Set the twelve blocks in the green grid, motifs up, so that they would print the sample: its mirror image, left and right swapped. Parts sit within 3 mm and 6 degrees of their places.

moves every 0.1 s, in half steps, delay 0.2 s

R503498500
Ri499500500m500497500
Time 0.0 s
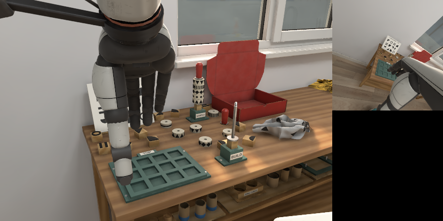C521 R484549340500600500487500599136t521485675i530648677m506649678r482650673l460647646e594465325

Ri497500500m500473498r500485502l500497502
R501500502i494500500m501438479r501441491l502469509
Ri493500499m502426446r502418458l509424494
Rm503449441r503434425l510416453
Rm502480461r502473443l505453435
Rm501496486r501495474l502490452
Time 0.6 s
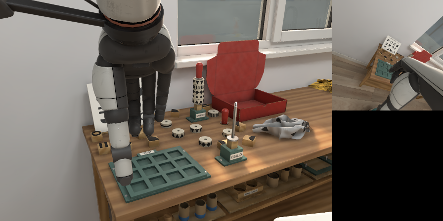C521 R484549340500600500487500599108t521484675i524647677m507581651r483584658l464604654e594465325

Rm500499491r501500496l500501485
Ri500501500m500500493r501500493l501500494
R497502515t500506501i500496500r500501494
R488508537500498500500t500511501i500490500
R480518562500496500500t500514501i500488500
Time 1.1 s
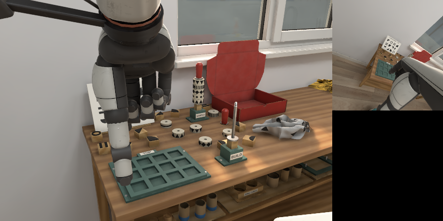C521 R484549340500600500487500599097t521484675i522643678m509562607r486557598l470555588e594465325

R473528576t500513500i500489500
R470536589498496501500t500512500i500488500
R466542600501494502500t500512500i500489500
R464544607501494502500t500512500i500489500
R462546608502494503500t500511500i500496500
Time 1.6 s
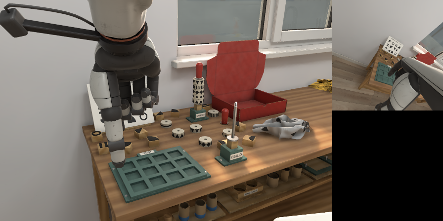C521 R477555357501600499484501599068t522504677i522625678m509562605r486557594l470555585e588465327

R461544606502496503500t500503500i500496500
R461546606502496503500t500503500
R461546609502496503500t500503500i500495500r500500499l500500499
R462546608502494503500t501515499i501485499m500500496r500500496l500501497
R461546606502494503500t500503500i500497500m501500500r500500499l501500500
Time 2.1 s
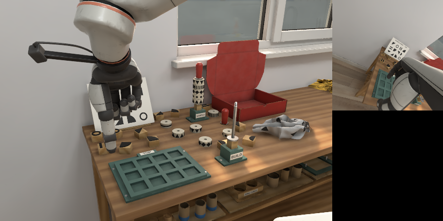C521 R466568386501600499479501598050t522517677i522614678m509562605r486557594l470555585e574469334

R461546606502494503500t499497500i499506500m500500501r500500501l500500501
R461546606502496503500
R462546608504496505500l500500501
R461548606504494505500
R461548604502494503500
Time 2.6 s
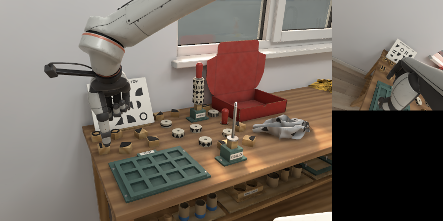C521 R456581415502600499473502596046t521520677i521613678m509562605r486557594l470556584e558479347

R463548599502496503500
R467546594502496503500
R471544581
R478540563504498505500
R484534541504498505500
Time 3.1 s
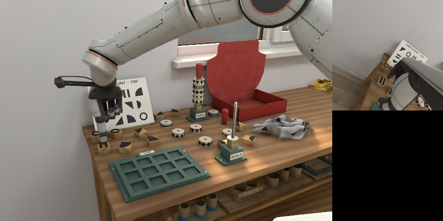C521 R445594443501600498469502595047t521520676i521614678m509562605r486557594l470556585e544497363

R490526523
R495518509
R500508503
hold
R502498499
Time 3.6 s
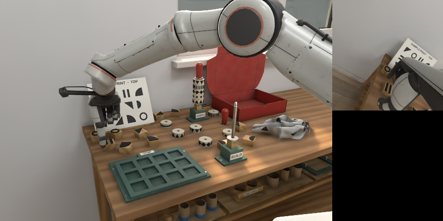C521 R441604454500600499467501594047t521520676i521614678m509562605r486557594l470556585e540507369

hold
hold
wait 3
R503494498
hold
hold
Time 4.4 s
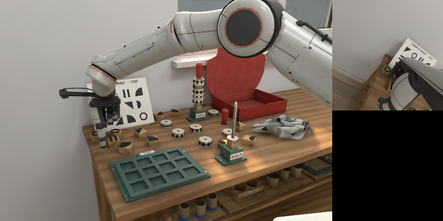C521 R441604454500600500467500595047t521520676i521614678m509562605r486557594l470556585e540507369

R503498498
hold
R504494502500498500500
R510484513500496500500
R518476524500492500500
R524474534500488500500
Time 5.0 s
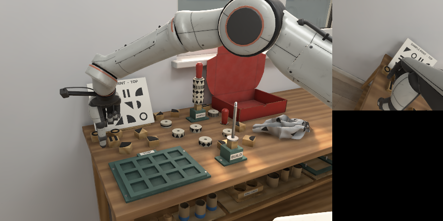C521 R442603454500600500466500594047t521520676i521614678m509562605r486557594l470556585e540507369

R528480539500488500500
R525496536500490500500
R520510525500492500500
R510518513
R505516504
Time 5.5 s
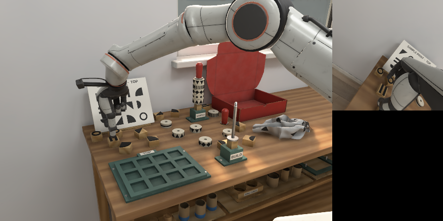C521 R448600464501600500457500590047t521520676i521614678m509562605r486557594l470556585e544505373

R502510499501500502500
hold
hold
hold
hold
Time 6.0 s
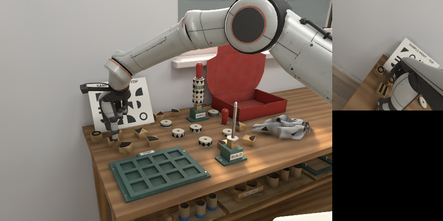C521 R448603465500600500456500590047t521520676i521614678m509562605r486557594l470556585e544507375

R503516498t500505500i500497500
R503532498500498500500t500511500i500491500
R503538498t500513500i500488500
R502526499t500511500i500488500
R502514499t500510500i500488500
R502502499t500501499i500496499
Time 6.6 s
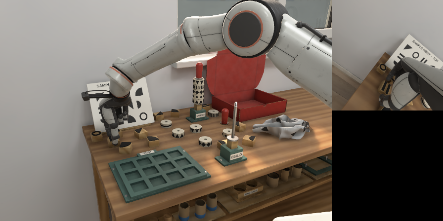C521 R448610465500600500456500590030t521531677i521604678m509562605r486557594l470556585e543509376

Rt502513497i502486497m500500497r500501497l501500497
Rt501505499i501493499m500500499r500500499l500500499
R502494499t501517497i502482496m500500497r500500497l500500498
R503490498t503529491i504471490m500500495r500500496l501501496
R504468495t503533490i504468489
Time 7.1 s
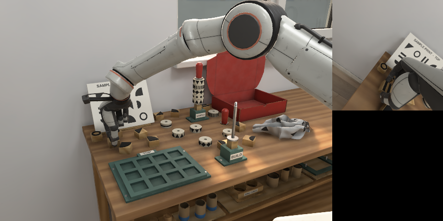C521 R448611465500600500456500590019t521538676i522595678m509562603r486557592l470556583e543509376

R508444491499500498500i504468489m500500496r500500496l501501497
R518434478498498497500i505468489m500500496r500501496l501501497
R532444463498496494500t503531490i505470490m500500496r500501496l500501497
R545460447497496492500t503528491i505473491m500500496r500501496l500501497
R558476435497496492500t503526492i504474492m500500496r499501496l500501497
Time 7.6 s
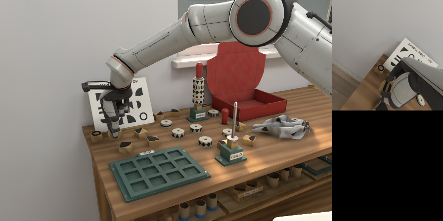C521 R451600462501600499455501589018t521538676i522593678m509562596r486558586l470557577e546503374

R571486425495496491500t502525493i503475492m500501496l500501497
R577492417494496489500i503475492r500502497
R573498418494496489500m500502498r500502498
R566504426495496491500t502523494i504476493m500501499
R558508437495498491500r499502499
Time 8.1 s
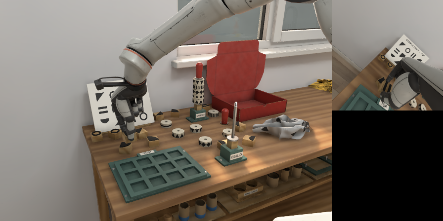C521 R468595443508600497452506587018t521539676i521594678m509563590r486560580l469559573e557486362

R546514452497498492500i503477493
R528520471t502523494
R515522483t502522494i503478494
R507516492
R503506498498500497500
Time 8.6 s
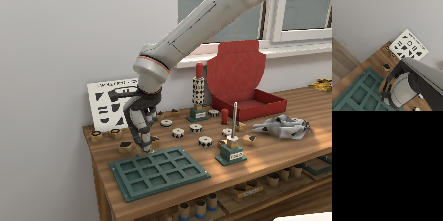C521 R480599430513599496450510586019t521538676i521593678m509564589r485561579l469559573e565478355

Rt502520495i504479494
R502498499t502519495i503480494
Ri503481495
hold
hold
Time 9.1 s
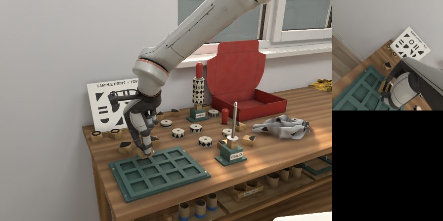C521 R480601429515599495451512586019t521538676i521594678m509564589r485561579l469559573e564478355

R500504500498504501500
R497512500497508500500
R497514500499508498500
R500512500
R502510499
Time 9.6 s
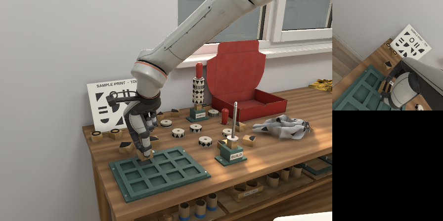C521 R480603429515599493454513588019t521538676i522594678m509564589r485561579l469559573e563479356

R502510499
R500508500
R498506501t502518496
R494502502
R494502502501500502500
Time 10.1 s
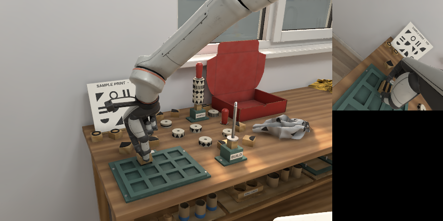C521 R480606429515599493455513588019t521538676i522594678m509564589r485561579l469559573e561481357

R502504499503500508500
R508504497505500514500t502518495i502483495
R506502495504500512500
Rt502517496i503484496
hold
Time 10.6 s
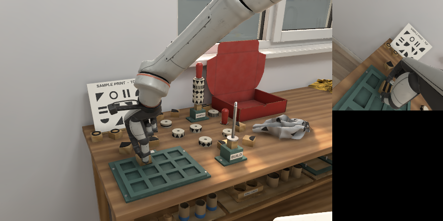C521 R479608430509600495454508588020t521538676i521593678m509564589r485561579l469559573e562480357

Rt502518496i502482495
R502500499t501514497i501486496
R506502498503500508500t501505499i501495499
R510504497504500515500t501500500i501501500
Rt501499500i501501500
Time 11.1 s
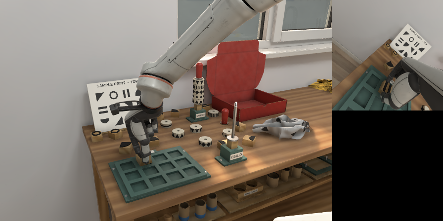C521 R479608430507600496454507589020t520538676i521594678m509564589r485561579l469559573e562480356

R503500498501500504500t500498500i500501500
R500498497t500497500i500501500
R503496498t500494500i500506500m500499503r500499502l500499502
R502492499t500489500i500512500m500499508r500500505l501498505
R503486500t501486500i500515500m500497510r500499506l500499504
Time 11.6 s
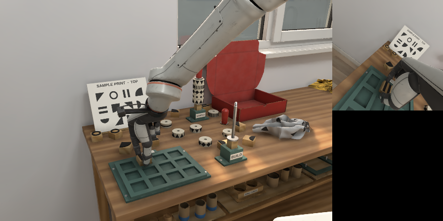C521 R479609429501600498454502589025t521535676i522597678m509564589r485561580l469559573e564478356

R502468503m500499510r500499504l502497505
R505452509t500494500m500500507r500496506l501497505
R508456527500502500500m500501505r500498507l501498504
R511470550500504500500r500498505
R517484573500508500500r500500503l501500502
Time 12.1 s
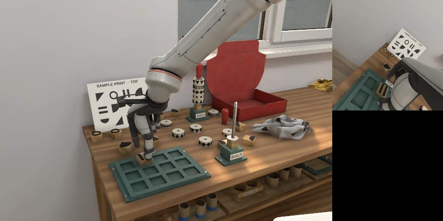C521 R480601431500600498454502589047t521519676i522613678m509562603r486557589l470555581e567477354

R519488589503510500500r500500502l501501502
R522494597503510500500
R521498592503510500500l500501501
R518506582504508502500
R514512563504506502500
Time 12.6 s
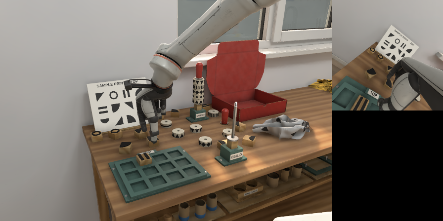C521 R484598453501600498461502592048t521519676i522613678m509562605r486557594l470555584e566480362

R508518537
R504520515503502500500
R502514503
R501504502
hold
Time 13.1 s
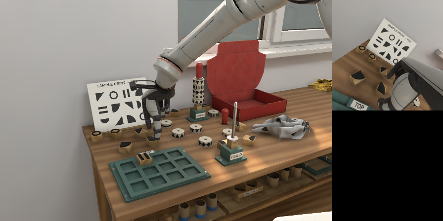C521 R487603465500600499465501594048t521519676i522613678m509562605r486557594l470556584e564486370

hold
R503498498
hold
hold
hold
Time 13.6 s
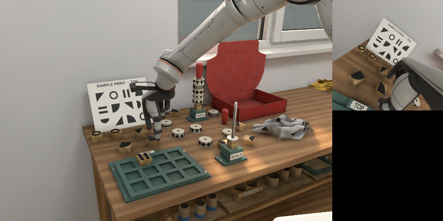C521 R487603466500600500465500594048t521519676i522613678m509562605r486557594l470556584e564486370

R502516499t500506500i499495500
R502532499t500512500i499489500
R503538498t501512500i500488500
R502526499t500511500i500487500
R503514498t500509500i500494500
Rt500508500i500494500
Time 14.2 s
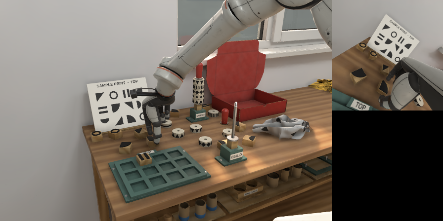C521 R487609466500600499465501594032t521529676i521603678m509562605r486557594l470556584e562488372

Rt500502500i500494499r500500499
Rt501512497i502482496m500500497r500500497l501500498
R502496499t502524492i504472491m500499495r500500496l501501496
R502492499t503529491i505471490r500500496
R502474496500498500500m500500495r500500496l501501496
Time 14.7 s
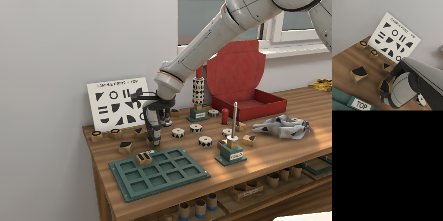C521 R487611465500600500465500594020t521537677i521594678m509562604r486557593l470556584e562489373

R503458490500494500500t503527492i504473491m500500495r500500496l501501497
R504458482500486500500t502526493m500500496r500501496l500501497
R506470472499480498500t502525493i503474492m500500496r500501496l500501497
R506478465499474498500t502524493i503475492m500500496r500501496l500501497
R508482461499470498500t502522494i503477493m500500496r500501496l500501497
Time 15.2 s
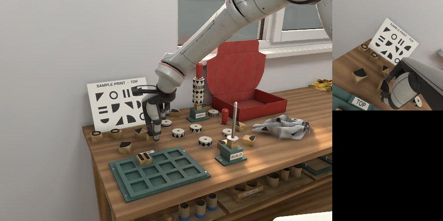C521 R487605464500600500460500592018t521538676i522593678m510562596r486557586l470557577e564485370

R508484461499470498500t502521495i503479494m500501497l500501497
R506488462499472498500t502519495i503480494m500502498r499502498
R505490461499472498500t502518496i503481495m500502498r499502498
R506488462499472498500
R506488462498470497500t502517496i503482495r500502499
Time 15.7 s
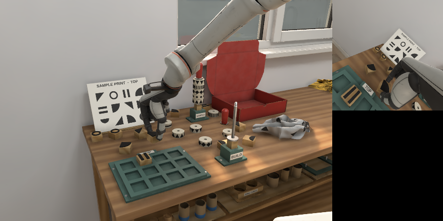C521 R489600454503600501438501578019t521537676i521593678m510563590r486559581l469559573e570480365

R505490461496470498500t501517496
R505490458497468500500t501516497i502484496
R507488454499466498500t501515497
R506488449499462498500i502485496
R506490442499458498500t501514497i502486497
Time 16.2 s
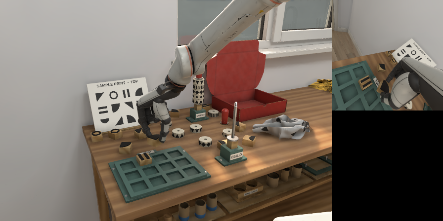C521 R490598444505600502418503558020t521537676i521593678m510564589r486561580l469559572e574477361

R508492435500452497500t501512497i502487497
R509494427499448496500i502488497
R507498421499442496500t501510498i502489497
R507502418500440497500t500509498i501490497
R509504420500442497500t501511497i502489497
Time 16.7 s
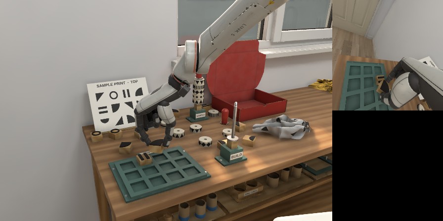C521 R492596428507600507402506520020t521537676i521593678m510564589r486561580l469559572e578473357

R508506425500446497500t501514497i502487497
R508510438500454497500t501518496i502483496
R506516449500464497500t502522494i503479494
R506522465499476498500t501521495i503479494
R502522480497486500500t501517496i503482495
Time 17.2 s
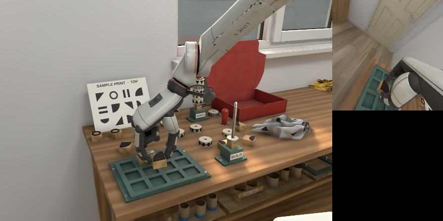C521 R493598409505599514405509470020t521537676i521593678m510564589r486561580l469559572e578472353

R503514490497494500500t501516496i503483495
R502506496499498498500t501514497i502484496
Ri502485496
Rt501514497
Rt501513497i502486496
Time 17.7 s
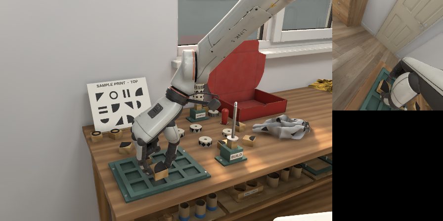C521 R493602404505599515410511458020t521537676i521593678m510564589r486561580l469559572e576473354

hold
hold
R500498503497500500500t501516496i502485496
R498500507t502517496i503484496
R496506505499498498500
R500510500
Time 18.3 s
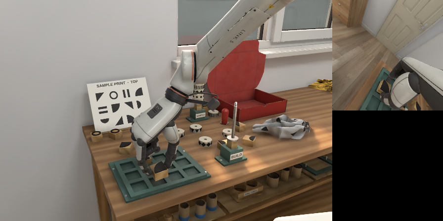C521 R493602405505599513410510458020t521537676i521593678m510564589r486561580l469559572e576473355

R502512499t501517496
R502510499
R502508496
R499506493
R498504491
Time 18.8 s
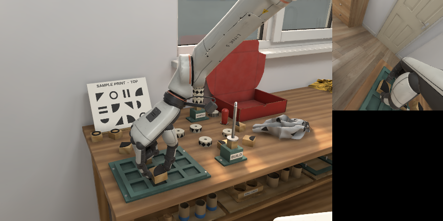C521 R493606405506599513411511457020t521537676i522593678m510564589r486561580l469559572e574475357

R499502493
R503502498492500503500
R504504502486500505500t502516497
R504504505488500504500
R503502500
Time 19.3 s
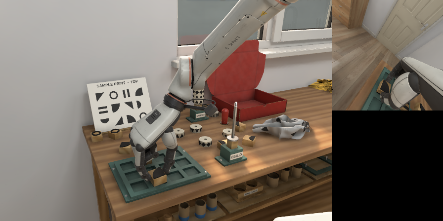C521 R492607404504599510410508456020t521537676i522593678m510564589r486561580l469559572e573475358

Rt502514496i501485496
Rt502513497i501487497
R503502498t501510498i501491498
R504504502492500503500t501503500i501497500
R505506506486500505500t500499500i501500500
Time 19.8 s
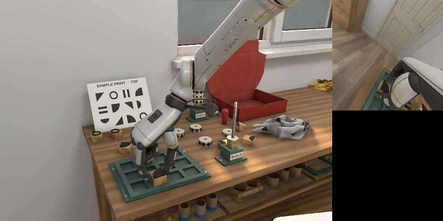C521 R492607404503600506410506456020t521537676i521593678m510564589r486561580l469559572e573476360

R504506505490500503500t500499500i501501500
Rt500498500i500501500
R502498499t500498500i500502500
R503494500t501495500i500507500m500499503r500499502l500499502
R503492500t501491500i500512500m500499508r500500505
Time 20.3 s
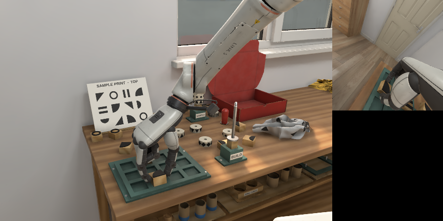C521 R493609405501600499410501456024t521534677i522595679m510564589r486561580l469559572e572478364

R503486500t500487500i499515500m499497510r500497508l501497507
R505472504i500512500m499499510r500498504l501499504
R512456509t500494500m499500507r500496506l502497505
R526458523501502502500m500501505r500497505l501498504
R541470539
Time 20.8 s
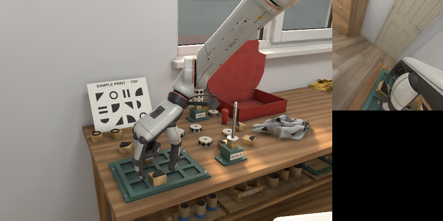C521 R493604405501600499410501456045t521520677i522613679m509561602r486559587l469557578e573477363

R556482555502504503500r500500503l500500502
R568486571504504502500r500501502l500501502
R580490580504504502500
R585494586504504502500l500501502
R589496588506504501500
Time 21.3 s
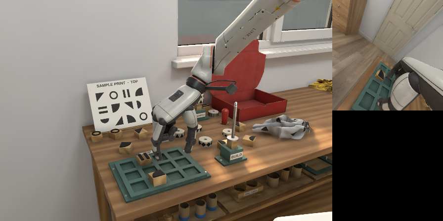C521 R507598420498600502409499459048t521519677i522614678m509562605r486556593l470555583e580475363

R589496588506504501500
R589498588507504499500
R589500585508504501500
R587502576508504501500
R584506566508504501500
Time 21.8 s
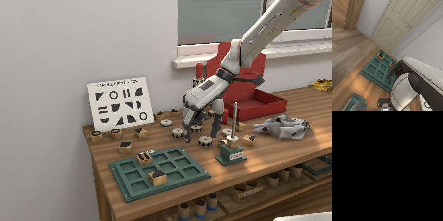C521 R531597445496600507407499462048t521519677i522614678m509562605r486557594l469556585e588478372

R576512545508504501500
R564518524511506501500
R542522508
R520522500504502499500
R507516499
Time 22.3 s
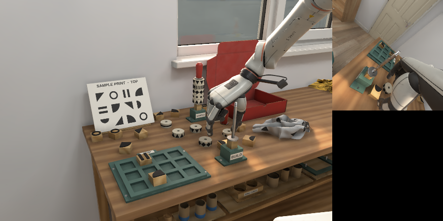C521 R551600458494599515406499466048t521519677i522614678m509562605r486557594l469556585e596481378

R503506498502500499500
hold
hold
hold
hold
hold
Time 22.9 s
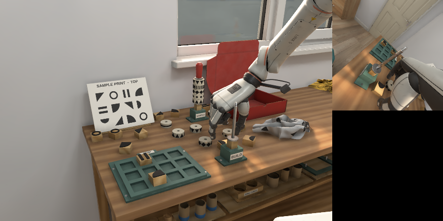C521 R552603458494599516406500467048t521519677i522614678m509562605r486557594l469556585e597481379

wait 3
R503518500500498500500t500506500i499494500
R504536502t500512500i499489500
R506538501t500512500i500487500
R504526499t500511500i500486500
R503512498t500510500i500493500
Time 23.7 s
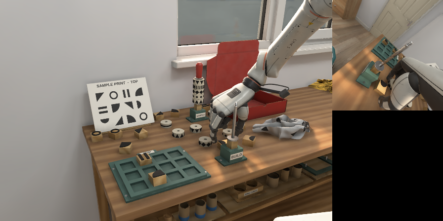C521 R553609459494599516406500466035t521527677i521606679m509562605r486557594l469556585e596483381

R502504499t500504500i500497499
Rt500507498i501488497m500500499r500501499l501500498
Rt502518495i503476494m500500496r500500496l501500496
Rt503531490i505467489m500500495r500500496
R500492497t503534489i505467488m500500495r500500496l501501496
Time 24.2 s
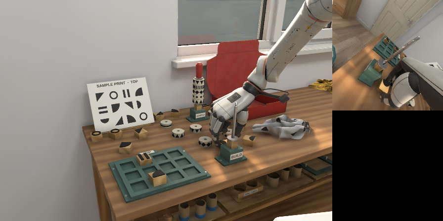C521 R553612459494599516406500466020t521537676i522593678m509562604r486557593l470556584e596484383

R496470498500502500500t503533490i505469489m500500496r500500496l501501496
R489450499499506498500t503529491i505471490m500500496r500500496
R477452500498516497500t502526493i504473492m500500496r500501496l500501497
R466466499495526496500t502523494i503477493m500500496r499501496l500501497
R455474494494536495500t502520495i503479494m500500496r499501496l500501497
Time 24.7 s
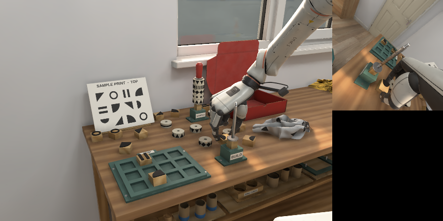C521 R551605459495599516405500469018t521537676i522592678m509562596r486557586l470557578e596482380

R447476488492544493500t502516496i503482495m500500496l500501497
R445482472495550494500t501514497i502485496m500501497r500502498
R445486459496554495500t501512498i502487497m500501497r500502498l500501498
R451490447498552497500t501511498i502488497m500501498
R459492444500550497500i502489497m500501499r499502499
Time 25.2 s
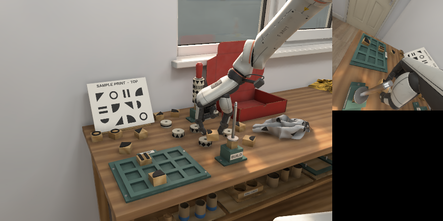C521 R538599455506599509400505508020t521537676i521592678m509563590r486559581l469559573e592476370

R470494445500544497500t501510498i501490498
R478494449499540498500
R482496454499534498500t501511498
R484498459500530500500t501509498
R489498466500526500500t500508499i501491498
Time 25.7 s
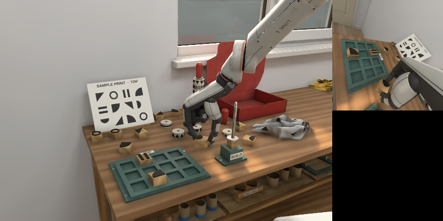C521 R529598440511599503413508549021t521536677i521593678m509564589r485561580l469559572e590469354

R491498469499522498500t500506499i501492498
R492498473499520498500i501493498
R492498473499518498500t501506499i501494499m500500501l500500501
R493500475500518500500
R493500478500518500500t501509498i501492498
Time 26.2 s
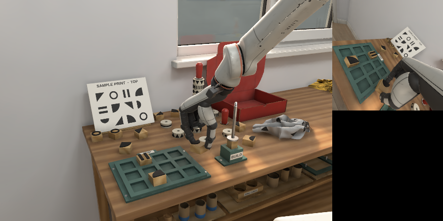C521 R525597432512599500426509567021t521536677i521592678m509564589r485561580l469559572e591467346

R493500478499516498500t500507498l501500500
R493498478499518498500t500506498i501494498
R494500476500518500500t500509498i501492498
R493502475500518500500t501514497i502488497m500500501
R492504473499520498500t502521495i503480494r500500501l501499501
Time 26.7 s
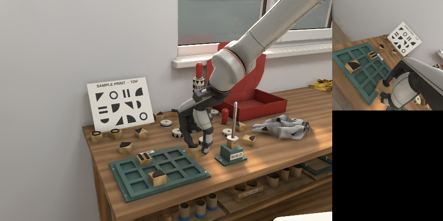C521 R523598425512599497438509578021t521536676i521592678m509564589r485561580l469560573e591466342

R492504473499522498500t502525494i504476493
R493508475498520501500t502524494r500500499l501500500
R495512481498516501500t502523494m500500499
R497514487500510500500t502520495i503479494
R499514493t501518496i502481495r500501499l500500499
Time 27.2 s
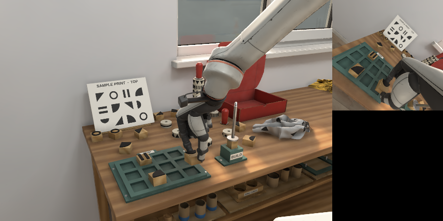C521 R520600418511599494454510588020t521537676i522592678m509564590r485561580l469559573e591466339

R500508497t501516496i502483495
R502504499t501514497i502484496
R502500499t501512497i502486496
R502500499500502500500t501511498i502487497
Rt501511498i502489497
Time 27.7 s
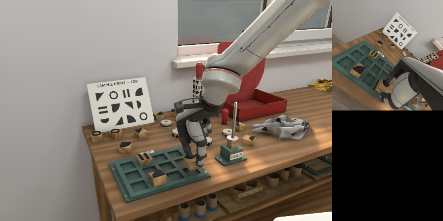C521 R520603417511599494456510589020t521537676i521592678m510564589r486561579l468559572e589466340

Ri502488497
Rt501513497
hold
R502498499498500501500
R500498500498498507500t502514497i502487497
R500498503497496512500t502515497
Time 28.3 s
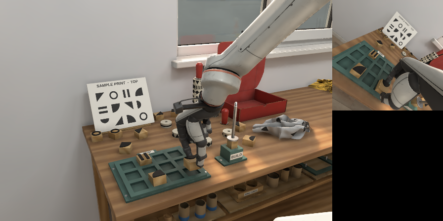C521 R520603417511599494457510590021t521536676i522592678m510564589r486561579l468559572e589466341

R502502503i502486496
R503508500t501513497
R502512499t501511498i501487497
R503512500
R504510502t502514497
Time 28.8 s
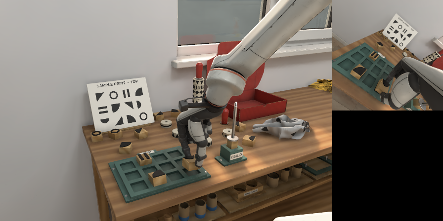C521 R519604417505600492455509589020t521537676i522592678m510564589r486561579l468559572e589466341

R504506505t501512498i502488497
R503504508t501510498i502490497
R505502506t501508498i502491497
R504502502506500498500t501508498i501492498
R502502496512500496500t501512498i501489498
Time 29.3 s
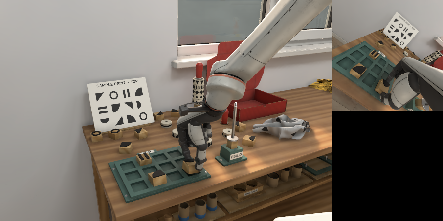C521 R519606418505600492455509589021t521536677i522592678m510564589r486561579l468559572e587467343

R499502493513500497500t501519496i502483496m500500501r500500501l501500501
Rt502523494i503479493
Rt502517496i503481495
Rt501514497i502485496m500500499r500500499
Rt501512497i502487496l500500499
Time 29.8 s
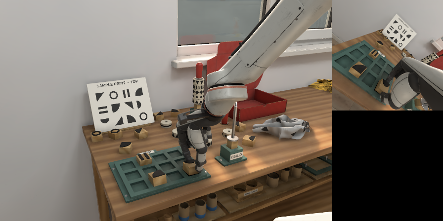C521 R519607418507600499455504589020t521537676i521592678m510564590r486561580l469559573e587467342

Rt501511498i502488497
Rt501510498i502489497
R503500500t501515497i502486497
hold
Ri502486496
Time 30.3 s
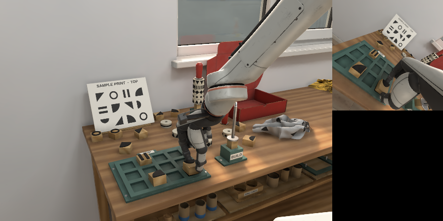C521 R519607418507600499455504589021t521536677i522592678m510564589r486561579l468559572e587467342

Rt501512498i502488497
Rt500509498i501490497
Rt501508498i501492498
R502502496506500498500t500504499i500497499
R501504492514500495500t500501500i500501500
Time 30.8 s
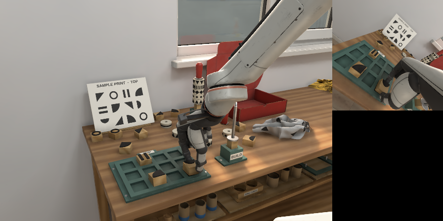C521 R519608419507600499455504589021t521536677i522592678m510564589r486561579l468559572e587467342

R499502493512500496500t500499500
Rt500498500i500501500
Rt500498500i500502500
Rt500496500i500505500m500500501r500500501l500500501
R502494499t500497500i500506500m500499508r500499502l500499502
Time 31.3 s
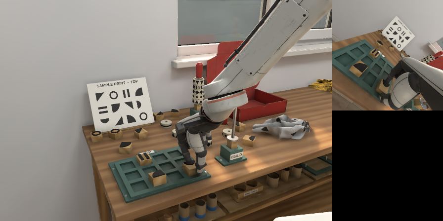C521 R519608418510599506455499589024t521534677i521594678m510564589r486561579l468559572e586467342

R502490499t500499500i500504500m500497510r500497509l501497508
R502478499t500501500m499498510r500498506l501498505
R499466498t500502500m499500508r500496506l502498507
R491458495502500499500m499502505r500498505l501499506
R479460486503502498500m500501503
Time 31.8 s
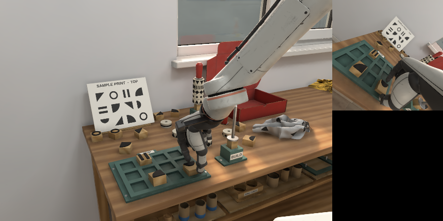C521 R519606418510599506455499589028t521531677i521600678m509561599r486558587l469556578e587467341

R460464475506504498500m500500502
R443470466509506498500r500501502
R431474457509506498500r500501502
R426476457508506497500
R434484460508506497500
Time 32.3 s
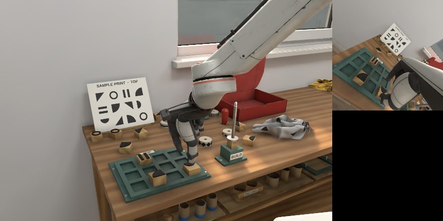C521 R511596413511599510458495591027t521533677i522601678m509561605r486556592l469555584e589466336

R446498466508504497500
R466510479504502499500
R483520491
R497516500
R502508499500500500500
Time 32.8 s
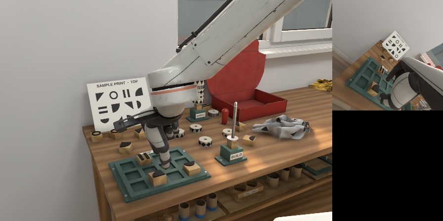C521 R494594403515597517462490592027t521533677i522601678m509561605r486557593l469555584e578468336

hold
hold
hold
R500514497
R499528496
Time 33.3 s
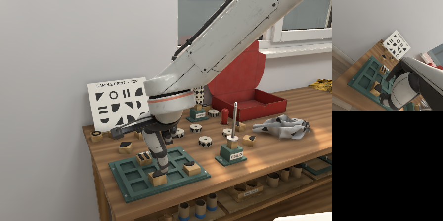C521 R494596403515597517462490592027t521533677i522601678m509561605r486557593l469555584e576469337

R500530497
R500522500
R499510506
R498504507
R499500506
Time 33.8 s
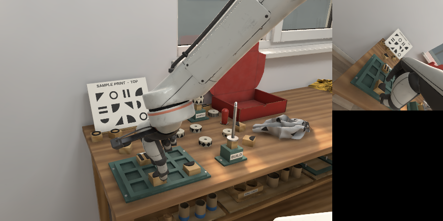C521 R493602403515597517462490592027t521533677i522601678m509561605r486557593l469555584e572470338

R501498504
R499496506
R498498504
R500498503
R501498504
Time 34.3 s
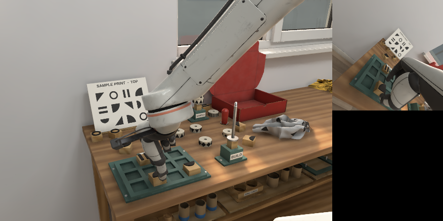C521 R493603404515597517462490592027t521533677i522601678m509561605r486557593l469555584e571471339

R501498504
R501500504
R501500504
R499498506
R498498504
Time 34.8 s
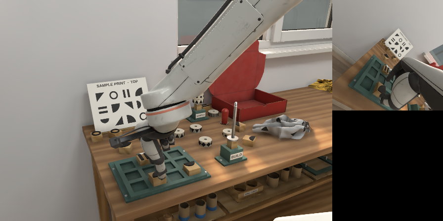C521 R492603406515597517462490592027t521533677i522601678m509561605r486557593l469555584e571471339

R500498503
R500498503
R499498506
hold
R500498503
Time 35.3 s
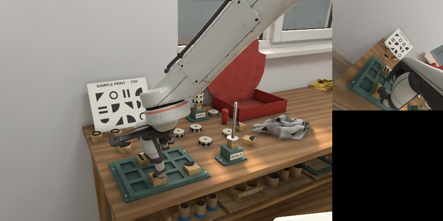C521 R491603407515597517462490592027t521533677i522601678m509561605r486557593l469555584e570472340

R500494503
R500490503
R501484502
R503478498
R505472494
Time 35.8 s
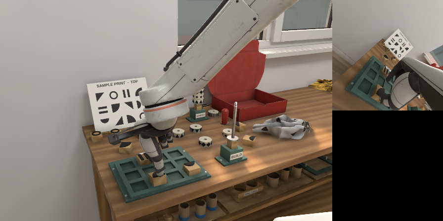C521 R491602408515598517462490592027t521533677i522601678m509561605r486557593l469555584e570472340

R507468489
R505478491
R502490496
hold
hold
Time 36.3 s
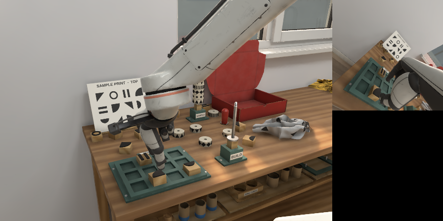C521 R492595406514597517462490592027t521533677i522601678m509561605r486557593l469555584e575470338

hold
R505508496t500494500i500505500
R507518492t500493500i500506500
R505526491
R505530494
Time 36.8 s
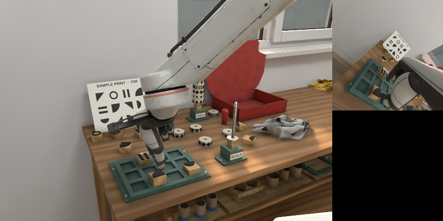C521 R492596406515597517462490592029t521531677i522602678m509561605r486557593l469555584e575470338

R504532495
R503532498
R501526502
R500518503
R500510503
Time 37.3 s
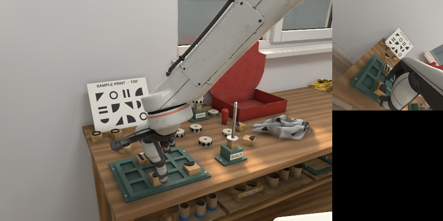C521 R493605404515597517462490592037t521526677i522607678m509562605r486557593l469555584e570472339

R499502506
R499500506
R499500506
hold
R500498503
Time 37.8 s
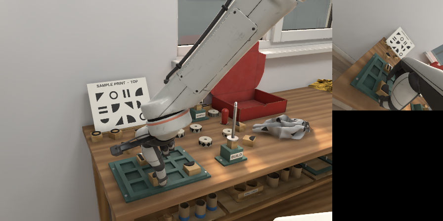C521 R492608406515598517462490592037t521526677i522607678m509562605r486557593l469555584e568473341

R500498503
R501498504
hold
hold
R502496496
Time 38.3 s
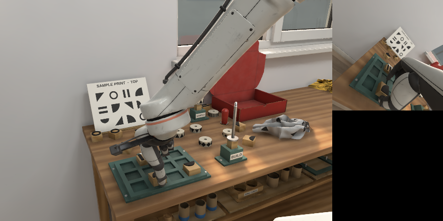C521 R492608407515597517462490592037t521526677i522607678m509562605r486557593l469555584e567473341

R502494493
R505488491
R507482492
R505474494
R504466495
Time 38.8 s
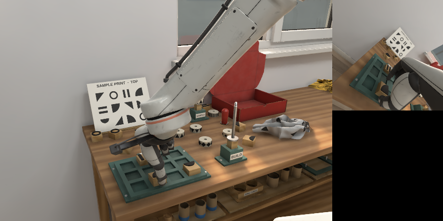C521 R492607406515597517462490592037t521526677i522607678m509562605r486557593l469555584e568472340

R503464500
R501466504
R498478504
hold
hold
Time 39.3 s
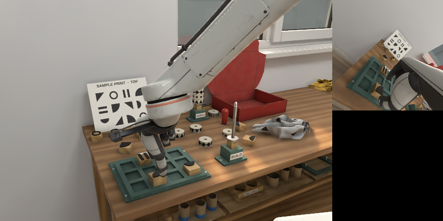C521 R492598405515597517462490592037t521526677i522607678m509562605r486557593l469555584e574470338

R503498500
hold
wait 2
R503514498
R505528496
R503534498
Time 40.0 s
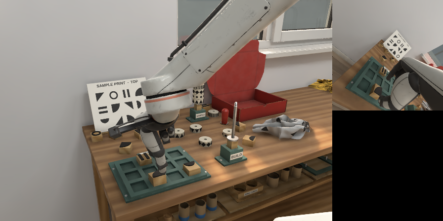C521 R492597406515597517462490592037t521526677i522607678m509562605r486557593l469555584e574470338

R502534499
R503528500
R502520503
R499510506
R498506507
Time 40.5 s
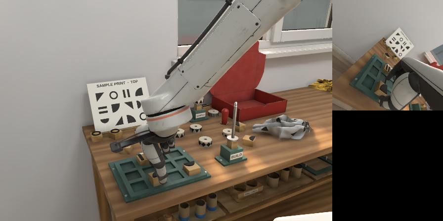C521 R492606405515597517462490592037t521526677i522607678m509562605r486557593l469555584e569472340

R498502507
R498500507
R499496506
R500496503
R500498503
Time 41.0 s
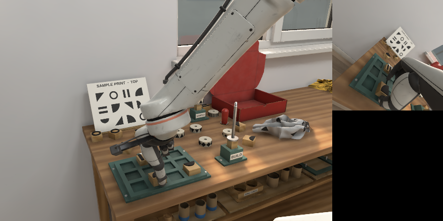C521 R492608407515597517462490592037t521526677i522607678m509562605r486557593l469555584e567473341

hold
R501498502
hold
R503496498
R504494492
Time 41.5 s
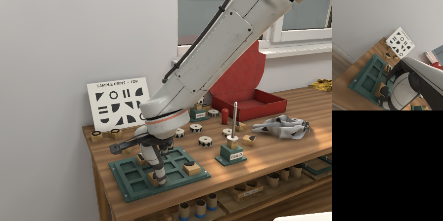C521 R491608408515597517462490592038t521525677i522607678m509562605r486557593l469555584e567473341

R505490491
R507484489
R507474492
R505468494
R503468498
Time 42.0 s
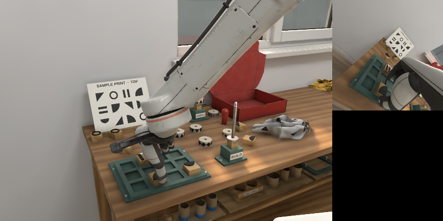C521 R492606406515597517462490592038t521525677i522607678m509562605r486557593l469555584e569472340

R501472502
R501480502
hold
R502496499
hold
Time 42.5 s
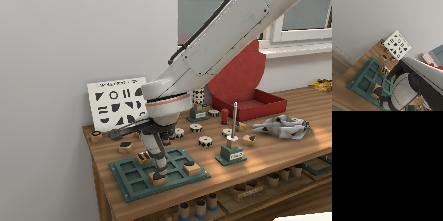C521 R492598405515597517462490592038t521525677i522607678m509562605r486557593l469555584e574470338

hold
hold
R519496521500510500500t500507500i500494500
R537492545498518501500
R555492564497526500500t500502500i500499500
R563494575497532500500t500508499i500492499m500500499r500500499l501500499
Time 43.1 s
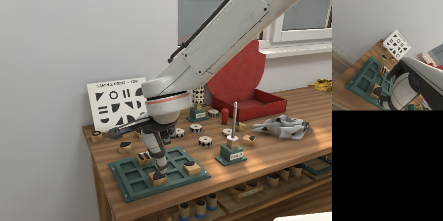C521 R494598407515597516465490593035t521527677i522606678m509562605r486557593l469555584e574470338

R575498586497538500500t500501500i500498500m500500501r500500501l501500500
R584498594499542498500t500506499i500492499m500500499r500500499l500500499
R583498597500542500500t500498500i499501500m500501501r500500501l500500501
R583498597500542500500
R586498598499542498500
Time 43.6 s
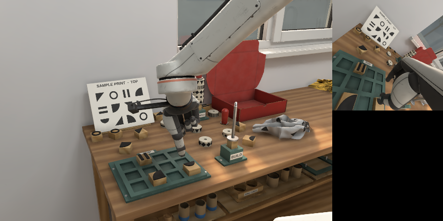C521 R512597428519598507495493600024t521535676i522598678m509561605r486557593l470555584e575471346

R585500596499542498500i500501500
R587500595500542500500
R588500594500542500500
R588500594500542500500
R591500594500544500500
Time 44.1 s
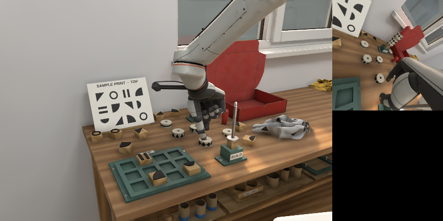C521 R535597454518598497534497594027t521533676i522600678m509562605r486557594l470555585e574476360

R591502594500544500500
R588504591500542500500
R586506588501538502500
R580506580503536500500
R567510567502530499500
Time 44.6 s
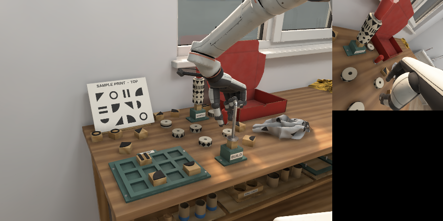C521 R558598479513598487569500573027t521533676i522600678m509562605r486557594l470555585e575486379

R552514553502524499500
R534518534503516500500
R519520518503508500500
R508512507
R504504502
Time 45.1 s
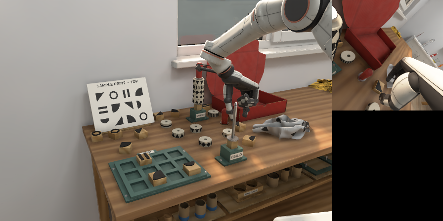C521 R574602496508598484585501552027t521533676i522600678m509562605r486557594l470555585e578500394

R502500499502500499500
hold
hold
hold
hold
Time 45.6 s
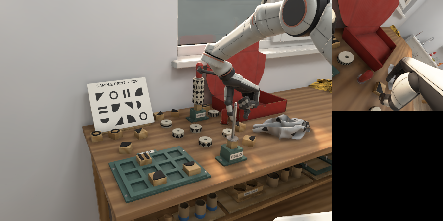C521 R575604497509598485586500551027t521533676i522600678m509562605r486557594l470555585e578502395

hold
R500496497
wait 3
R500510497
R500522497
R500528497
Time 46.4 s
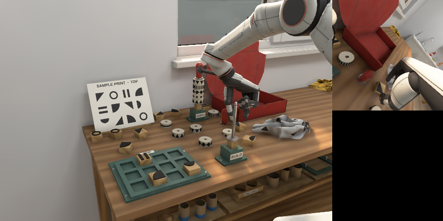C521 R575603497509599485586500551027t521533676i522600678m509562605r486557594l470555585e578501395

R502524499
R502520499
R502514499
R502508499
hold
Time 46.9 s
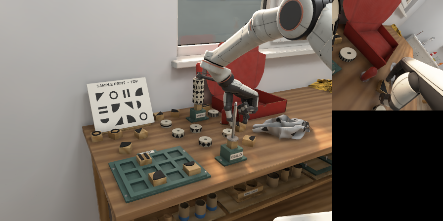C521 R575610497509598485586500551027t521533676i522600678m509562605r486557594l470555585e577504396

hold
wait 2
Rt500502500i500497500
Rt500504500i500495500
hold
Rt500503501i500495500
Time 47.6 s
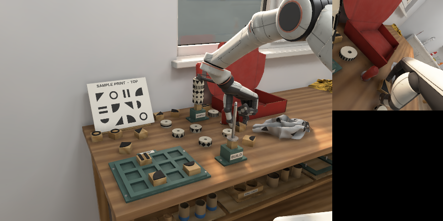C521 R575611497509598485586500551025t521534676i522599678m509562605r486557594l470555585e577504397

Rt500503501
Rt500504499i500494499r500500499l500500499
Rt501517495i502482495m500500496r500500496l500501497
Rt502526492i503474492l501501496
R500496497t502523494i503477493m500500495r500500496l501501496
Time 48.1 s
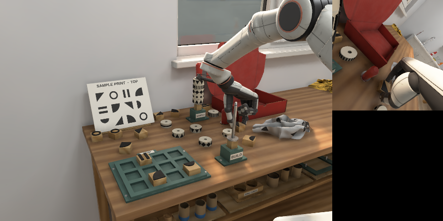C521 R575611497509599485586500551020t521537677i522595678m509562605r486557593l470556584e577504396

R497476492500498500500t502523494i504476493m500500495r500500496l501501496
R489454486500492500500r500500496
R475446471500484503500t501522494i503478493m500500496r500501496l500501497
R459454454498476504500t501521495i502479494m500500496r499501496l500501497
R441460434498466504500t501520495i502480494m500500496r499501496l500501497
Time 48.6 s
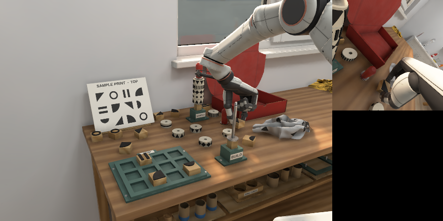C521 R573605495509599486584500555018t522538676i522594678m509563597r486557586l470557578e577501394

R429464421498460504500t501519495m500500496r500501496l500501497
R421470412498456504500t501518495i503482495m500500496r500501497l500501497
R419478409498454504500t501517496m500501497r500502498
R418486407498456507500i503483496m500501498
R418492407498456507500r499502499
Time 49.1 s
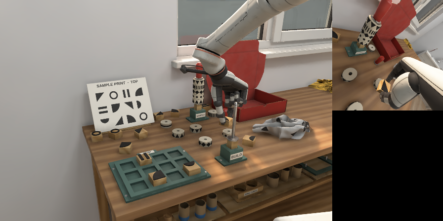C521 R555596476511599488559503581019t521538676i521594678m509563590r486559580l469559573e577483376

R418496404495456506500
R421496402494456505500t501516496i502483495
R424494399495458506500t501515497i502485496
R426494398495458506500t501514497
R429496396495458506500
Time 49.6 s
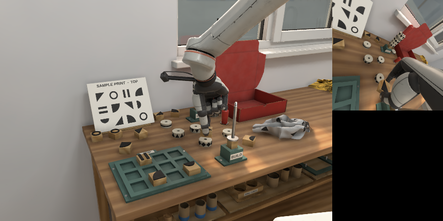C521 R532594450512599491521506598019t521538676i521594678m509564589r485561580l469559572e579473357

R432500396495458506500i502486497
R438506401494460505500
R443512407494462505500
R454520422494470505500t500513497i501487496
R465526439494476505500t500511498i501488497
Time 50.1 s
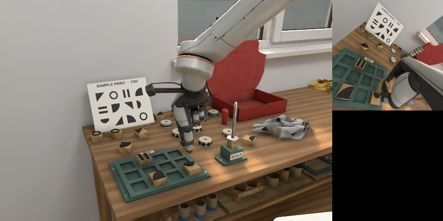C521 R513595422512599493481509598020t521538677i522594678m509564589r485561580l469559572e583468343

R478528462495484504500t500510498i501490498
R490524480497492502500t501512497i502489497
R497516492
Rt501511497
R501500502498500501500t501514497i502486497
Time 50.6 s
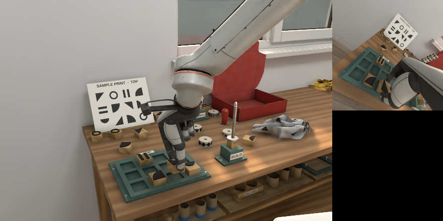C521 R506602410512599493465511593020t521538676i521594678m509564589r485561580l469559572e582468341

Rt501520495i503480495
Rt501523494i503478494
R502498499t501521495
Rt502519495i503480494
Rt501518496i503482495
Rt501516496i502484496
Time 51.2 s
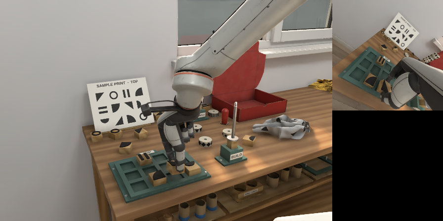C521 R506602410511599492465512593019t521538676i521594678m509564589r485561580l469559572e581468342

R500504500501498502500t501515496
R498510501501496504500i502485496
R500514500t501514497
R501512502
R502508503
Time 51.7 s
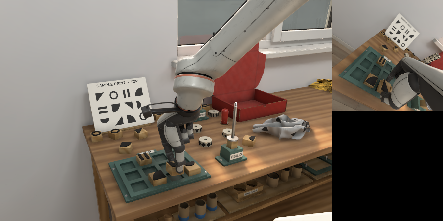C521 R505603410510599492464511593019t521538676i521594678m509564589r485561580l469559572e581468342

R504506505t501515496
R505504506
R505502506503500500500
R501502502509500498500t501516496i503484496
R501504494514500495500t501518496i503483496
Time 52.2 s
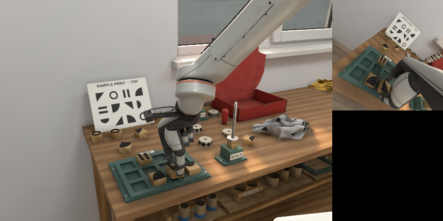C521 R505606411510599492463511592020t521538676i521594678m509564589r485561580l469559572e580469343

R499504493512500496500i503482495
hold
Rt501517496i502482495
hold
Rt501516496i502483496
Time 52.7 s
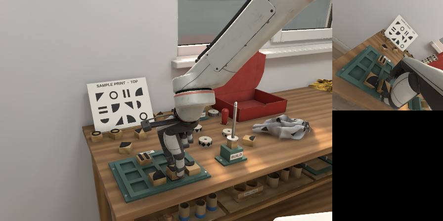C521 R505607411512599500464504593019t521538676i522594678m509564589r485561580l469559572e578469343

hold
R502500499503500498500t500508498i501492498
R501504494512500496500t500500501i500500499
R499504493512500496500t500499500i500501500
R499502496t500499500i500501500
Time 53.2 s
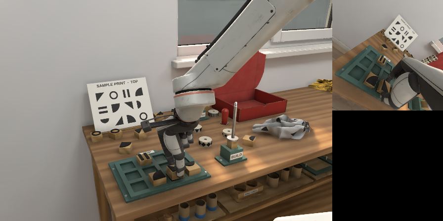C521 R505607411513599501464504593020t521538676i521594678m509564589r485561580l469559572e578469343

R502498499503500500500t500499499i500502500
Rt500498500i500502500
R502494499500500500500t500496500i500505500m500499506r500500504l501497503
R502492499t500498500i500503500m500498510r500498505l500498504
R501480502m500498510r500497509l501498508
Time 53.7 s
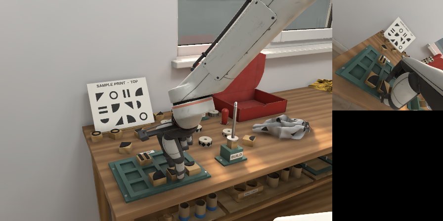C521 R505608411514599507464499593024t521535676i521597678m509564589r485561580l469559572e576470342

R501462507m500500504r500498507l501499505
R502456522500500503500m500500503r500500505
R504468540496500505500m500500503r500500503l500500502
R504482563495500506500r500500503l500500502
R503488582496500508500m499500503l501500502
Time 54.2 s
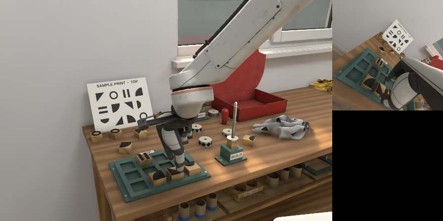C521 R505601413514599507464499593027t521533676i521600678m509561600r486558590l469556580e580468340

R503490599496500511500m499501503r500499502l501500502
R503492612494500512500l501500502
R504492619495500514500r500500501l500499502
R504494616497500512500
R505494610497500512500m500500501
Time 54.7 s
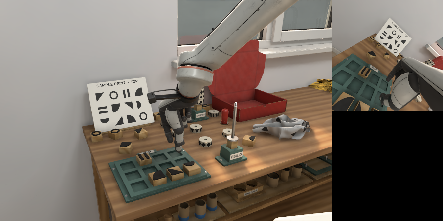C521 R505598436506600501463502593027t521533676i521601678m509561604r486557594l470556584e579471350

R505494598497500512500
R504494583499500511500
R503496569499500508500
R503498553501500507500
R502498539
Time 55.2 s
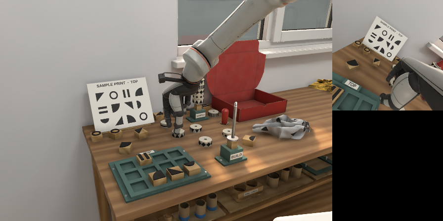C521 R505598464496600496463503593027t521533676i521601678m509561605r486557594l469555585e576478366

R503496523501500504500
R503496510
hold
R502500499
hold
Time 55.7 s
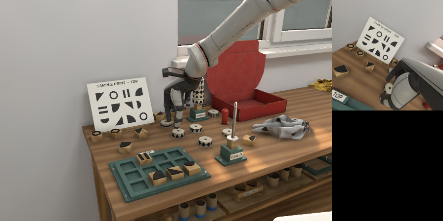C521 R505597474492600495462502593027t521533676i521601678m509561605r486557594l469555585e575481372

hold
hold
B504502500
B515506500
B529512500
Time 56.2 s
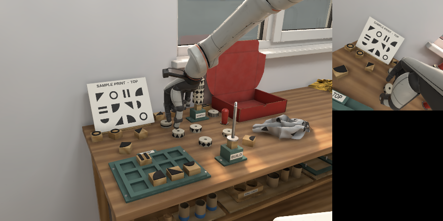C521 R505597474492600495462501593027t521533676i521601678m509561605r486557594l469555585e575481372

B541517500
B547519500
B547519500
B540516500
B529511500
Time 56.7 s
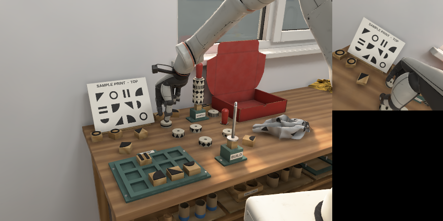C521 R495598492492600495462501593027t521533676i521601678m509561605r486557594l469555585e567481387

B514505500
hold
hold
hold
hold
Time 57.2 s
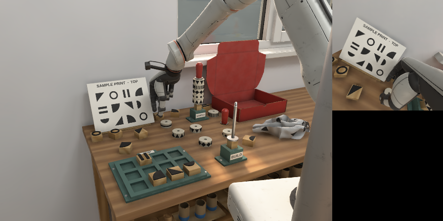C521 R490597501492600495462502593027t521533676i521601678m509561605r486557594l469555585e560481399

hold
hold
hold
R515488516500502503500t501495500i500504500
R527482535t501489500i500510500
R528484552499502506500t500487500i500512500
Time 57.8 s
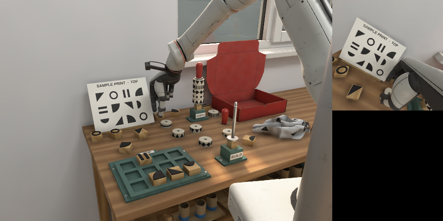C521 R490597501492600495462501593027t521533676i521601678m509561605r486557594l469555585e560481399

R515494565501502507500
R502504577499500508500
R489512577498498507500
R485518565499498506500
R487522551502500506500
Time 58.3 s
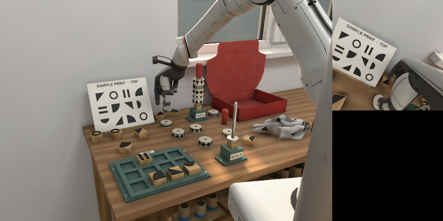C521 R494596517487599494463501593047t521519676i521613678m509562605r486557594l469555585e561487408

R492526529
R499524511502500503500
R498514501
R500504500
hold
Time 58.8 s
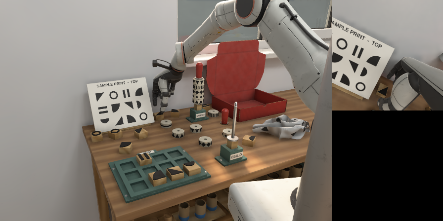C521 R491603528484598493462501593047t521519676i521614678m509562605r486557594l469555585e558498418

hold
hold
R503516498500498500500t500505500i500497500
R503532498t500510500i500492500
R504536499500498500500t500513500i500488500
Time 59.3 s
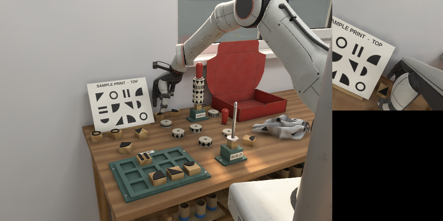C521 R490603528484598493462500593047t521519676i521614678m509562605r486557594l469555585e558498418

R504526499t500511500i500488500
R503514498t500509500i500487500
Rt501508500i500494500
Rt501502500i500495499
Rt500502499i500493498
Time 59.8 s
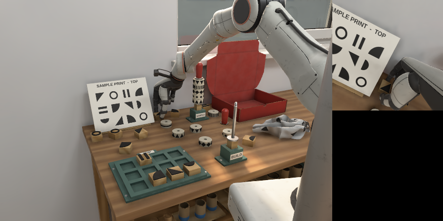C521 R491611528484598493461500592024t521535676i522598678m509561605r486557594l469555585e558501420

Rt501515496i502480495m500500496r500500496l501501497
R502492499500498500500t502529492i504470491m500499495l501501496
R505472496500496500500t503533490i505468489m500500495r500500496l501501496
R508454491500494500500t503534489m500500495r500500496l501501496
R514456482502490499500t503531491i505472490m500500496r500500496
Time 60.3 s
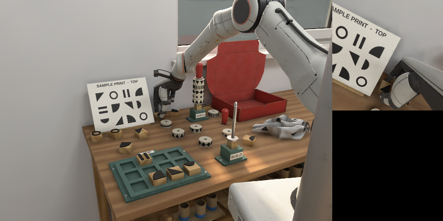C521 R491611528484598493460500592019t521537676i521592678m509561602r486557591l470556582e558501420

R519470475500484497500t502527492i504474491m500500496r500501496l501501497
R526480465499476496500t502525493i504476493m500500496r500501496l500501497
R530480457499470496500t501522494i503479494m500500496r500501496l500501497
R531480443499464496500t501520495i503481495m500500496r500501496l500501497
R532482430498456497500t501518496i502482495m500501497l500501497
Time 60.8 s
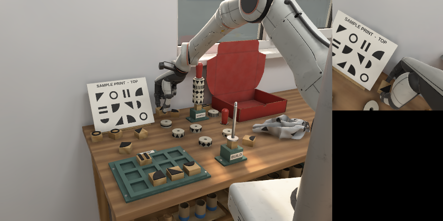C521 R495603523487599492449501586018t521537676i521592678m509561595r486558585l470558576e561495416

R526484414498450497500t501516496i502484495m500502498r499502498
R519486397499446496500t501515497i502485496m500502498r499502498
R513490386498442494500t501514497i502486497
R509492381496440495500t501516496i502485496r500502499
R509494379496438495500t501515496
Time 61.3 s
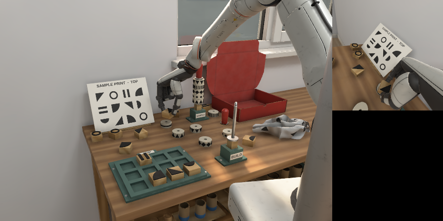C521 R502598502496599490419503558020t521537676i521593678m509563590r486560580l469559573e567485408

R510494376498438494500t501513497i502487496
R509496379499440496500
R509500381498440497500t501517496i502485496
R508502387496444495500t502521495i503480495
R509504394496448495500t502523494i504478494
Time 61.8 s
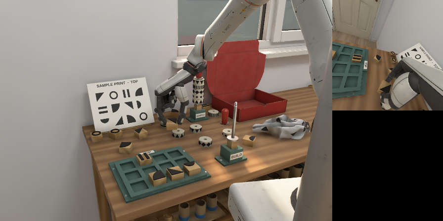C521 R505597471507600493400507506020t521537676i521593678m509564589r486561580l469559572e569477397

R508506413498458497500t502522494
R507512431499466498500t502519495i503480494
R504518454498478497500t501518496i502482495
R503520472496488498500t501517496i502483495
R503514490497496500500t501516496
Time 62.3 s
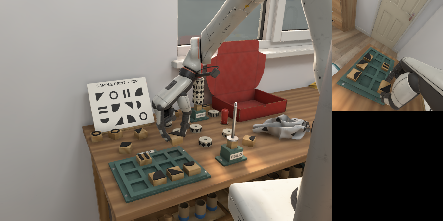C521 R507599446511599499408510463019t521538676i522593678m509564589r486561580l469559572e569473389

R503506498t501515497i502484496
Ri502485496
hold
Rt501514496i502486496
Rt501514497
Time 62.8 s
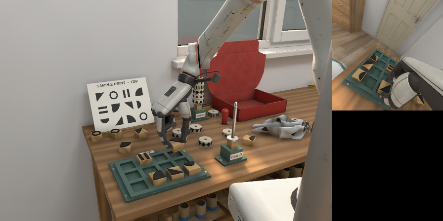C521 R507602442512599498410510458020t521537676i521593678m509564589r486561580l469559572e568474390

Rt501513497i502487497
Rt502517496i503484496
R502500499t502519495i503483495
R499506498500502497500t502518496
R497514500499502493500
R498516501t502519496i502482495
R500512500t502520495i502481495
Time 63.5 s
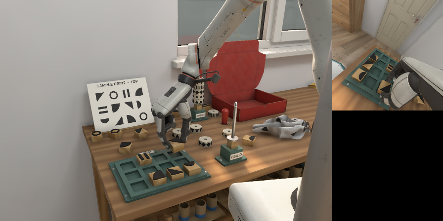C521 R507603442513599498410511459020t521537676i522593678m509564589r486561580l469559572e568474390

R500506497
R499506493t502518496i503482495
R500504490t502516496i503484495
R500502490t501514497i502485496
R502502499492502503500i501486497
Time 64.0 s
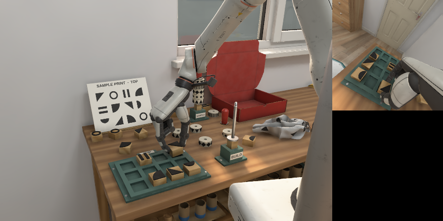C521 R506607442516599497410513459020t521537676i522593678m509564589r486561580l469559572e566475392

R505506504486502505500t502518496i502484496
R505506504489500506500
Rt502515497i503485496
Rt502514497i502486497
Rt502513497i502487497
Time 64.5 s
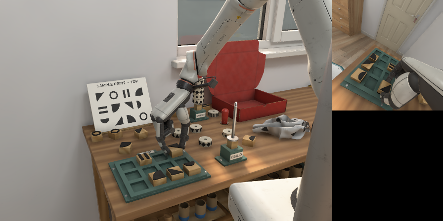C521 R506608442513599491409508459020t521537676i521593678m509564589r486561580l469559572e565477395

R503502498499500498500t501510498i501491498
R504504502491500502500t500503499i500497499
R504508505485500504500t500499500i500501500
R505506504490500503500t500499500
Rt500499500i500502500
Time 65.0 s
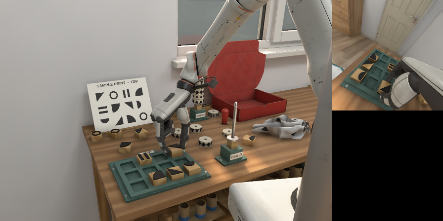C521 R506608442512599489409506459021t521536676i521593678m509564589r486561580l469559572e565478397

Rt500498500i500502500
R502496499t500495500i500507500m500499502r500499502l500499502
R502492499t500490500i500511500m500499508r500500505
R502486499t501486500i500515500m500497510r500497508l501498507
R498472501i500512500m500499510r500499504l501498505
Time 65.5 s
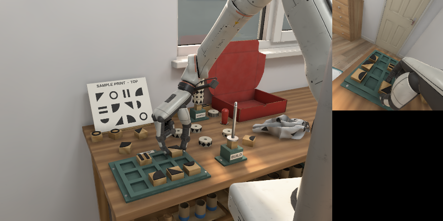C521 R506609442511598484409503459027t520533676i521598678m509563589r486561580l469559573e564480400

R494460505501498502500m500500508r500496506
R480460513505494504500r500497505l501498504
R467470523509490505500
R450482534511484507500m500500501r500500503l500500502
R438490541513482507500r500501502l500500502
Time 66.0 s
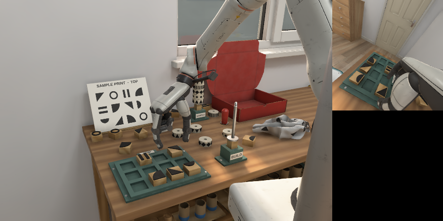C521 R504602444510599486410503457047t522519676i521614678m509561604r486556590l470556580e565478397

R425492551516480511500
R416492555519476515500l501500502
R413494558519476518500
R411494559519476518500
R414496562518476519500
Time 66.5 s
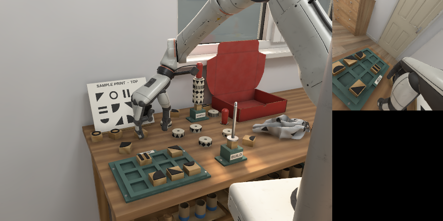C521 R485599457503600500419502442048t521518676i521614678m509561605r486557594l470555584e557485403

R415500561518476519500
R422504556516478521500
R428504551515480519500
R444508541512484516500
R455514533508488514500
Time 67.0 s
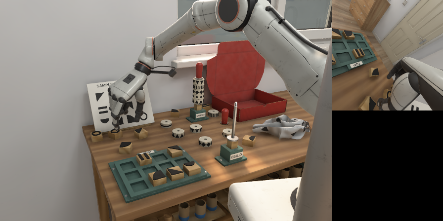C521 R460598474485598514434501425048t521519676i521614678m509561605r486557594l470555584e545502414

R472520519505492509500
R487520510504496505500
R497512502
R501502502
hold
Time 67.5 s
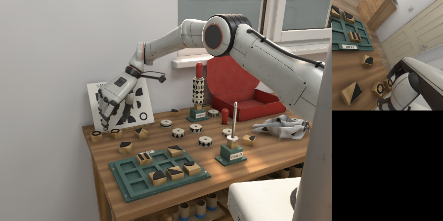C521 R449603482476596517443500418048t521519676i521614678m509561605r486557594l470555585e540516420

hold
R502498499
hold
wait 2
R503516498501500502500t500506500i500494500
R503534498t500512500i500489500
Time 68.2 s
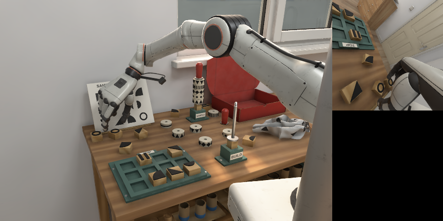C521 R449604482475595518442500418048t521519676i521614678m509561605r486557594l470555585e540516420

R504538499t500512500i500488500
R502526499t500510500i500487500
R502512499t500509500i500494500
R502504499t500508500i500493499
Rt500502500i500493499
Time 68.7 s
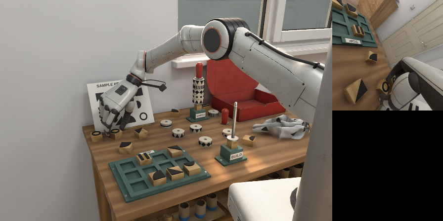C521 R449611482475595518442500418028t521532677i521600678m509561605r486557594l470555585e539518421

Rt501511497i502482496m500500497r500501497l500501497
R503496498t502525492i504472491m500500495r500500496l501500496
R503490498t503532490i505469489r500500496l501501496
R502472493500502500500t503530491i505471490m500500495r500500496l501501496
R506458488500508500500t503530491m500500496r500500496l501501496
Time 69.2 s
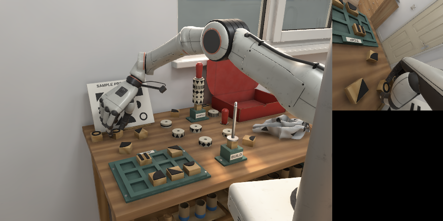C521 R449612482475595518442500418019t521537676i522592678m509562602r486557591l470556582e539518421

R508460478500514500500t502528492i504472491m500500496r500501496l500501497
R511470469500520497500t502526493i503474492m500500496r499501496l500501497
R514476453499530496500t502524493i503476492m500500496r499501496l500501497
R520476441500538497500t502520495i503480494m500500496r499501496l500501497
R523480432500546497500t502518496i503482495m500501497r500501497
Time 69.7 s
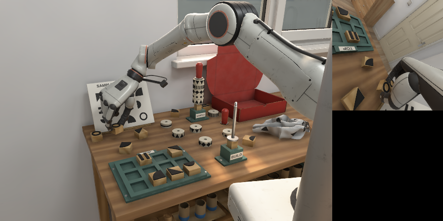C521 R450604478477595521434501424018t521537676i521592678m510562595r486558585l470557576e542507415

R525482425499550496500t502516496i503483495m500501497r500502498l500501498
R529484419498552494500t501515496i502484496m499502498l500501499
R530486418498554494500i502485496r499502499
R526490426499552496500t501517496i502484496r499502499
R522492434499546496500t501519495i503482495
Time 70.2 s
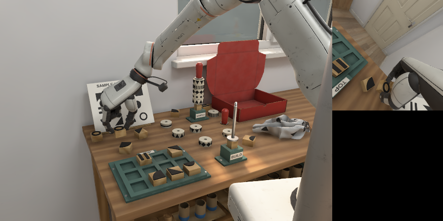C521 R457599460491596526408503460020t522537676i521592678m509563589r486560580l469559572e551483395

R519494447499536496500
R517496454499530496500
R513496462500526497500
R513496467499524498500
R512496473499520498500
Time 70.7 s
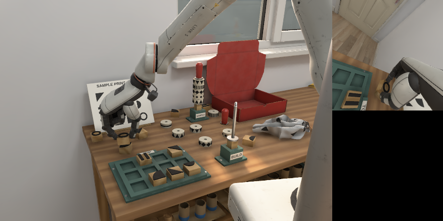C521 R463598444505597526400506499020t521537676i522592678m509564589r485561580l469559572e559473379

R510498474499518498500
R510498477499516498500
R510498477499516498500
R510498477499516498500
R508496478499516498500
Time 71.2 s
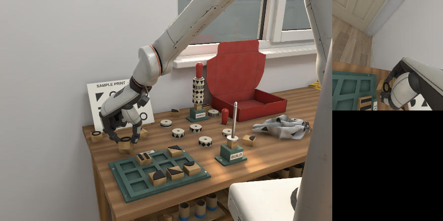C521 R466597436511597523402506518020t521537676i522592678m509564589r485561580l469559572e561470373

R510498480499516498500
R510498477499518498500
R510498474500520500500
R512496470500522500500
R516498465499526498500
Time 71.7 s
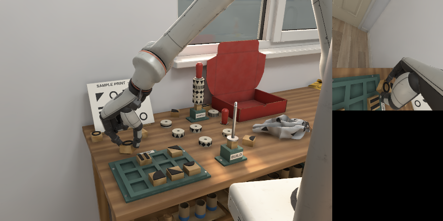C521 R468597430515597520406508533020t521537676i522592678m509564589r485561580l469559572e563469369

R516498459499530498500
R521500448499538498500
R525502438497548500500
R528502432497552500500
R530504431499550498500
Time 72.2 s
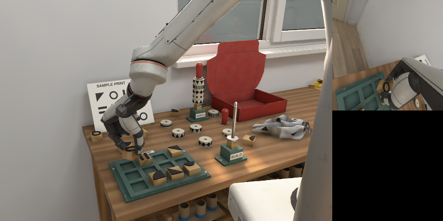C521 R472597419519597514418508557020t521537676i522592678m509564589r485561580l469559572e566467364

R525508438499544498500
R522514447496538498500
R516518462496528498500
R511522479498516497500
R507518489498508497500
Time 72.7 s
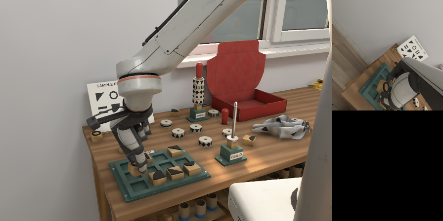C521 R479599401522598503449508586020t521537676i522593678m509564589r485561580l469559572e566467359

R504508495
R502502499497502500500
hold
hold
hold
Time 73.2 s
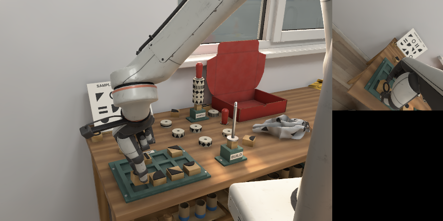C521 R480602398523597500457510590020t521537676i522593678m509564589r485561580l469559572e562468359

hold
hold
R503498500
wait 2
R500500500502500503500
R497502500504502505500
R497506500
R500512500501500502500
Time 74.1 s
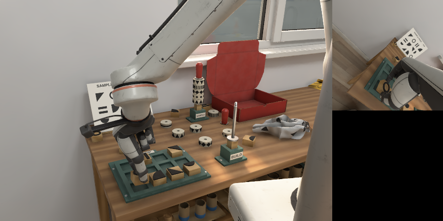C521 R480602398522597500457510590020t521537676i522593678m509564589r485561580l469559572e563468359

R501512502
R503512500
R502508503
R505506506
R505504509
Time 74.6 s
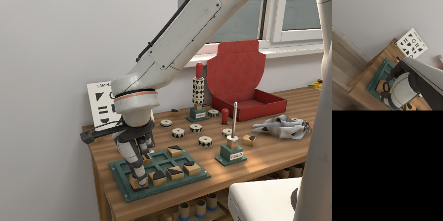C521 R479605398521598501457508590020t521537676i522593678m509564589r485561580l469559572e560469359

R503504508503500500500
R500504500509500498500
R501506494515500496500
R502504496512500496500t503519495i503481494
hold
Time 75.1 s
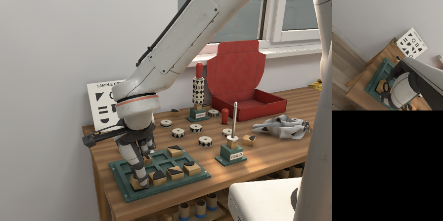C521 R480607400521598504457506590020t521537676i522592678m509564589r485561580l469559572e559469359

Ri502480494
Rt502523494i503478493
R502500499t501518496i502483495
R500504497508500497500t500506499i501494499
R499506493514500495500t500499500i501500500
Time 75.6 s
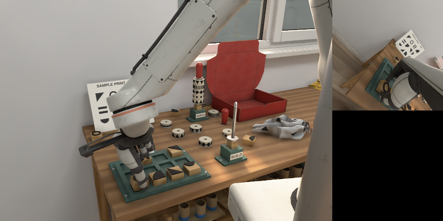C521 R480608399523597509457502590020t522537676i521592678m509564589r485561580l469559572e557470358

R501504494510500497500t500499500i500502500
R502502499t500499500i500502500
Rt500498500i500502500
R500496500t500495500i500507500m500499502r500499502l500499502
R502492499t500489500i500512500m500499508r500500505
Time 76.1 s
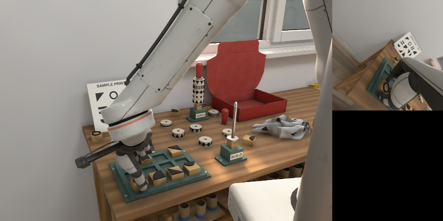C521 R480609399525596515457497590024t522534676i522595678m509564589r485561580l469559572e553471357

R501488502t500485500i500516500m500497510r500497508l501497507
R499472506500498500500t500490500m500499510r500499504l501499504
R496458511499494498500t499496500m500500508r501496506l501498507
R484458525499486498500r501498505l501499506
R473466544499476498500l501498504
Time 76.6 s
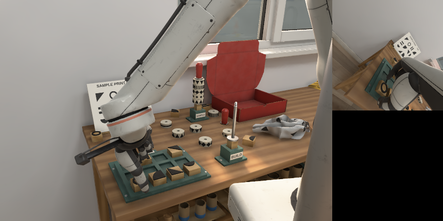C521 R479606399525596516457497590046t522520676i522612678m509561600r485559587l469557578e555470357

R461474564497464500500m500500501r500500503l501500502
R453478577497456500500r499501502
R446484587497450500500
R443490590497448500500i499501500
R448492583497452500500
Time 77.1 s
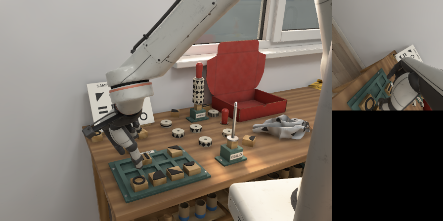C521 R471597413523595520434500575047t521519676i522613678m509562605r486557593l470555584e560469361

R457494574498458501500
R467496559500466503500
R473496547501474504500
R478496537501478504500
R482496532500482503500
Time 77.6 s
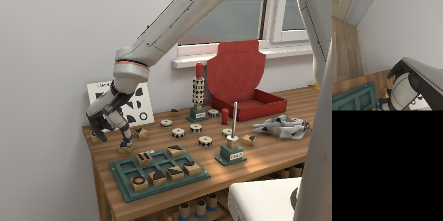C521 R457596434516595525410504543047t521519676i521614678m509562605r486557594l470556585e555472371

R485498529501484502500
R485498527501484502500
R488500524500486503500
R487498523500486503500
R487498525501486502500
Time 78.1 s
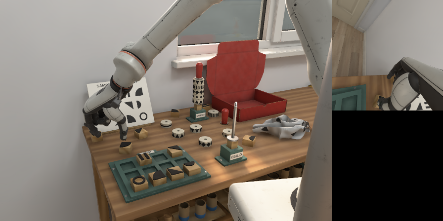C521 R451596443510595528403503526047t521519676i521614678m509562605r486557594l470556585e552475376

R487500523500486500500
R487500525500484500500
R484500528500482503500
R482500532500480503500
R479500539501476502500
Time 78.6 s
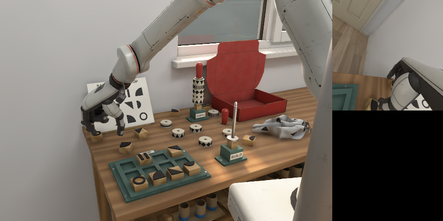C521 R447596450507595530401503513047t521519676i521614678m509562605r486557594l470556585e549478382

R474502545501472502500
R471504553500468503500
R467506561501464504500
R466508567501462504500
R470512559500466503500
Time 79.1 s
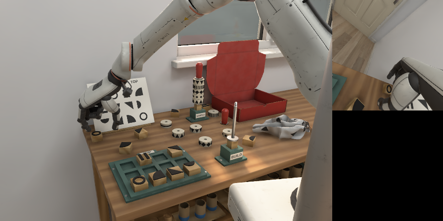C521 R440597462499595530401502489047t521519676i521614678m509562605r486557594l470556585e544485392

R477516548498472504500
R486520531501482504500
R494520518502490503500
R496512505501496502500
hold
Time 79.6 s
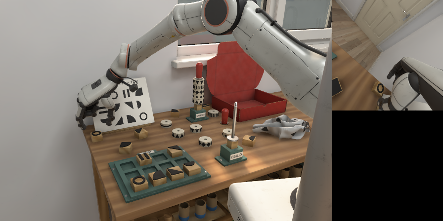C521 R432602476489595528408500461047t521519676i521614678m509562605r486557594l470556585e537502406

hold
hold
R502498499
hold
hold
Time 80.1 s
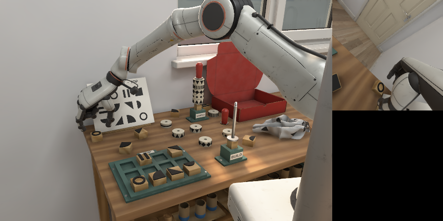C521 R431604477487595529408500460047t521519676i521614678m509562605r486557594l470556585e536504408

hold
hold
hold
R503496498
R502496496
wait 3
R503516498t500506500i500494500
R500532497t500512500i500489500
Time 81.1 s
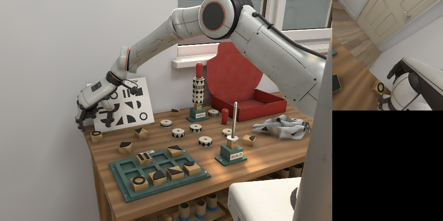C521 R431604477487595529408500460047t521519676i521614678m509562605r486557594l470556585e536504407

R500538497t500512500i500488500
R502526499t500511500i500488500
R503514498t500509500i500489500
Rt500503500i500494500
Rt500503500i500496500
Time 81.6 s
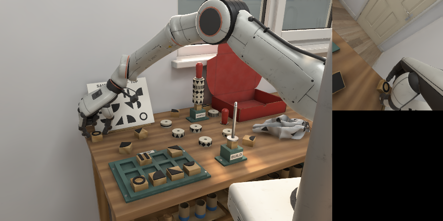C521 R431611477488595529408500460025t521534677i521599678m509562605r486557594l470556585e534507409

Rt501505499i501493499
Rt502518495i503480494m500500497r500500497l500501497
R502492499t503530491i505470490m500500495r500500496l501500496
R505472496500504500500t502527492i504473491r500500496l501501496
R511454491500508500500t502527492i503473491m500500495r500500496l501501496
R524454482499516498500m500500496r500501496
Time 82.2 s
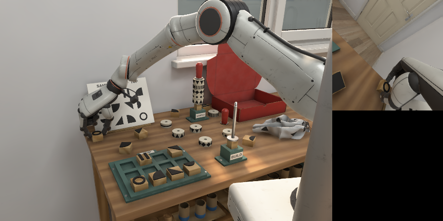C521 R431611477488595529408500460018t521538676i523593678m509562601r486557590l470556581e534507409

R538470473498526497500t503525493i504475492m500500496r500501496l500501497
R549478465498536497500t502524494i504476493m500500496r500501496l500501497
R558480460499542496500t502523494i504477493m500500496r500501496l500501497
R559484459499540496500t502522494i503478493m500500496r500501496l500501497
R556486461496538495500t502520495i503479494m500501496l500501497
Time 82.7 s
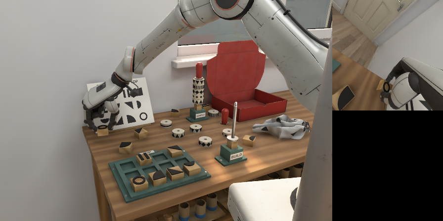C521 R440602470496596529401501483018t521538676i522593678m509562594r486558584l469558576e541493400

R550490466496536495500i503480494r499502498
R543490471499532496500t502519495m500502498
R538492473499526496500i502481495r499502499
R534492479499524496500
R534494481499522496500r500501499
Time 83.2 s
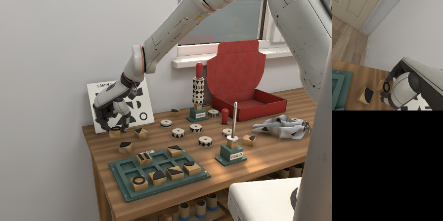C521 R454599461507596526401503516019t521538676i522593678m509564589r485560580l469559573e549480388

R531494481498520497500t502517496i503482495
R529494482499520498500t502516496i503483495
R532496483499522498500
R534496481498522497500t501515497i502484496
R534494479498524497500t501517496i502483496
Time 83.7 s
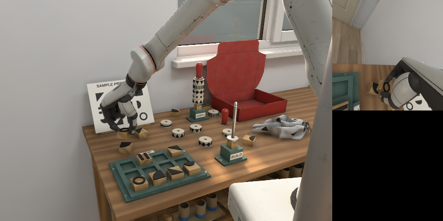C521 R462598456513597522407504536020t522538676i522593678m509564589r486561579l469559572e554475381

R537494476498526497500t501518495i502482495
R543494474498530497500
R554496468498538497500t501516497i503484496
R562496462498544497500
R568498460496546498500
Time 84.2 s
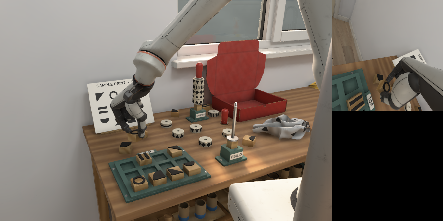C521 R473597449519597515419506558020t522538676i521593678m509564589r486561579l469559572e559472376

R569502459496548498500t501514496i502486496
R563508461496544498500t501512497i501487497
R551514468496536498500t501511497i501488497
R534522479498524497500t501513497i502487497
R519524488498512497500
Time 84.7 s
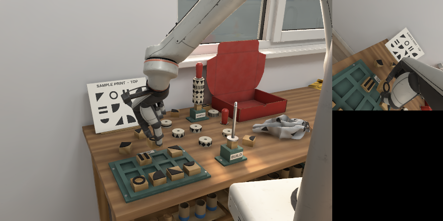C521 R490598438522598503449508585020t522537676i521593678m509564589r486561579l469559572e567468368

R508514494t501514497i502486496
R505506496499502498500t501515497
Ri502485496
Rt501517496i502484496
hold
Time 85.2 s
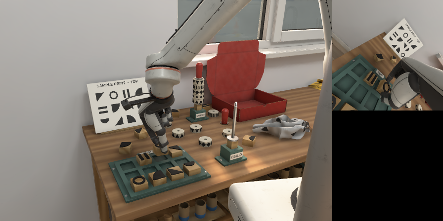C521 R494602435523597500457510590020t521537676i522593678m509564589r486561579l469559572e566468368

hold
Rt501515496
hold
R501500502t501514497i502485496
hold
Rt501516496
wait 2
R500506500
R497512500498498501500
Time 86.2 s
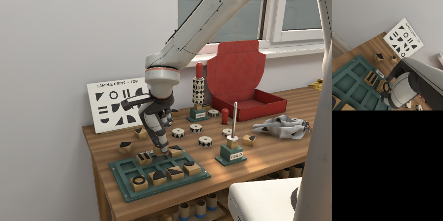C521 R493602436523597500457510589020t521538676i521593678m509564589r486561579l469559572e566468368

R497514500
R500512500
R502510503
R505506506
R506502508
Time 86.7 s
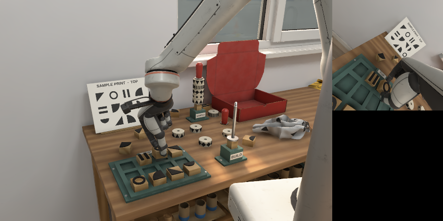C521 R493606436523597499456511589020t521538676i521593678m509564589r486561579l469559572e564469369

R505502506503500500500
R503504500509500498500
R499506493514500495500
R501504494512500496500i503484496
hold
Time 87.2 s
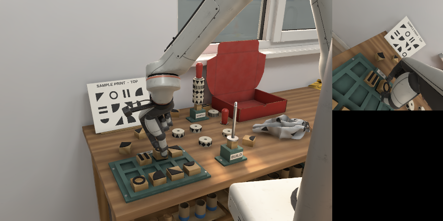C521 R493607437523597502456509589020t521538676i521593678m509564589r486561579l469559572e562469370

R502500499500500500500
Rt501517496i502483495
hold
Rt501513497i502487497
R502502496508500497500t500504499i501496499
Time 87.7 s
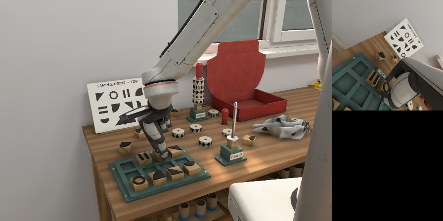C521 R493608437525597506456505590020t522538676i522593678m509564589r486561579l469559572e561470369

R499506493514500495500t500499500i500501500
R499504493510500497500t500499500i500501500
Rt500498500i500501500
Rt500498500i500502500
R501496502t500495500i500506500m500499503r500499502l500499502
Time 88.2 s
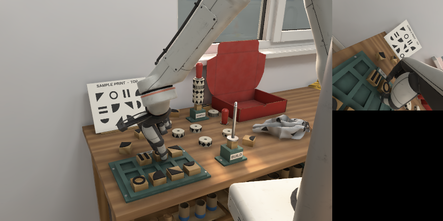C521 R493609436527595513456501590023t522536676i522595678m509564589r486561579l469559572e559470369

R501494502t500490500i500511500m500499508
R501488502t500485500i500515500m500499508r500497508l501497507
R504472505t500489500m500500509r500498506l501499504
R504456515500502500500m500499508l501498507
R505458536501506502500i499502500m500499506r500500503l501499506
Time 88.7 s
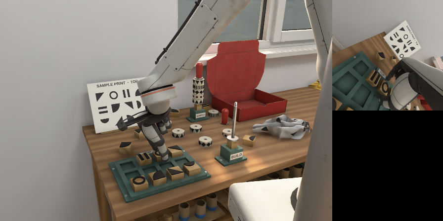C521 R493608436527595513456501590039t521525676i522608678m509563596r486559583l469557576e559470369

R508470559498510501500l501498504
R514480586497514502500m500500502r500500503l501500502
R515486605498516504500r500500503
R517492616501518504500r500500503
R519496622501518504500r500500503l500500501
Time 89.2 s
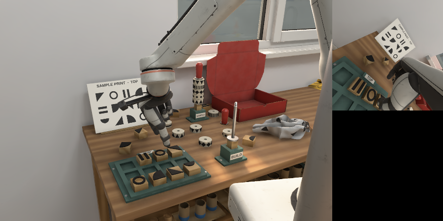C521 R494599449527596510463501593047t521519676i521613678m509562605r486558590l470555584e562470371

R520500626501520504500r500499502
R520502626504520505500
R520502626504520505500
R518502628504520505500
R518504628504518505500
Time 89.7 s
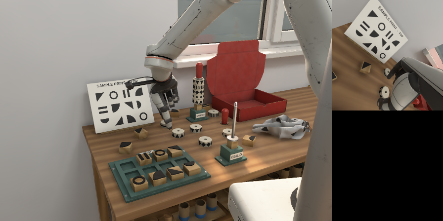C521 R499599482525597503480502598047t521519676i521613678m509562606r486557594l469555585e556477387

R520506626504518505500
R521506621504518505500
R521506615504518505500
R523506598505516506500
R524508580506512505500
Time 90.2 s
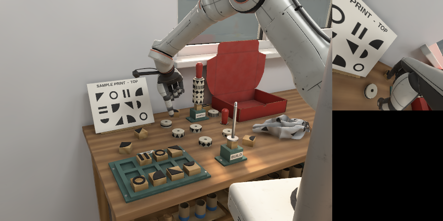C521 R504600516521598498498502600047t521519676i521613678m509562606r486557594l469555585e551492407

R521510557505508504500
R514510537504506502500
R506506518
R501500504
R502498499
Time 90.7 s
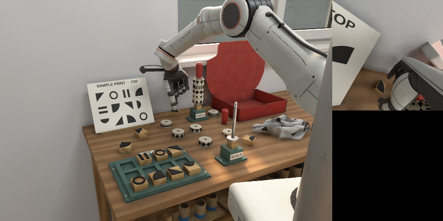C521 R509603536517598497508501600047t521519676i521613678m509562606r486557594l469555585e550505419

hold
R502498499
hold
hold
hold
R500516497t500506500i500494500
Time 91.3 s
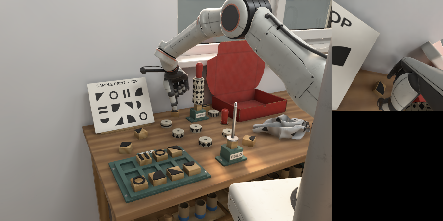C521 R509604537517598499509500600047t521519676i521613678m509562606r486557594l469555585e550505419

R500532497500498500500t500512500i500489500
R500536497t500512500i500487500
R502524499500498500500t500510500i500487500
R502512499t500509500i500494500
Rt500504500i500497499
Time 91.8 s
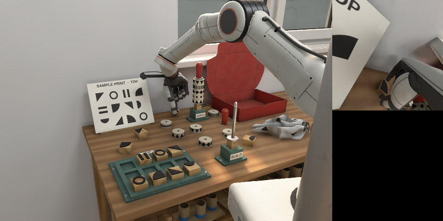C521 R509610537518598498508500600029t521531676i521601678m509562606r486557594l469555585e549507420

Rt500506499i501489498m499500498r500501498l501500498
Rt501517495i503477494m500500496r500500496l501500496
Rt503530491i505468490m500499495r500500496
R500492497t503533490i505468489m500500495r500500496l501501496
R499474493t503533489i505468488m500500495r500500496l501501496
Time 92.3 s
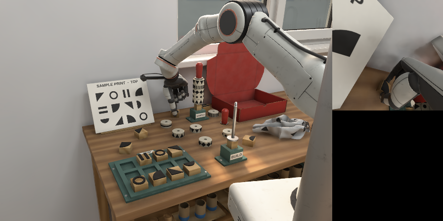C521 R509611537518598499507500600019t521537676i522592678m509562602r486557591l470555582e549508421

R495456484501498502500t503531490i504470489m500500496r500500496
R486456465500494503500t503528492i504472491m500500496r500501496l500501497
R478468446498492501500t502526493i504474492m500500496r500501496l500501497
R469476425497490500500t502523494i504477493m500500496r499501496l500501497
R463478410496488501500t501519495i503480494m500501496r499501497l500501497
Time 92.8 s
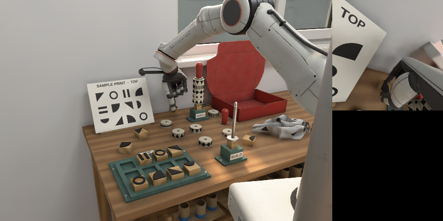C521 R507604532516599499504500600018t522537676i521592678m509562595r486557585l470557576e550502417

R459480395495486504500t502516496i503483495m500501497r499501497
R458482388495486504500t501514497i502484496m500502498r500502498l500501498
R459484382494486502500i502485496l500501499
R460488384494486502500t501516497m500501499r500502499
R463490384494486502500r499502499
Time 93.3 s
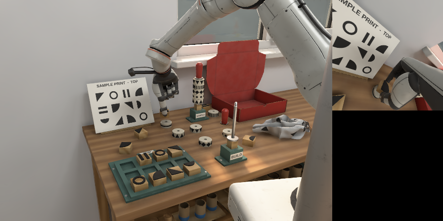C521 R495599505515599499492502600020t521536676i521592678m509564590r486559580l469559572e551488402

R463490384494486502500
R463490384492484503500t501514497
R462492385492484503500t501513497i502486497
R462492385492486503500t501512497i502487497
R463492384494486502500
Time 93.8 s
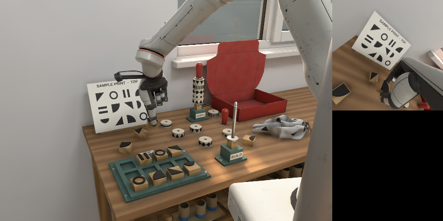C521 R484596474513599498478505597020t521537677i521592678m509564589r485561579l469559572e554477386

R462494383494486502500t501510498i502489497
R462498385492486503500
R465504390491486502500t501512497
R471508401493486501500t501514497i502487497
R479514418494488502500t501515496i502485496
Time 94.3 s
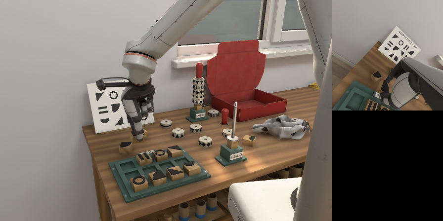C521 R473596442511599496465507593021t522536676i522592678m509564589r485561579l469559572e558472373

R484520434494492502500t501516496i502484495
R490524457496494501500
R494524476t501517496
R498514491t502520495i503481494
R500504497t502522495i504479494
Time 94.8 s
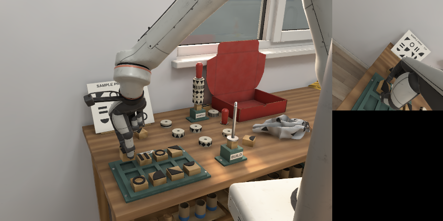C521 R468601424511599495457510590020t522537676i521592678m509564589r485561579l469559572e557471368

Rt502523494i504478493
R503500500498500501500
Rt502522494
hold
hold
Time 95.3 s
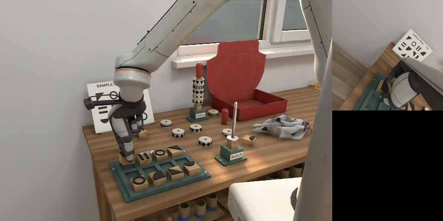C521 R468602423511599494457511589020t522537676i522592678m509564589r485561579l469559572e556471368

R500500503
R499502506497502500500
R501508504
R501510502
R502512499
R503510500
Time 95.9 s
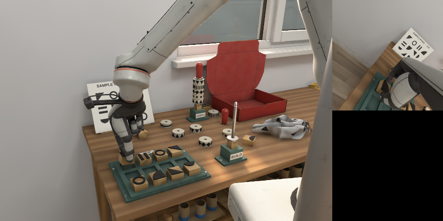C521 R468603424511599492457512590020t522537676i522592678m509564589r485561579l469559572e555472369

R502508503
R502506506
R503504508
R505502506502500499500
R503504500508500497500
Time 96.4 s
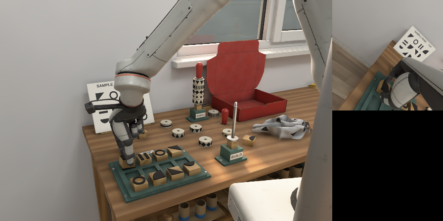C521 R468606425511599492457512590020t522537676i522592678m509564589r485561579l469559572e553473370

R501506494515500496500
R501504494512500496500
hold
hold
R501502494508500497500t502517496i502483496
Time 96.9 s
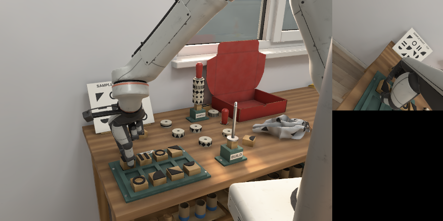C521 R468608425514599499458507590020t522537676i522592678m509564589r485561579l469559572e551473369

R499506493515500496500t500506499i500494499
R501504494510500497500t500499500i500501500
Rt500499500
Rt500498500i500501500
R502498499t500498500i500502500
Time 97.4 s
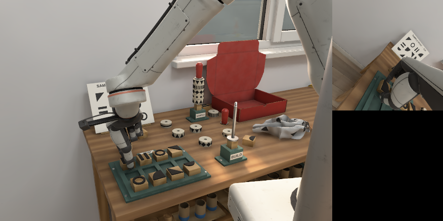C521 R468609424516599506458502591022t522536676i522593678m509564589r485561579l469559572e549474368

R502494499t500497500i500503500
R501488502i500503500m500500501r500500501l500500501
R505472506502500499500t500499500i500503500m500499507r500499502l500499502
R508458514i500503500m500499508r500497509l501497507
R516458533504502495500t500501500m499500508r500498506l501498504
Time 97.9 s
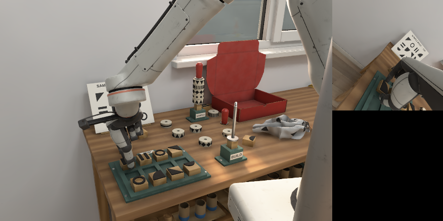C521 R468608425516599506458502591027t522532676i522597678m509564589r485561580l468559572e550474368

R524470557505502491500i499501500m499500508l501498507
R532482577506502488500m500500503r501498505l501499506
R540486593508504484500m500500503
R544490605509504483500m500500503r500499504
R549492612511504481500r500500502l501500501
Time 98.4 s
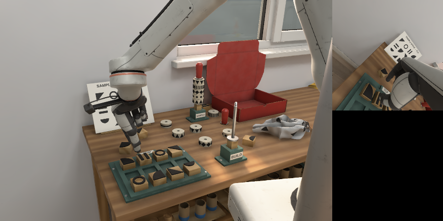C521 R473599437522597509459501591028t522533676i522600678m509563601r486557588l469556582e553473370

R550496613512504480500m500500502r500501502
R549498612512504480500m500499502
R550500613511504481500
R551500615511504481500m500500501
R550502613512504480500
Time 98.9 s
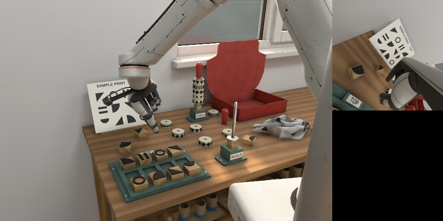C521 R487597467540591515463501593027t522533676i521600678m509562605r486557593l470556584e549477381

R549504612514504482500
R549504612514504482500
R548502614512504480500
R547504616511502479500
R547504616511502479500
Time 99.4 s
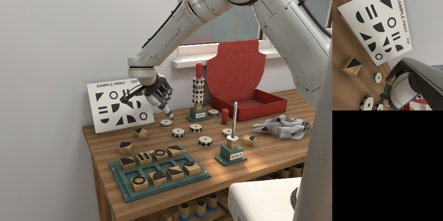C521 R501598499555581520468499595027t522533676i521600678m509562605r486557593l470556584e544487396

R546506611512504480500
R544504605511504481500
R540504593509502483500
R536502579509500485500
R529502556509498488500
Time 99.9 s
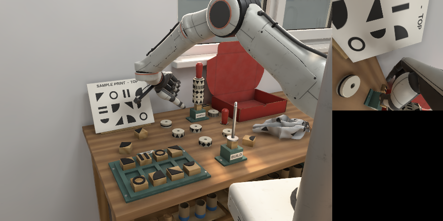C521 R515599530571567522472498596027t522533676i521600678m509562605r486557593l470556584e541505413

R519500538507498492500
R510500520
R503498508503498498500
hold
hold
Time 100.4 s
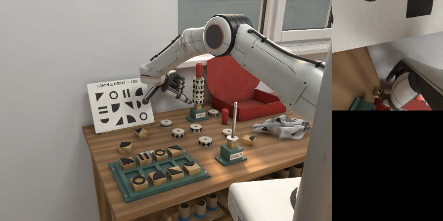C521 R522599544577560524473497596027t522533676i521600678m509562605r486557593l470556584e541516420

hold
hold
hold
R521512514505494496500
R543526530508488491500
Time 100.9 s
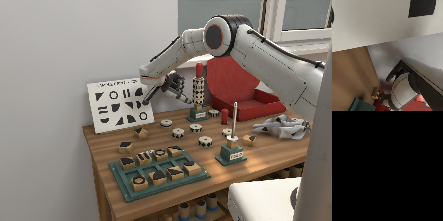C521 R522599544577559525472496596027t522533676i521600678m509562605r486557593l470556584e540516420

R554530534504490489500
R552520531500496490500
R543512522497502492500
R539506515495504494500
R531498511496506495500
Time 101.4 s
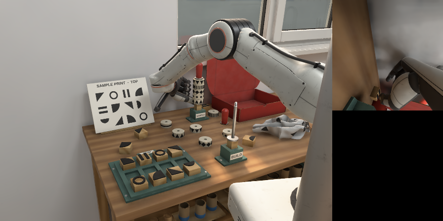C521 R533605552580552530466497594027t522533676i521600678m509562605r486557593l470556584e544519424

R529500508495508496500
R524500504493508498500
R521496501493508498500
R520496500493510498500
R520496500496510498500
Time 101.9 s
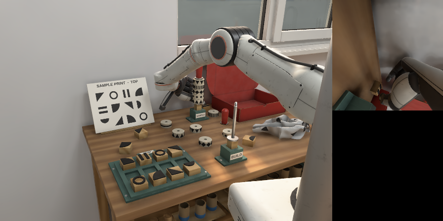C521 R540605554584550522473504596027t522533676i521600678m509562605r486557593l470556584e546524427

R518498501496508498500
R514496499494506499500
R509496498497506500500
hold
R503500498500500500500
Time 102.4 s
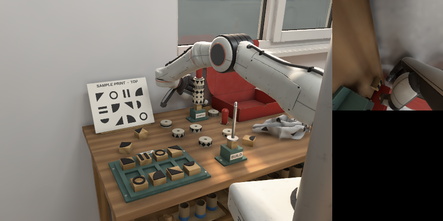C521 R545605554586550513480509598027t522533676i521600678m509562605r486557593l470556584e546528429

hold
hold
hold
R500508497
R501518494
R501526494
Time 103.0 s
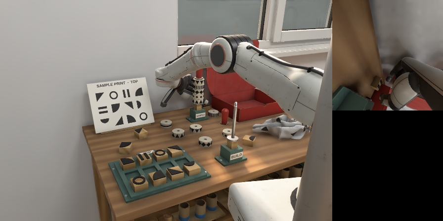C521 R545605554586550512481509598027t522533676i521600678m509562605r486557593l470556584e546529429

R500524497500500500500
R502520499
R502514499
R502508499
hold
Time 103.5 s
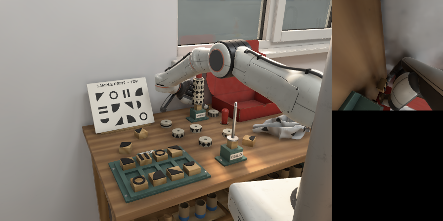C521 R545612553586550512481509598027t522533676i521600678m509562605r486557593l470556584e545533430

hold
R503498498
hold
hold
hold
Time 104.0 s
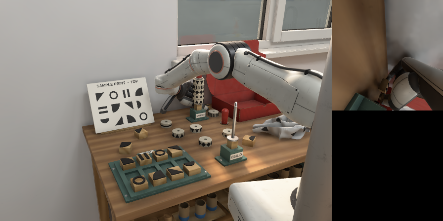C521 R545613553586550512481509598027t522533676i521600678m509562605r486557593l470556584e545534430

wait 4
Rt500504500i500494500
hold
Rt500504500i500494500
Rt500504499i501494498
Rt501517496i502481495m500500496r499501497l500500497
Rt502530491i504470490m500499495r499500496l501500496
R499492496t503533490i505468489m500500495r500500496
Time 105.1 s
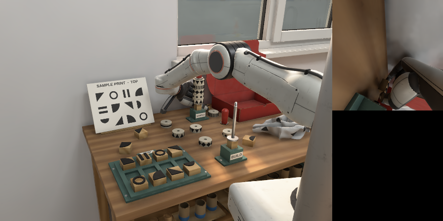C521 R545613553586550512481509598022t522536676i522596678m509562605r486557593l470556584e545533430

R494482495503498500500t503534490i506468489m500500495r500500496l501501496
R487480493504494499500m500500496r500501496
R478486492506490501500i504467488m500500496r500501496l501501497
R470494488507488502500t503531490m500500496r500501496l500501497
R461492485508488501500t503530491i503469489m500500496r500501496l500501497
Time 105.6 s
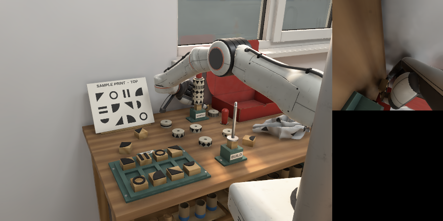C521 R543610553586549515479508597018t522539676i524594678m509562597r486557587l470557578e545530429

R453488478507490502500t503529491i503470490m500500496r499501496l500501497
R446484473506494505500t503528492i503471491m500501497l500501497
R445478469506498508500t503527492i503472491m500501497r499502498
R443476466505502509500t503525492i504473491m500502498l500501499
R449468461502502509500t502523493i503475492r500502499
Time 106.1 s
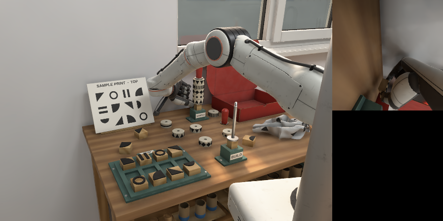C521 R531608549583550526470500595019t522538676i522594678m509562591r486559581l469558573e541523424

R461458457499500506500t502522494i504476493
R473454442496498505500i504476493r500501499
R476460420495500506500
R474470401494502502500
R467484389493504498500
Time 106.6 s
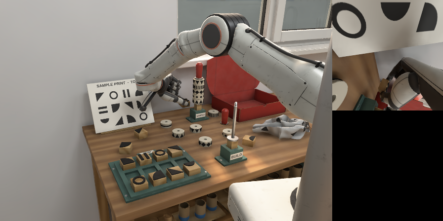C521 R518600537579555528469497595020t522538676i522594678m509564589r486561580l469559572e538513417

R454498389494508495500
R440510397492510493500
R431520404490512490500
R430526413491512489500
R438530427493512491500
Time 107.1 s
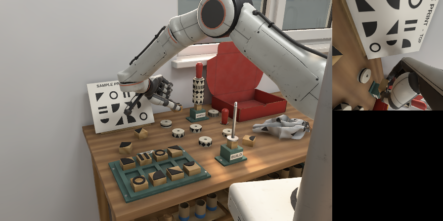C521 R506597509580555523472501596020t522538676i522594678m509564589r486561580l469559572e533503404

R452532441494510492500
R468532459495506494500
R482530476498504497500
R493520491
R500510497
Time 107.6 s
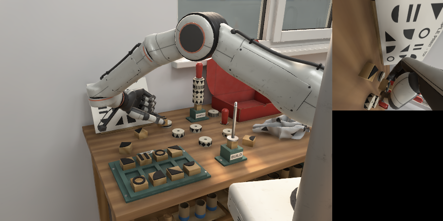C521 R491605491586550513480508598020t522538676i522594678m509564589r486561580l469559572e521515400

R502502499498500501500
hold
hold
hold
R503506498502500506500
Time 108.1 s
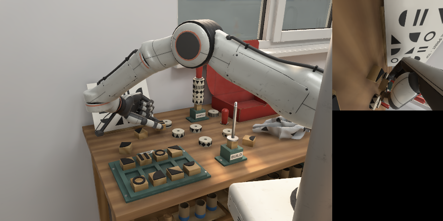C521 R490608490586550512481509598020t522538676i522594678m509564589r486561580l469559572e520518400

R502516496506500511500
R502518496505500509500
R500514497
R502508499
R502506499
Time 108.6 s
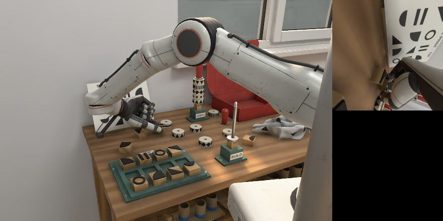C521 R490612490583554513480506598020t522538676i522594678m509564589r486561580l469559572e520517400

hold
hold
hold
hold
Rt501521494i503477493
hold
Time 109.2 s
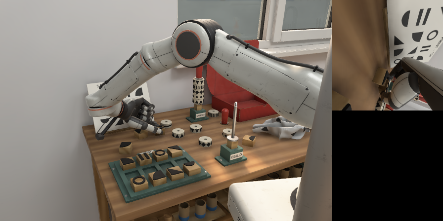C521 R490613490583554513480506598019t522539676i522594678m509564589r486561580l469559572e520518400

hold
Rt500510498i502489498
Rt501500500i501500500
Rt500499500i500501500
R503496498t500499500i500501500
Rt500498500i500501500
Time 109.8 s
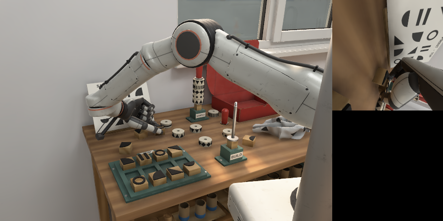C521 R490613490583554513480506598021t522538676i521595678m509564589r486561580l469559572e520518400

R502496499t500498500i500502500
R502494499t499491500i500509500m500499506r500497504l501497503
R502488499t499487500i500513500m500499508r500495505l501497505
R503470500500504503500t499486500i500514499m500500508r500498508l501498508
R503454500499508506500m500500508r500499505l501499506
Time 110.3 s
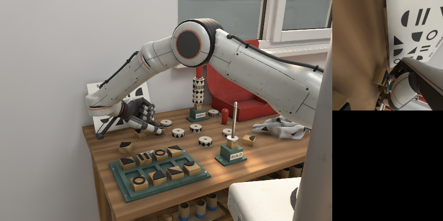C521 R490613490583554513480506598028t522533676i521600678m509563591r486560581l469558573e520518400

R502454503500516510500i500504500m499499507r500500503l501499505
R504468505499526516500m499499506r500500503
R505476506499534521500r500500503l500500503
R508480507501540524500r500500503
R511480507505546529500r500500503
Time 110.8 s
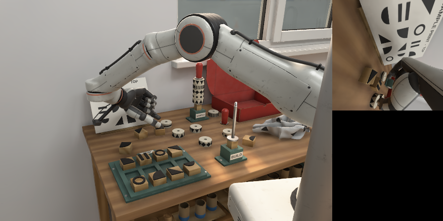C521 R490604490579561503492505600048t521519676i521614678m508562604r486557589l470555582e522515401

R511482507508548529500
R511484504511550530500
R511488501512550529500
R513486500515550529500
R514486499518550526500
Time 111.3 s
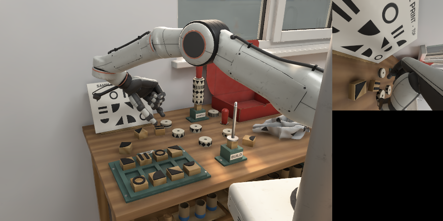C521 R491601491556580478533503594048t521519676i521614678m508562605r486557593l469556584e525519407

R513488497520550522500
R513490497522550521500
R514492495524548522500
R512494493526548518500
R509496493525546513500
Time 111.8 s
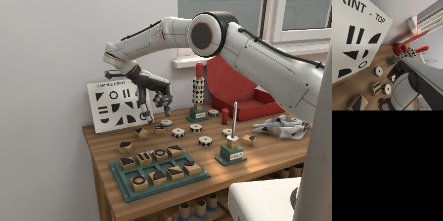C521 R491599491522594475572502569048t521519676i521614678m508562605r486557593l469556584e530513410

R508500494523542510500
R508504494521534507500
R508510494516526505500
R504514495512518503500
R503516498507510502500
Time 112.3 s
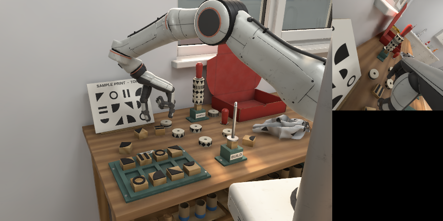C521 R492600490502600494594500535048t521519676i521614678m508562605r486557593l469556584e534507408

R503512498503504500500
R502504499500502500500
hold
hold
hold
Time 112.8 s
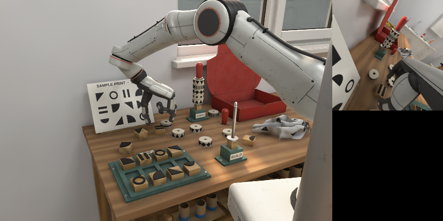C521 R493603490500600500597500526048t521519676i521614678m508562605r486557593l469556584e533507408

R499516496t500506500i500494500
R494534495500502500500t500512500i500489500
R494538495t500512500i500488500
R498526497t500510500i500488500
R500514497t500509500i500489500
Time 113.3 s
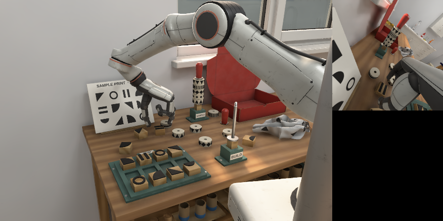C521 R492607490500600500597500525039t521525676i521608678m508562605r486557593l469556584e532510408

Rt501508500i500494500
Rt500502500i499495499
Rt500502499i500493498
Rt501516496i502481495m500500497r500501497l501500497
R503492498t503529491i505471490m500500495r500500496l501501496
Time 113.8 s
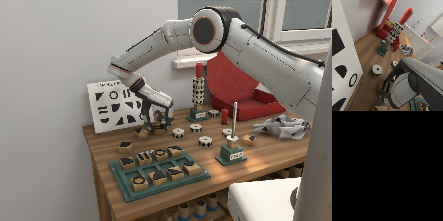C521 R491611490500600500597500525021t521537677i522596678m508562605r486557593l469556584e531512409

R505472494t503533490i505468489r500500496
R507454487t503533490i505468489m500500495r500500496l501501496
R511454469498498501500m500500496r500500496
R519466450497496502500t503531490i505470489m500500496r500501496l501501497
R527474428496494501500t503529492i504473491m500500496r500501496l500501497
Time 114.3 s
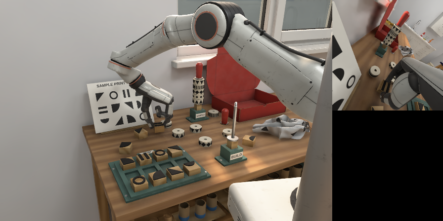C521 R492606488500600500597500525018t521537676i522592677m509562599r486557588l470557580e532508407

R534478413494492502500t503526493i503475492m500500496r500501496l500501497
R539478396494492502500t502524493i502476492m500500496r499501496l500501497
R542476388492490503500t502523494i502478493m500501496l500501497
R543478386491490502500t502522494i503479494r499502498
R543482386490490500500t502520495i503480495m500502498
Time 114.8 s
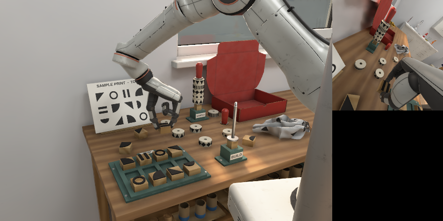C521 R498600468497600496595504531019t521537676i522592678m509562592r486558582l470558574e542488394

R542490391490490500500t502519495i503481495r500502499
R536496403491490502500t502518496i503482495r500502499
R530508418493492501500t501516496i502483495
R523520439493496501500t501515497i502484496
R515526463494498499500t501514497i502485496
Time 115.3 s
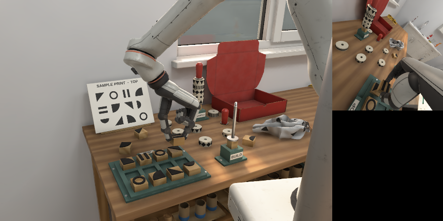C521 R509596438495599490591509540020t521538676i522593678m509564589r486561580l469559572e556473377

R508524484i502486496
R504516495497498500500
hold
R502500499
Rt501516496i502485496
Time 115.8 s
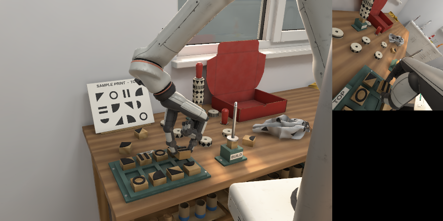C521 R512602429495599487590510542020t521537676i521593678m509564589r486561580l469559572e557472374

hold
hold
R504506502498502504500t502518496i503484496
R505514504496504508500i503483495
R505516504
R503512500
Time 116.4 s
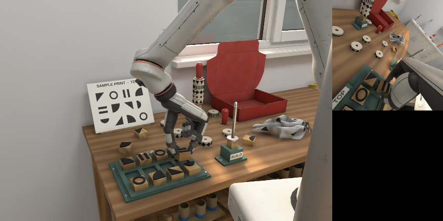C521 R512604429493599485590513542020t521537676i522593678m509564589r486561580l469559572e557472374

R501508502
R504506505
R505504509
R503502508
R501504502507500499500
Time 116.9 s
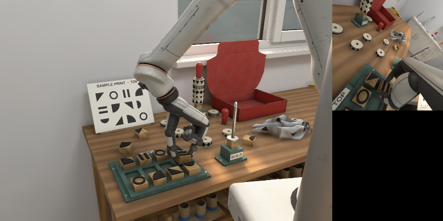C521 R513607430491598485590514541020t521537676i522593678m509564589r486561580l469559572e557473376

R501506494515500496500
hold
R500500497504500499500
hold
hold
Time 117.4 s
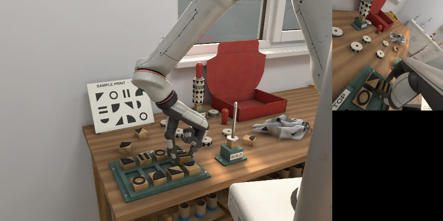C521 R513608430493599491590510541020t521537676i522593678m509564589r486561580l469559572e556473375

R500502497508500497500t501514497i502487497
R499504493514500495500t500505499i500495499
R499504493512500496500t500499500i500501500
Rt500499500i500501500
R503498500500500500500t500498500i500501500
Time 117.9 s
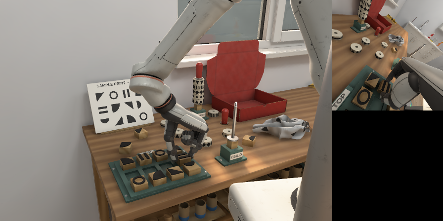C521 R513609430496600497591505542021t521536676i521593678m509564589r486561580l469559572e554473374

R503496500t500498500i500502500
R502492499t500495500i500506500m500499502r500499502l500499502
R500488500t501490500i500512500m500499508r500500505
R497472502500496500500t501486500i500515500m500499508r500499506l501497507
R491456505500492500500i500512500m500500509r500495506l501498505
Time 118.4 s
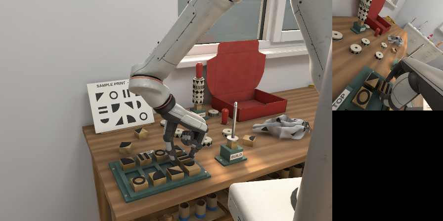C521 R513608430496600498591504542029t521532676i521599678m509564591r486560581l469558573e554473374

R477458510500484500500m500499508r500496506
R461472518500476500500m500499506r500499507l500500502
R444484526500466497500m500499504l500500502
R429488532502454499500r500500503l501500502
R420492537503448500500r500500501l501500502
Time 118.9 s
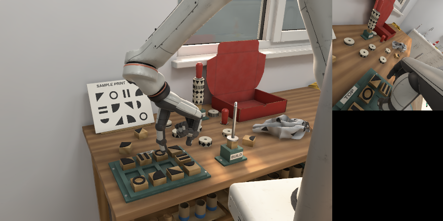C521 R506599433497600498583504555047t522519676i521614678m509562604r486557592l469556580e557472372

R412494540503444500500l500500502
R406496543503440500500l500500503
R406498543503440500500
R412500540502444503500
R421504539502450503500
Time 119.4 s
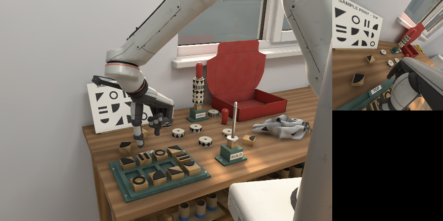C521 R482598444501600498545502589048t521519676i521614678m509562605r486557594l469556584e550475374

R435508530504458505500
R449512522504466505500
R468518515502478503500
R486522508501490504500
R497516502
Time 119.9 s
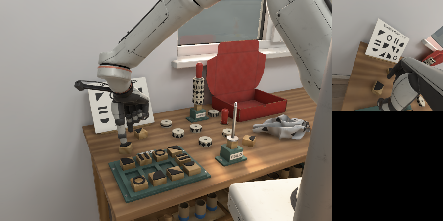C521 R464600452502600500506500600048t521519676i521614678m509562605r486557594l469556584e544479378

hold
R502498499501500502500
hold
hold
R502518499t500506500i500494500
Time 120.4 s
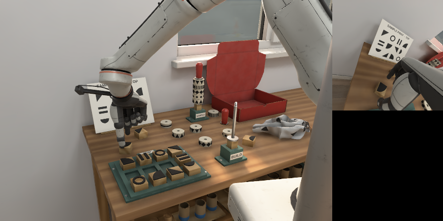C521 R462603453500600500504500600048t521519676i521614678m509562605r486557594l469556584e542481379

R502534499t500512500i500489500
R502538499t500512500i500488500
R502526499t500510500i500487500
R502514499t500509500i500493500
R502504499t500508500i500494500
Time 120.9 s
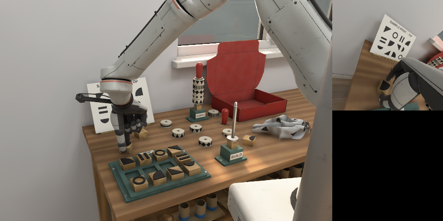C521 R462610453500600500504500600030t521531676i522602678m509562605r486557594l469556584e540483380

R502498499t500501500i500494499
Rt501511497i502483496m500500497r500501497l501500498
R502496499t502524492i504472491m500499495r500500496l501501496
R502492499t503531490i505470489r500500496
R505472496502502499500i504471490m500500495r500500496l501501496
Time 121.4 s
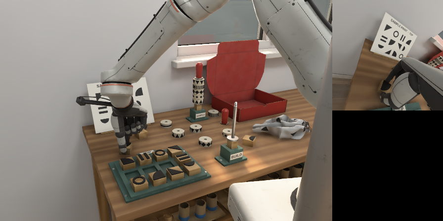C521 R462611453500600500504500600019t521537676i522593678m509561603r486558592l470556583e539483381

R509452493502506499500t503531490i504469489m500500495r500500496l501501497
R521452484502516499500m500500496r500501496l500501497
R533464474502526496500t503529491i505471490m500500496r500501496l500500497
R543472464502536496500t502527492i504473491m500500496r499501496l500501497
R551472455502544493500t502524493i504475492m500500496r499501496l500501497
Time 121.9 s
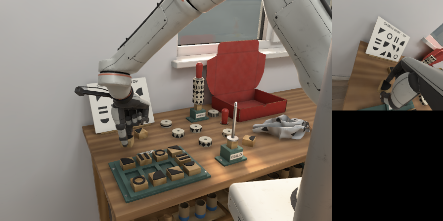C521 R465603451501600501513499599018t522538676i521592678m509561596r486558585l470558577e542480378

R560474450501552492500t502523494i504476493m500501497l500501497
R565476444503558490500t502521495i504478494m500502498r500502498
R570484440501560489500t501520495m500502498r500502498
R570492440499560488500t501519495i502480494m500502498
R565500447497556490500t502518496i502482495r499501499
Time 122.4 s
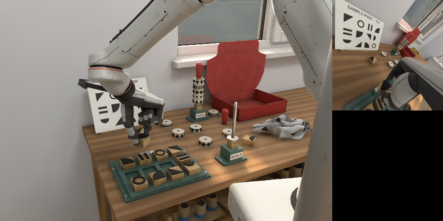C521 R481596438506600502555495583019t522537676i522592678m509563590r486560580l469559573e544478373

R559506452497550490500t501517496i502483495
R549516462498542491500t502516496
R538524471497534492500i502484496
R525526480496520495500t501517496
R514526492498510497500t501518496
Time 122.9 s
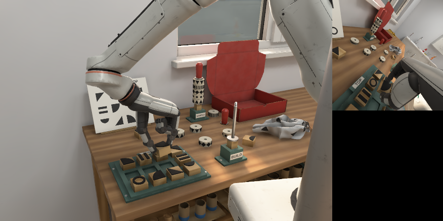C521 R496598425513599498586490550020t522537676i521592678m509564589r485561580l469559572e543479373

R508516497
R503506498t501516496
Rt501514497
Ri503485496
Rt501513497
Ri502486496
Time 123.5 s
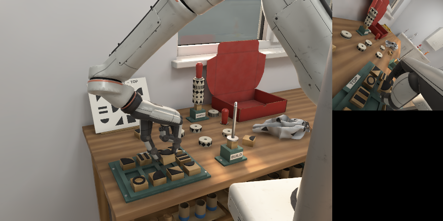C521 R499602423514599495589489544020t521537676i521593678m509564589r485561580l469559572e540481374

Rt501515497i502485496
hold
Rt501517496i502484496
hold
R503500500
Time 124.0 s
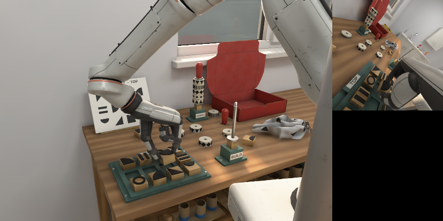C521 R499602423514599495589489544020t521537676i522593678m509564589r485561580l469559572e540481374

Rt501514497i502485496
hold
hold
R504506502500504503500t501513497i502486496
R504514502501506504500i502487496
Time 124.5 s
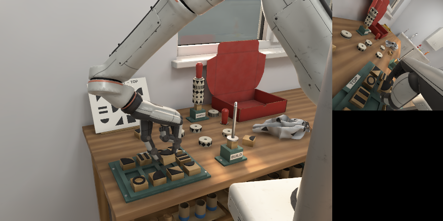C521 R499603423514599495589489544020t521537676i521593678m509564589r485561580l469559572e540481375

R504516502
R503514500t501516496i502485496
R498510501t502520495i503481495
R496506501t502522494i504479494
R494502502501500502500t502522494i504477493
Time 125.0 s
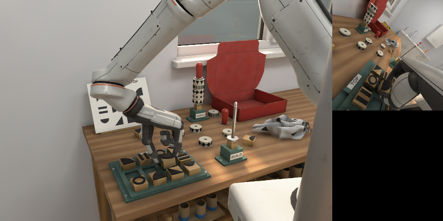C521 R499606424513599495591491541020t521537676i521593678m509564589r485561580l469559572e539482376

R494502502i503478494
R497502500505500504500
R499504496509498505500
R501504494506498505500t503518496
Rt503516497i503478494
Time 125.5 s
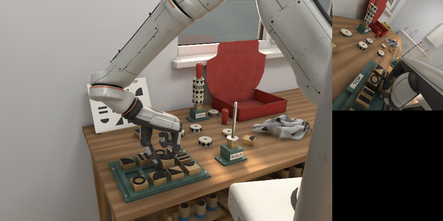C521 R498607424511599498591491541019t520539676i522594678m509564589r485561580l469559572e538482376

Rt503514497i503479494
R498502501t502513497i502480495
R498502501501500502500t502509498i502486497
R502506499507500502500t501503499i501495499
R504508495508498504500t500499500i501500500
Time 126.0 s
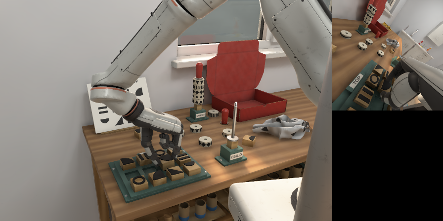C521 R498608424510600500591491541019t520539676i521595679m509564589r485561580l469559572e539481375

R501504494507498502500t500499500i500501500
Rt499498500
R499498498t500497500i500501499
R499496498t500496500i501503499
R499492498t500498500
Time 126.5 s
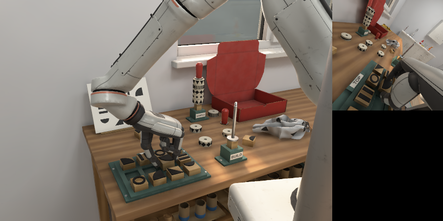C521 R498609423508600505591491541023t520537676i521598679m509564589r485561580l469559572e539481373

R502490499
R503488500r501500500l499500500
R503486500
R502486499
R502490499t500499500m500498507r500497504l501498505
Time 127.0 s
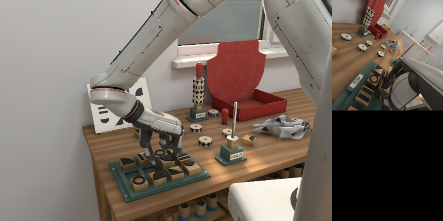C521 R498606423508600505591491541027t520535676i522601678m509564589r486560580l468559572e540480373

Ri500499500m500499508r500497509l501499505
R501498502t501499501m500500508r499500506l501499504
Ri499499500m499500508r500499504l502497505
R502498499m499499507r500500503l502497505
R502498499m500499505l501499505
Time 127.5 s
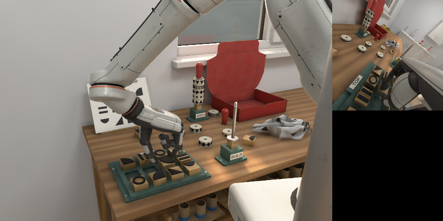C521 R498605423508600505591491541027t521534676i522600678m509563598r486558587l469557578e541480372

Ri500499500m500500503r500500503
R501494502t500497500i500502500r500500503
R501476504t500491500i500508500r500500503l500500501
R497460510500500503500t500486500i500513500m500500501r500500502
R489464529500498503500i500510500
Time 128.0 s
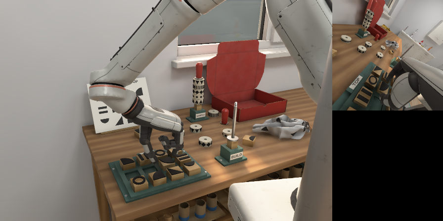C521 R497604423508600505591491541029t521532677i521602678m509562605r486557592l470555584e541480372

R481478548498494501500
R473490566498492501500
R467494581498492504500
R461498596498492504500
R457498607498490504500
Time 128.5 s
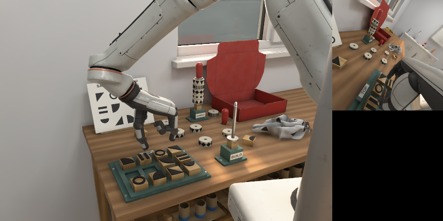C521 R492597435506600504589493545047t521519677i521614678m509562605r486557594l470555584e542480375

R456500613499488506500
R455502611499488506500
R457504604499488506500
R461508594499490506500
R469512577501492507500
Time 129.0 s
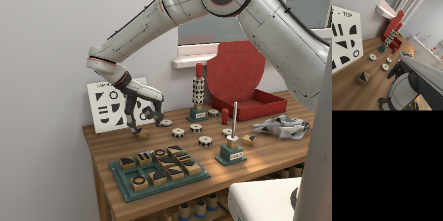C521 R480597465503600501584497554047t521519677i521614678m509562605r486557594l470555584e534491389

R475516560502492506500
R484518538
R491520517
R496514505
R500504500501498502500
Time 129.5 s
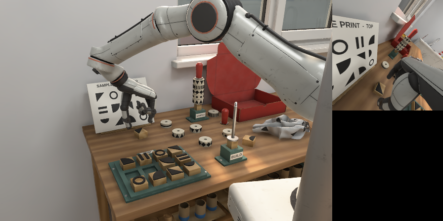C521 R473602481501600499581500559047t521519677i521614678m509562605r486557594l470555584e528504399

hold
R502498499
hold
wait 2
R504516499t500508500i500494500
R506532501t500514500i500489500
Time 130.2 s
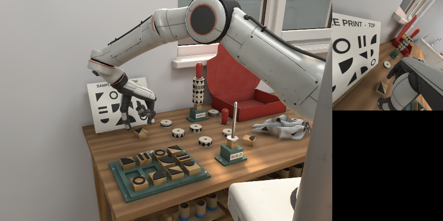C521 R472603482500600500581500559047t521519677i521614678m509562605r486557594l470555584e528505399

R506536501t500514500i500488500
R503526500t500511500i500488500
R502512499t500501499i500497499
R502504499t501512497i501486497m500500497r500500497l501501498
Rt500503500i500496500m500500501r499500500l501500500
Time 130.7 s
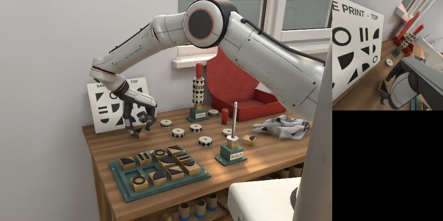C521 R473611482500600500581500559025t521535677i522600678m509562605r486557594l470555584e527508401

Rt500497501i499503501m500500501r500500501l500500501
R503496498t501510498i501491498m500500499r500500499l500500499
R503492498t502524493i503477493m500499495r500500496l501500496
R502472493t503534489i505467489m500500495r500500496l501501496
R503454485m500500495r500500496l501501496
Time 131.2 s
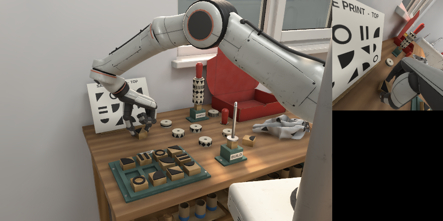C521 R473611482500600500581500559018t522539676i522595677m509561604r486557592l470556583e526508401

R509454465500502497500m500500495r500500496l501501497
R513466445499504496500m500500496r500501496l500501497
R517476421499506496500m500500496r500501496l500501497
R522478404498508494500m500500496r500501496l500501497
R524478390498510491500m500500496r499501496l500501497
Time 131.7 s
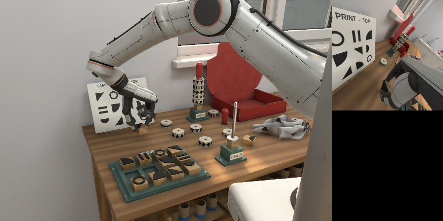C521 R475602473501600500582499558017t522540676i523594677m509561595r486558585l470557577e529501396

R525478379498512491500
R525480376495512491500m500502498r499502498l500501498
R527482378495510491500
R524488385495510491500
R524498390495510491500m500501499r500502499
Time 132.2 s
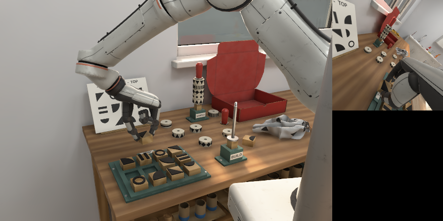C521 R481597443507600499586494550017t521540676i523594677m509563590r486560580l469559573e533489383

R520512411495510491500
R514524433495508494500
R508528461
R504526479
R504518492
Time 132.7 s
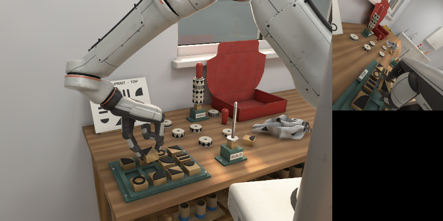C521 R486599419513599496590490543018t521540676i523594677m509564589r486561580l469559572e534484373

hold
hold
hold
Rt504532490
hold
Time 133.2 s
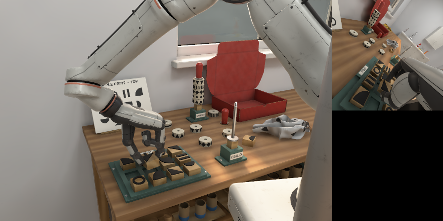C521 R486603417513599495590490543018t521540676i523594677m509564589r486561580l469559572e533485373

hold
R500506500499506498500
R498512501499510498500t504530490i503470490
R500516503499508498500
R501512502
R500510500t503529491i505472491
R496506501t503528491
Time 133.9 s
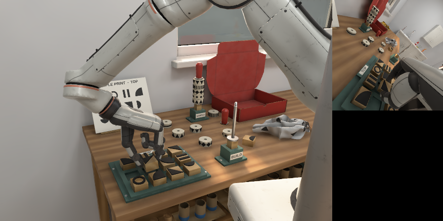C521 R486605417514599494591489539018t522540676i521594677m509564589r486561580l469559572e531488375

R494504502
R494502502501500502500i504473491
R499502498505500504500i504472491
R499504496509498505500
R500504497508498504500t504529491i505469490
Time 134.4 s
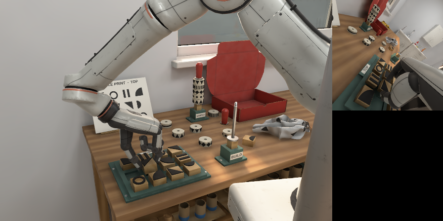C521 R485607418514599494592489538018t522540676i522595677m509564589r486561580l469559572e529489375

hold
hold
R500506497505500504500t503521494i503477493
R504508495509500505500t501507498i501492498
R501506494t500499500i500499500
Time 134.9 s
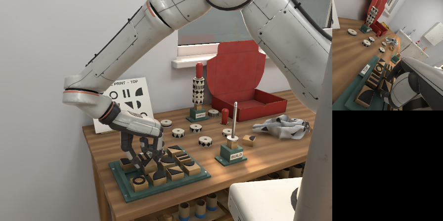C521 R485607417512599499592489539017t522541676i522596678m509564589r486561580l469559572e530488374

R499504496503500500500t500498500i500499500
R498500497t500497501i500499500
R499496498t500497500i500500499
R499492498
R502490499
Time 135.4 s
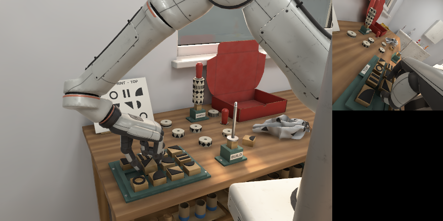C521 R485608417510599504592489538021t521539676i521599678m509564589r486561580l469559572e530488372

R502488499
R503486500
R502486499
R502490499
Rt500499500m500500501r501500501l500500501
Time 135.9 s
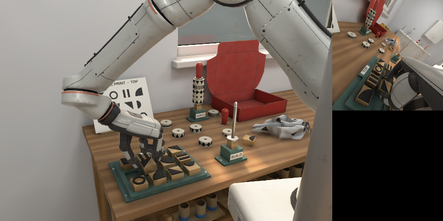C521 R484606417510599503592489538023t521537675i522599677m509564589r486561580l469559572e531487372

R501496502t500497501i500500501m500499507r500500504l499499502
Rt500497501m500497510r500497508l500497507
Rt500497501m500498511r500494507l500498504
Rm500500503r500498507l502498507
Rm500500503r500500506l502499506
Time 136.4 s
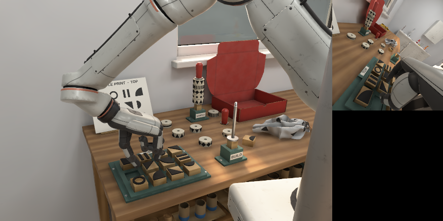C521 R484604417510599503592489538025t521535676i522599678m509562596r486560584l468557576e532486372

R503496500t500498500i500502500m500500503r500500503
R508478504t500492500i499508500r500500502l500500502
R515462509498504501500t500487500i499513500m499501503l500500501
R528464523498510501500t500489500i500511500
R546478540498514501500
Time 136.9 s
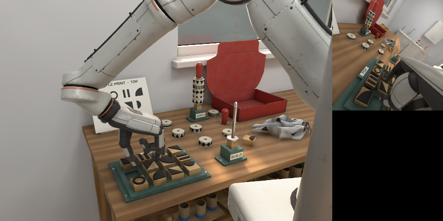C521 R485603417510599503592489538030t521530677i521603678m509561603r486557593l470555584e533485372

R564488556498520501500m500500501
R576494568498524501500
R585496576498528501500
R594498582497530500500
R597498582498530501500
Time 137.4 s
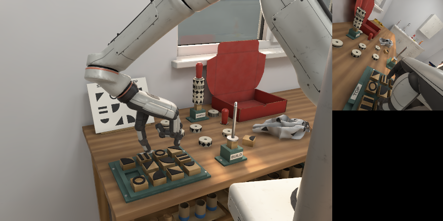C521 R498597429508600500597492524047t521519677i521614678m508562605r486557593l470555584e541481377

R595498580500530500500
R595498580500530500500
R597500579500530500500
R603500574501530502500
R606502564501530502500
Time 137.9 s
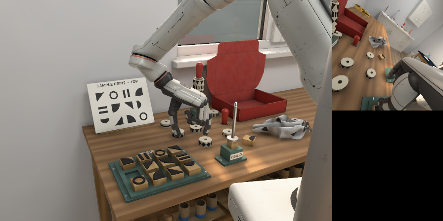C521 R523597451506600495600494496047t521519677i521614678m508562606r486557593l470555584e551480390

R614502548503530500500
R617504530506530501500
R617506513507528502500
R609508496506524501500
R591508487507520499500
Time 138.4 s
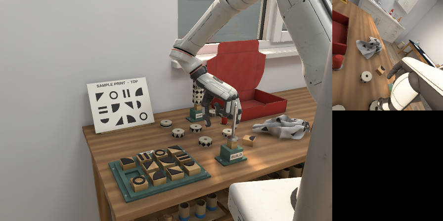C521 R553598467502600495594497467047t521519677i521614678m508562606r486557593l470555584e563481399

R572512485507516499500
R546518487503510498500
R525520490500506497500
R509514495
R503504498502500499500
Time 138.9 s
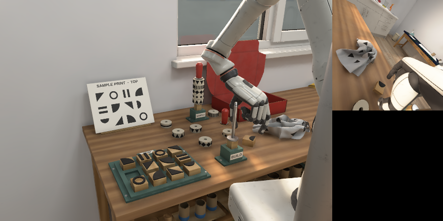C521 R575602466499600500587501451047t521519677i521614678m508562606r486557593l470555584e572477398

hold
R500498497
hold
hold
hold
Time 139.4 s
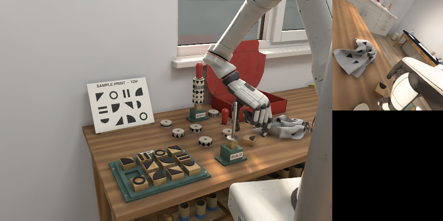C521 R577604465500600500587500450047t521519677i521614678m508562606r486557593l470555584e572477399

R501516502t500507500i500494500
R502532503t500512500i500489500
R501536502t500512500i500488500
R501528502t500511500i500487500
R502516499t500510500i500493500
Rt500503500i499493500
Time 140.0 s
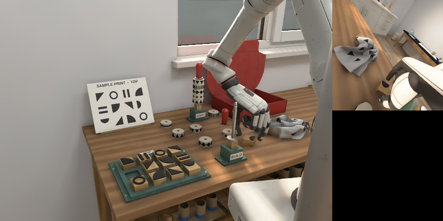C521 R577609466500600500587500450032t521530677i522604678m509562606r486557593l470555584e571480402

Rt500503500
Rt501505499i501492498m500500499
Rt502519495i503482494m500500496r500500497l501501497
R500492500t503526492i504475492m500500495r500500496l501501496
R494474499500498500500t502523493i503478493m500500495r500500496
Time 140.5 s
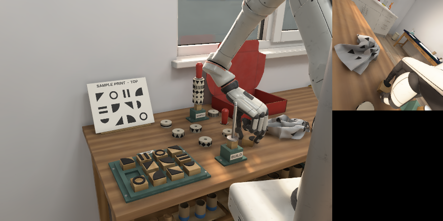C521 R577611466500600500587500450020t521537677i521595679m509562605r486557593l470555584e571480403

R486458501498496501500t502525493i503476493m500500495r500500496l501501496
R465460504496492501500t502526492i503475492m500500496r500500496
R443472509494486499500i503474492m500500496r500501496l500501497
R419480510493480498500i504475492m500500496r499501496l500500497
R401482506492476499500t502524493i504476493m500500496r499501496l500501497
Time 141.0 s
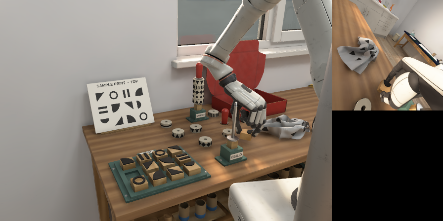C521 R573605467499600499588500453018t521539676i522594678m509562597r486557587l470557578e571479400

R388484493492472499500t502523493m500500496r499501496l500501497
R384486478494470499500
R387486459497472500500i503477493m500501497r500502498l500501498
R390484444497472500500
R399486432497472500500
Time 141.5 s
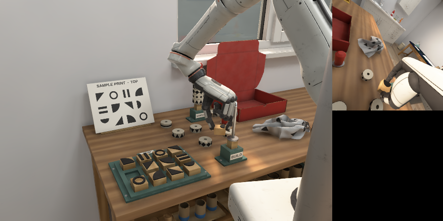C521 R546600466503600492597495475018t521539676i522594678m509562591r486559581l469559574e558483400

R401488425497472500500t502523494m500501500r500501499
R403488421497472500500
R407488423497474500500
R406490421498474501500
R405492420498472501500t502522494i504478494
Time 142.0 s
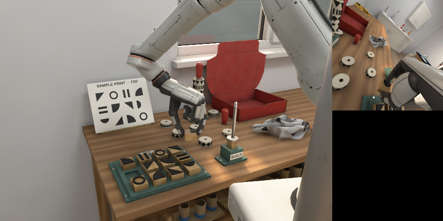C521 R517597448508599491600492502019t521539676i521594678m509564589r486561580l469560572e547482390

R407494420499472498500
R407498420499474498500t501522494
R413506424498476501500
R422512429498478501500
R435518439498480501500
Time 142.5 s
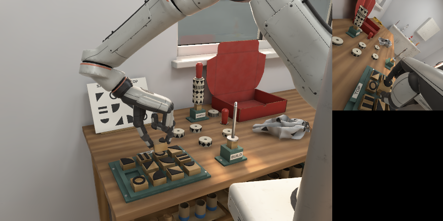C521 R491595426513599494596489527019t521539676i523594678m509564589r486561580l469560572e536485378

R450524455498484501500
R469526473498490501500
R485524487
R496514495500498503500
R502504499
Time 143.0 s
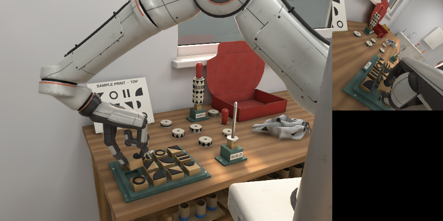C521 R474600411515599496590488542019t521539676i523594678m509564589r486561580l469560572e526491371

hold
R501498502498500501500t503521494
hold
hold
hold
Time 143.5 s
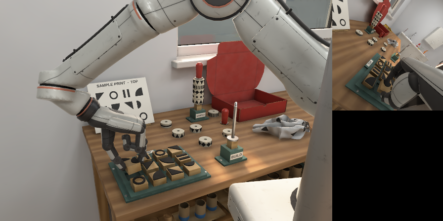C521 R474602411514599495589489543019t521539676i523594678m509564589r486561580l469560572e525492371

R503508500503504498500
R501518502505506496500
R500520500t503522494i502478493
R502514499
R500508500
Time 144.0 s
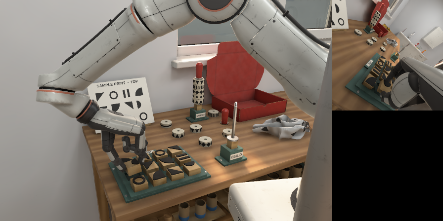C521 R474605411515599496590487541019t521539676i523594678m509564589r486561580l469560572e524494372

R497506502
R494504502
R494502502
R497502500505500504500
R502504496509500505500
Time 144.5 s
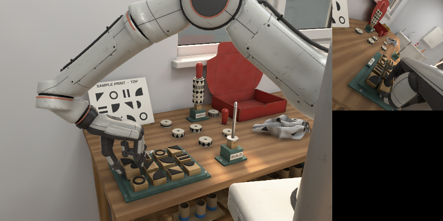C521 R473608411516599497590487541019t522539676i521594678m509564589r486561580l469560572e522496372

R501504494
R500500497504500502500
R499498498501500502500
hold
Rt503516496i503482495
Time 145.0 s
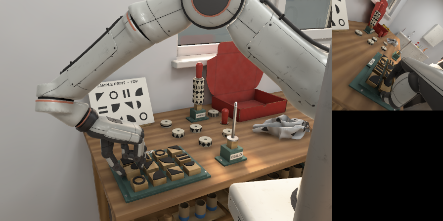C521 R473608411514599501591487540018t520540676i521595678m509564589r486561580l469560572e522495371

R502502496505500504500t501505499i501494499
R504504495509500505500t500499500i500501500
R501502494508500504500t500498500
Rt500498500i500501500
R499496498t500497500i500501500
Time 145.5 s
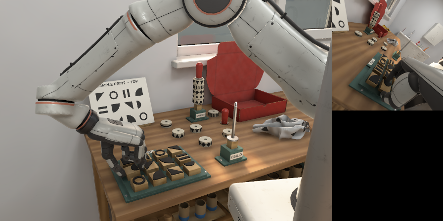C521 R473609411512599505591487540020t520539676i521597678m509564589r486561580l469560572e523494370

R499494498i500501500
R499492498
R502490499i500500499
R502488499
R503486500
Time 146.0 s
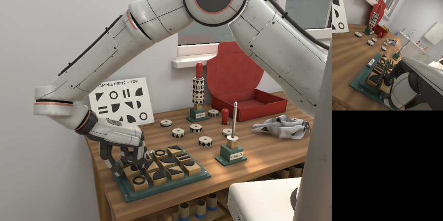C521 R472608411511599506591487540025t520536676i521600678m509564589r486561580l469560572e523494369

R503488500t500499500m500499502r500499501l500499501
R503490500t501498500m500499508r500500505l501498505
R502494499i500500501m500499508r500498505l500498504
R502496499t501498501m500500509r500498509l501498507
Rm500499507l500499505
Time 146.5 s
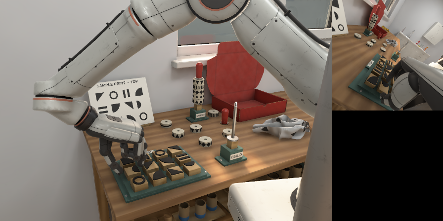C521 R472605411511599506591487540025t520535676i521600677m509563593r486560582l469558574e524493369

Rm500499505r500499506l500500504
Rm500500503l501500502
Rm500501503r500500503l501500502
R502494499t500498500i500501500l501500502
R502472496t500493500i500507500l500499502
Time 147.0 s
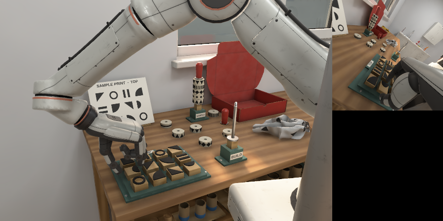C521 R472605411511599506591487540027t521533677i521600678m509561603r486557592l469556582e524493369

R504450492500500503500t500487500i500512500
R506448478498500504500i500511500
R508454458496500505500
R512454440496500508500
R514452431496500508500
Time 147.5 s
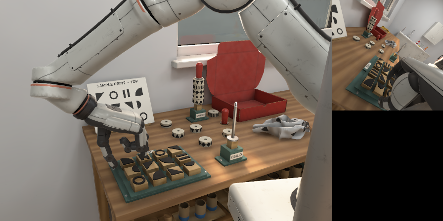C521 R472597408510599505591489540044t521521677i521612678m509562605r486558594l469555584e528488367

R514456431495500506500t500499500
R512462437495500506500
R509470453495500506500
R507480467
R505490484496502501500
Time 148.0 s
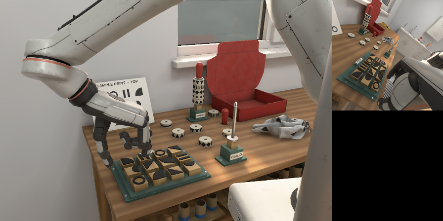C521 R475585391502600502591497541047t521519677i521614678m509562605r486558594l469555584e539479360

R502496493
hold
R501500502500500500500
hold
hold
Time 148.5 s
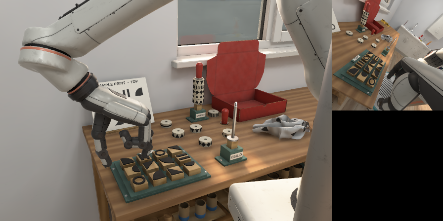C521 R475583386500600500592500540048t521519677i521614678m509562605r486558594l469555584e542477359

hold
R502498499
hold
hold
hold
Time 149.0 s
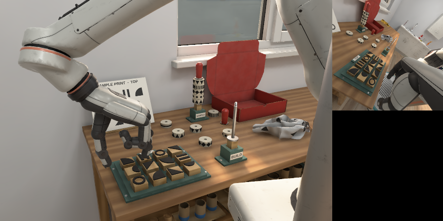C521 R475583386500600500592500540048t521519677i521614678m509562605r486558594l469555584e542477359

hold
hold
hold
hold
hold
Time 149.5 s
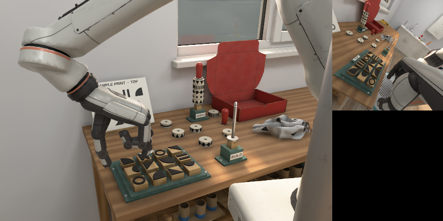C521 R475583386500600500592500540048t521519677i521614678m509562605r486558594l469555584e542477359

done
